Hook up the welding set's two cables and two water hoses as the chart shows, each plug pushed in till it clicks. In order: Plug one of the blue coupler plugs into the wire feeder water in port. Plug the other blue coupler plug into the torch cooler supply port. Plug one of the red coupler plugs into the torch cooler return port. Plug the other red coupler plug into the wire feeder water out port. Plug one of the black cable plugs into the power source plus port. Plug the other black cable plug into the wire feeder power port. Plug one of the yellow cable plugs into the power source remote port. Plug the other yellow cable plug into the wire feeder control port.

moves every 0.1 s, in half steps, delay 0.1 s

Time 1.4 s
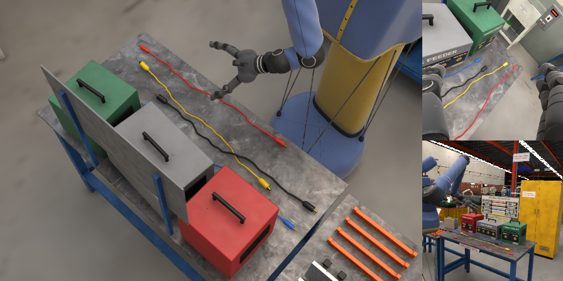C561 R499841509422555530505458591152t500408677i515590678m485590678e540704539

R503498501
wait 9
B498504506
B491514520
R507496497 B483527538
B476538552
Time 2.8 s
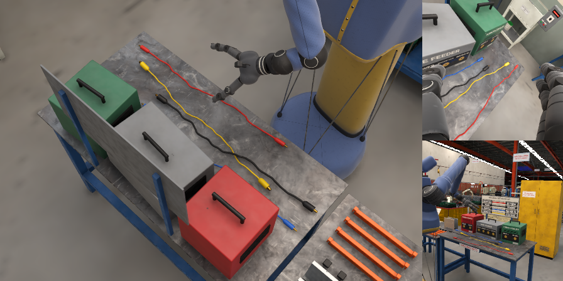C561 R502841505422556528503459591152t500408677i515590678m485590678e544703535

B473544560
B473544561
B476538554
B482528540
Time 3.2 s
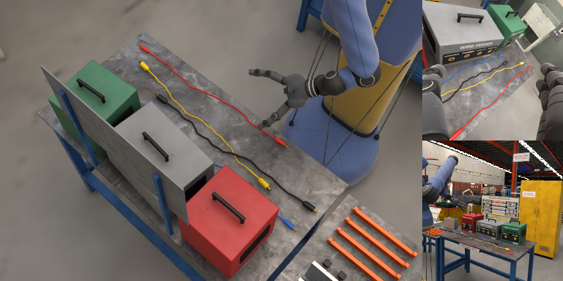C561 R540840475418555515488458590152t500408677i515590678m485590678e575703513

B491515521
hold
hold
hold
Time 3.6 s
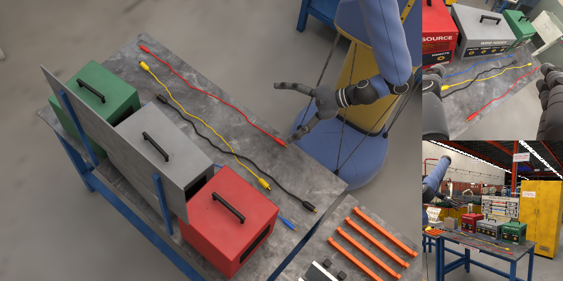C561 R555841465417555509482458589152t500408677i515590678m485590678e587704504

hold
hold
hold
hold
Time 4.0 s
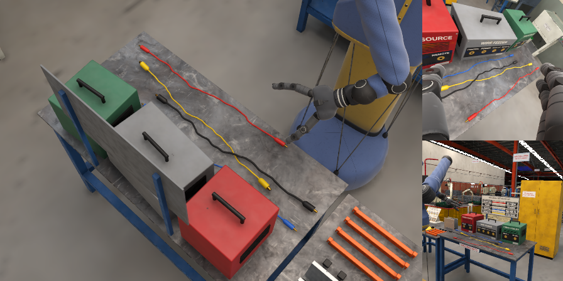C561 R556841465417555509482458589152t500408677i515590678m485590678e588703504

hold
R502500499497500499500t500507500i500494500m500494500e504498500
R507502495494502496500t500512500i500488500m500488500e513490505
R513506490490504491500t500511500i500489500m500489500e512482512
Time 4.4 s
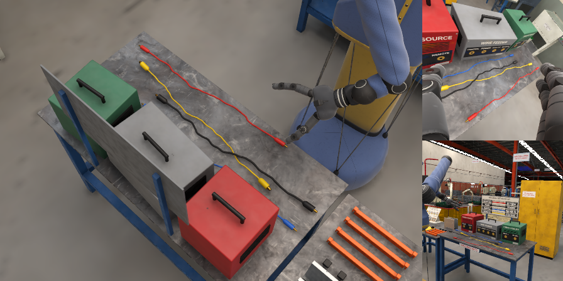C561 R555841465417556508482460590152t500412677i515587679m485587679e590702505

R518512486485504485500t500509499i500490499m500490499e489486516
R521518478480506480500t500507499i500490499m500490499
R521522473476508476500t500506500i500489500m500489500
R520526471473508473500t500506500i500488500m500488500
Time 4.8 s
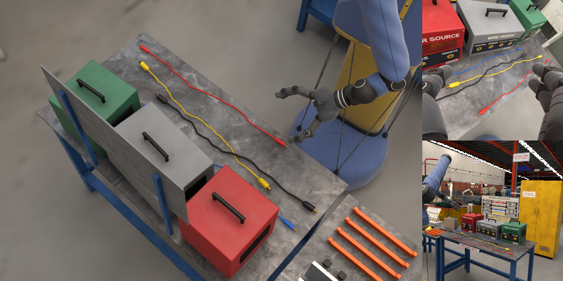C561 R558844462423563505482470594128t500423677i515574678m485574678e587700507

R521526473471508474500t500507500i500487500m500487500
R525526472471508474500t500508500i500488500m500488500
R526526471470508472500t500508500i500488500m500488500
R525526472472508471500t500508500i500488500m500488500e398530527
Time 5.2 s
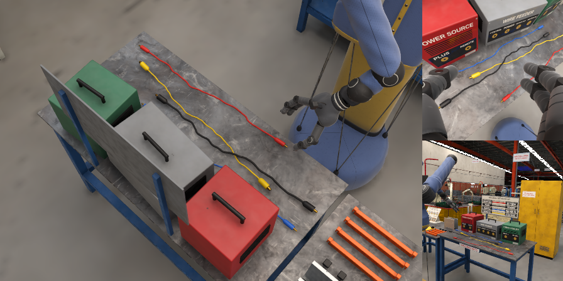C561 R563850455436577496484492598105t500431677i515559678m485559678e572701512

R525528472472508471500t500509500i500488497m500488497e400536527
R522528471471508474500t500509500i500488491m500488491e408536525
R522530471471508474500t500510500i500487485m500487485e415536526
R522530471470508472500t500510500i500488485m500488485e415540526
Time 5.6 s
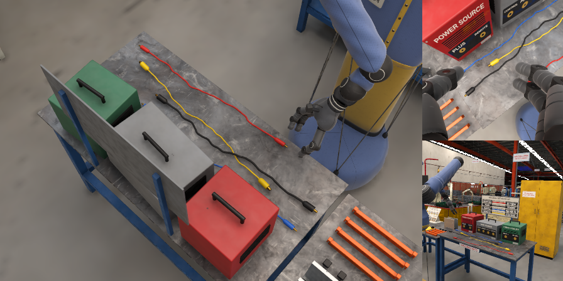C561 R568856449451586483491515599080t500441677i515544675m485544675e554707517

R518532470470508472500t500511495i500489490m500489490
R513532470471508474500t500512490i500490496m500490496
R510534469471508474500t500512485i500497499m500497499
R508534468470508472500t500512486i500496500m500496500
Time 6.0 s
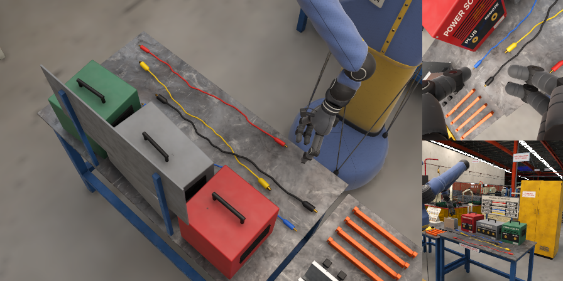C561 R571863442466588468503535594052t500455672i515530660m485530660e539715522

R508536468472508471500t500510491
R507538466475510474500t500508496e431572522
R508540464483512477500t500506499
R511544456493514479500t500495503i500498499m500498499
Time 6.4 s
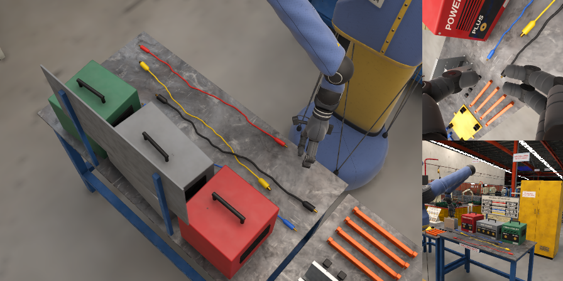C561 R573871434480586453518550585035t500469658i515526660m485526660e524728527

R511548451502518479500t500503500i500499500m500499500
R511552445513520481500
R505554443522522481500
R500554441526522484500e527556442
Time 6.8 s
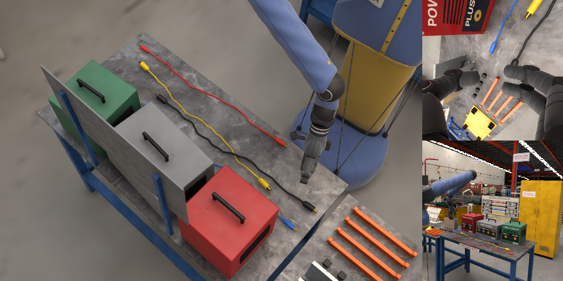C561 R574883423488590459538543582030t500472659i515525660m485525660e522743519

R493554444526524484500e530556443
R486554445526524484500
R480554445526522484500
R477556447526522484500
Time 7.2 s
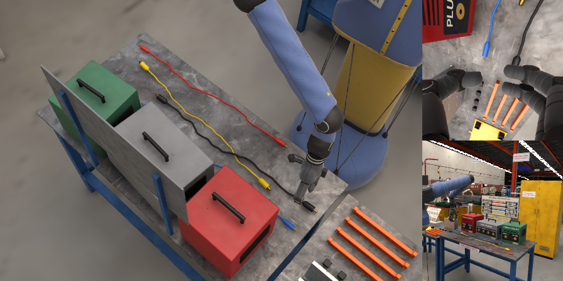C561 R573893413493597476554524581029t500473658i515525660m485525660e527752510

R478556451524520485500
R483556462519518489500
R485556472515514494500
R491548484509508496500
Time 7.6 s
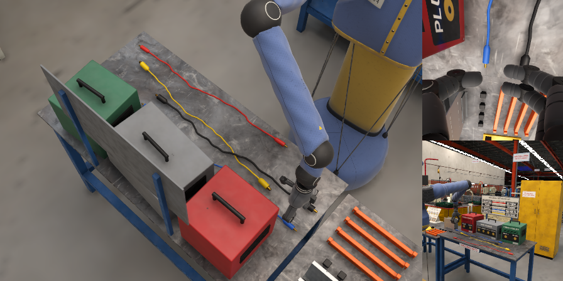C561 R568907402502600496567501574029t500473658i515525660m485525660e535770498

R495538493504504498500
R498526501
R499516503
R501506502
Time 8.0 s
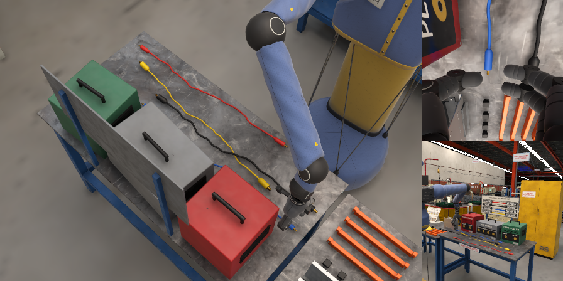C561 R566915401504600499569498572029t500473658i515525660m485525660e536775496

hold
hold
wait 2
R504496500e508500494
R506496499
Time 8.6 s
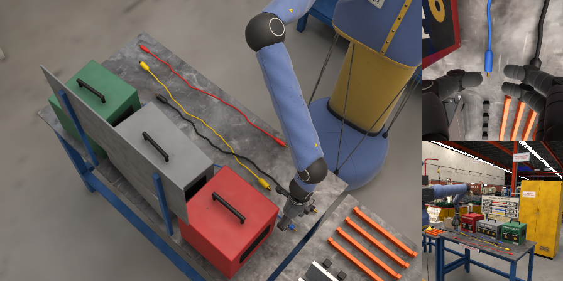C561 R566916401504600499569498572029t500473658i515525660m485525660e536776496

hold
hold
hold
R501506502
R499518503499500503500
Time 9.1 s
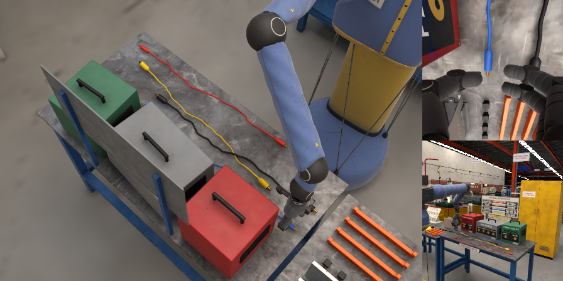C561 R567915401504600499569498572029t500473658i515525660m485525660e537775496

R495536502497500503500
R490548502495500504500
R488554503495500504500
R493552503495500504500
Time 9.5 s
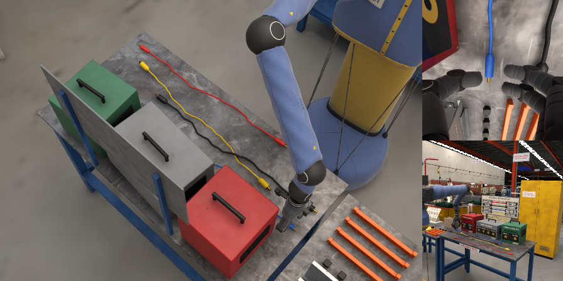C561 R565922401502600497569501572029t500473658i515525660m485525660e536780495

R498544501
R502530499e498538496
R503520501e496538500
R503510501t500503500i500496500m500496500e496534502
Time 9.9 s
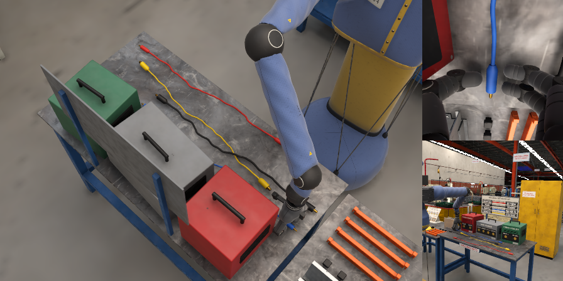C561 R564932401501600495569503572029t500473658i515525660m485525660e536787495

R501506502t500504500i500495500m500495500
Rm500495500
Rt500503500i500496501m500495500
Rt500503500i500496501m500495500
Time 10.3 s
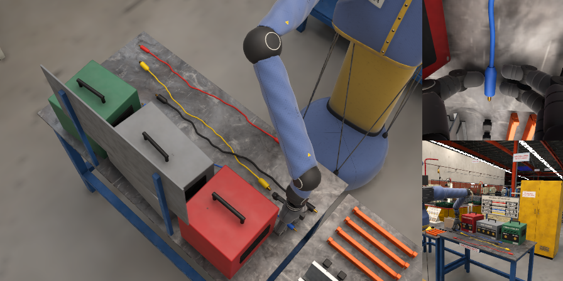C561 R564933401501600495569503572022t500476658i515521659m485521660e535790495

Rt500503500
Rt500504500i500497501m500496500
Rt500499500i500497501m500501500
Ri500497501
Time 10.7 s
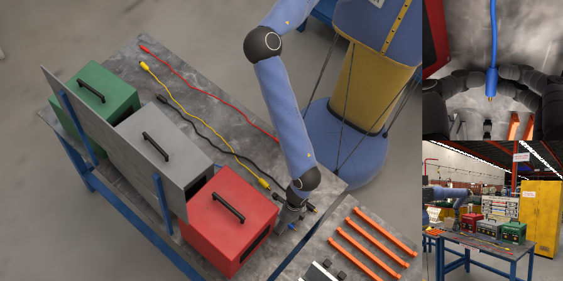C561 R564933401500600495569503572015t500479658i515517659m485517659e535790495

Rt500502498i500499500m500498499
Rt500509496i500496499m500493498
Rt500515492i500492496m500488495
Rt500515492i500490496m500488495
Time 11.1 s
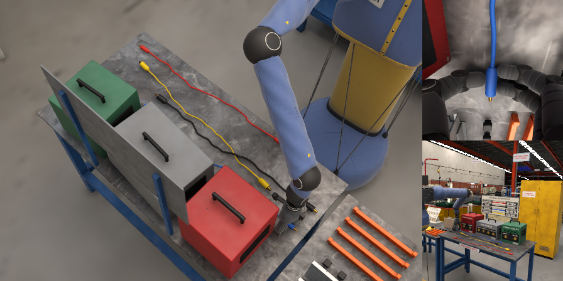C561 R564934401500600495569503572013t500480657i515516658m485516659e535790495

Rt500515492i500489495m500487494
R502500499t500514493
R504496500
R509488500
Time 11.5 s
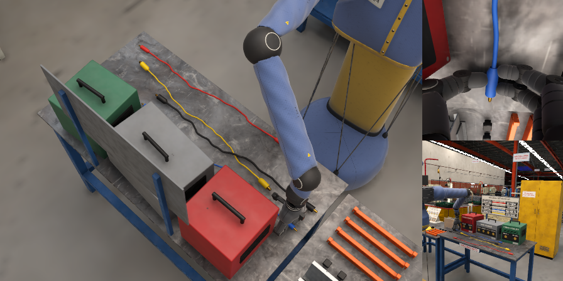C561 R564934401501600495569503572010t500482657i515516658m485515659e535790495

R515478504498500501500
R516468512496504502500
R515466528492508501500
R509468546487510501500
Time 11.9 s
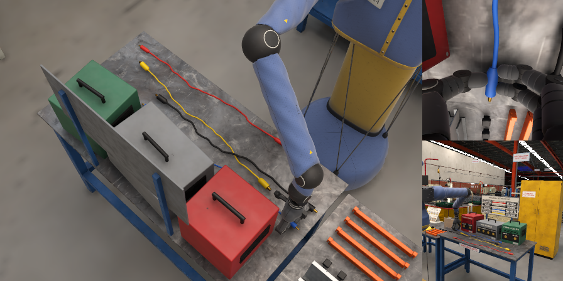C561 R566930402500600494570504571010t500482657i515516658m485515659e534788497

R497472567484516503500
R489478584479520503500
R484484597475524502500e411494590
R483488604473526503500e415496594
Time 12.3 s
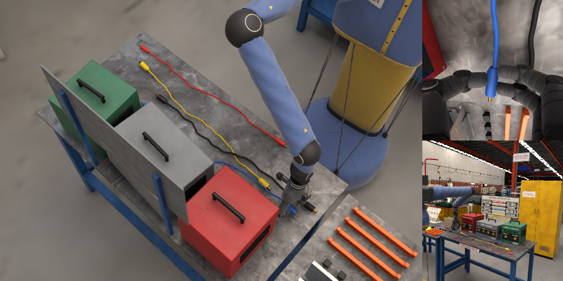C561 R565925415497598482577514562010t500482657i515515658m485515659e519783509

R482488607473526503500e423500593
R481490605473526503500e429510592
R478488604473526503500e436512592
R475492603473526503500e440520592
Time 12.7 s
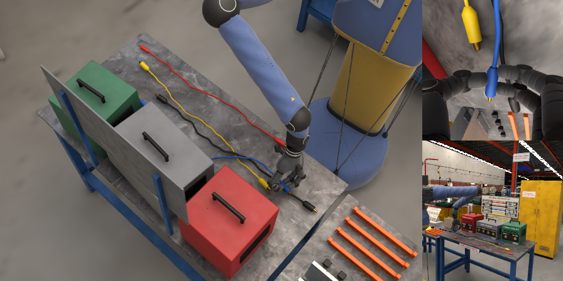C561 R561922436489593464587527542010t500482657i515516658m485515659e503782529

R469490599473526503500e444524590
R461490594472528506500e448526595
R452490589472528506500e453534602
R443488584474526505500e451532611
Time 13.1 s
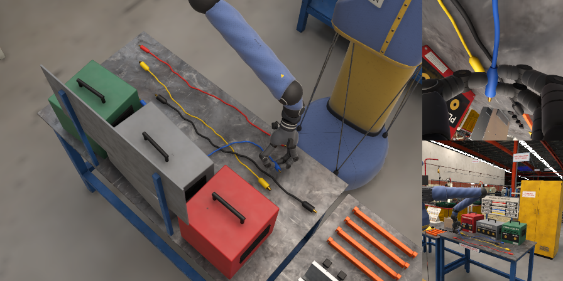C561 R553920456478584450592535518010t500482657i515516658m485515659e492786548

R438492582475526502500e452534624
R433484576477526502500e456520629
R434490577486526498500
R434486573495528493500e471518622
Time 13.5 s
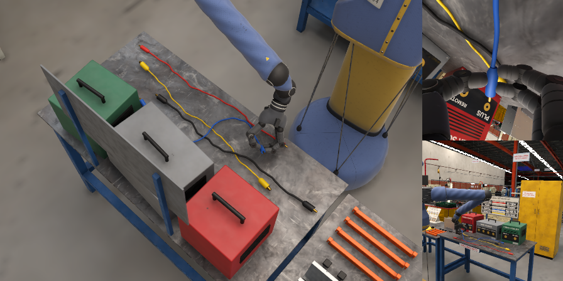C561 R540918473466573441593537494010t500482657i515516658m485515659e483791571

R436486572502528486500e476532633
R432484569509526481500e484526632
R429486571514526478500e489502610
R425478564516528477500e497470582
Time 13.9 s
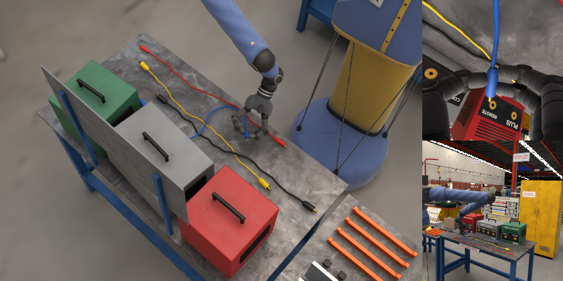C561 R525915489463577448593529476010t500482657i515516658m485515659e478796597

R423480554516528477500e497460567
R419484545518528477500e501464556
R411484535518526477500e500470548
R406482529520526476500e503472536
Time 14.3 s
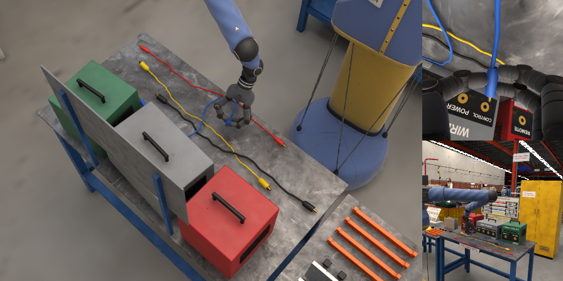C561 R509913501468587463590516460010t500482657i515516658m485515659e477789613

R404484525518526477500e502474525
R403484523518528477500
R400480522518528477500
R404486525518526477500
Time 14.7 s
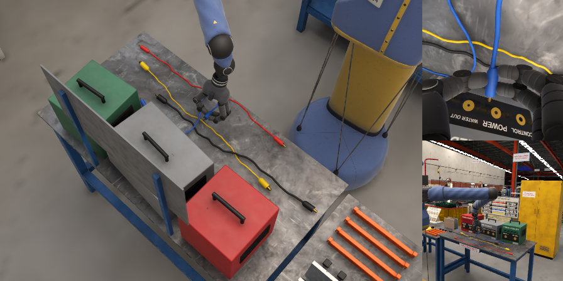C561 R489910507478595479584507445010t500482657i515516658m485515659e478784620

R409488523516524477500
R419496519513522481500e499494478
R433508512511518486500
R450516507509514490500
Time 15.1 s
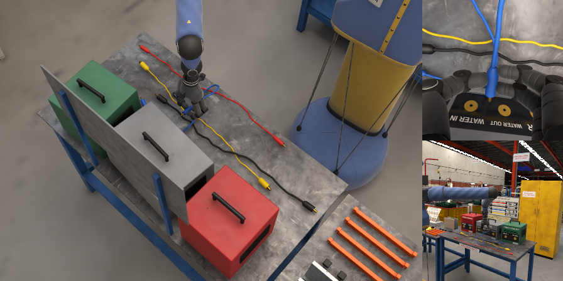C561 R470909512493599493573500432010t500482657i515516658m485515659e478782619

R470524502506508493500
R483524501
R495518498
R499508498
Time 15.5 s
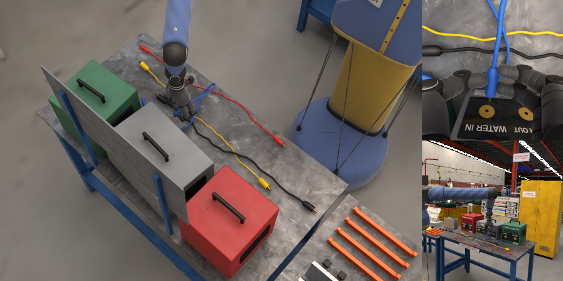C561 R462914513499600497569499427010t500482657i515516658m485515659e478784615

R502502499
hold
hold
Rt500513494i500488494m500487493
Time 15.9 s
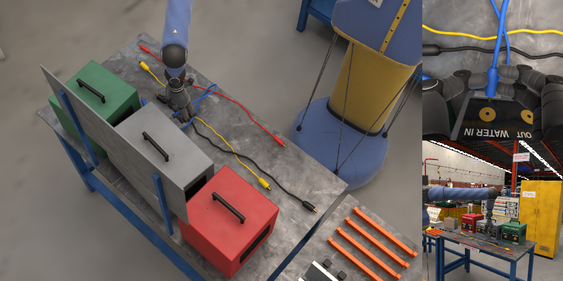C561 R461916513498600497569499427010t500482657i515516658m485515659e478785614

R502496499
R500498496
R497498493
R493498494
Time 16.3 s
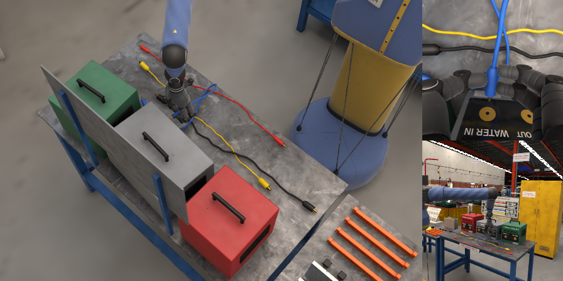C561 R461916512498600497569499427010t500482658i515515658m485515659e477785614

R493498494
R495498493
R495498493501498502500
R493498494
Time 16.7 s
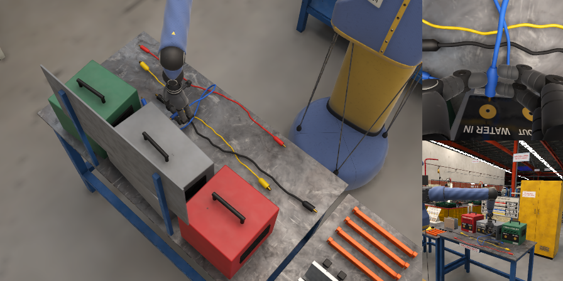C561 R459916511498600497569499427010t500481658i515515658m485515659e477786612

R492498492
R494498492
R494498492
R492496492
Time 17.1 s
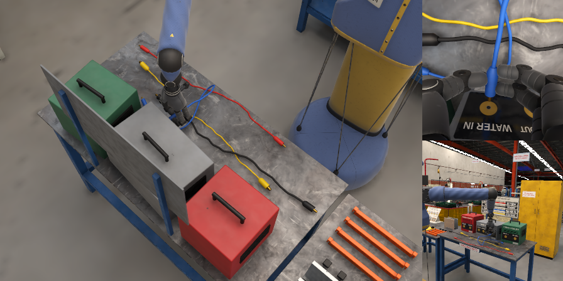C561 R457917510498600498569500428010t500481658i515515658m485515659e477786610

R492496492
R495496493
R495496493
R492496492
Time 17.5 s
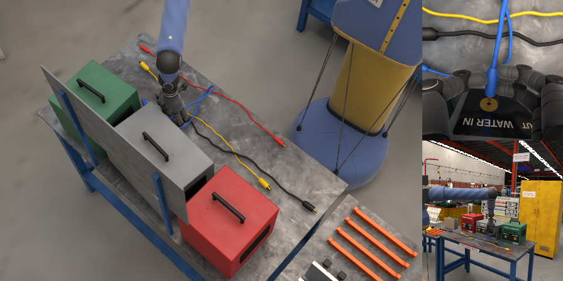C561 R455917508498600498569500428010t500481658i515515658m485515659e477786608

R492496492
R494496492
R494496492
R494496492e501496482
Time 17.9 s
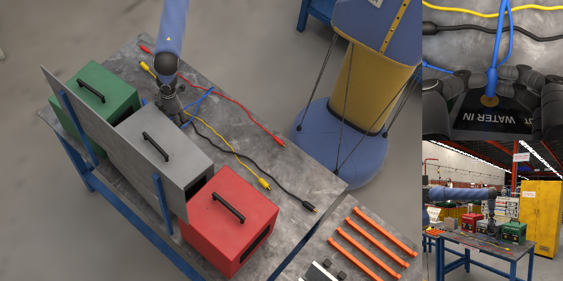C561 R453917506498600498569500428010t500481658i515515658m485515659e477786606

R492496492t500514492e501498482
R491494491
R491496491
R489496490
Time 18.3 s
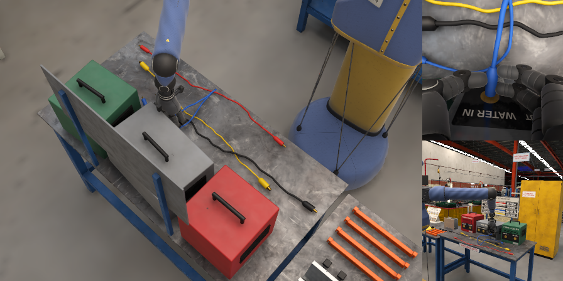C561 R452917505498600498569500428010t500481658i515515658m485515659e478786604

R488496488
R488496488
hold
R492494492t500515491i500489495m500488494
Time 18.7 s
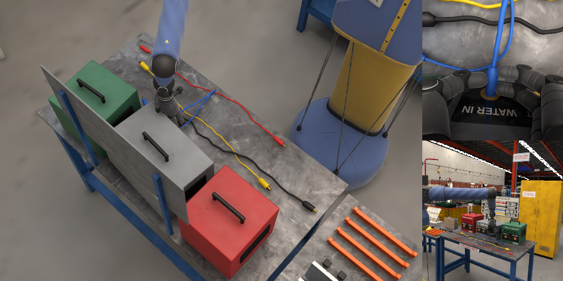C561 R451917504497600497569500428010t500481658i515515658m485514659e478786603

R497494497
R500494500
R502494499
R502494499
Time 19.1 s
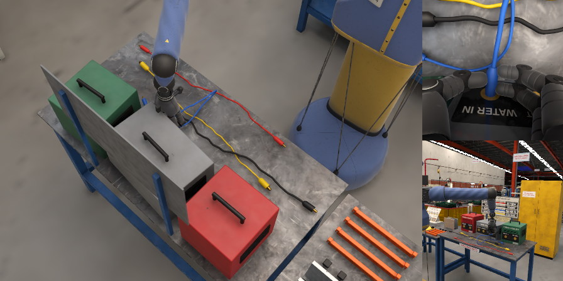C561 R451917504497600497569500428010t500482658i515515658m485515659e478786603

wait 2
R502496499t500508496i500494498m500494498
R503496501t500500499i500499500m500499500
Rt500498500i500501500m500501500
R503496501t500497500i500503500m500503500
Rt500497500i500504500m500504500
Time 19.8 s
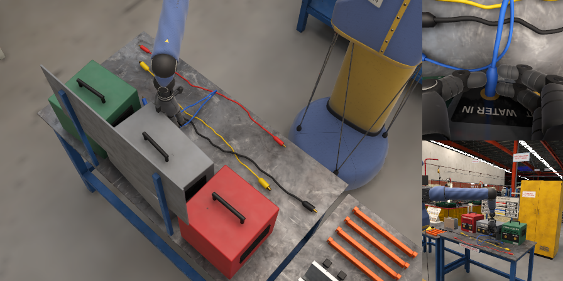C561 R451917504497600497569500428013t500480659i515516659m485515660e477786603

R503494501t500493500i500508500m500509500
R503486503t500494500i500507501
R506480504t500496500i500506501
R509472509t500499500
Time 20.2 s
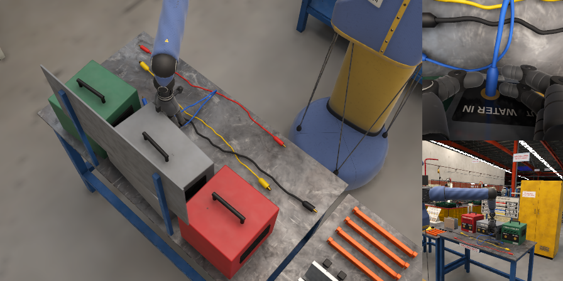C561 R451916504497600497569500428026t500474659i515522659m485523659e477786604

R509468520499502503500m500501501
R507468536496504506500
R505474555496508511500
R498484575493510514500e505498590
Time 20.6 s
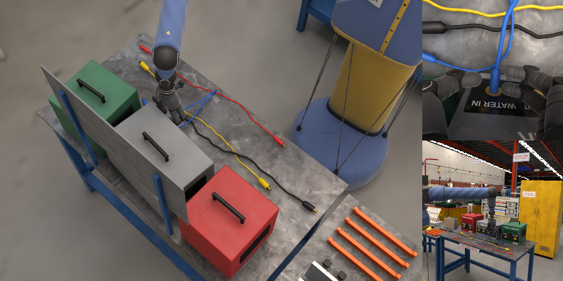C561 R452911508495600496568501427030t500473658i515525660m485525660e478783611

R491494589492512517500e509504610
R478500593492514517500e513512608
R465502590493514514500e515514594
R450504579495514504500e513512569
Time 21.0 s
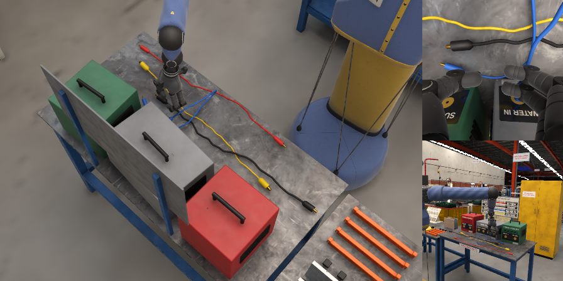C561 R449909526483598492562504421030t500473659i515525660m485525660e479783632

R434502569500516496500
R421502553504516489500
R417506539506514484500
R421510524506512484500
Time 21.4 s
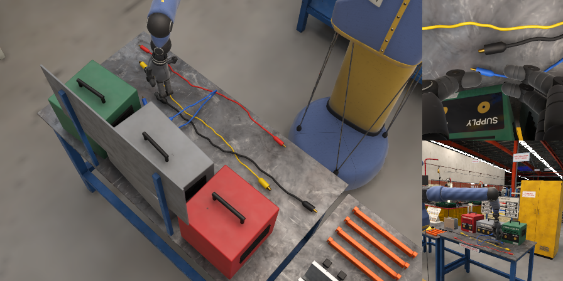C561 R435910540484598493553502415030t500473659i515525660m485525660e481785642

R434514514505510487500
R454518509504508489500
R472518506502506495500e493508459
R488516503
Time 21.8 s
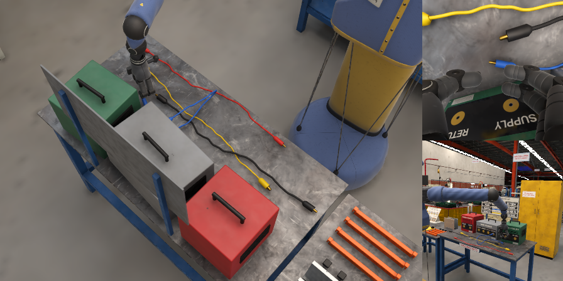C561 R421914544495600497546500411030t500473659i515525660m485525660e479787633

R500510500
hold
hold
hold
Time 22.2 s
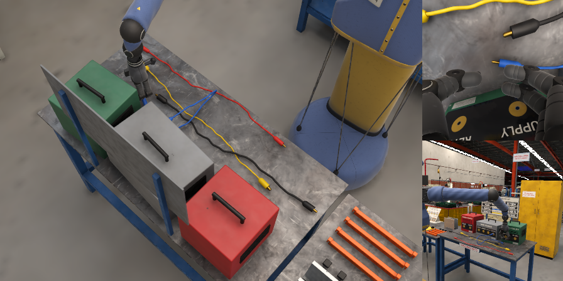C561 R419917544496600497545500411030t500473659i515525660m485525660e479787631

hold
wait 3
R504508498500504500500
R506520499500508500500
R508538499500512500500
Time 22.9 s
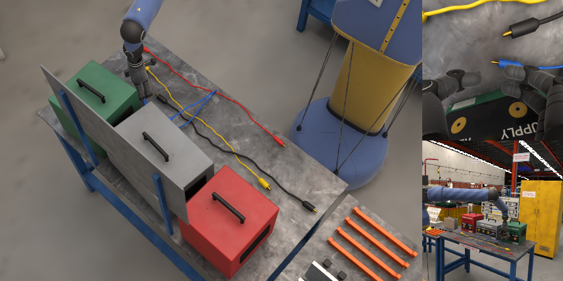C561 R420919544495600498544500410030t500473659i515525660m485525660e479788631

R508548499500514500500
R508548499500512500500
R506538499
R504524500
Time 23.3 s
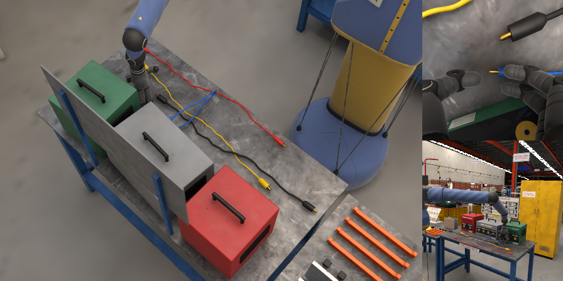C561 R420929544496600498536500407030t500473659i515525660m485525660e478793628

R503512503
R501502506
R499502513i500501501m500501500
R497502523
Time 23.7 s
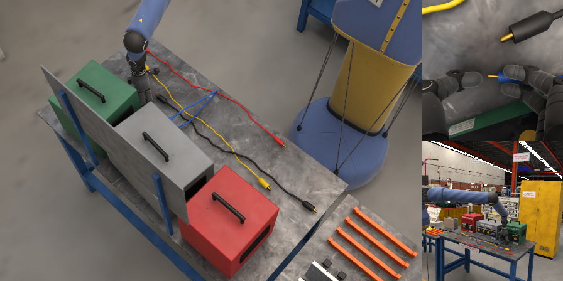C561 R420931544496600498536499407030t500473659i515525659m485525660e478795628

R494502531e501500508
R493502538i500501502
R492502541m500500501
R492502541
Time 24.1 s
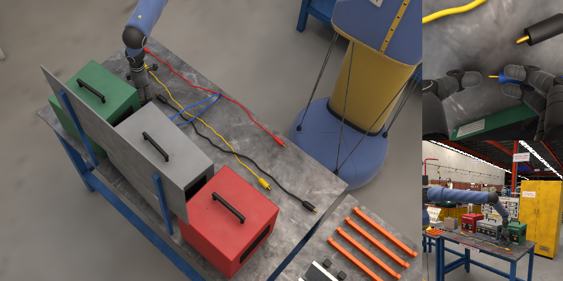C561 R419931550496600497536499407031t500473659i515526659m485526659e479794631

R493502538i500500502
R496502530
R498502521m500499501
R500496511
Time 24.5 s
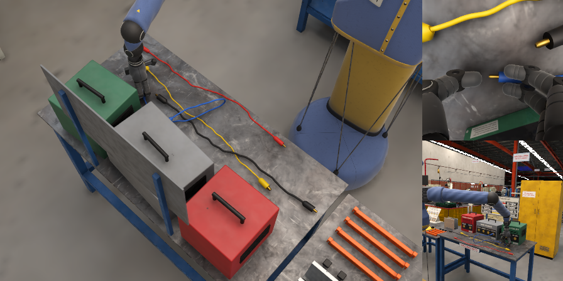C561 R417931556496600497536499407031t500473659i515526660m485526660e480794636

R502490505
R503480503503504501500
R504470498501506502500m500499500
R505462496501512502500i500500499
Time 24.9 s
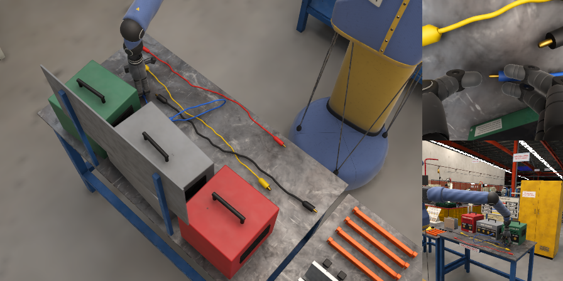C561 R417929557495600498534500406030t500473659i515526661m485526661e480793637

R507464497501520502500
R507474497502528504500
R507482497500532504500
R506488493500536504500e496498491
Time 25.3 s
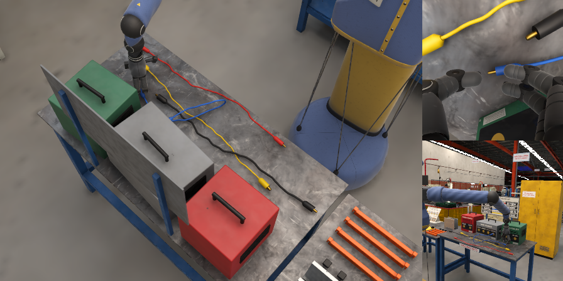C561 R418923556493600499519501402030t500473659i515526660m485525661e481792639

R507490495499538503500
R508488492499538503500
R507490497500538504500
R507490495502536504500
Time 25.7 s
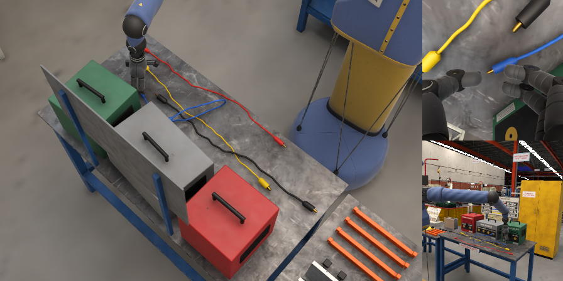C561 R418922555491600500492500400030t500473659i515526660m485525661e481791639

R507490495502536504500
R506490493500538504500
R507492497500538504500
R507490497500538504500
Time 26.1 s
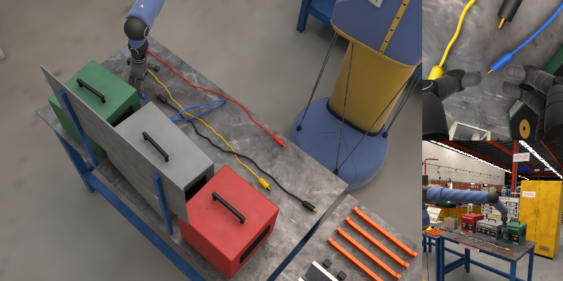C561 R419921554488599504465499406030t500473659i515526660m485525661e480792638

R507488495500538504500
R507490495500536504500
R507492495500536504500
R506490493500538504500e494500476
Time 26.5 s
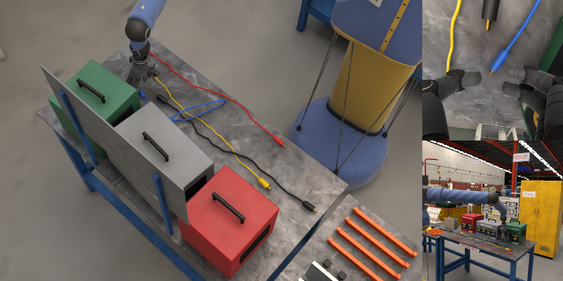C561 R420919553487599507439497421030t500473659i515526660m485525661e480794637

R507490495501538502500e494500472
R507490495501536502500e495502474
R507490495500536504500e495502478
R507490495500536504500e495506478
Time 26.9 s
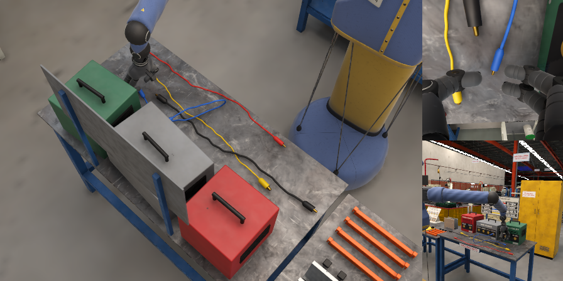C561 R420918552487599510422496438030t500473659i515526660m485525661e479793634

R508488494500536504500
R507490495500532504500
R507490495501524502500
R505492496501516502500
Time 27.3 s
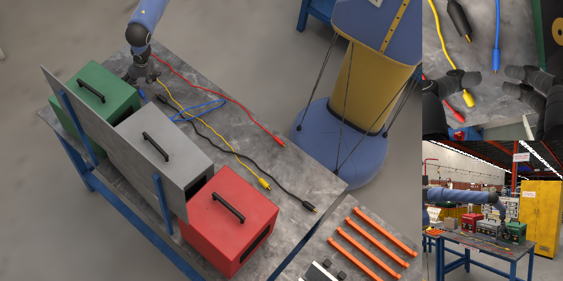C561 R421917551487598513409493459030t500473659i515526660m485525661e479793631

R505494496501510502500
R504496500
hold
hold
hold
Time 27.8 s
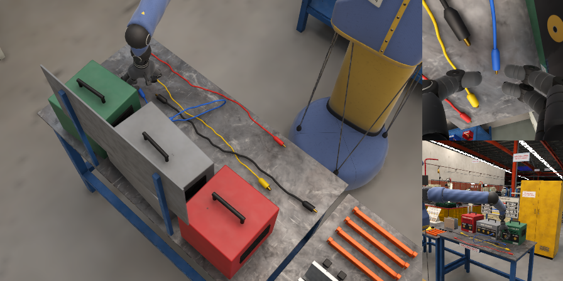C561 R422916551487598514407493464030t500473659i515526660m485525661e479793630

R502502499499498503500
R499512498497494503500
R496526495497488508500
R493538494494486511500
R495546493494486511500
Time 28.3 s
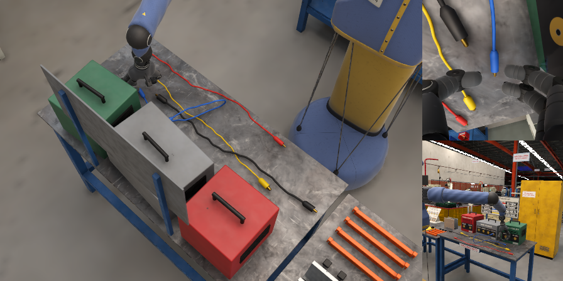C561 R421919550484598512409490461030t500473659i515526660m485525661e479795631

R494546496495488509500e501518502
R498540495496492506500
R501530497
R503520501
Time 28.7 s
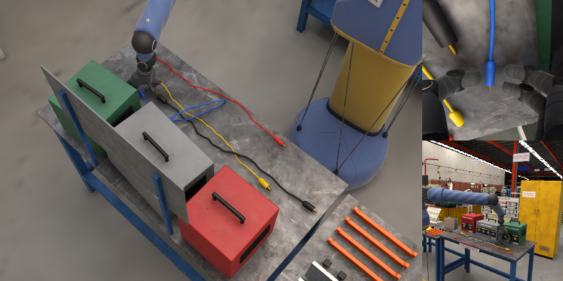C561 R419929549478597508413484454030t500473659i515526660m485525661e479798632

R501510502t500504500i500495500m500495500
R503502501t500505501
R502502499t500504501i500495500m500494500
R500502500t500502501i500495500m500494500
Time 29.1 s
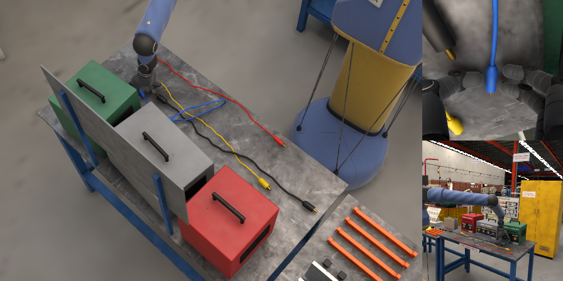C561 R419932549477597507413483453024t500476658i515523660m485522661e479799632

R500502500t500502501i500495500m500494500
Ri500495499m500494499
Rt500502501i500495499m500494499
Rt500497502i500495500m500499500
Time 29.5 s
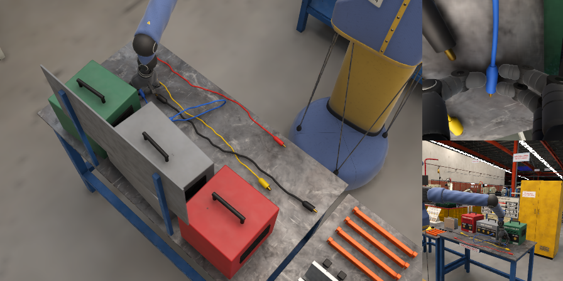C561 R419933549478597507413483453014t500480657i515517660m485516661e479800631

Rt500503499i500496498m500496498
Rt500509496i500492496m500491495
Rt500515492i500489492m500487492
Rt500514493i500489493m500488493
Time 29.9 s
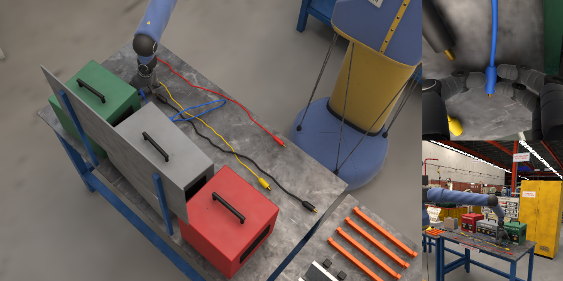C561 R419933549478597507413483453011t500480657i515515660m485514660e479800631

Rt500515493i500487493m500487493
Ri500487494
R503494501
R503488503
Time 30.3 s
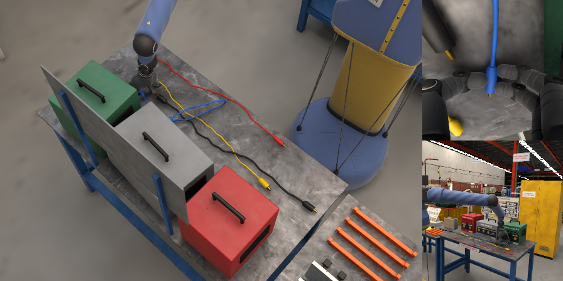C561 R419933549477597507413483453010t500481657i515515659m485514660e479800631

R506478504501498502500t500513494i500488494m500487494
R509466505501496502500t500509496i500491496m500490496
R511462506500490500500i500491495m500490495
R511464506502484499500
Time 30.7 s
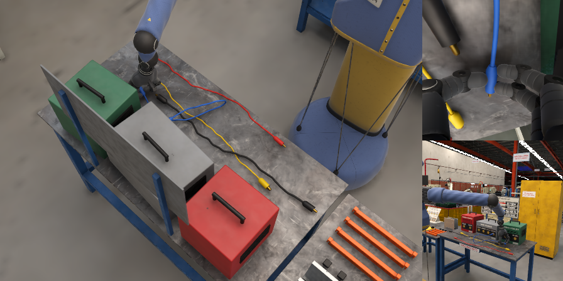C561 R420928550476597507415483450010t500481657i515515660m485513660e480798635

R510470502504476498500t500510495
R509474496504468500500e501484506
R507480497504464500500i500490495
R507482495504462498500t500512494i500489494m500489494
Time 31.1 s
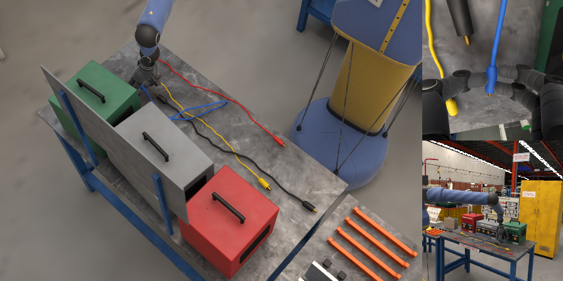C561 R421923550475597505425484436010t500481657i515515660m485513660e480795638

R505484498504462498500t500514492i500487493m500487493
R505484498502462499500
R507486497502462499500t500516491i500485492m500485492
R507484495504460500500
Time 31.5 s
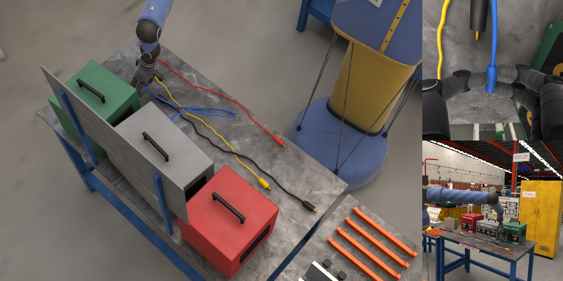C561 R422921549475597500446486417010t500481657i515515660m485513660e481793641

R507484495504460500500
R505484496504462498500e500492504
R505484496504462498500e502490504
R506482493502462499500e503490507
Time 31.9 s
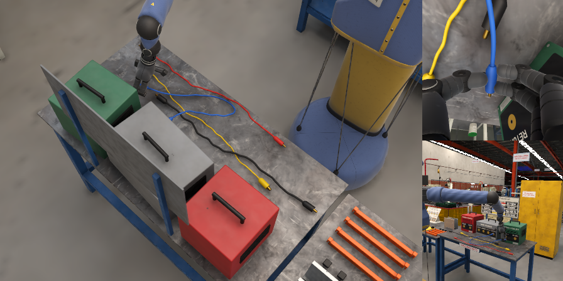C561 R422918548476597496471490405010t500481657i515514660m485513660e482792644

R507484495503462501500
R507484495504462500500
R507484495504460498500
R507484495504460498500
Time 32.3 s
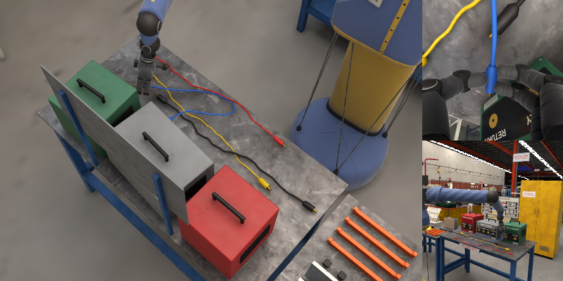C561 R423916547478597493499492400010t500481657i515514660m485513660e482790646

R505482496504462500500
R505482496504462500500
R505484496502462499500
R505486496502462499500e500494500
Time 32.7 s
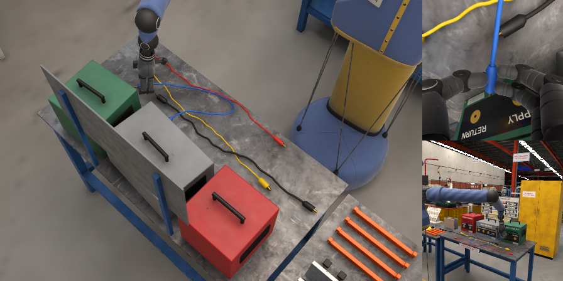C561 R424913546481598490527495404010t500481657i515514660m485513660e482789647

R507484495504462498500e499488492
R507482495504460500500
R507484495504460500500
R505482496504462500500
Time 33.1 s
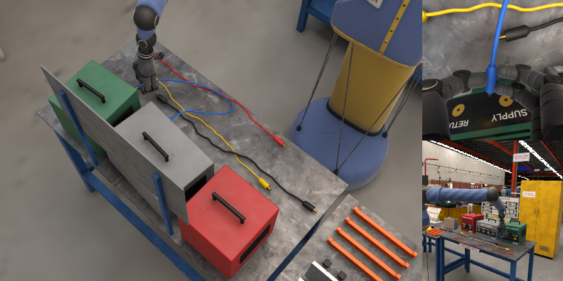C561 R424911545484598487553497415010t500481657i515514660m485513660e483787647

R504488494504464498500
R504492494504466498500
R503504492502472499500
R500514491503480501500
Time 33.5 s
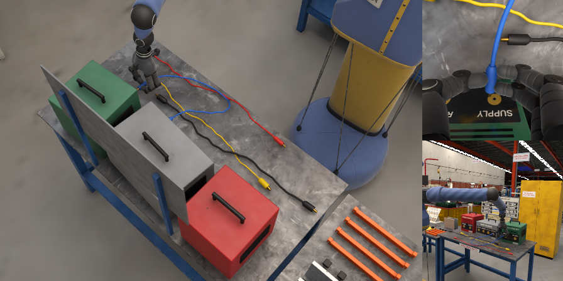C561 R425909543488598486573499432010t500481657i515514660m485513660e482786646

R499524494503488501500t500513493i500489494m500488494
R499524494500494500500t500511494i500490495m500489495
R501520497
R500512500e496500486
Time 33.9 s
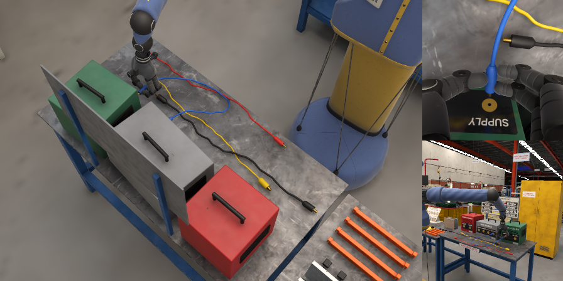C561 R424915542490599486578500438010t500481657i515515660m485513661e481787643

R502504499e497500488
Rt500512493i500489494m500489494
Rt500512494i500489495
R502494499500498500500i500490495
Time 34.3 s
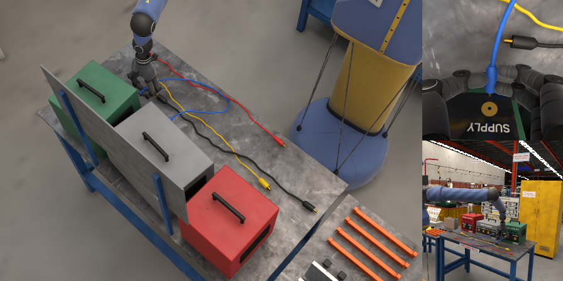C561 R424916541489598486578500438010t500481657i515515660m485513661e481787642

hold
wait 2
R501494497
R497494493
R496494491
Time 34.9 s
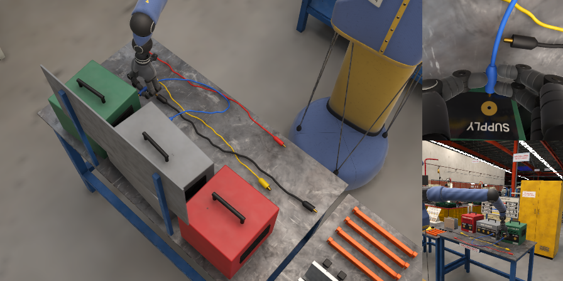C561 R424916541490598486579499438010t500481658i515515661m485513661e481787642

R496494491503498501500
R496494491
R496494491
R497494493
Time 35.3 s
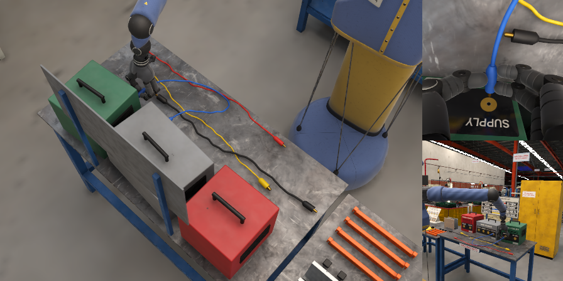C561 R422916539490599487579500439010t500481658i515515661m485513661e480787638

R496494491
R496494491
R496496491
R494496492
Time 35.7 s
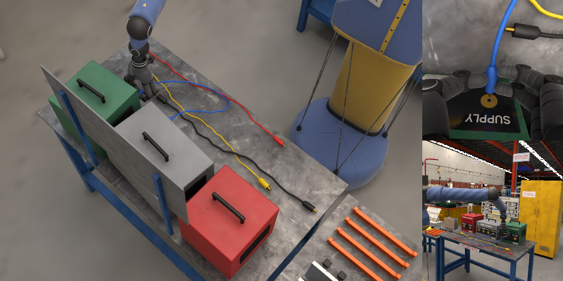C561 R421916537490599487579500439010t500481658i515515661m485513661e480787636

R494496492
R496496491
R496496491
R496494491
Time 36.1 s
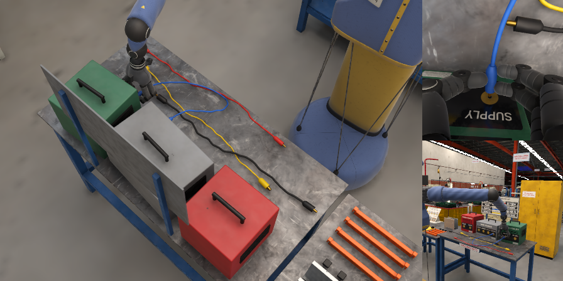C561 R419916535490599487579500439010t500481658i515515661m485513661e479787634

R496494491
R495494489
R493494490t500513493i500488494
R493494488t500514492i500487493m500487493
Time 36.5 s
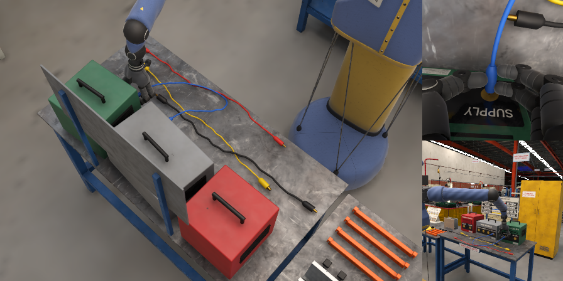C561 R418916534490599487579500439010t500481658i515515661m485513661e479787631

R493496488t500516491i500486492m500486492
R493494488
R492494486
R491494484m500485492
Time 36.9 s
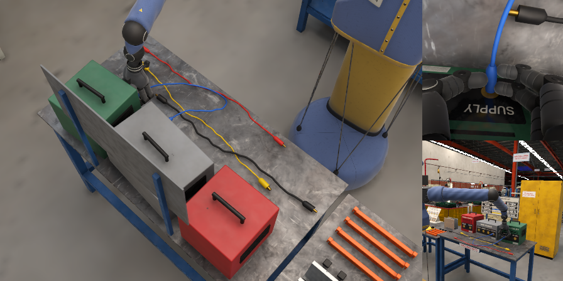C561 R417916533490599487579500439010t500482658i515515660m485513661e479787629

hold
hold
R498494496
R502494499
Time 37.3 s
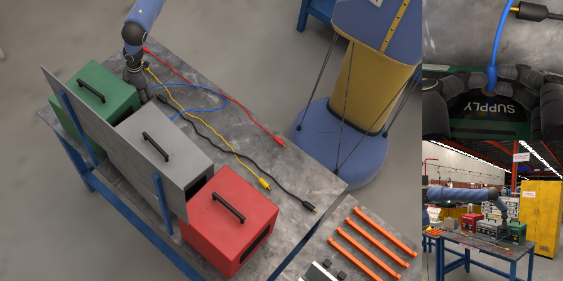C561 R416916532490599487579500439010t500482658i515515661m485513661e479787628

R503494501
hold
hold
R504494498t500508496i500492496m500492496
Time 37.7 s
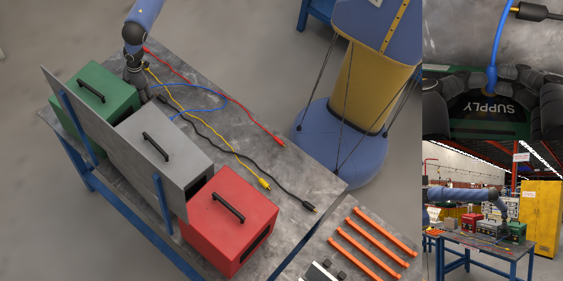C561 R416916532489599487579500439010t500481658i515515661m485513661e479787629

R504494500t500500499i500499500m500499500
Rt500498500i500501500m500501500
Rt500497500i500503500m500503500
Rt500497499i500504499m500504499
R503494501t500492501i500509499m500511499
R503486503t500493500i500509499m500511499e499494494
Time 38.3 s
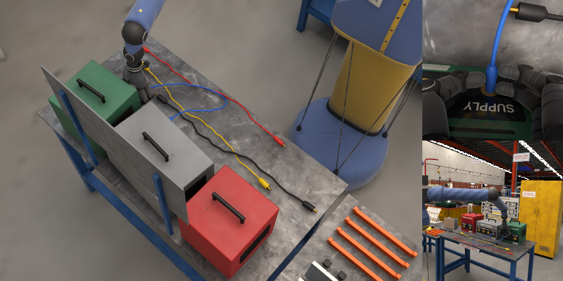C561 R417916532490599487579500439017t500478658i515518661m485517661e479787629

R507478506t500496501i500506500m500508500
R509470509498502501500m500503500
R508468518499506503500
R508468527497514503500t500501500
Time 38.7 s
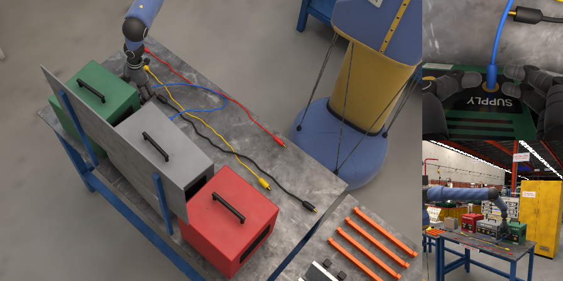C561 R417911533489598486579500438030t500472658i515525660m485526660e479785632

R509470535496520506500
R508480549495526509500
R509490555491530510500
R506496558491534510500
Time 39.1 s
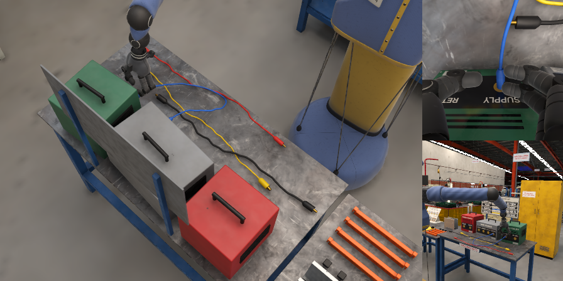C561 R418907542482597486568502427030t500473658i515525660m485526660e482785643

R507498560491536510500
R508498558491536510500
R507498560490536513500
R506496558490536513500e522506556
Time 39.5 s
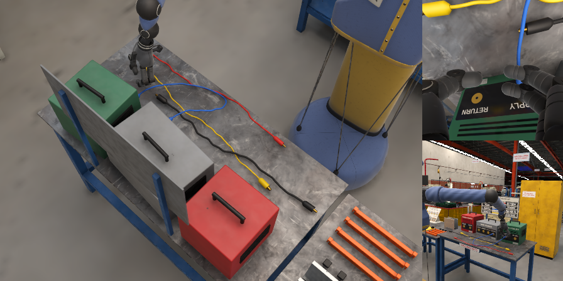C561 R419907554471594485547501412030t500473658i515525660m485526660e486788659

R507498560491536510500e520508550
R506496558491536510500
R505498561493536510500
R504498559493536505500
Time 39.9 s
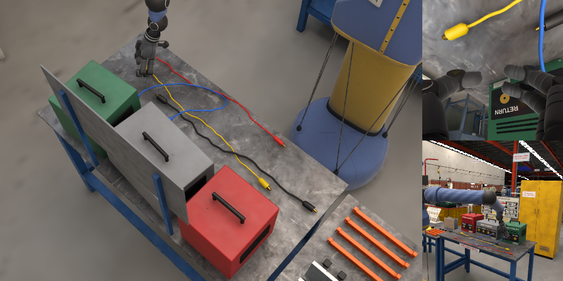C561 R419907567460591489522498402030t500473658i515525660m485526660e491790671

R504498559494538501500
R504496557494538496500
R504496559496536491500
R504496559496536486500
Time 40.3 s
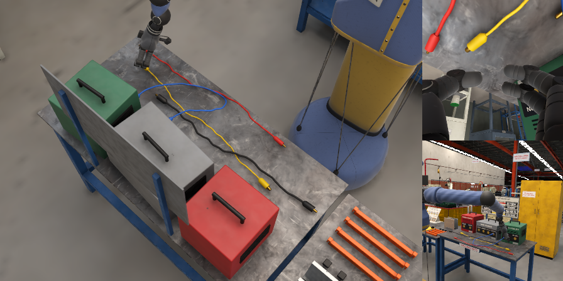C561 R419907579458591495495493400029t500473658i515525660m485526660e495792678

R504496559496538486500
R502496558494538487500
R502496558496536486500
R503496560496536486500
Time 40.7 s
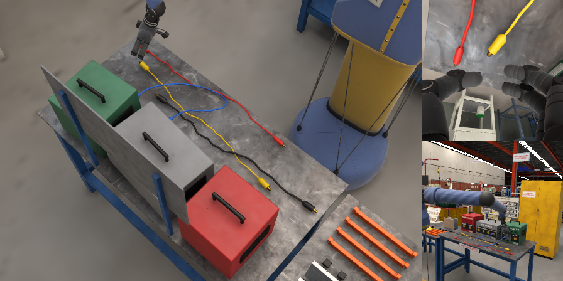C561 R420907592467594501468490406029t500473658i515525660m485526660e497793682

R503496560496536486500
R504498557497536488500
R503502551497532488500
R503512542498526490500
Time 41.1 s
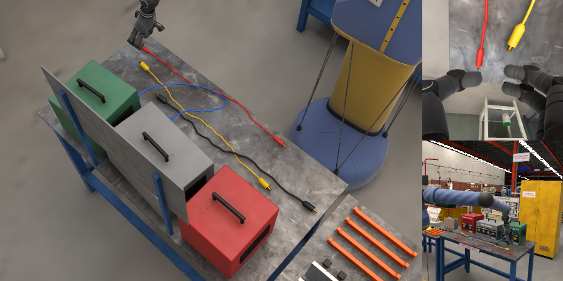C561 R420908604477597505444491417029t500473658i515525660m485526660e499793685

R502522534497520493500
R503528523498514496500
R503528512499508498500
R503520503
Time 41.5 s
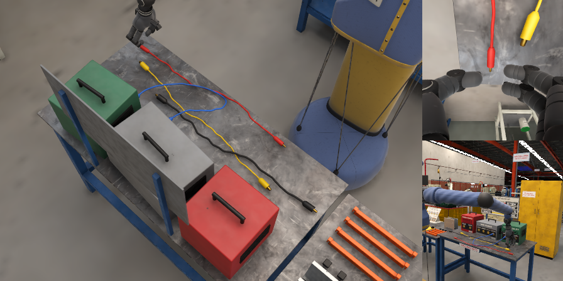C561 R420913610482598506434493426029t500473658i515525660m485526660e500794686

R503512501
R503504501
hold
hold
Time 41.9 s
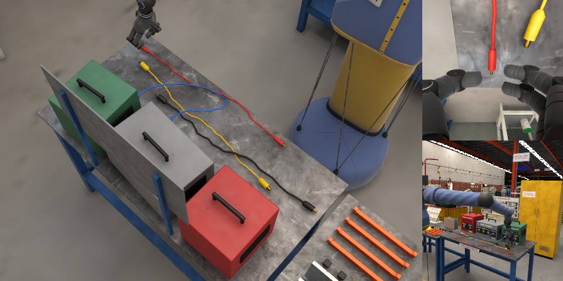C561 R420916611483598506433493426030t500473658i515525660m485526660e500794685

hold
hold
R502504499
R501516497
R503532497501498502500e484498479
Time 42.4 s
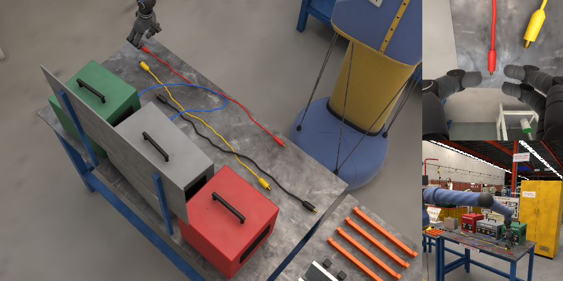C561 R420917611482598506433493426030t500473658i515525660m485526660e499794685

R501544497
R502550499501498502500
R503550501
R502538499
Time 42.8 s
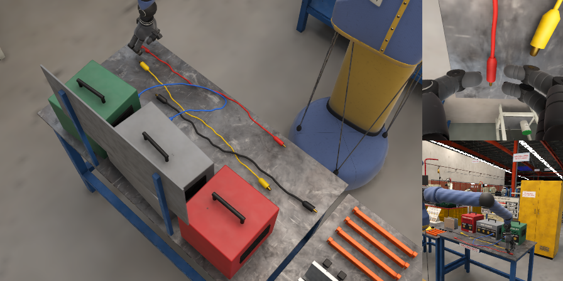C561 R420927610482598507434493425029t500473658i515525660m485526660e497794681

R503528501
R503516501
R503508501t500504500i500495500m500495500
R504506500
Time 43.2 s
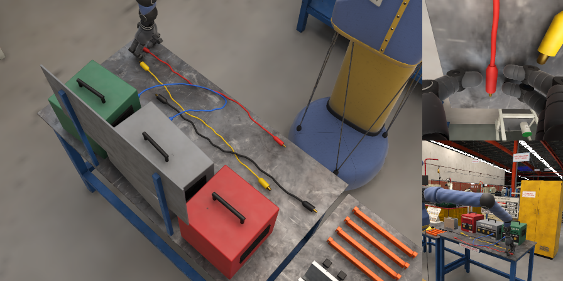C561 R419933610482598507434493425029t500473658i515525659m485525660e496796679

Rm500495500
Rt500503501i500496501m500495500
Ri500496501m500495500
Rt500502501m500495500
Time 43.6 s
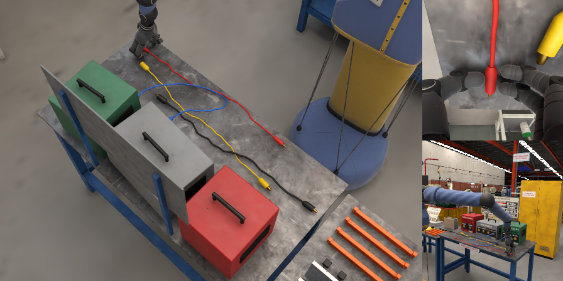C561 R419933610482598506434493425019t500478658i515520659m485519660e496796679

Rt500503501i500497502m500495500
Rt500503501i500497502m500495500
Rt500498501i500497502m500500499
Rt500501499i500499500m500497498
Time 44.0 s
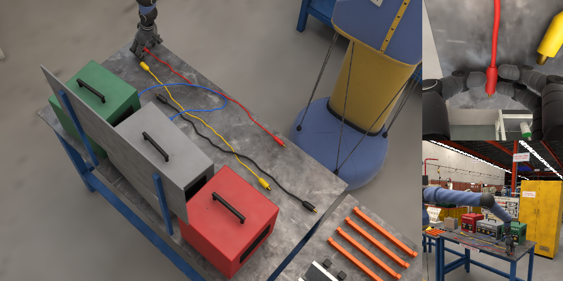C561 R419933610482598506434493425013t500480658i515517659m485515661e496796679

Rt500508496i500495498m500492496
Rt500514493i500491496m500488494
Rt500515492i500490495m500487493
Rt500515493i500489496m500487494
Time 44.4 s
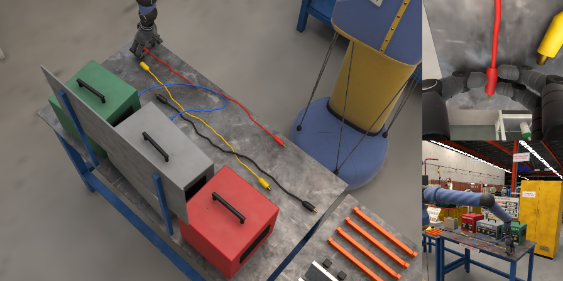C561 R419933610482598506434493425011t500481657i515516658m485514660e496796679

R505498502i500488496m500486493
R505492502
R503480503502498499500i500488495
R502468499503496501500
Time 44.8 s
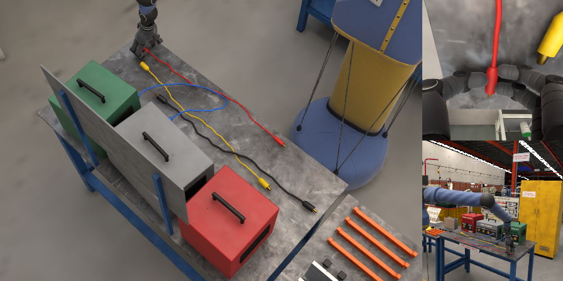C561 R419933610482598507434493425010t500482657i515516659m485514660e496796679

R500460491501492502500t500511494i500490495m500489494
R499460483501486502500t500509495i500492496m500491495
R496464476503478503500
R493472468504470505500
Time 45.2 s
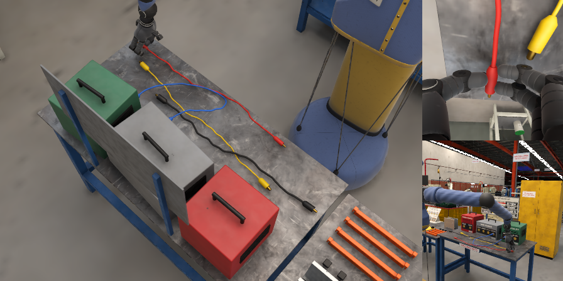C561 R419926608480598506441493420010t500481657i515516659m485514660e497795681

R490478463504466505500
R488482464504464505500t500511494i500490495m500489495
R489482461504462505500t500513493i500489494m500488494
R490482463504462505500t500514492i500488493m500487493
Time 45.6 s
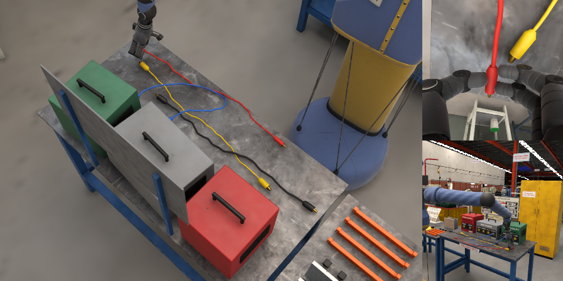C561 R416922600476597504462494407010t500481657i515516659m485514660e496794679

R489482461504462505500
R489482461504462505500t500515492i500486493m500486493
R489482461504462505500
R487480462504462505500
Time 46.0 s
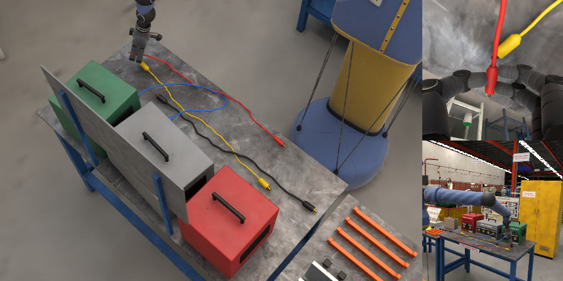C561 R413919591472596499493497400010t500481657i515515659m485513660e494794675

R487480462503462503500
R489482461503462501500
R490482463502462499500
R487482462503462497500t500514493i500488494m500487493
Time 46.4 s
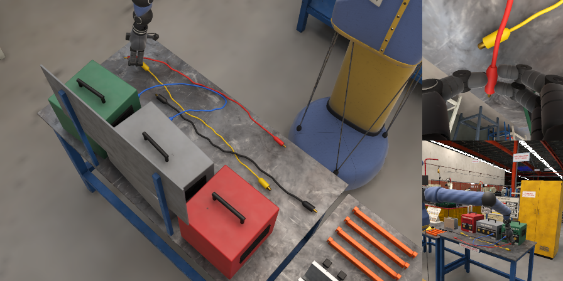C561 R410916584472596495517500402010t500481657i515515659m485513660e492793673

R487480462503462497500t500512495i500490495m500489495
R487480460503462497500t500513494i500488494m500488494
R487480462502462495500i500489494
R487480462502462495500i500488494
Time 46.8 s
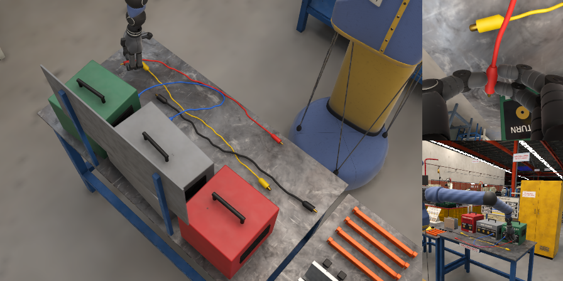C561 R407913575477597490544501410010t500481658i515515659m485513661e490792667

R487480462502462495500t500515492i500487493m500487493
R487482462502464495500t500516491i500486492m500486492
R487486462502464495500t500513494i500489494m500488494
R489492465503466497500t500512494
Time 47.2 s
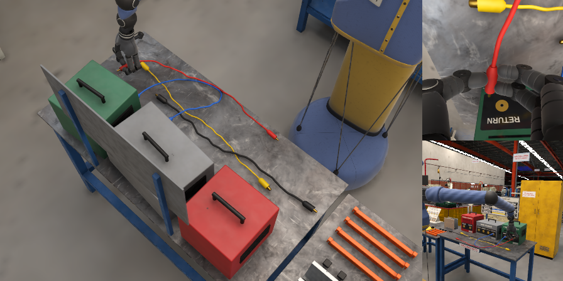C561 R404910567484598486566500425010t500482658i515515659m485513661e486791659

R491502469503474497500m500489494
R491514475504480498500t500511495i500490495m500490495
R493522484502488499500
R496524491500494500500
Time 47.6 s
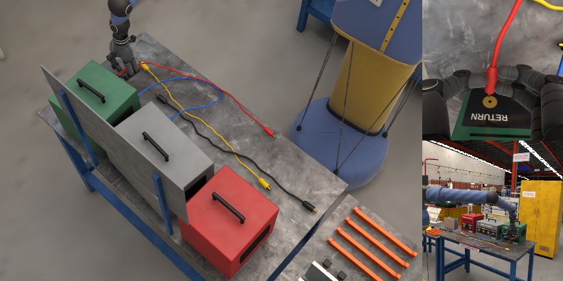C561 R401913561489598486579500439010t500481658i515515660m485513661e483792648

R499518494
R501510497
R502502499
Re493464470
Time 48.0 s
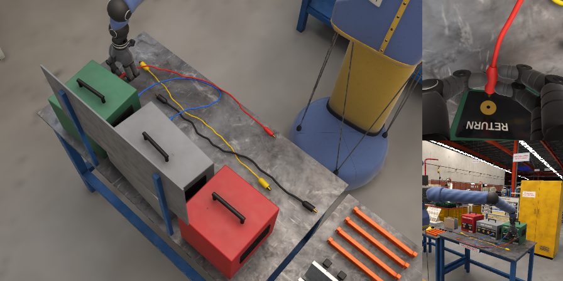C561 R400916560489598486580500440010t500481658i515515660m485513661e482793647

hold
hold
R502494499500498500500
R498494495
R496494491502498499500
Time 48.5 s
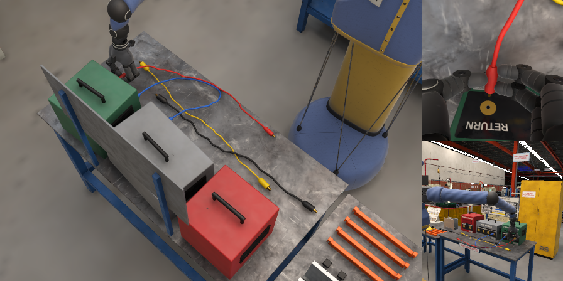C561 R400916560489598485580500440010t500481658i515515660m485513661e482793646

R496494491502498499500
R496494491
R494492492500498500500
R496492491501496502500
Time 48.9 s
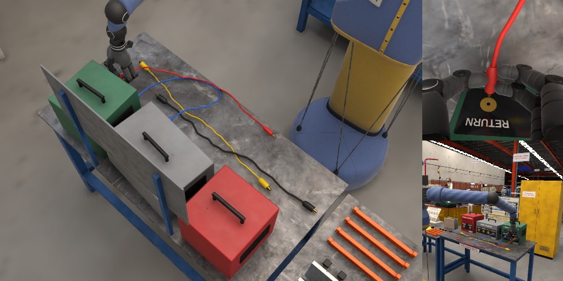C561 R399916558490599486581500441010t500481658i515515660m485513661e481793643

R496494491
R496496491
R496496491
R496496491
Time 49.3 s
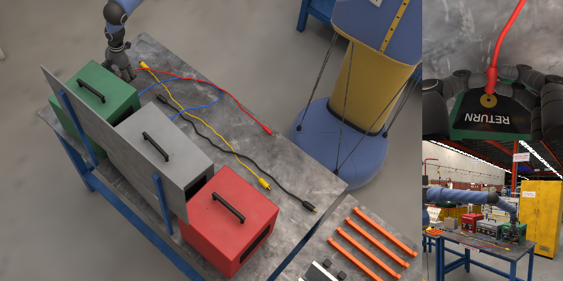C561 R397916556490599486582500442010t500481658i515515660m485513661e481793641

R496496491
R496496491
R494496492
R494496492
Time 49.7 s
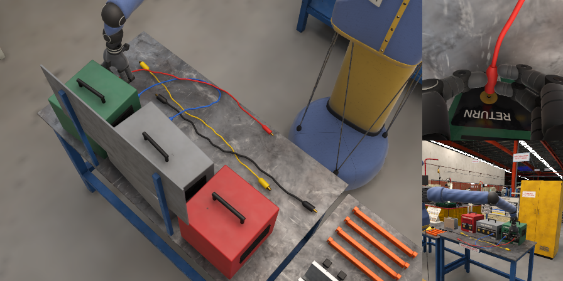C561 R396916554490599486582500442010t500481658i515515660m485513661e480793638

R496494491
R496494491
R495494489t500513493i500488493m500488494
R494496487t500514492i500487492m500487493
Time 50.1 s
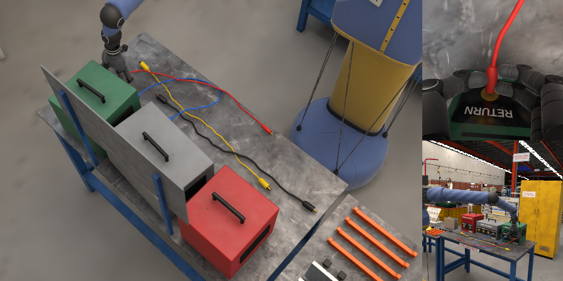C561 R394916553490599486582500442010t500481659i515515659m485514661e480793635

R493496488t500516491i500486492m500486492
R493494488
R492494486
R490494483
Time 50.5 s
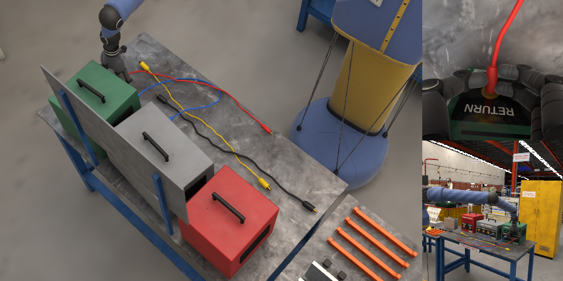C561 R393916552490599486582500442010t500482658i515515659m485514661e479794633

R491494484t500515491i500487494m500485491
hold
R498492495
R502492499
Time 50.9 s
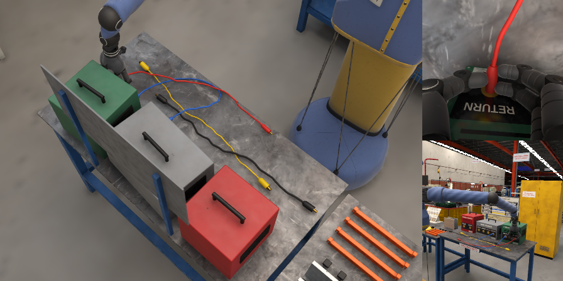C561 R393916551490599486582501442010t500482658i515516660m485514661e479794632

R503494501
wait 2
Rt500512493i500489495m500488494
R504494498t500505498i500496499m500495498
Rt500499500i500501500m500501500
Rt500498500i500502500m500502500
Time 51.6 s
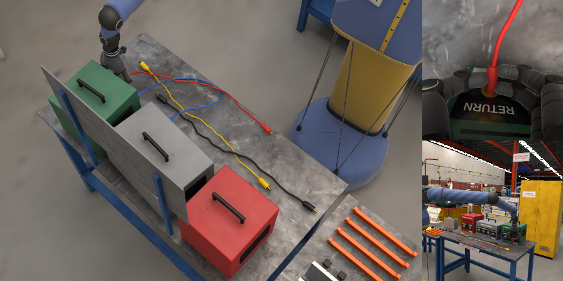C561 R393916551490598486582501442011t500481659i515516660m485514661e479794633

R503494501t500497499i500503499m500503499
R503492501t500496499i500504499m500504499
R505486502t500491500i500509499m500511499
R508478503t500494500i500507500
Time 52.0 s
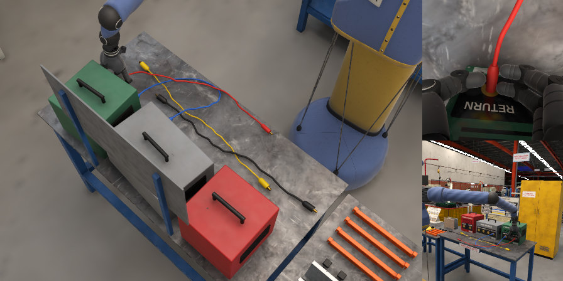C561 R393915551490598486582500442018t500477658i515520660m485518660e479794633

R515468504t500497501m500507500
R525462502499496503500i500501501m500502500
R542460497500492509500
R561460489501488513500e511484545
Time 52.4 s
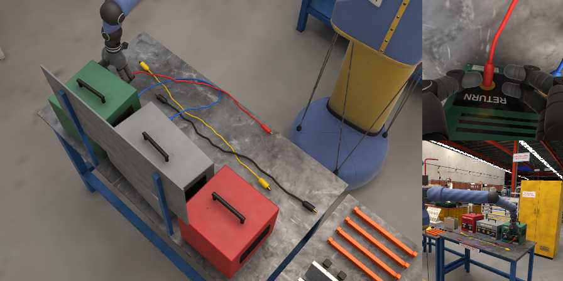C561 R396910551488598486583502444030t500473659i515526660m485526660e480792637

R583466481503484516500e513482549
R597470472502480519500
R606474468501476522500
R608476467502476523500
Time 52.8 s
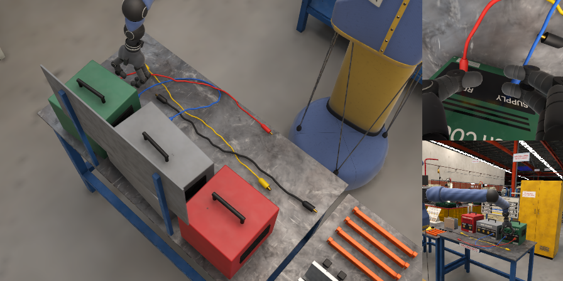C561 R413903547477596485588514454030t500473659i515526660m485526660e483788650

R608478467502476523500
R608478467502476523500e510500526
R611482469502476523500e506500519
R612486466502474523500e505500511
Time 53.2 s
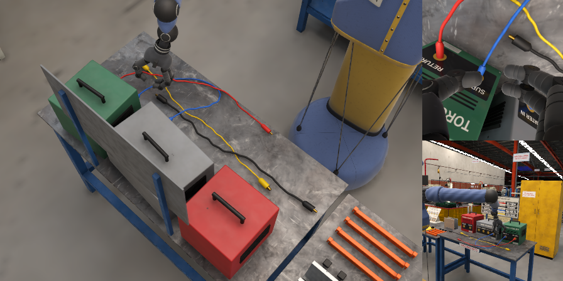C561 R435899540463591481590531470030t500473659i515526660m485526660e486788658

R611492469501474522500
R608494467501476522500
R610496467502476519500
R610498467503476516500
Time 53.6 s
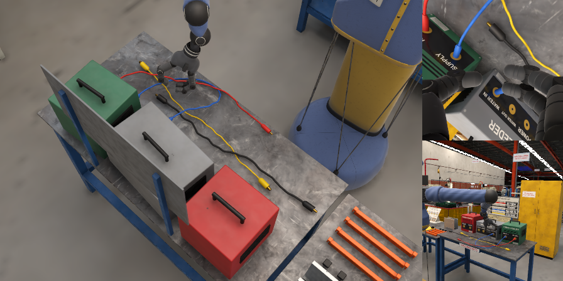C561 R457897533452584475588546487030t500473659i515526660m485526660e486789659

R608498467504474509500e490498472
R608498467507474501500
R605496466511472491500
R605496466514472483500
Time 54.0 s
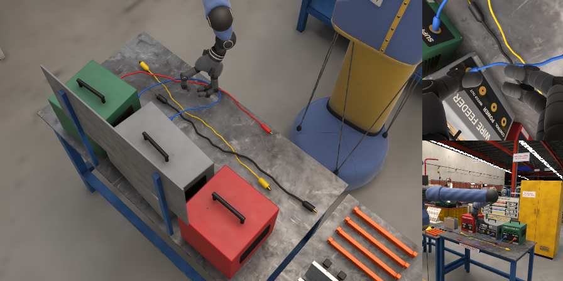C561 R479897526453583469586551505030t500473659i515526660m485526660e484788651

R604496467514472478500e487484451
R604500467515474476500e488482444
R603504465515472476500e488486438
R603508465517472475500
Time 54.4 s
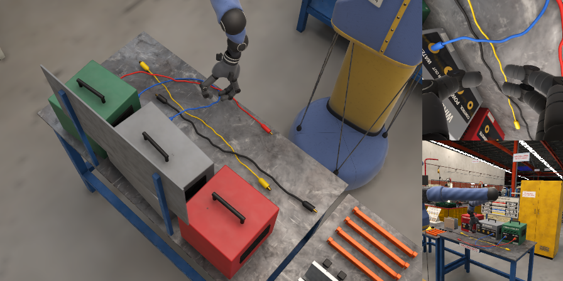C561 R501898519472591470589536527030t500473659i515526660m485526660e481785639

R603510465515472476500
R601518466515472476500
R601518466515472476500e493502420
R601518466517472475500e494504417
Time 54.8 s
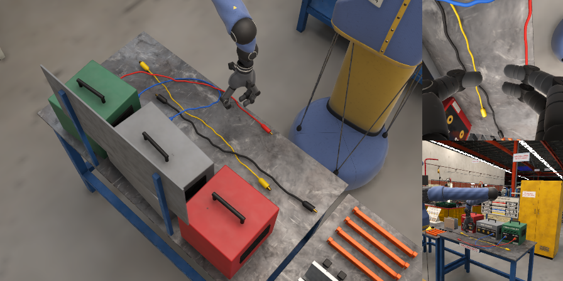C561 R523902512492597477586518548030t500473659i515526660m485526660e478784623

R597520466515474476500e498506416
R591524468514476476500
R574528474511480480500
R557536481509484485500
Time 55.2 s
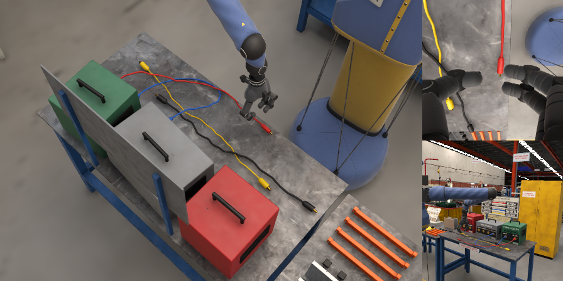C561 R542907506511599488577499564030t500473659i515526660m485526660e478785603

R535536489505492491500
R519532494502496495500
R508524499
R504514500
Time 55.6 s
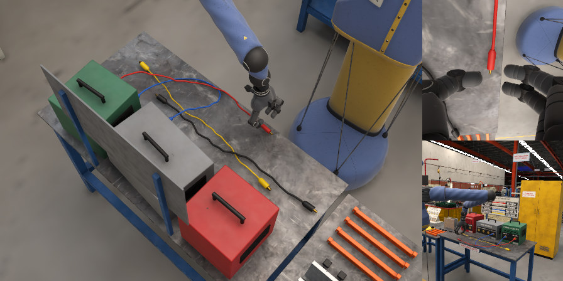C561 R549914504517598492573493568030t500473659i515526660m485526660e478790594

hold
hold
hold
R504506500
R504518500500502500500
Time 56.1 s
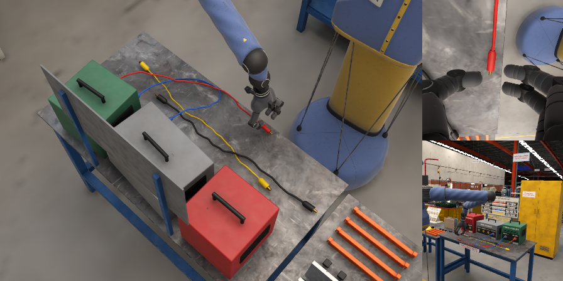C561 R549916504517598492573493568030t500473659i515526660m485526660e478792594

R505534502500504500500e500520500
R505546502498506501500e501528502
R507552501498506501500e502536499
R508550503500506500500e502536499
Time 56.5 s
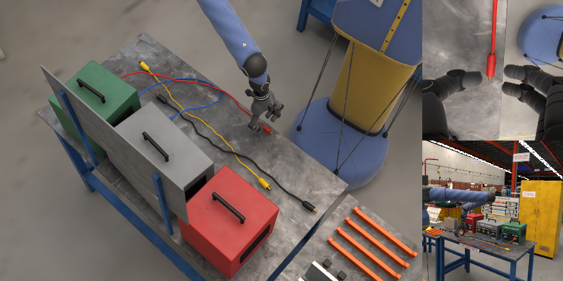C561 R549923504517598491575493566030t500473659i515526660m485526660e478796593

R505542502e502530499
R503528501e501520502
R503518501498500501500e500510504
R504510500t500505500i500496500m500496500e500508504
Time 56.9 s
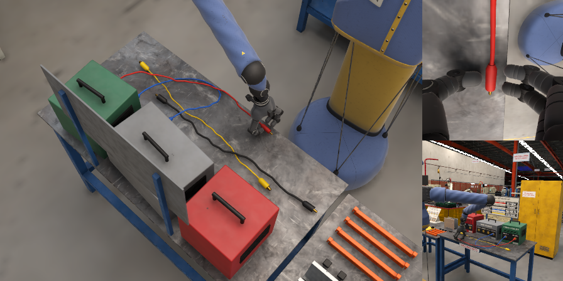C561 R550932504517598491576492564030t500473659i515526660m485526660e479801592

R503506501t500505500i500495500m500495500
Rm500495500
Rt500503501i500496501m500495500
Ri500496501m500495500
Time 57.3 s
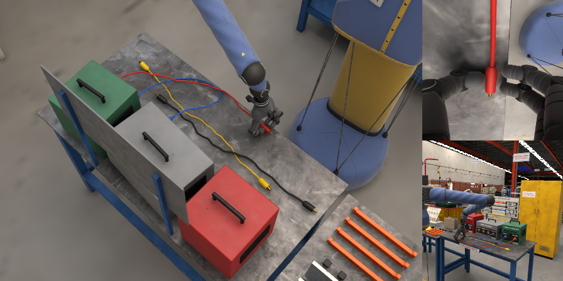C561 R550933504517598491576493564021t500478658i515522659m485522660e479802592

Rt500502501i500496501m500495500
Rt500502501i500496501m500495500
Rt500503501i500496501m500495500
Rt500498500i500500501m500500499
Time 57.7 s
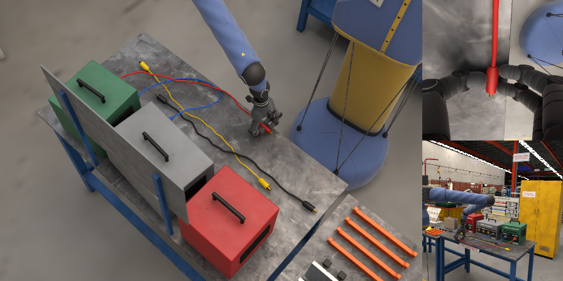C561 R550933504516598491576493564015t500480658i515518659m485517660e479802592

Rt500504497i500497499m500495497
Rt500510494i500493496m500491494
Rt500515492i500489495m500487493
hold
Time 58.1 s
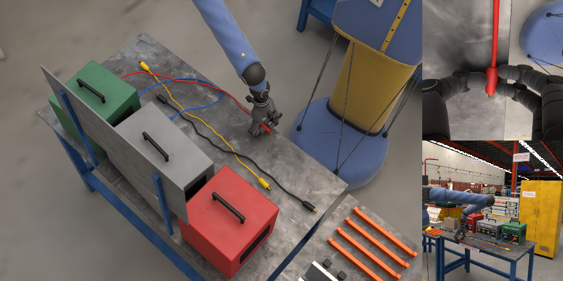C561 R550933504517598491576493564011t500481657i515516658m485515659e479802592

Rt500514493i500489496m500487494
R503496501
R503490501
R503480501i500488495
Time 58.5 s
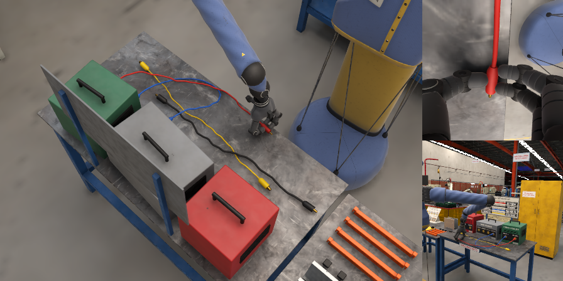C561 R550933504517598491576493564010t500482657i515516659m485515660e479802592

R500470500498502501500t500510495i500491496m500490495
R491464500497506503500t500509496i500492497m500491496
R482462499495512504500
R473466499492518508500
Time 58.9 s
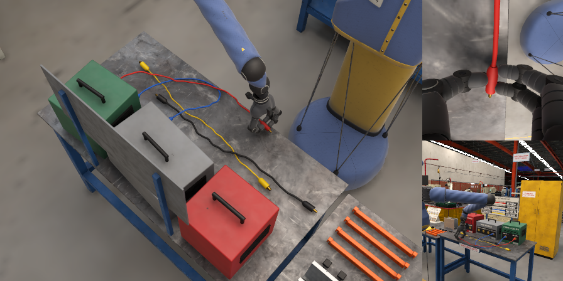C561 R548927504515598489578495562011t500482657i515516659m485515660e478800594

R464474498491524510500
R455480498490530511500
R451484498488532512500e497494547
R451486498487532515500e496494541
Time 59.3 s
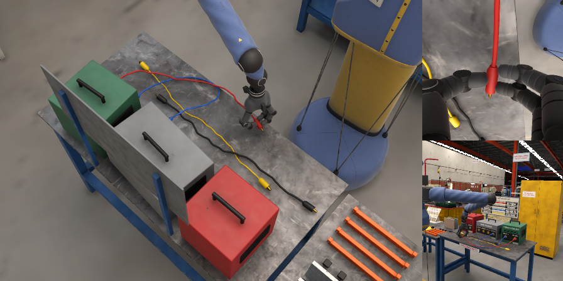C561 R539923503506598480589504546011t500482658i515516659m485514660e478797602

R450484496487532515500t500511494i500490495m500490494e500498535
R452484495487532515500t500512493i500489494m500488494e500502530
R452484495487532515500t500514492i500488493m500487493e499502527
R453486497487532515500e502500519
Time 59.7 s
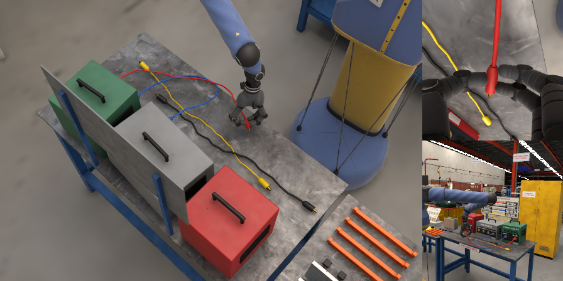C561 R528920502491595471596516524010t500482657i515516659m485514660e477796608

R450486496487532515500t500515492i500486493m500486493
R450486496488534512500
R450486496491534509500
R449484494493532505500
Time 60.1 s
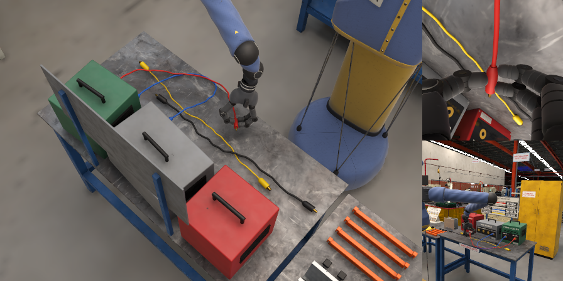C561 R517918501476591467597525499010t500482657i515516659m485514660e477796611

R447482493496532502500t500514493i500488494m500488494
R445482494498534495500t500510495i500490495m500490495
R445484494501534488500
R443484495502534486500e497484503
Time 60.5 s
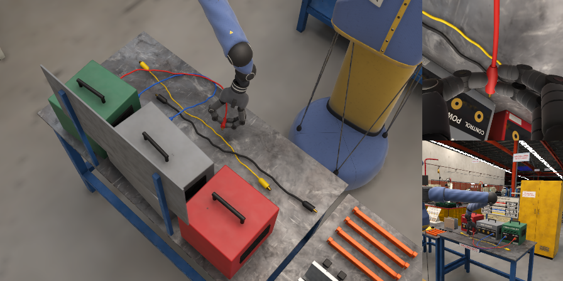C561 R505915500471591471594522475010t500482658i515516659m485514660e477795611

R442482493502532486500t500511495e497484503
R442480493502532484500e499488507
R443482495503534483500e501492502
R441482495503534483500e497494499
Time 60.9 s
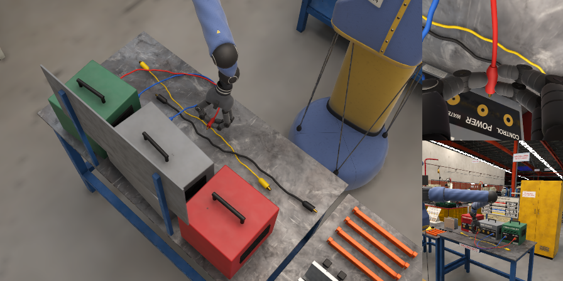C561 R492912499476595479588512454010t500482658i515516659m485514660e477792612

R442480493503532483500t500512494
R445488494502530486500t500511494
R448492492501528488500
R457504493502524490500
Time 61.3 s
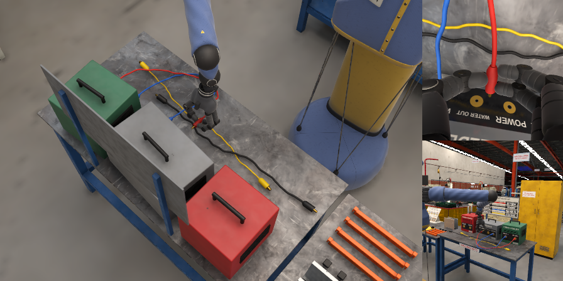C561 R480910498483598486576504435010t500482658i515516659m485514660e477790611

R466514493501518493500
R480522494500510496500
R489524496
R497520497500502500500
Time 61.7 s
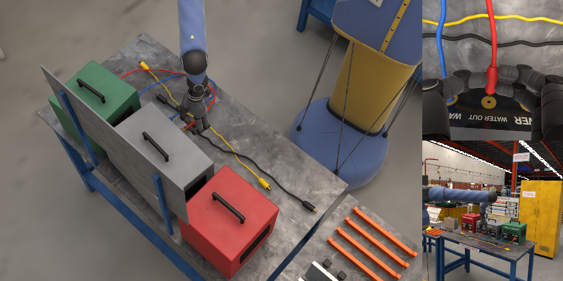C561 R473913496487598488568500427010t500482658i515516659m485514660e477792609

R499512498
hold
hold
hold
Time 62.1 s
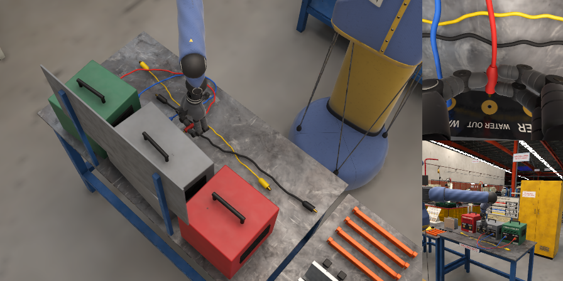C561 R473916496487598488568500427010t500482658i515516659m485514660e477794608

R501498497
R498496495
R497496493
R494496492500498500500e499496494
R494496492
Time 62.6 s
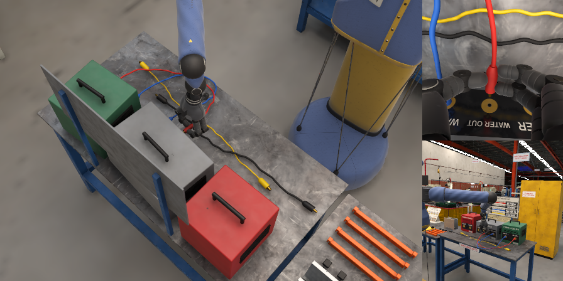C561 R472916495487598488568500427010t500482658i515516659m485514660e477794607

R494494492
R496494491
R494494492
R494496492
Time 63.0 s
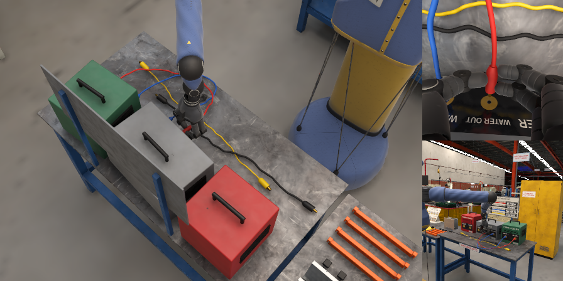C561 R470916493487598488569500427010t500482658i515516659m485514660e477793605

R494496492
R494496492
R492496492
R493496494
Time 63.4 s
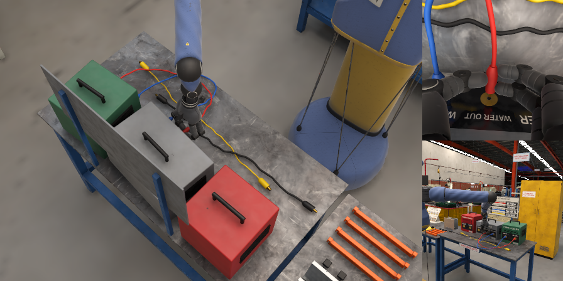C561 R468916491487598488569500427010t500482658i515516659m485514660e477793604

R495496493
R495496493
R494496492
R492496492i500489494
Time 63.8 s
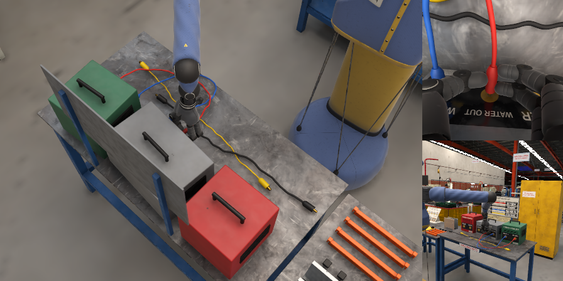C561 R466916490487598488569500427010t500482658i515516659m485514660e477794602

R491496491t500513493i500488493m500489494
R491498491t500515492i500487493m500487493
R491496489i500486493
R488496488
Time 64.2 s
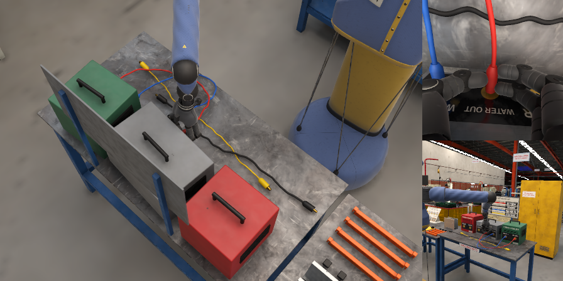C561 R465916489487598488569500427010t500482658i515516659m485514660e477794601

R487496486
hold
Rt500515491i500487494m500486493
R496496495
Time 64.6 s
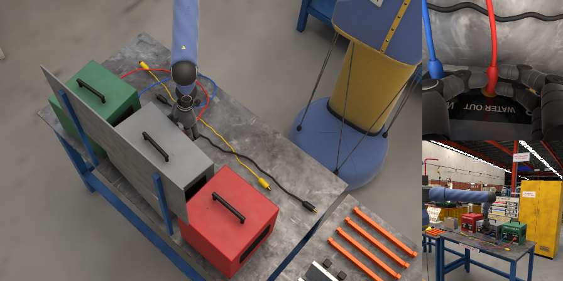C561 R464916488487598488569500427010t500482658i515516659m485514660e478794600

R499496498
R502496499
R502496499
hold
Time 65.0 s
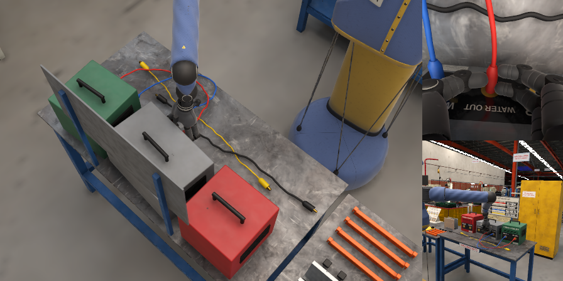C561 R464916488487598488569500427010t500482658i515516659m485514660e477794601

R502496499
hold
Rt500511494i500491496m500490495
Rt500503499i500497499m500497499
R503496501t500499500i500501500m500501500
Rt500498500i500502500m500502500
Rt500497499i500503499m500503499
Rt500496500i500504500m500505500
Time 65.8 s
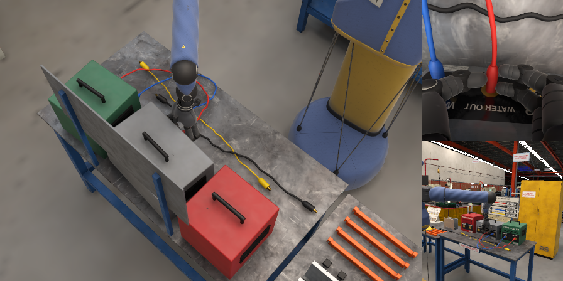C561 R464916488487598488569500427014t500480658i515518660m485516661e477794601

R504494500t500491501i500509500m500512500
R505486502t500494500i500507500m500509500
R508478503t500497500i500504500
R514470502498498501500m500501500e499486507
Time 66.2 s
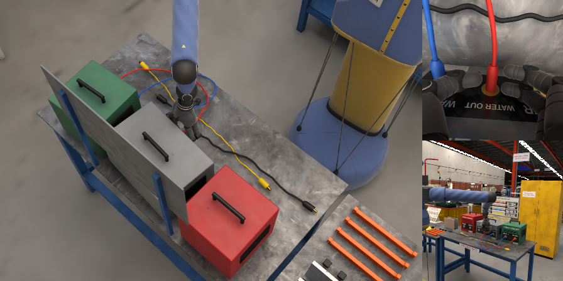C561 R464915488487598488569500427030t500473658i515525660m485525660e477794601

R524466496497494503500t500497500i500503500m500503500
R536466488495490509500
R550474480493486514500
R563482470490480517500
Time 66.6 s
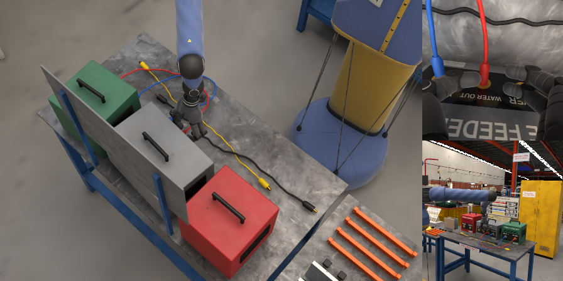C561 R470909487484597484572501431035t500470658i515528660m485528660e477790603

R574490461489474520500e501502487
R581496455488472523500
R582498453486472524500
R583498455486472524500e502514475
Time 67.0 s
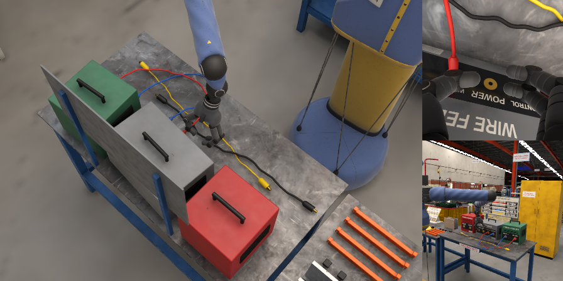C561 R485907478473592473583508445036t500470658i515528660m485529660e478790600

R584498456486470524500e502516475
R583498455486470524500e503520472
R583502455486472522500e503526472
R583498455484472523500e502524475
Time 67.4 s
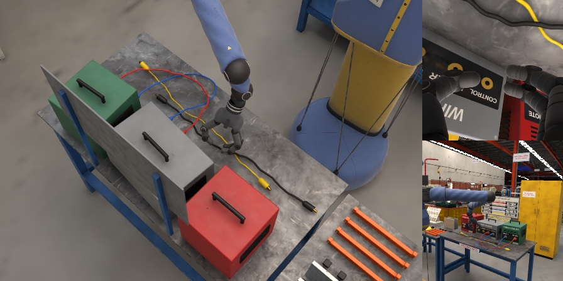C561 R501907468465584459590519462036t500470658i515528660m485529660e478793593

R583498455486470524500e503528472
R581498455488470523500e505528472
R581500455489470520500e508526473
R576498455493470514500e506514473
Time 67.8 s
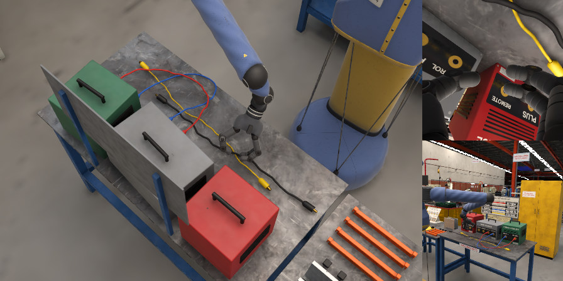C561 R517907458462574444593531479036t500470658i515528660m485529660e480797584

R576498455501470508500e507504462
R575496456509470500500e512490453
R574494454515470495500
R572494455523470492500
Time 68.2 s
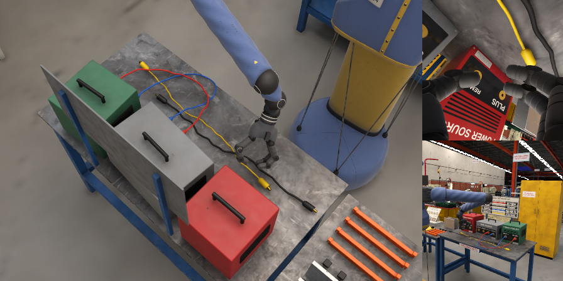C561 R533908449472574439594535499036t500470658i515528660m485529660e482798574

R570492456525472491500
R570496456526472490500e524474426
R571494453526470490500e529472422
R571492453525470491500e532472420
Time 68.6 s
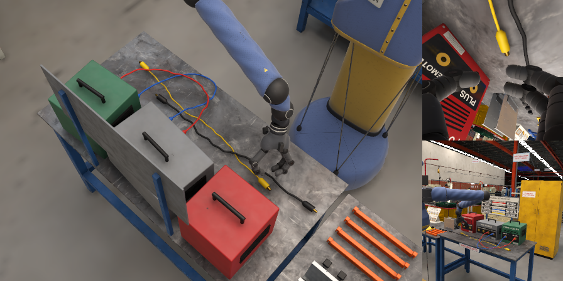C561 R548907440488585449593528525036t500470658i515528660m485529660e486793559

R570496456525472493500
R569494454525472493500
R571496453526472490500
R571496453526470490500
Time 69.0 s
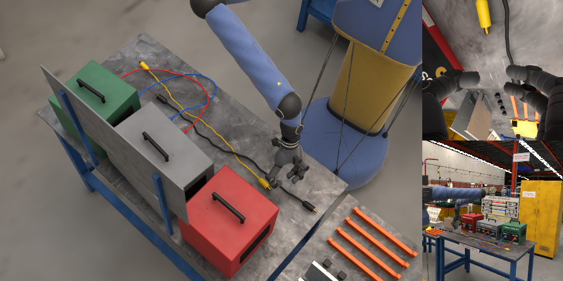C561 R562907430502593464586517548036t500470658i515528660m485529660e495788542

R571496453525470491500e561488410
R569498454525472491500
R563504459524476494500
R552516468517480495500
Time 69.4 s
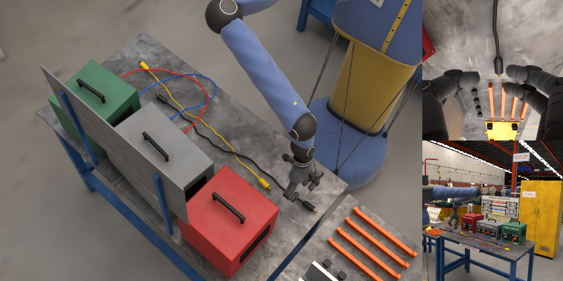C561 R577907421514598483575501566036t500470658i515528660m485529660e507785523

R540524476512486497500
R522528486508492499500
R512528493504496498500
R505522498500498500500
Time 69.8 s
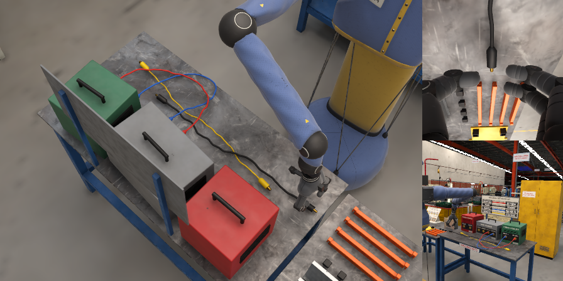C561 R584913417517598493568493573036t500470658i515528660m485529660e517788511

R504514500
hold
hold
hold
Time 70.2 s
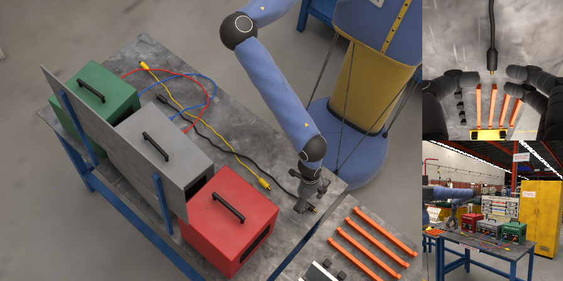C561 R584916417518598493568493573036t500470658i515528660m485529660e518790510

hold
R503498501
hold
R503500503
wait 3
R501506502
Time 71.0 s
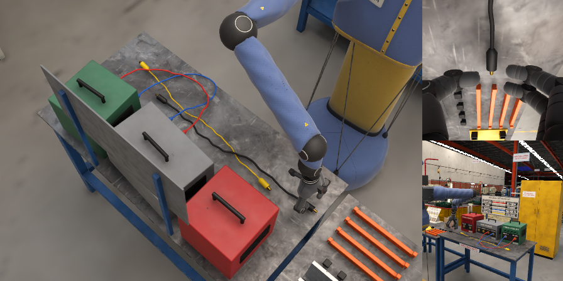C561 R584916417517598493568493573036t500470658i515528660m485529660e518791511

R502518504500498500500
R502534505499496498500
R502546505499494498500
R501554506e505534496
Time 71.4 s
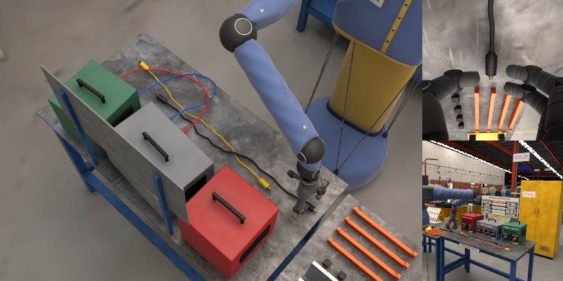C561 R584921418518598493567493574036t500470658i515528660m485529660e518793511

R503552507499496498500e505534496
R504540505e504526498
R503526501498500501500e504524498
R503520501e504522498
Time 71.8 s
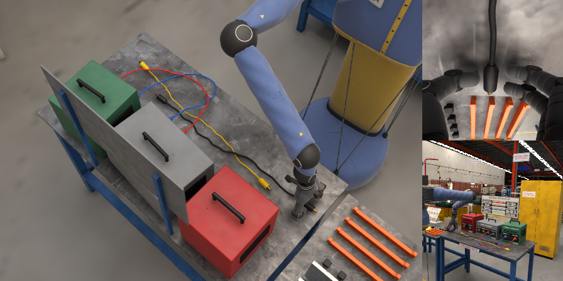C561 R584931418520598493564492576036t500470658i515528660m485529660e518799510

R503512501t500506500i500496500m500495499e505514496
R502506499t500506501m500495500
Ri500496501m500495500
R503506501i500496501m500495500
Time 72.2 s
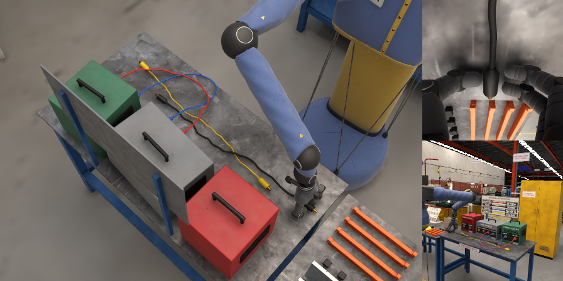C561 R584933418519598493565493576028t500475658i515526659m485525660e519801510

Rt500501501i500496501m500495500
Rt500501501i500496501m500495500
Rt500502501i500496501m500495500
Rt500498501i500496501m500500499
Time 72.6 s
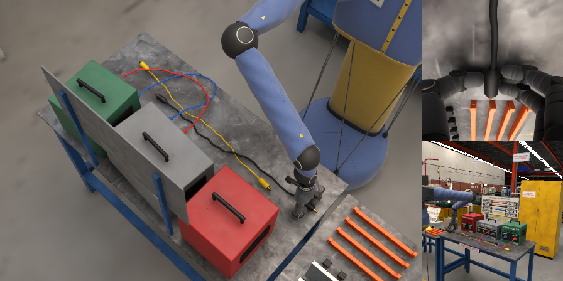C561 R584933418519598493565493576022t500476658i515522659m485520660e519801510

Rm500501500
Ri500496501
Rt500500501i500501501m500499500
Rt500506498i500497499m500495497
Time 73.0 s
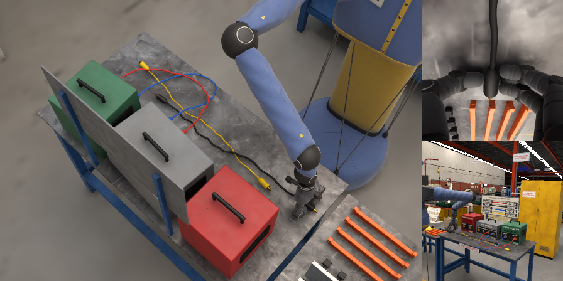C561 R584933418519598493565493576021t500476658i515519659m485520660e519801510

Rt500512495i500493497m500490495
Rt500516492i500488495m500487493
R503498501t500514494i500489496m500488495
R503492501t500514494i500488496m500487495
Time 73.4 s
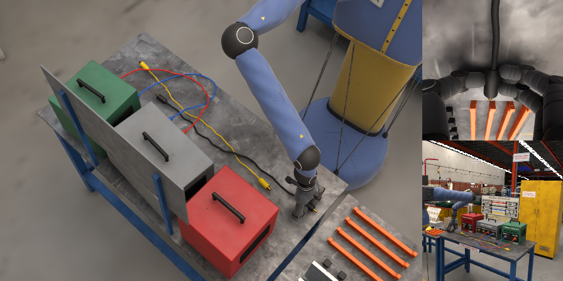C561 R584933418519598493565493576017t500479656i515518657m485519659e519801510

R502476499
R502460499497502499500t500511495i500491496m500490495
R505438496496504500500t500509496i500492497m500491496
R509424491492506501500
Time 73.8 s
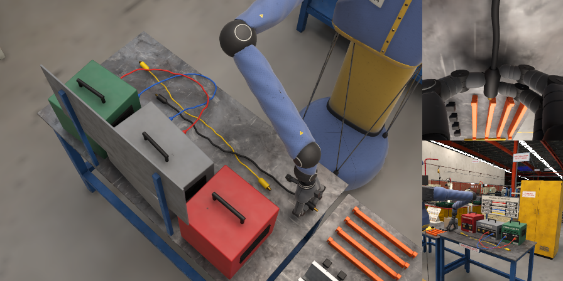C561 R584928418519598491566494575017t500479657i515518659m485518660e518799511

R512406484487508501500t500510495i500491496
R513400479485512500500t500509496
R514392476483514501500t500510495e483446521
R515390476483514501500t500512494i500490495m500489495e489440516
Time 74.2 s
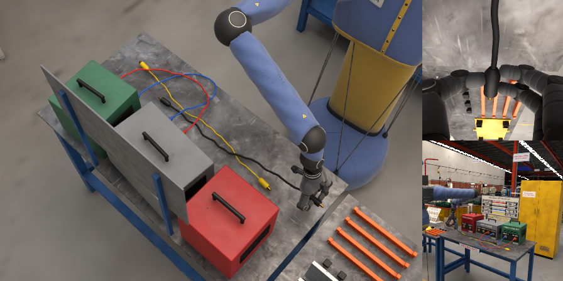C561 R586909414517597481571501570017t500479657i515518659m485518660e513790515

R517388475481514502500t500513493i500488494m500488494
R516388473481516502500t500514493m500487494
R515392476481516502500t500515493i500486494m500486494
R515388474481516502500
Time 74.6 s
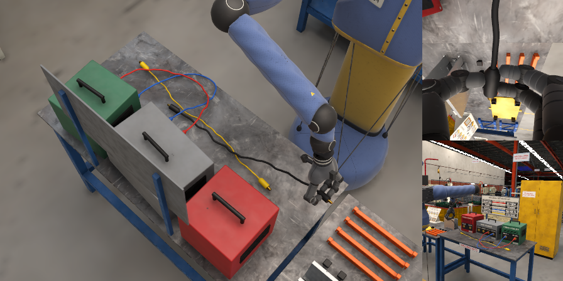C561 R589886409513593466578511561016t500479657i515518659m485518660e511778519

R515388476481514502500e500448511
R517388475480514500500e504446509
R519390474480516500500
R519390474481516502500
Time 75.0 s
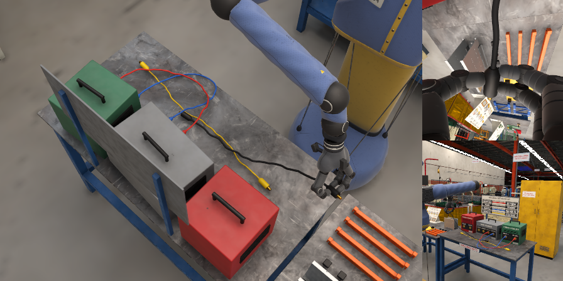C561 R591863403509588452584519550016t500479658i515518659m485518660e511767521

R516388473481516502500
R516390473481514502500e514448502
R516390473479514503500e518444501
R517392475479516503500e523448497
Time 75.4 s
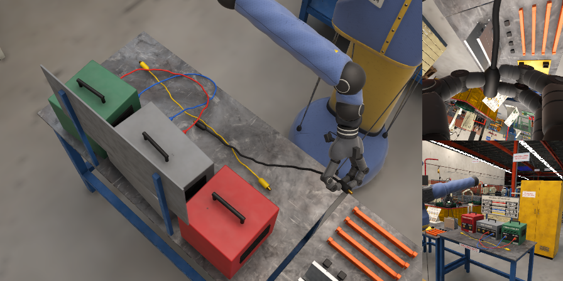C561 R594840397502580440589526538016t500479658i515518659m485518660e514756522

R516404477483514501500e521456497
R514420483487512501500
R511450491491512500500
R508482503497512497500
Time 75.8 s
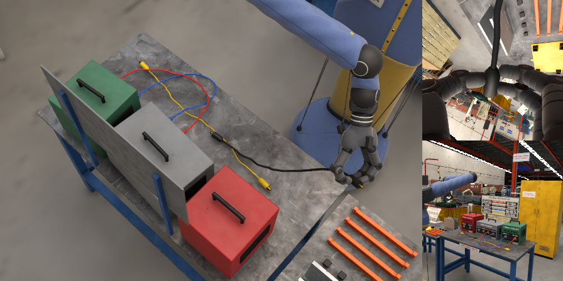C561 R596821393495573432592530526016t500479658i515518659m485518660e518745522

R505522517505512496500
R504552529512514493500
R503578542517518490500
R504590549519520487500e499538483
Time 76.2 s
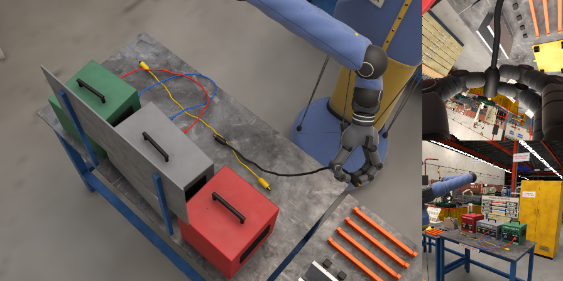C561 R596828397492576436595524518016t500479658i515518659m485518660e520746520

R505596550520522487500e497542484
R503598551522522486500e494550485
R503598551522522486500e494556485
R501598552522522486500e491556489
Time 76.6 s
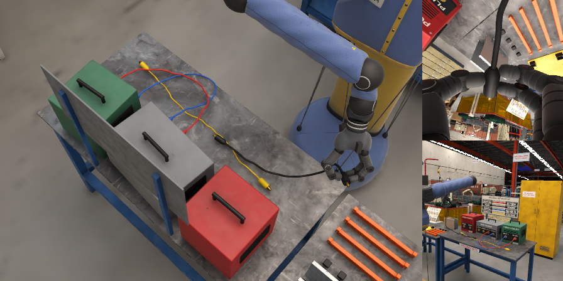C561 R596849408492585448599513505016t500479658i515518659m485518660e519754516

R500596550522522486500
R497596547522522486500
R487592539518524486500
R470586531514526487500
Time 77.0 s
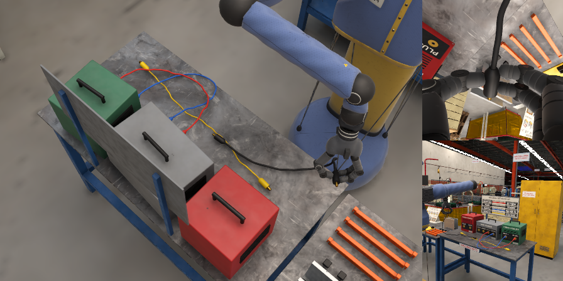C561 R596870418494593462599502490016t500479658i515518659m485518660e517766514

R452578519510528489500e473556518
R436570509509530491500
R422564497506534493500
R414562492504536494500i500486492
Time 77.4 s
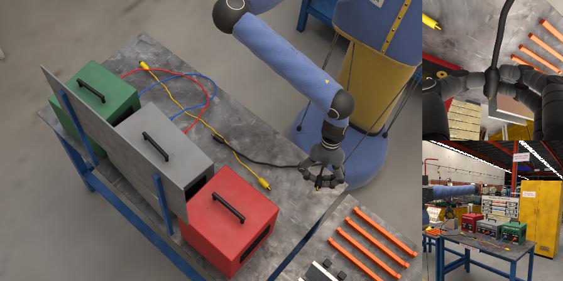C561 R584886421495595470595496469016t500479658i515518659m485518660e512778517

R410560489507536497500
R412556489510534498500
R418556488511534500500
R423556488511532500500e507532490
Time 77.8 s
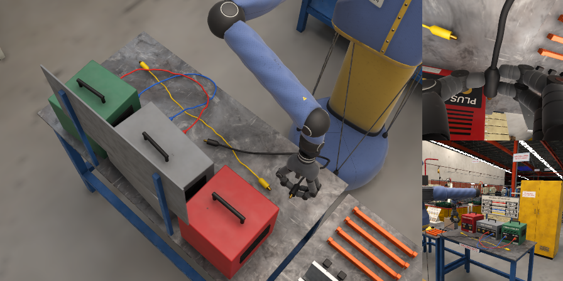C561 R565899419491597478584495446016t500479658i515518659m485518660e509788521

R437556491511526500500
R451554489509518500500
R470546491505512502500
R484538494
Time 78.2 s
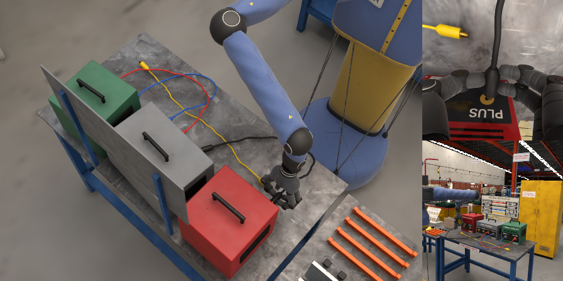C561 R552911417489599487573499432016t500479658i515518659m485518660e510794519

R492524497
R497514499t500514493i500487493m500488494
Rt500511495i500490495m500491496
hold
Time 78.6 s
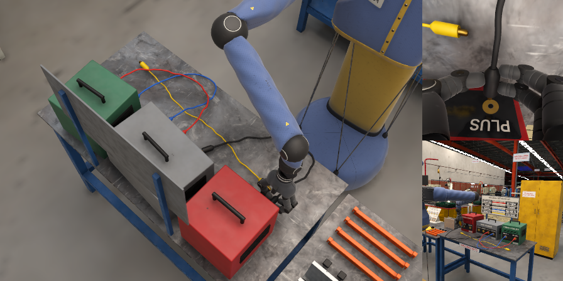C561 R550917416488599488572500431016t500479658i515518659m485518660e511798518

hold
R502498499500502500500
hold
R500498496502498499500
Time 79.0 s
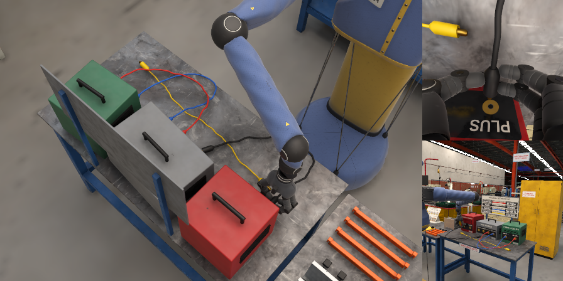C561 R550917416488599488572500430016t500478658i515518659m485518660e511798518

R499496492502494499500
R496496491502494499500
R496496491501496497500
R496498491501498497500
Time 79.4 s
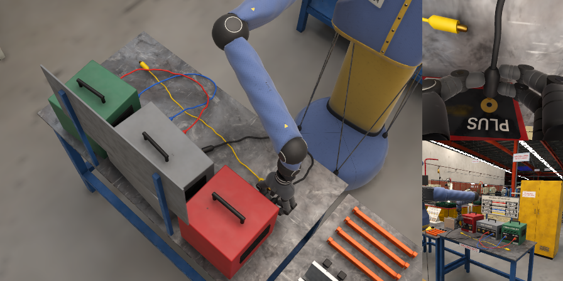C561 R549917415489599488574500433016t500478658i515518659m485518660e512798517

R494498492
R494498492
R494496492
R495496493
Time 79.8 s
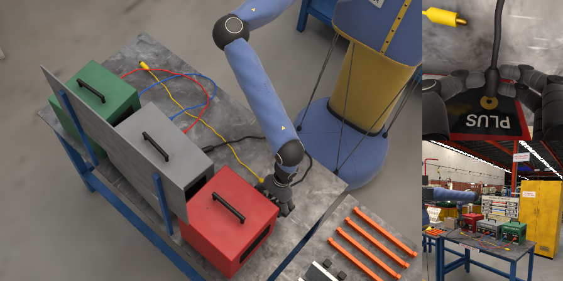C561 R547917413490599489574500433016t500478658i515518659m485518660e512799516

R495496493
R494496492
R494498492t500512494i500489494
R494498492t500514493i500488493m500489495e510498487
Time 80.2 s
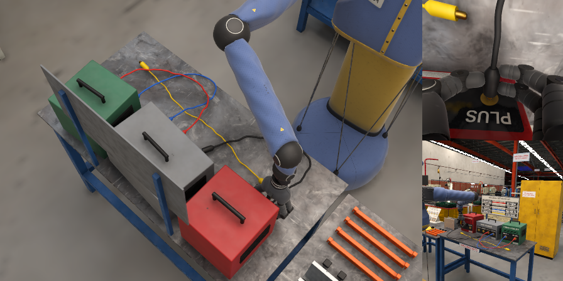C561 R545917411490599489574499433016t500478658i515518659m485518660e513799516

R494498492t500515492i500486492m500488494
R493496490t500516492m500487494
R491498491
R491496491
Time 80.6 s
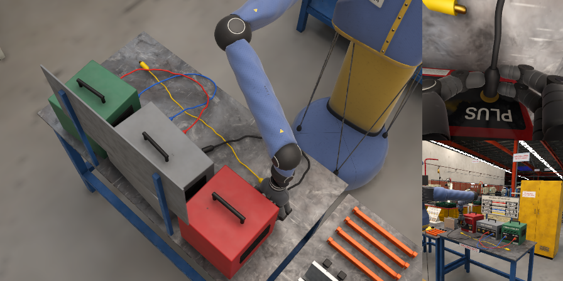C561 R544917410490599489574500433016t500479658i515518659m485517660e514798515

R491496489
R487496486
R487496486
R491496489t500516491i500487494m500486492
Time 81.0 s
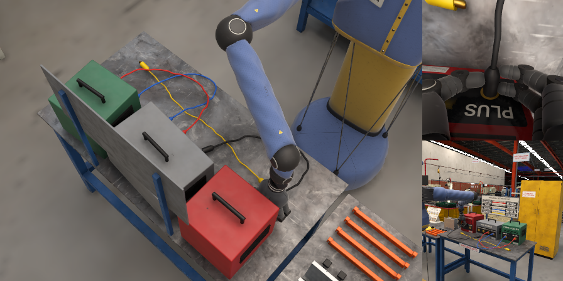C561 R543917408490599489574500433016t500479658i515518659m485517660e514798514

R491496491
R495496493
R498494496
R502494499
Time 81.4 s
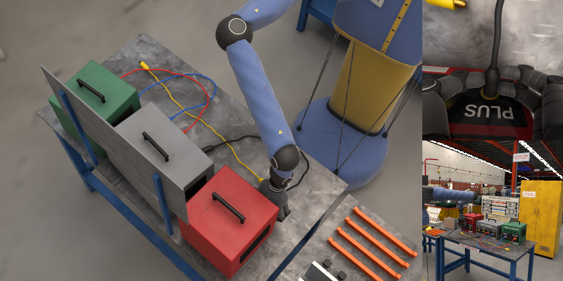C561 R543917408490599488575500433016t500479658i515518659m485517660e514798514

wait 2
Rt500510495i500492497m500492496
R502496499t500502499i500498499m500498499
Rt500499500i500501500m500501500
Rt500498500i500502500m500502500
R502496499t500497500i500503500m500503500
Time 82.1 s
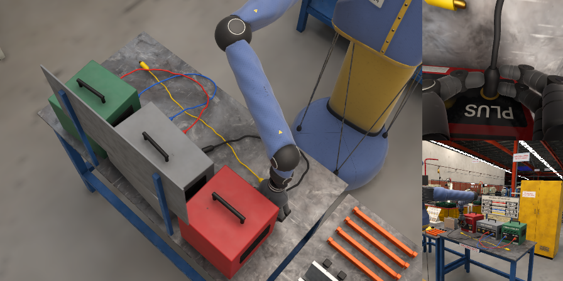C561 R543917408490599488574499433019t500477658i515519660m485519660e514798515

R503494501t500494501i500507500m500508500
R503488503t500491502i500509500m500509500
R504480505t500495500i500507500
R504472509
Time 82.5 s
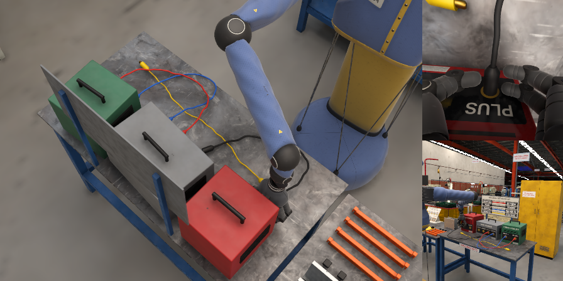C561 R543916409490599489574499433034t500470660i515526660m485526660e514798515

R499468518496502502500t500501499
R488468532493504503500
R477472547487506506500
R462480563481510506500e435494586
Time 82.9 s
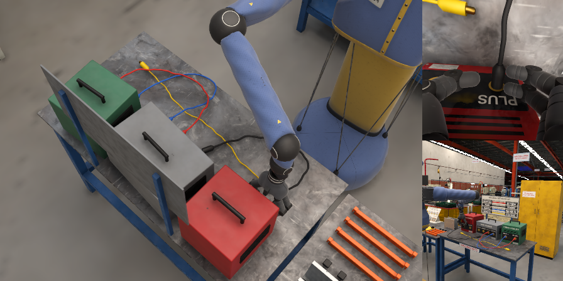C561 R541910413488598485573498432036t500470658i515528660m485529660e510795519

R453490576476512506500e425500608
R445496583475514507500e425506618
R442498587473514508500
R441498585475514507500
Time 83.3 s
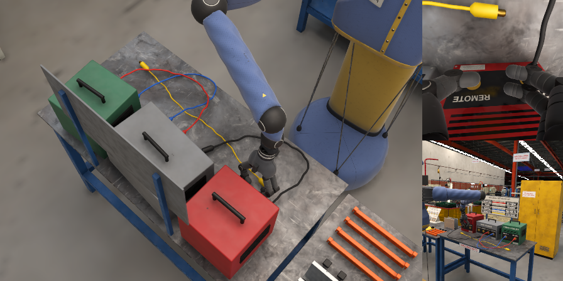C561 R529908431480593468566488426036t500470658i515528660m485529660e492794547

R441498585478514505500
R441498583486516502500e460510612
R439498584495516498500e468498600
R438496582506516493500
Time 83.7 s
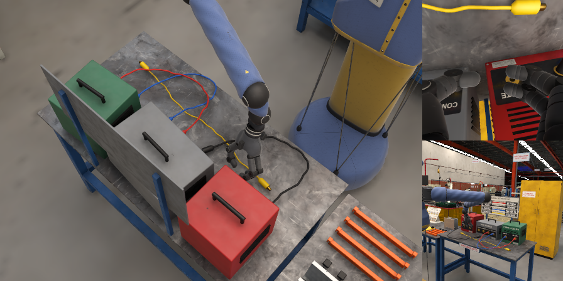C561 R517908446475588460559481421036t500470659i515528660m485529660e484796565

R438494582513516490500
R438496582519516487500
R437496580521516484500
R440498577521516484500e491482543
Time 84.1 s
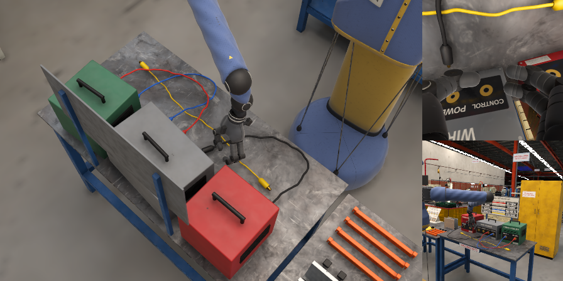C561 R504908464478593471548484414036t500470659i515528660m485529660e480795582

R446502570520514487500
R457512556517512490500
R470522542512508493500
R483528525508506494500
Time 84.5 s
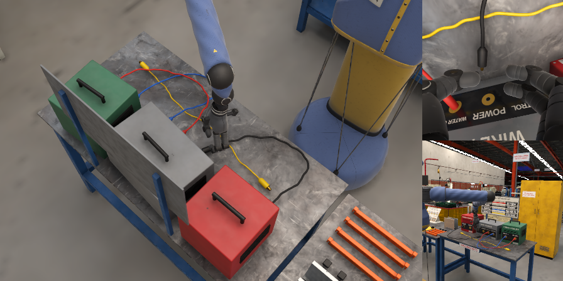C561 R493910478485598484539491408036t500470659i515528660m485529660e479792590

R492528512
R499522503
R503512501
R503502501
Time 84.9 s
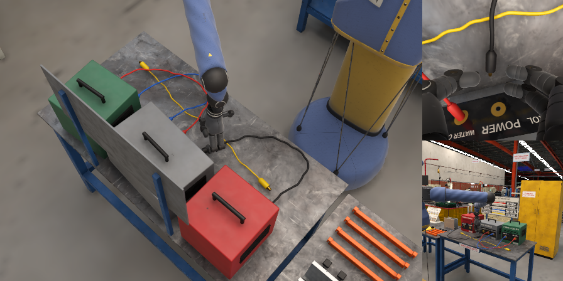C561 R491916480487598487537493407036t500470659i515528660m485529660e478795591

hold
hold
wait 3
R503496497
hold
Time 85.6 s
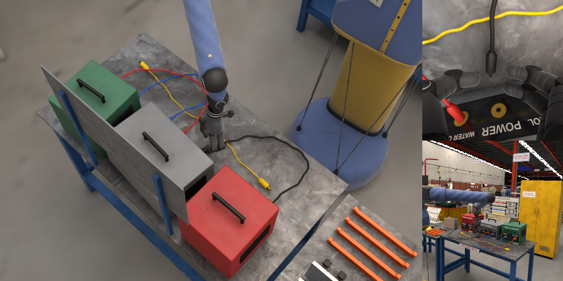C561 R491916480486598487537493407036t500470659i515528660m485529660e478796591

hold
hold
R503506501
R503516501
R503534501501500502500e502518490
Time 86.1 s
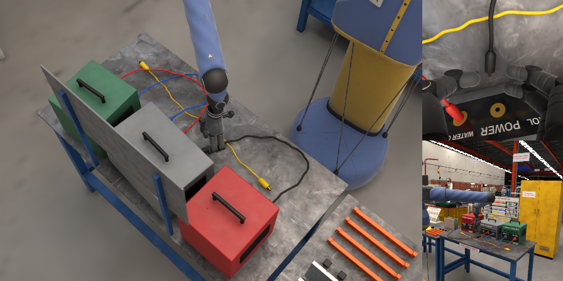C561 R491917480486598487537493407036t500470659i515528660m485529660e479796590

R502546499e502524490
R502552499e502526490
R502548499498500501500
R503538501
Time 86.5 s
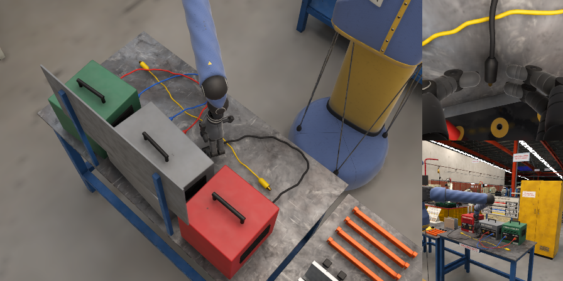C561 R491926479486598487537493407036t500470659i515528660m485529660e479800588

R504528500
R504518500
R502510499t500505500i500496500m500495500
R502506499
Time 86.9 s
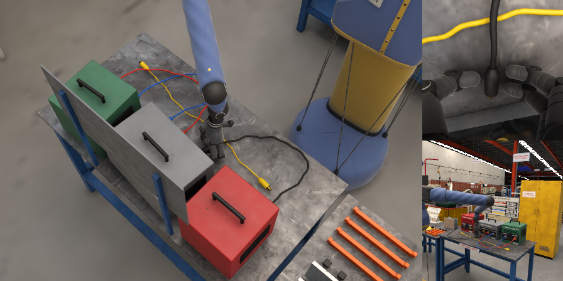C561 R491933479486598487537493407036t500470658i515528659m485529660e479804587

Ri500496501m500495500
Rt500502501i500496501m500495500
Rt500502501i500496501m500495500
Ri500496501m500495500
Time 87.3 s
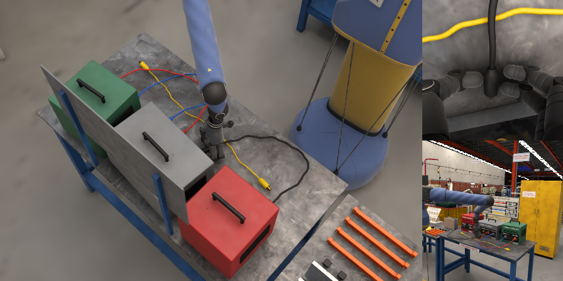C561 R491933479486598487537493407027t500475658i515525659m485523660e480804587

Rt500502501i500496501m500495500
Rt500498501i500496501m500499500
Ri500496501
Ri500496501
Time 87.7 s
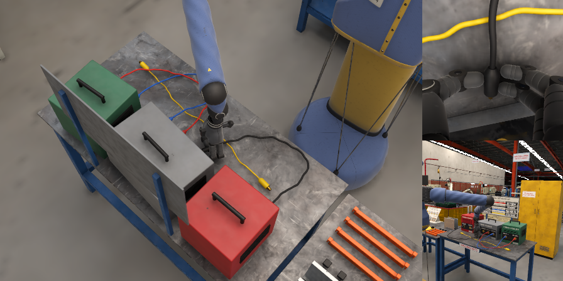C561 R491933479486598487537493407021t500476658i515520659m485519661e480804587

Ri500500501
Rt500506498i500498499m500494497
Rt500512495i500493497m500489495
Rt500517492i500489495m500486493
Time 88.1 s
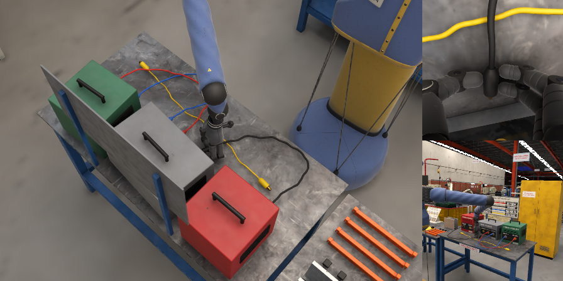C561 R491933479486598487537493407021t500475657i515518659m485519660e480804587

R503500503t500515494
R503494503i500488496m500486494
R503482501
R503472501501498502500t500513494i500489496m500487494
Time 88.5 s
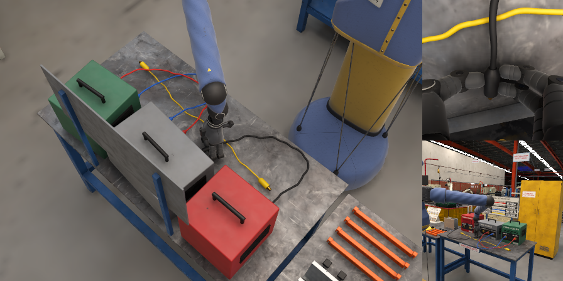C561 R491933479486598487537493407017t500478657i515518658m485518660e479804587

R500462500501496502500t500509496i500492497m500490495
R500458500503492501500
R496456502503484501500e499476503
R494462501505480502500i500491496e498474501
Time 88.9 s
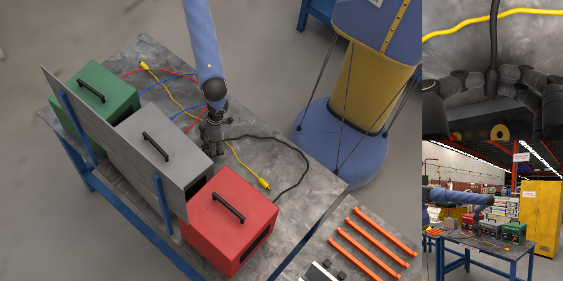C561 R490927479486598487540494409017t500478657i515518659m485518660e479801589

R490464502505476502500t500510495e499478503
R492470501505474502500t500512495i500489495m500488494e500482500
R492474501505474502500t500510495i500491495m500489494e499482498
R494478501505480502500t500512495i500489495m500488494
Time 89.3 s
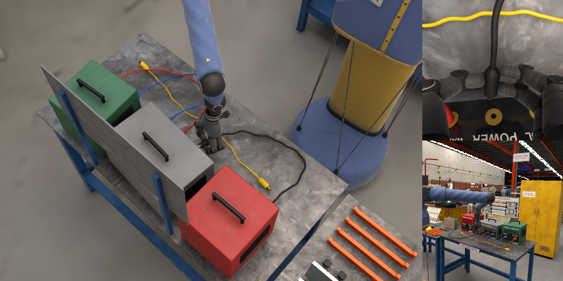C561 R488920480486598488555497416017t500478657i515518659m485518660e479796589

R496484502503486501500t500511495i500490495
R497486499503492501500t500509496i500491496m500490495
R501494502
hold
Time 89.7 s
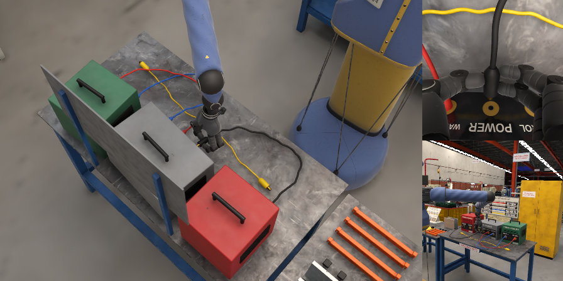C561 R487917480487598488564500423017t500478657i515518659m485518660e479793589

hold
hold
R502498499500498500500
R498498495
R494498492501496497500
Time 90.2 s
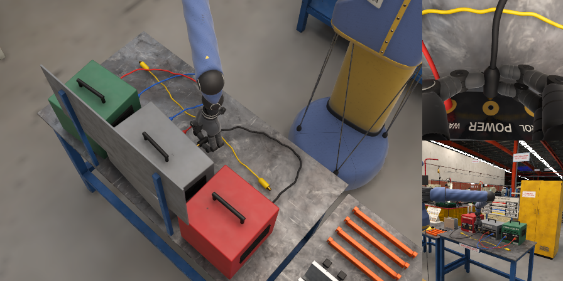C561 R487917480487598489564500424017t500478657i515518659m485518660e479793589

R494496492503496497500
R494496492503496497500
R494496492502496499500
R494496492
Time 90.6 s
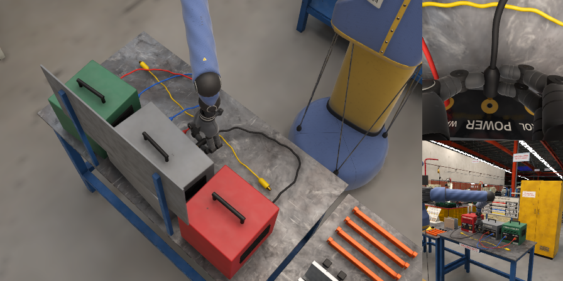C561 R485917478489599490566500425017t500478657i515518659m485518660e479793587

R495496493t500511495i500489494m500489494
R495496493t500513494i500488493m500487493
R493498494t500514493i500487493m500486493
R492498492
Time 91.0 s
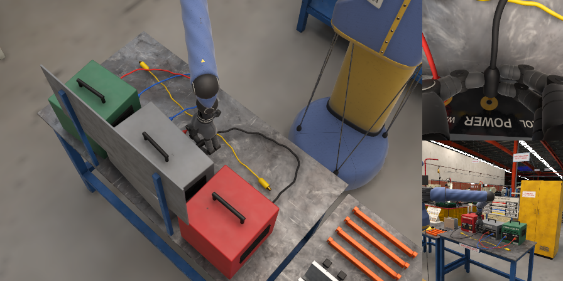C561 R483917477489599490567500426017t500478657i515518659m485518660e479793586

R494496492
R494496492
R494496492
R494496492
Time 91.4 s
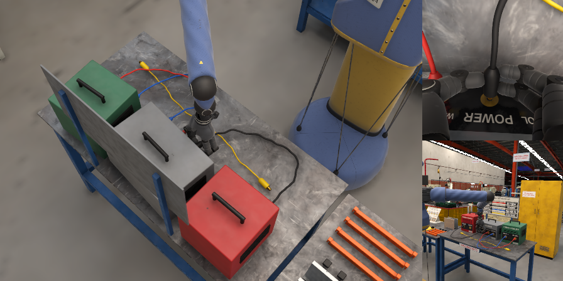C561 R481917475489599490567500426017t500478657i515518659m485517660e480793584

R494496492
R492496492
R491496491
R491496491
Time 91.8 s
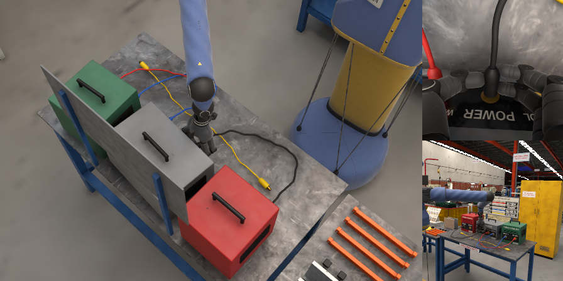C561 R480917474489599490567500426017t500478657i515518659m485518660e480793583

R491496489
R488494488
R487494486
hold
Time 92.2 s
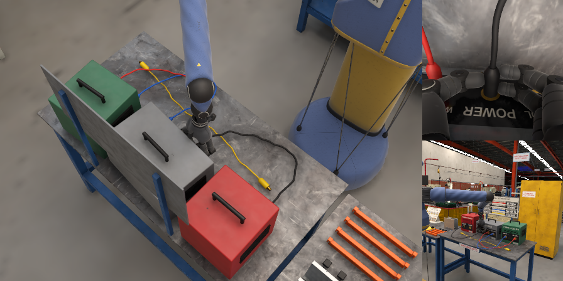C561 R478917472489599490567500426017t500478657i515518659m485518660e480794582

R495494493t500514493i500488495
R498494496
R502494499
R503494501
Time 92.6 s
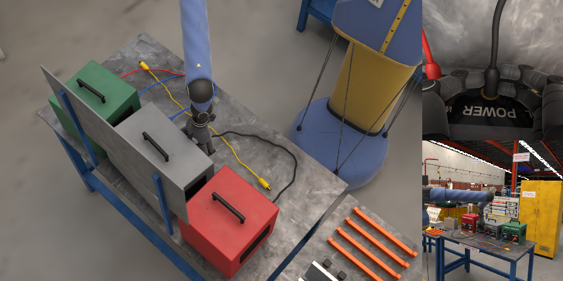C561 R478917472489599490567500426017t500478657i515518659m485517660e480794582

hold
hold
Rt500510495i500491496m500490495
R504494500t500503499i500497499m500497499e499496494
Rt500499500i500501500m500501500
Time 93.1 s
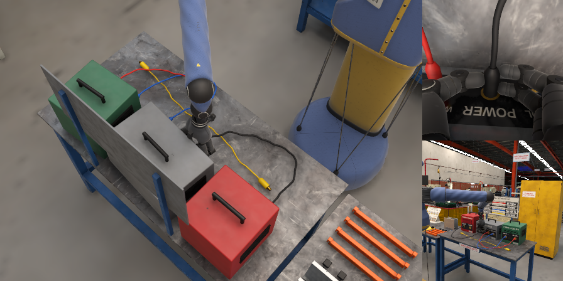C561 R478917472489599490567500426017t500478657i515518659m485518660e480794582

Rt500498500i500502500m500502500
Rt500497499i500503499m500503499
R503494501t500496500i500505499m500505499
R505488502t500492500i500508500m500510499
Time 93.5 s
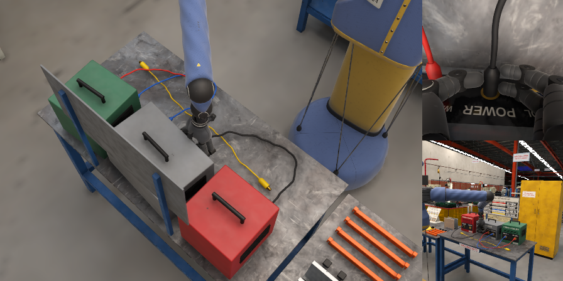C561 R479917472489599490567500426022t500475658i515520660m485520661e480793582

R506480504t500495501m500508500
R511472504500498500500t500498501
R516466502499494503500t500502500i500501500m500501500
R527466497498488505500t500502500m500499500
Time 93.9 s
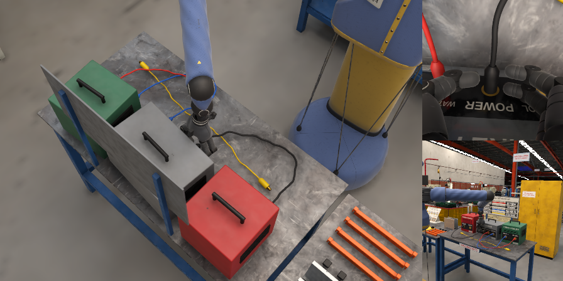C561 R479914473489599490568500426036t500469658i515527660m485528660e480791583

R535470491499482507500
R544480485498476510500
R548490479497470512500
R553496477495466513500e503492483
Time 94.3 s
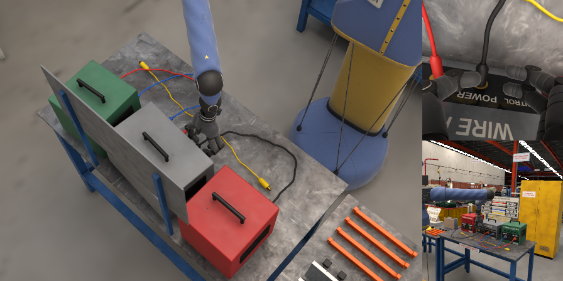C561 R486908471485598487576502435034t500471658i515527660m485527660e480788583

R555496476495464513500
R555494476495464513500
R554496478495464513500
R556498478496464515500
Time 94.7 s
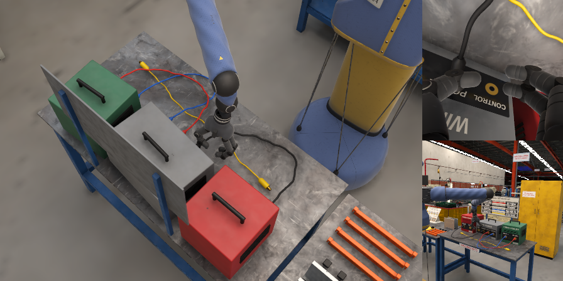C561 R496908466480596479589509456033t500471658i515527660m485527660e481786580

R556498478496464515500
R554496474494464511500
R550496476497466508500e503498488
R551496477500464504500
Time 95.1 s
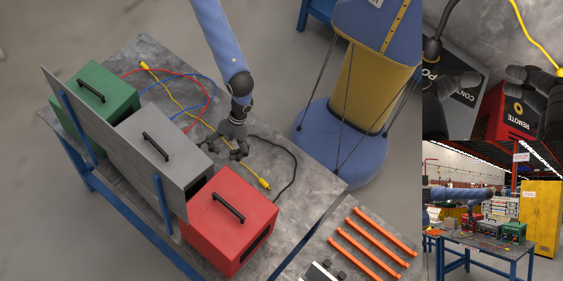C561 R507908461477593471596517480033t500471658i515527660m485527660e481787576

R552494475503464501500
R550496476507464495500
R549496476509466491500
R548496474513466490500
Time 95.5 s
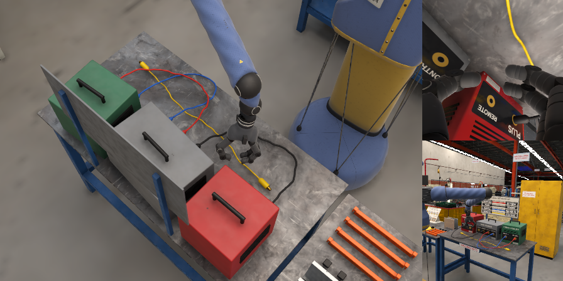C561 R517908456484593468598518506033t500471658i515527660m485527660e483786572

R548496474513464490500e512494462
R548494474513464490500e516490456
R549494476513466490500e514494459
R548496474512466488500e518498453
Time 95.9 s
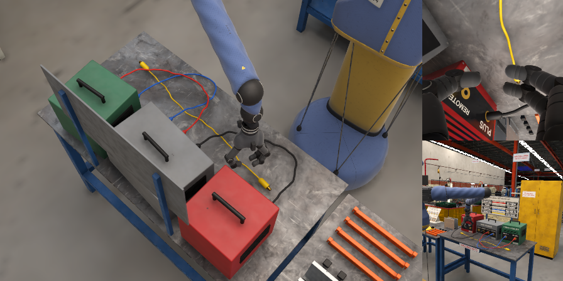C561 R527907450498597474594510532033t500471658i515527660m485527660e485784564

R547494473512466488500
R546500475511466491500
R545502478509468491500
R536512482510474493500
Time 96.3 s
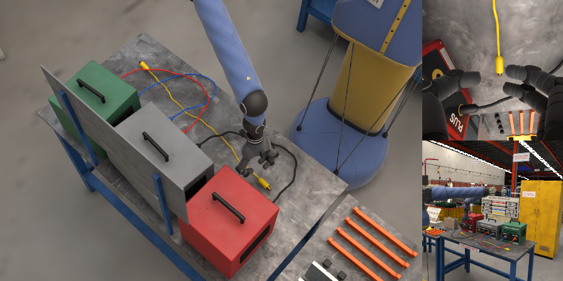C561 R537908445511598484584500555033t500471658i515527660m485527660e489783553

R527522486508482494500
R517528490505490496500
R512530497502494499500
R506522499
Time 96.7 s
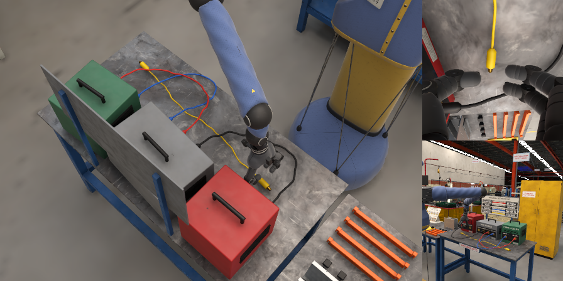C561 R543913442517598492575493566033t500471658i515527660m485527660e494786544

R503514501
hold
hold
hold
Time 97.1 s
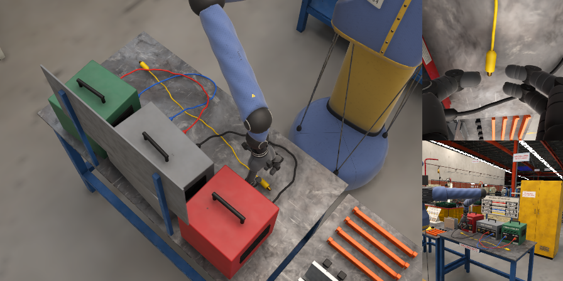C561 R543916442517598492574493567033t500471658i515527660m485527660e494787543

R503506501
R503518501500502500500
R505536502500504500500
R505548502500506500500e503532492
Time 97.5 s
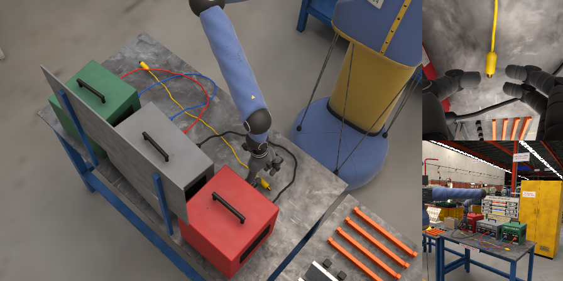C561 R543919442517598492575493566033t500471658i515527660m485527660e494788543

R503552503
R505548502498504501500
R505540502
R503530501
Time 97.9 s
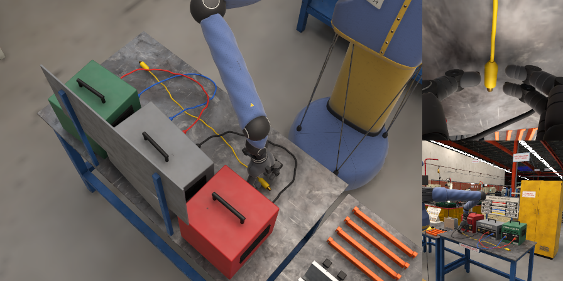C561 R544930443517598491577493564033t500471658i515527660m485527660e494795542

R502516499
R503510501t500503500i500496500m500496500
R503504501t500504500m500495500
Rt500504501i500496501
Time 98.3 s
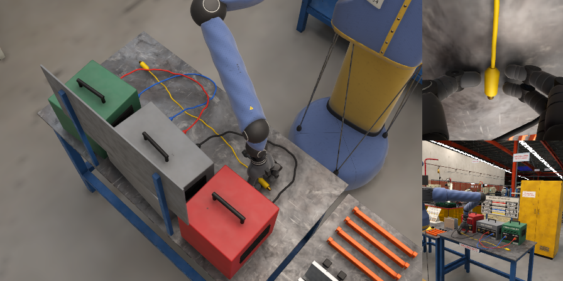C561 R543933443516598491577493564031t500472658i515526659m485526660e495798541

R503504501i500496501m500495500
Rt500502501i500496501m500495500
Rt500502501i500496501m500495500
Rt500503501i500496501m500495500
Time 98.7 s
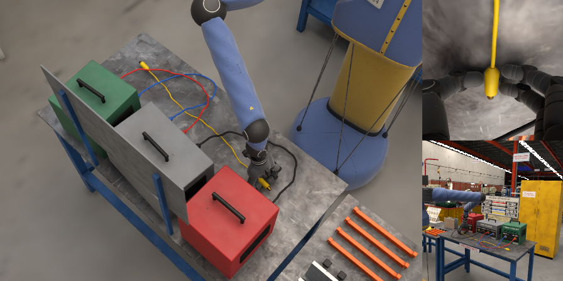C561 R543933443516598491577493564022t500476658i515522659m485520660e495798541

Rt500503501i500496501m500495500
Rt500498501i500496501m500501500
Rt500499501i500501501m500499500
Rt500505498i500497499m500495498
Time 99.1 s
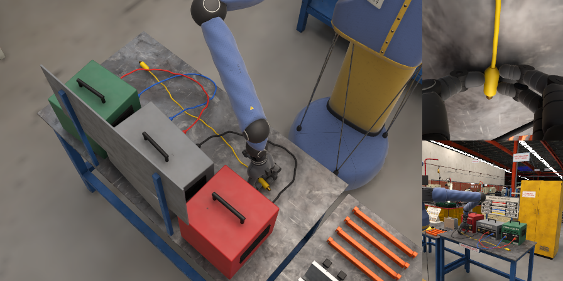C561 R544933443516598491577493564018t500477658i515518659m485518660e495798541

Rt500512495i500493497m500489495
Rt500516492i500488495m500486493
hold
R503500501t500515493i500488495m500486493
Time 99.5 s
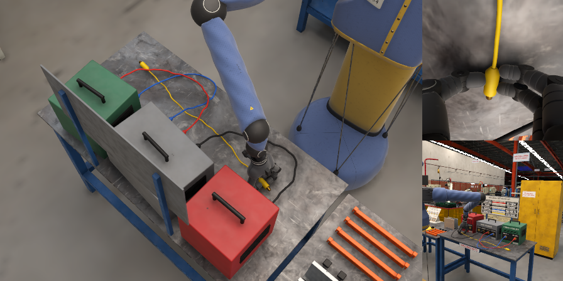C561 R544933443516598491577493564015t500480657i515518658m485516660e495798541

R503494501
R504482500
R505462498497500499500t500512494i500489496m500487494
R511442495496502500500t500510495i500492497m500490495e493468510
R519422489496504500500
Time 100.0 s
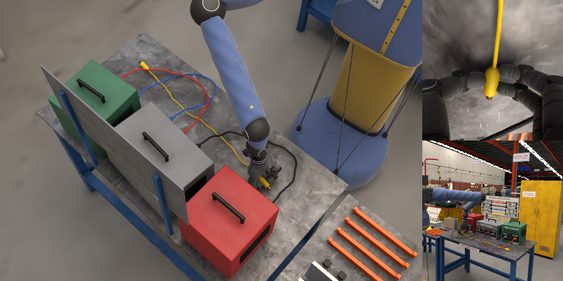C561 R544930442517598490577493564014t500480658i515518659m485516660e494797542

R529404483494506501500i500491496
R535394476489508500500m500489495
R541388473487508501500
R544384472487508501500e501446506
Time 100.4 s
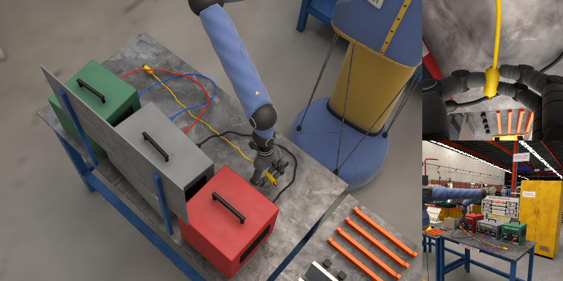C561 R549912439516597484580497560015t500480658i515518659m485517660e493787545

R547382468485508500500e502444505
R547382468485510500500t500512494i500489495m500488494e504446505
R548384470487510499500t500513493i500488494m500486493
R548382470487510501500t500514492m500485492
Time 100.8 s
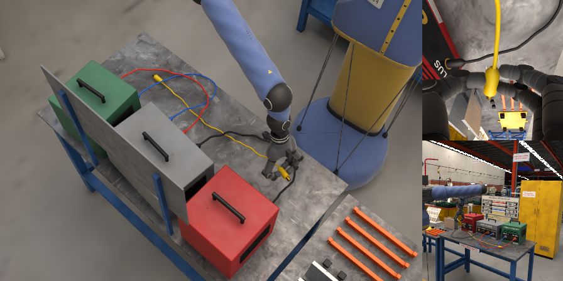C561 R559885432513595471584505554015t500480658i515518659m485517660e494773546

R547382468486510502500
R547382468485510500500i500488494e514446496
R548384470485510500500e518444492
R548384470486510502500e520442491
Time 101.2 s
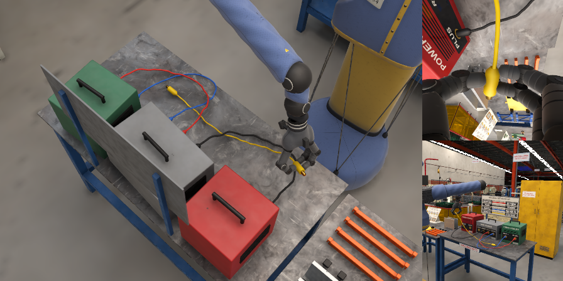C561 R568861425510591461588510547014t500480658i515517659m485516660e497760545

R548384470486508502500e522446490
R547382468485508500500e524448489
R547382468485510500500e526442490
R548382470485510500500
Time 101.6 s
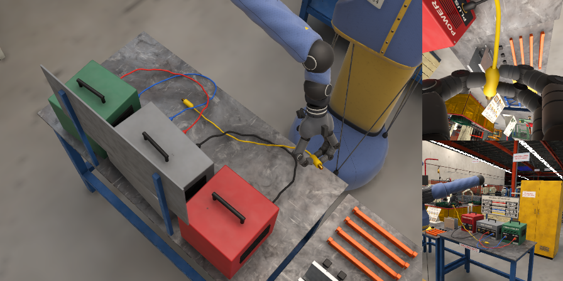C561 R576839419507587452590515541014t500480658i515517659m485516660e501751543

R548384470486510502500
R548382470486510502500
R549382467486510502500e539440485
R548384470486510502500e543438488
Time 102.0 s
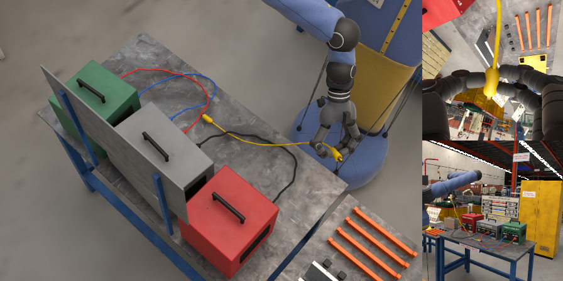C561 R585815413503582443593519532014t500480658i515517659m485516660e509738540

R550384469486510502500e544440487
R546388471486510502500e544446487
R542396472486510502500e542450490
R537420479489508500500e534462492
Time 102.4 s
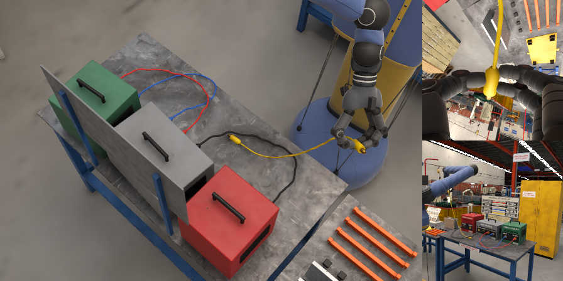C561 R594791406498576435595523523014t500480658i515517659m485516660e519725537

R526452489493508499500
R511498500498508496500
R499544512505510496500
R490582522508514494500
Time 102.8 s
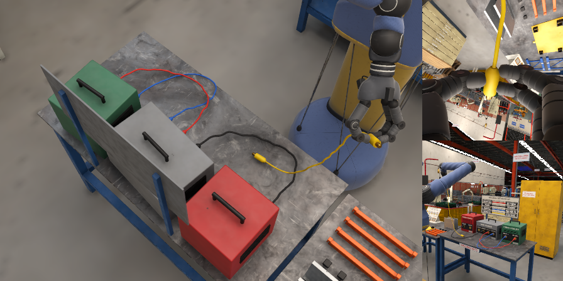C561 R599781403494572431596523516014t500480658i515517659m485516660e524719535

R490602526511516491500e482542484
R487614530513516490500e477550484
R486616532515516489500e477556482
R484618533515518489500t500514493i500487493m500486492e476562480
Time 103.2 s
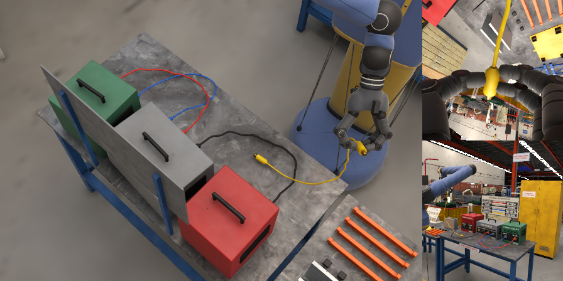C561 R596802408492578437598516507014t500480658i515517659m485516660e521727532

R483620531515518489500t500513494i500488494m500487493e479564481
R485620531515516489500t500512494i500489494m500488493e479566481
R486620532515516489500m500487493e477570484
R486616532515518489500m500488494e479572483
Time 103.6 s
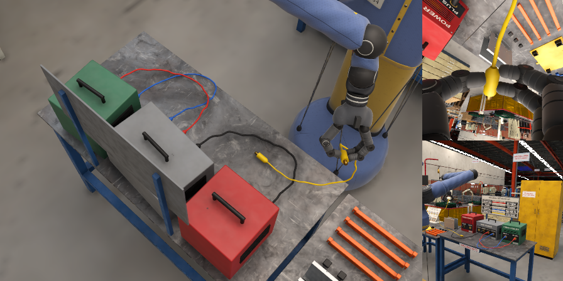C561 R592827415492584447600508496014t500480658i515517659m485516660e517739528

R484618533515518489500t500510496i500491496m500489495e477574488
R481616530513518490500t500511495i500490495m500489494e478574490
R474614531513518490500i500489495m500488494e473576499
R461606530509518491500t500510495i500491495m500489494e467576510
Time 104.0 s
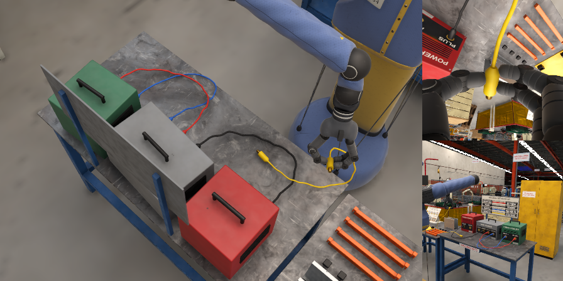C561 R588852422492590456599501484015t500479658i515517659m485516660e512753525

R446598531506520493500e462572523
R430586529502522495500t500511495i500490495e457566536
R416578528500522496500t500510495i500491495e455562546
R407572526501524497500t500511495i500490495e455558551
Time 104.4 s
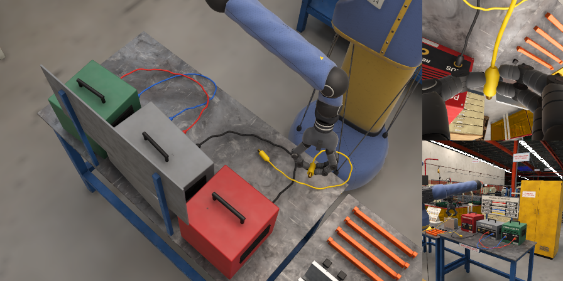C561 R576874428492592462595496469015t500479658i515517659m485516660e505767529

R404572525503524497500t500510495i500491495e460556548
R404570525507524497500t500511495i500490495e469548540
R403570523514524496500t500510495i500491495e478542529
R407568522517524495500t500512494i500489494m500488493e485540520
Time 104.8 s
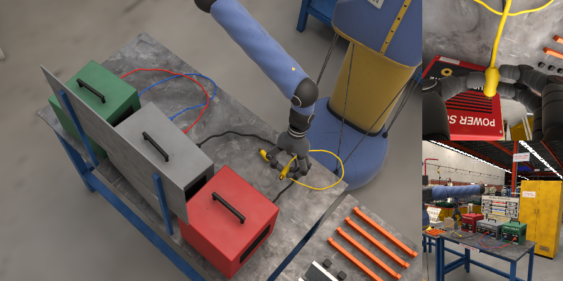C561 R556890433488593466588494453015t500479658i515517659m485516660e497778539

R410570520519524494500t500514493i500488494m500487493e489540514
R421568515519520494500t500515492i500487493m500486492
R437564510515516495500
R456556504510510498500
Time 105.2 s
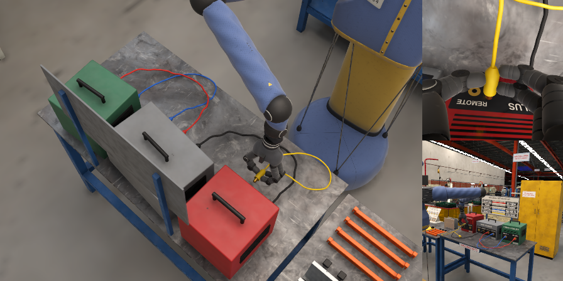C561 R537905437489597481579497439014t500479658i515517659m485516660e495786542

R474546501506506499500t500514493
R490530498t500513493i500488494m500487493
R499516498501502502500t500514493m500486493
R500506500t500511495i500490495m500489494
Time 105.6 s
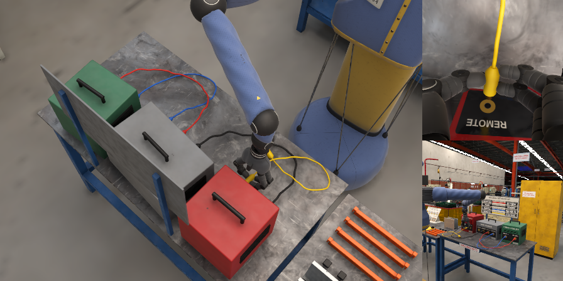C561 R529916438490599487576499435014t500479658i515517659m485516660e495792541

Rt500510496i500491496m500490495
hold
Rt500510495
hold
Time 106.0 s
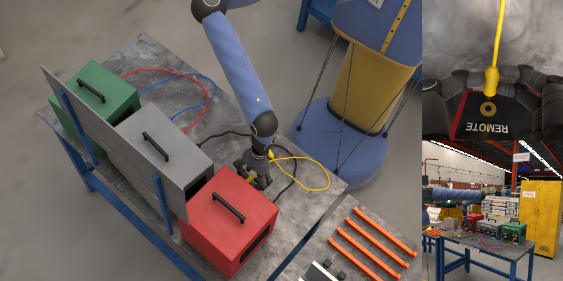C561 R529917438489599487576500434015t500479658i515517659m485516660e495793540

hold
hold
hold
hold
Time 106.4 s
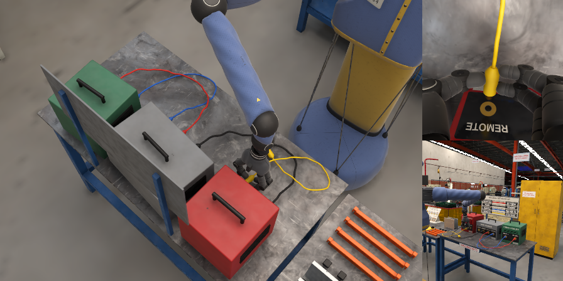C561 R529917438489599487576500434015t500479658i515517659m485516660e495793540

R501496497
R498496495
R496496491500498500500
R496496491
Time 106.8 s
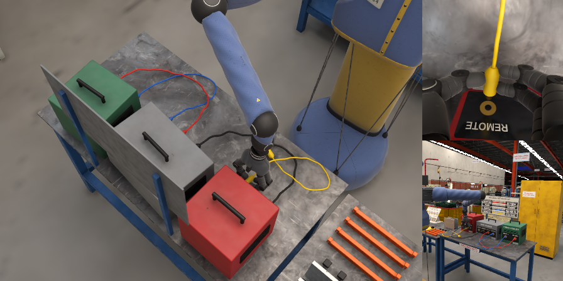C561 R529917437489599487576500435015t500479658i515517659m485516660e495793540

R496496491502498499500e503498492
R494496492e505498491
R494496492e501500493
R495498493
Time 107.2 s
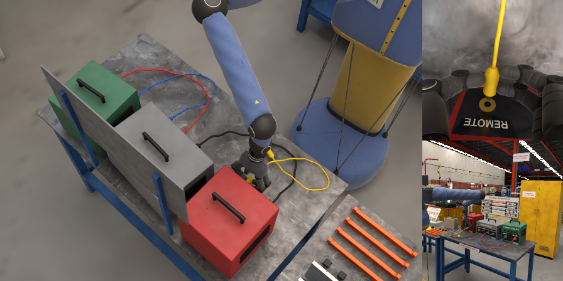C561 R527916435490599488577500436015t500479658i515517659m485516660e496792539

R494498492
R494498492
R496496491
R496496491
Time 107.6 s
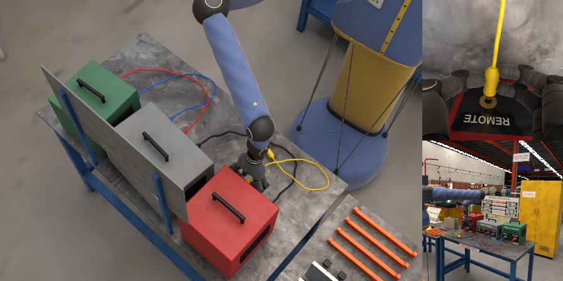C561 R525917433490599488576500436015t500479658i515517659m485516660e497792538

R494496492
R494498492
R494496492
R495496493
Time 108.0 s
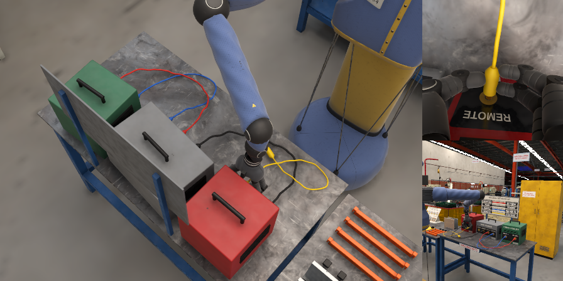C561 R524916432490599488577500436015t500479658i515517659m485516660e497792537

R494496492t500511494i500490495
R493496490t500513493i500489494m500488494
R491496489t500514492i500488493m500487493
R491496489t500515492i500487493
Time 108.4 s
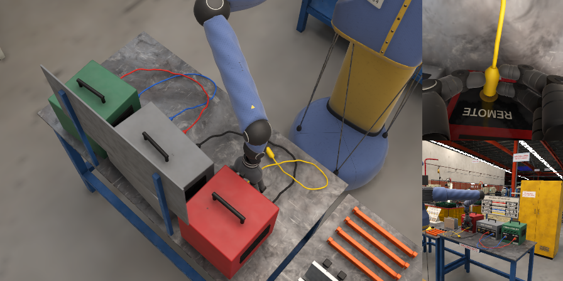C561 R522917430490599488576500436015t500479658i515517659m485516660e498793536

R491496489
R490496487
R489496485
hold
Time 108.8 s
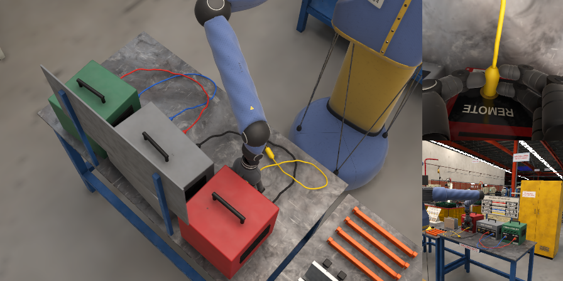C561 R521917429489599488577500436014t500479658i515517659m485516660e498793536

R494494492t500515491i500488494
R498494495
R499494498
R502494499
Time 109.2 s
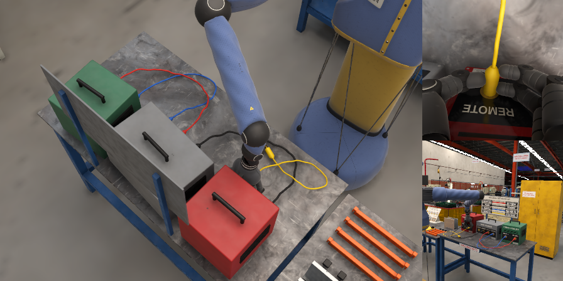C561 R521917429489599488577500436014t500479658i515517659m485516660e498793536

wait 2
R502494499t500508495i500493497m500492496
Rt500501500i500499500m500499500
R503494501t500499500i500501500m500501500
Rt500498500i500503500m500503500
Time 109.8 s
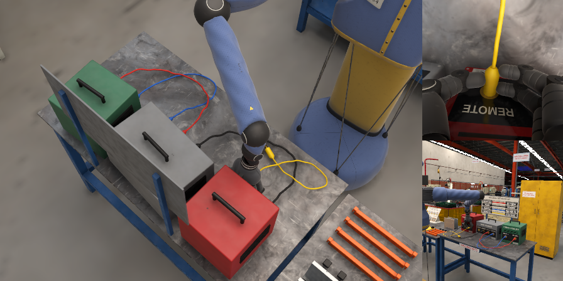C561 R521917429489599488577500436015t500479658i515517659m485516660e498793536

Rt500497499i500504499m500504499
R504492500t500493500i500507500m500509500
R505486502t500493500i500508500m500509500
R506478504t500496500i500506501
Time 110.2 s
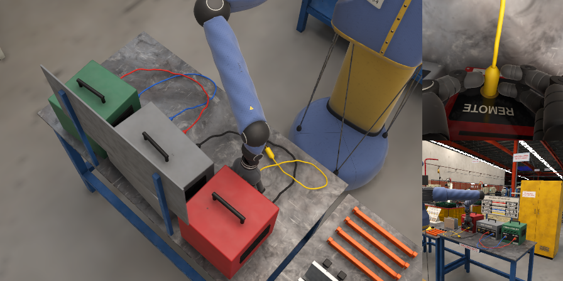C561 R521916429490599488577500436024t500475658i515522659m485521660e498793536

R508468508499502498500e495482509
R510458509497506499500
R512446512495512498500t500500501
R517438514492518497500
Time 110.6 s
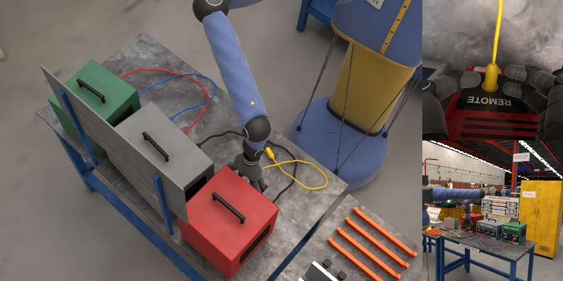C561 R522911430490599487575499434034t500471658i515527660m485528660e497789538

R518438516491524495500
R518440516489528496500
R515446513490528498500
R514456511492524497500e491484519
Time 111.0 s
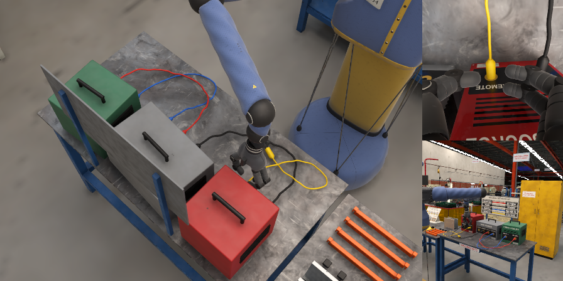C561 R525898433490598482564492423034t500470659i515527660m485528660e493785545

R512470508494516496500
R509482505497510497500
R503492503
hold
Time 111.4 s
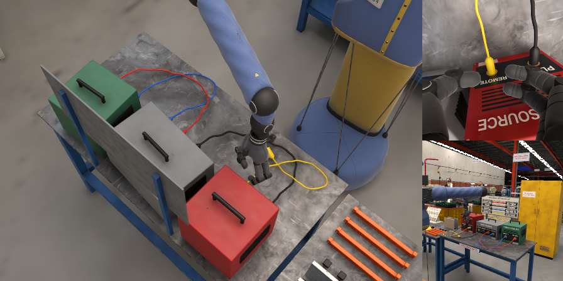C561 R527892435489597478553487416034t500470659i515527660m485528660e491782548

hold
hold
B497502498
B489508492
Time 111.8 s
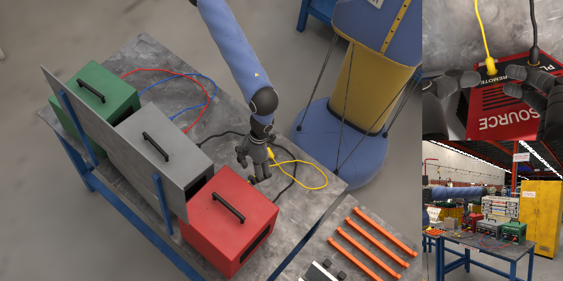C561 R527891435489597478552487416034t500470659i515527660m485528660e491782549

R505496502 B478517483
B467525474
B459531468
B453536463
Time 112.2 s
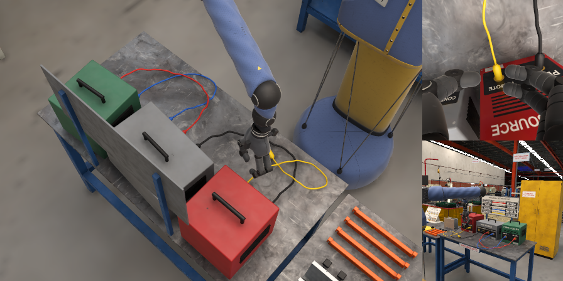C561 R530892444489597479548487413034t500470659i515527660m485528660e500782559

B450538461
B451537461
B456534465
B463528471
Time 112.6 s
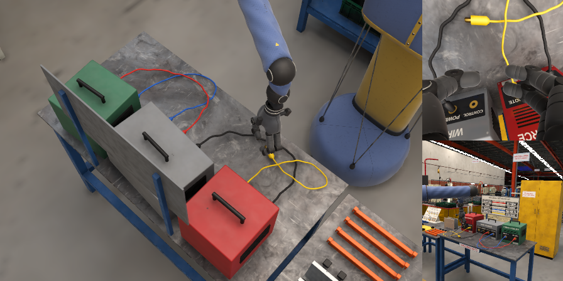C561 R541891466486597480539487409034t500470659i515527660m485528660e523782583

B473520478
B484512487
hold
hold
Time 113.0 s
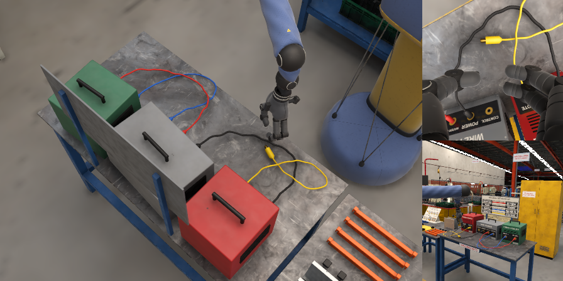C561 R548891478485597481533487406034t500470659i515527660m485528660e538783597

hold
hold
hold
hold
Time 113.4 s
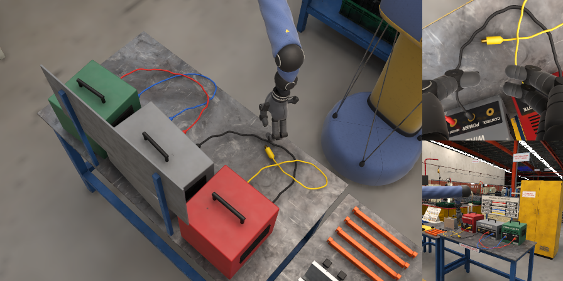C561 R547892478485597481533487406034t500470659i515527660m485528660e538782597

hold
hold
R502500499500502500500
R504504498500506500500
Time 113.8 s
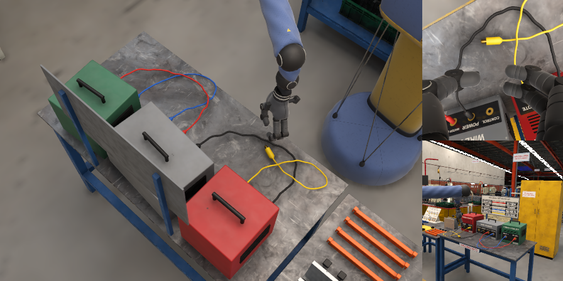C561 R548891478485597481533487406034t500470659i515527660m485528660e538782596

R505508498500514500500
R507512495502520499500
R508516494501526497500
R508520492501532497500
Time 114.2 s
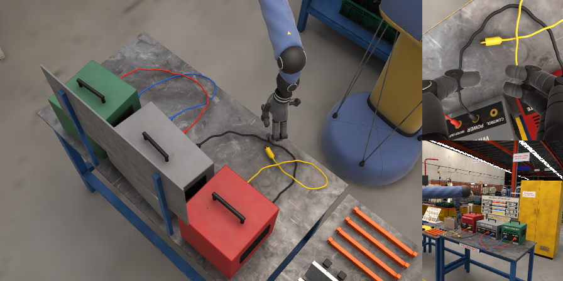C561 R548894477484597483524487404034t500470659i515527660m485528660e538784594

R507520495501536497500e508500473
R507518495501536497500e512482462
R507516495499536498500e511492465
R508516492499536498500e510508467
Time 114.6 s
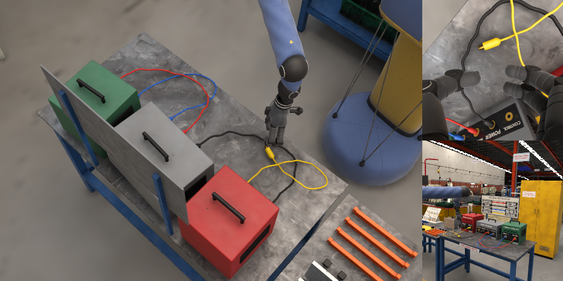C561 R548898476483598488500487401034t500470659i515527660m485528660e540784588

R507520495501536497500e510504469
R504516494501536497500e513490466
R505516496501536497500e511502467
R507516495501536497500e509512472
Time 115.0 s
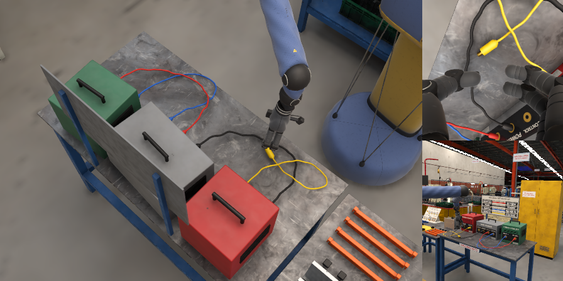C561 R549903475482598492473488404034t500470659i515527660m485528660e542782581

R507516495501536497500e511504471
R507520495501536497500e514496468
R506516493501536497500e512504468
R506516493501536497500e508520474
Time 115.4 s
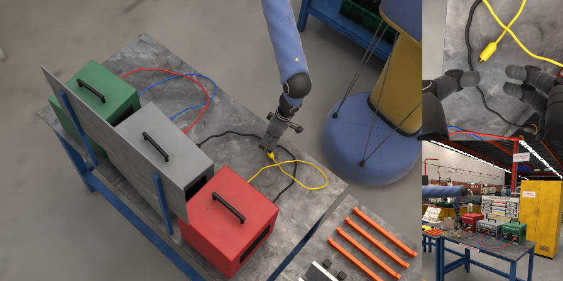C561 R550907474483599498446489416034t500470659i515527660m485528660e545783574

R507518495501534497500e505528482
R505520498501534497500e508528479
R505518496501536497500e507530482
R506518493501534497500
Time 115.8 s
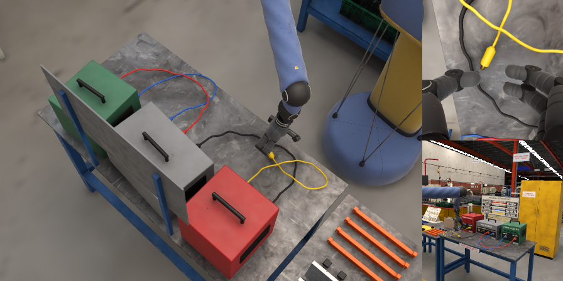C561 R551911473486599502429491430034t500470659i515527660m485528660e546786571

R506518493500528500500
R507516495500522500500
R505510496500516500500
R504508498500510500500
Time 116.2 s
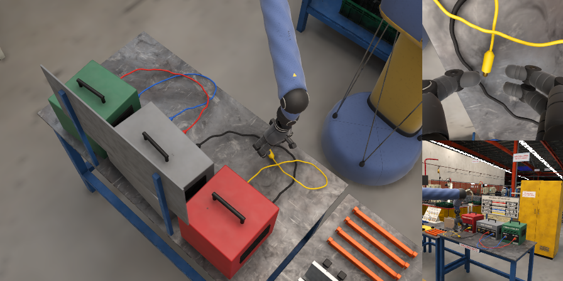C561 R551915472488599505416493447034t500470659i515527660m485528660e547791568

R504502498500504500500
R503498501500502500500
hold
hold
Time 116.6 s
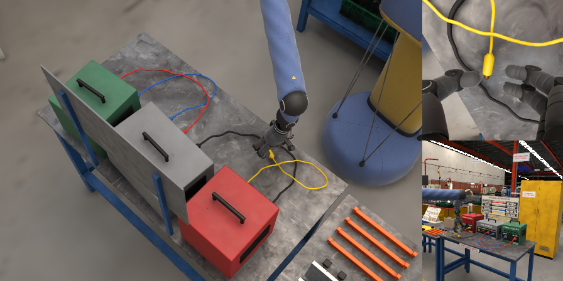C561 R551917472489599506413493451034t500470659i515527660m485528660e547793567

hold
hold
R503498501
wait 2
R503506501
R503516501
R503534503497500499500
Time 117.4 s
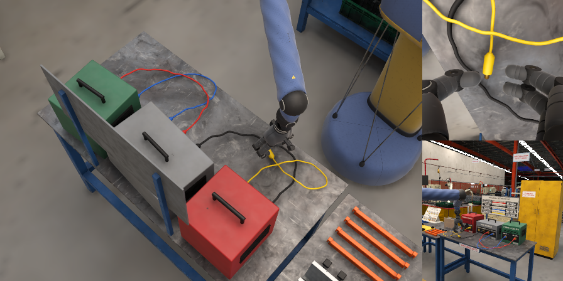C561 R551917472489599506413493451034t500470659i515527660m485528660e547793567

R503546503
R502552504e503534497
R503548501e506528493
R503538501497500499500
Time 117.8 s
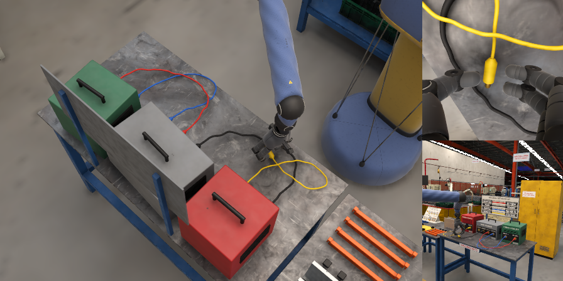C561 R551926473489599505413493451034t500470659i515527660m485528660e547799567

R503528503
R503518501
R502510499t500505500i500496500m500496500
R502508499i500495500m500495500
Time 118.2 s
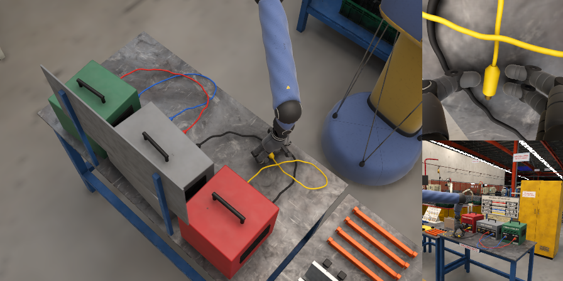C561 R551933473490599504413494451034t500471658i515527660m485528660e547803568

R502508499m500495500
Ri500495500m500495500
Rt500502501i500496501m500495500
Ri500496501m500495500
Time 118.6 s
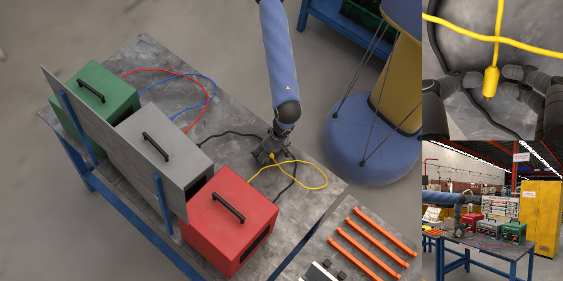C561 R552933473491599504413494451025t500475657i515523659m485523660e548803567

Rt500502501i500496501m500495500
Rt500503501i500496501m500495500
Rt500498501i500501501m500495500
Rt500501500i500499500m500498499
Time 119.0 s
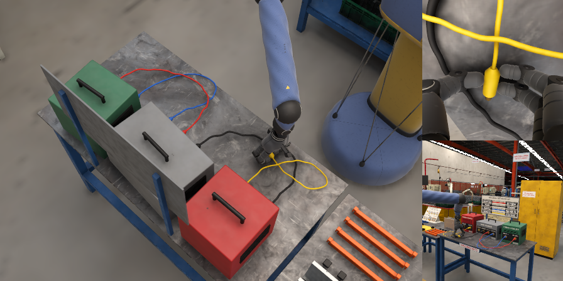C561 R551933473491599504413494452018t500477657i515519659m485517660e547803568

Rt500508497i500494497m500494496
Rt500514494i500489495m500490494
Rt500515493i500488494m500488493
Rt500515494i500487495m500487494
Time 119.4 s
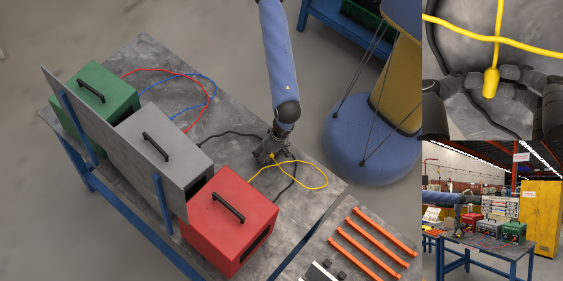C561 R551934473490599504413493452015t500479656i515517658m485515659e548804568

R503498501501500502500
R503492501
R501482502
R500470500501498502500
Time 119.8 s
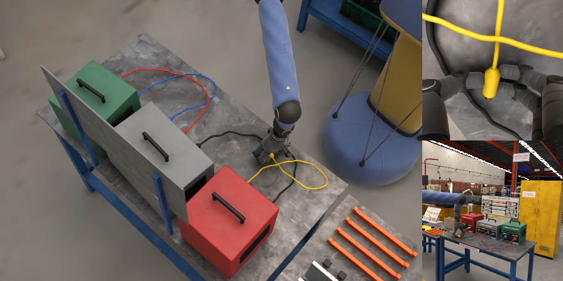C561 R551933473490599504413493452014t500479657i515517659m485516660e548803568

R495460498499492503500
R492460497499484503500
R484468498499478503500e496474506
R477476497498472505500e496472511
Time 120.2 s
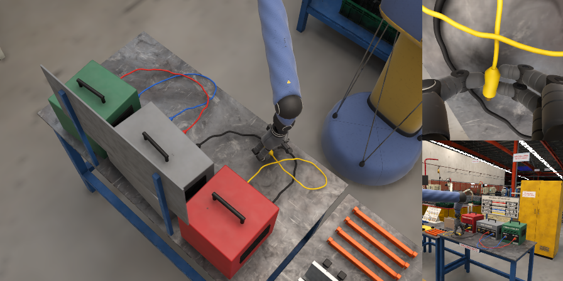C561 R550926473488599503417492445014t500479657i515517659m485515660e546799569

R472480495496468506500
R471484498496464506500
R470486496496462506500
R468484497496462506500
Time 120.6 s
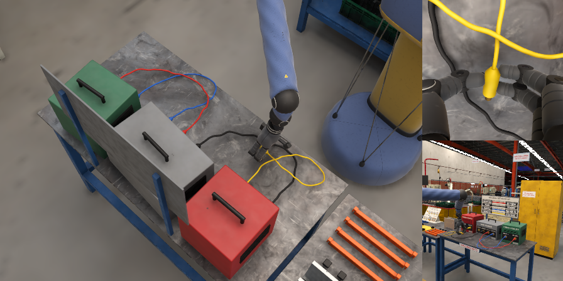C561 R543923472484599497433487427014t500479657i515517659m485515660e545794572

R470486496496464506500
R470488496494464507500e491484524
R470486496494462507500e492482521
R468484497496462506500e492482526
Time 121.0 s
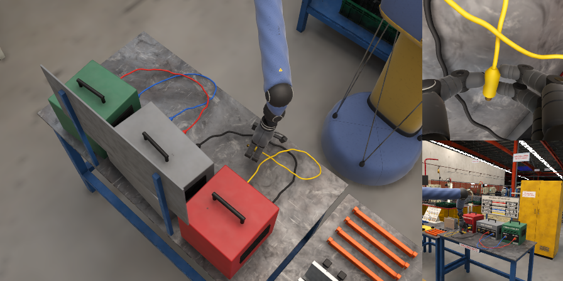C561 R536921471481598490456482412014t500479657i515517659m485515660e543790577

R470484496496464506500
R469486499496464506500
R468486497498462505500
R468486497501462506500
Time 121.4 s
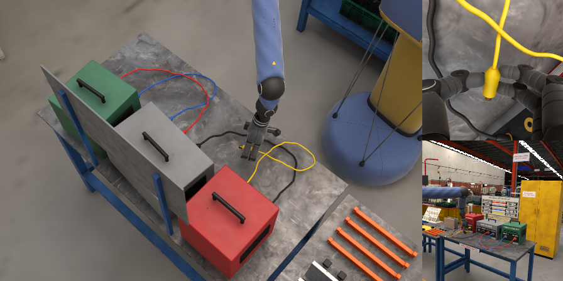C561 R529918470481597482482479404014t500479657i515517659m485515660e541786582

R469486494502464505500e501486497
R467486495506464504500e504482494
R466482493506464504500e506484484
R468484497508464503500e507490482
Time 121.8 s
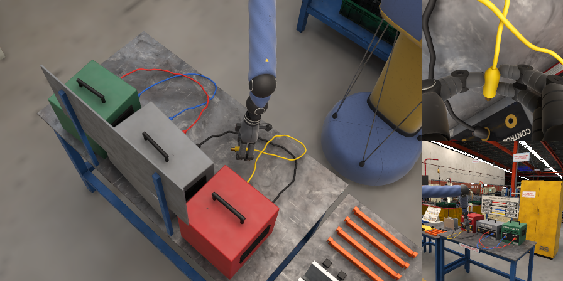C561 R521916469483597480509482402014t500479657i515517659m485515660e541782583

R469482494508464503500e509488476
R469486494509464505500e511486475
R466484493509464505500
R467484495509464505500
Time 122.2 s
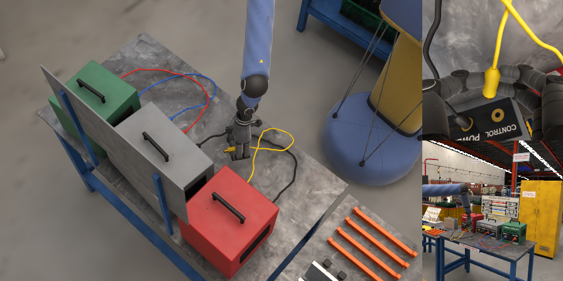C561 R514914468485597482535488407014t500479657i515517659m485515660e543777579

R469484494509464505500e508508474
R470486496509464505500e506514480
R470490496509466505500e508516474
R472496495508468503500e507522477
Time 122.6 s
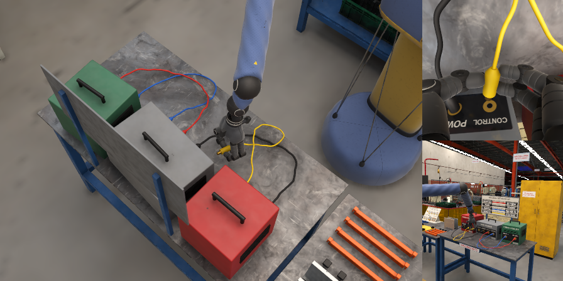C561 R507911467487598484558495419014t500479657i515517659m485515660e545776576

R474506492508474503500e507534477
R480516494505482502500e508540473
R486524493503488503500e508534474
R493524494e506528480
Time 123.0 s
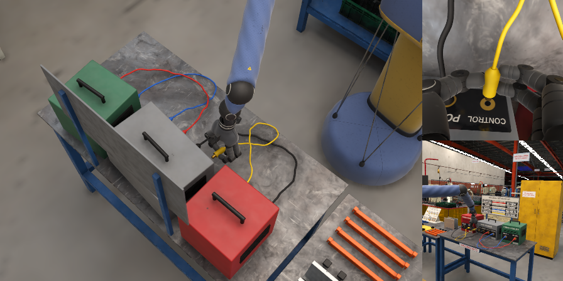C561 R502914465488598487571499430014t500479657i515517659m485515660e546781572

R498520496
R499510498
R502504499
hold
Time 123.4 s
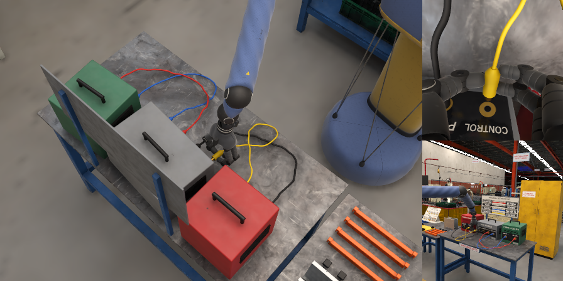C561 R500918465487598487572500431014t500479657i515517659m485515660e547784569

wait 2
R502496499500498500500
R498496495
R496496491e509524481
R496496491502500499500e507526482
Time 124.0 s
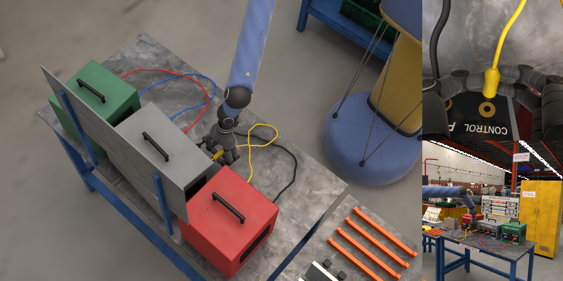C561 R500918464487598487573500431014t500479657i515517659m485515660e547784569

R494494492e506530484
R493492490
R495498493
R494494492500500500500
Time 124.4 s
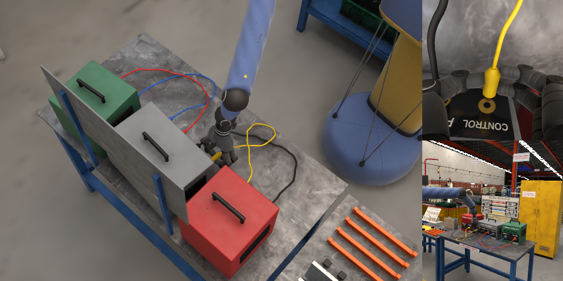C561 R498918462488598487573500431014t500479657i515517659m485515660e548788567

R494496492
R494496492
R494498492
R494496492
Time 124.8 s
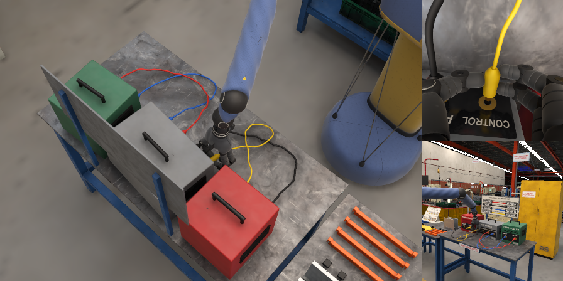C561 R497918460488599488573500431014t500479657i515517659m485515660e549789564

R495496493
R495496493
R492496492
R494496492
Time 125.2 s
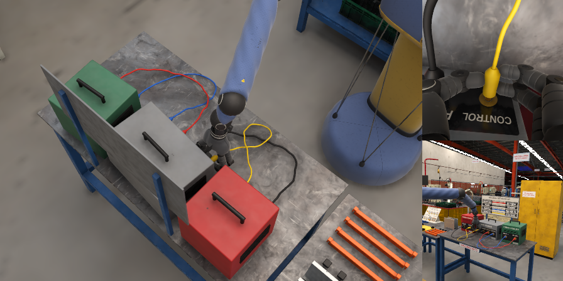C561 R495918459488599488573500431014t500479657i515517659m485515660e550790562

R494496492
R491496491
R491496491
R491494491
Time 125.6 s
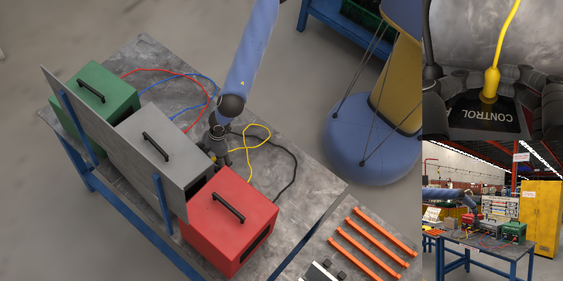C561 R493918457488599488573500431014t500479657i515517659m485515660e551791560

R489494490
R487494486
R491496489
hold
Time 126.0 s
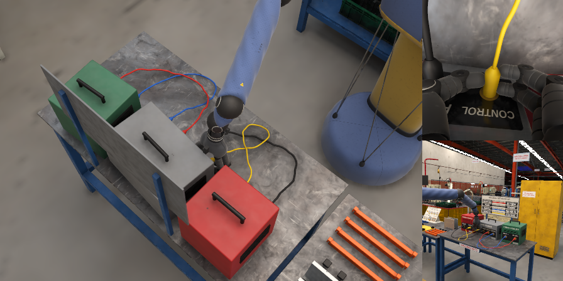C561 R492918456488599488573500431014t500479657i515517659m485515660e552793558

R496494495
R499494498
R502496499
R502494499
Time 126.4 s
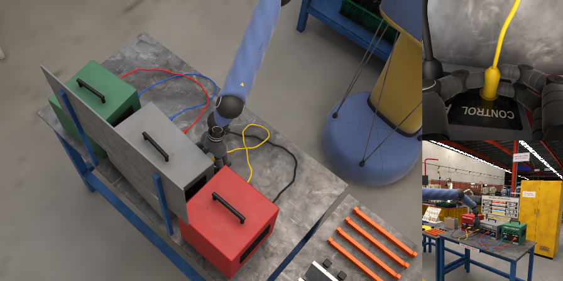C561 R492918456488598487573500431014t500479657i515517659m485515660e552792558

R502494499
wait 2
R502496499t500507497i500493497m500493497
Rt500500499i500499500m500499500
R503496501t500498500i500501500m500501500
Rt500498500i500503500m500503500
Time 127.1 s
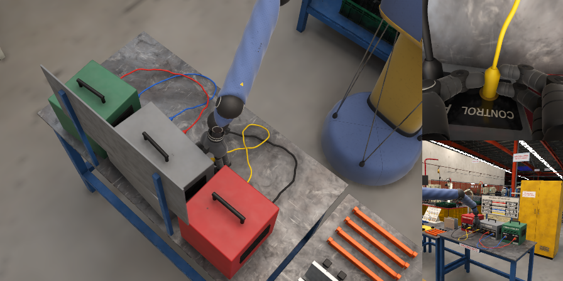C561 R492918456488598487573500431016t500478657i515518660m485516660e552792559

R503496501t500497500i500504500m500504500
R503494501t500493501i500508500m500511500
R505486502t500493501i500508500
R506478504t500497501i500506500
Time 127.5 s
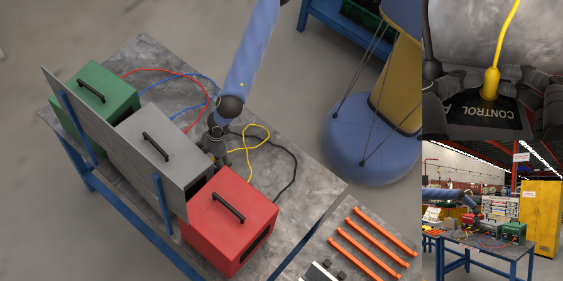C561 R492918457488598487573500431024t500474658i515522660m485520660e552792559

R510466507i500502500m500503500
R513452510498500501500t500499500i500502500m500502500
R515436513497500503500t500493501i500507500m500507500
R518422516497500503500t500493500e486448537
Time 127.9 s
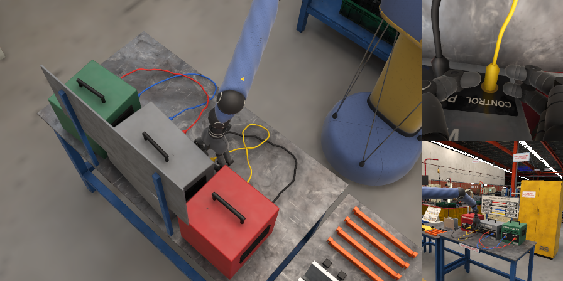C561 R493912458488598487573500431034t500471658i515528660m485528660e550787563

R521410519494502507500t500495500e483438547
R524404520493502510500e483436560
R525406522490500511500e481444570
R522414521487500515500e481452572
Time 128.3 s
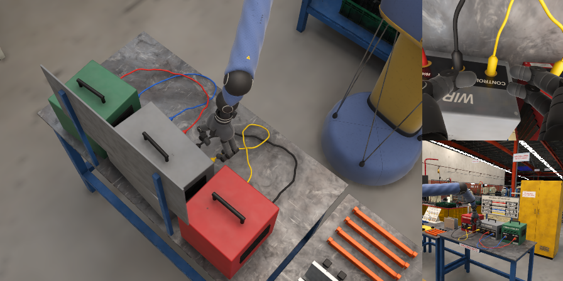C561 R497894461482597483572501430047t500464658i515534660m485534661e545773575

R520424520482500519500e481460576
R520434515479500522500
R518438516476500526500
R518442516475500527500
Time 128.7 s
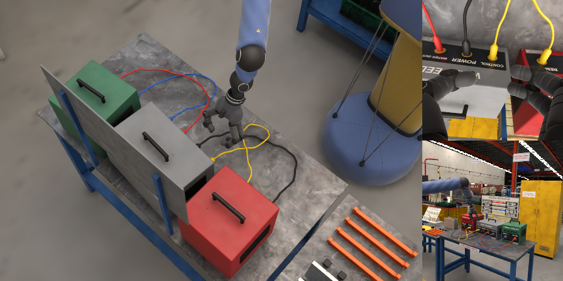C561 R500878465469591471572502430048t500464658i515534660m485535661e542762592

R517444514475498527500
R516448512476498524500e490494566
R516454511479500522500e493496553
R515464509482500519500e494500542
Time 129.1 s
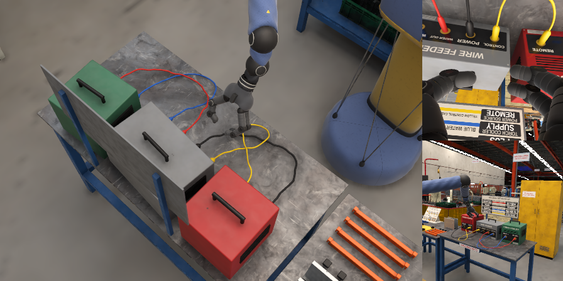C561 R503866468453577456571503430048t500464658i515534660m485535661e539759607

R511476506488500512500
R506484504492500508500
R503490501
hold
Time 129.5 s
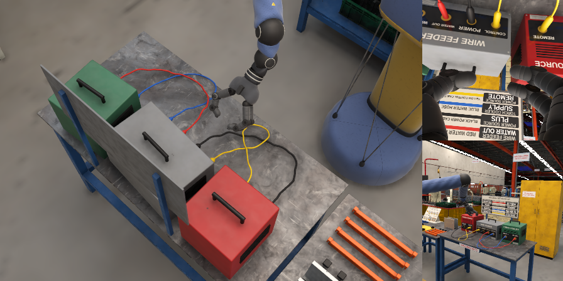C561 R504861469446568450571504429048t500464658i515534660m485535661e539758613

R504496498498498501500
hold
R504496500500500500500
hold
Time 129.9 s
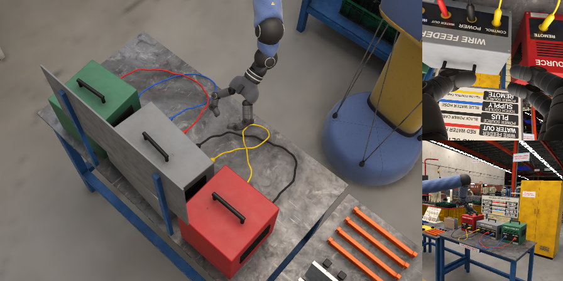C561 R504861469446567449571504430048t500464658i515534660m485535661e539758615

hold
hold
hold
hold
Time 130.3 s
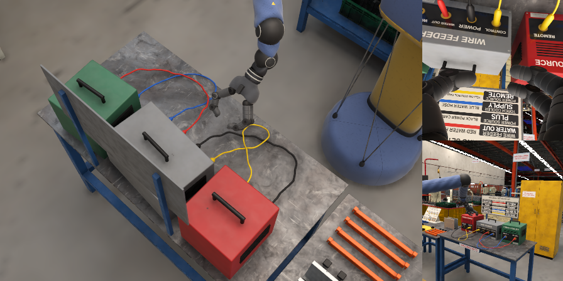C561 R504860469446567449571504430048t500464658i515534660m485535661e539758614

hold
hold
hold
hold
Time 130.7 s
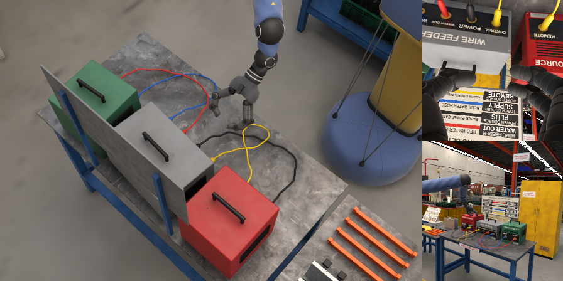C561 R504860469446567449571504430048t500464658i515534660m485535661e539758614

hold
hold
hold
hold
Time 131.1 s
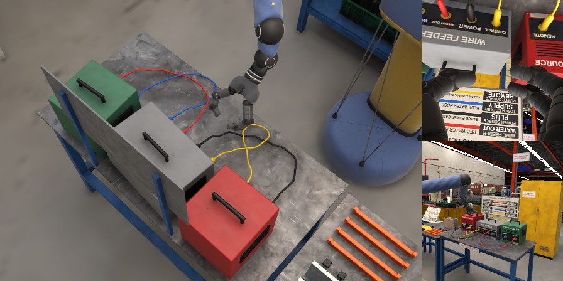C561 R504860469446567449571504430048t500464658i515534660m485535661e539758614

done
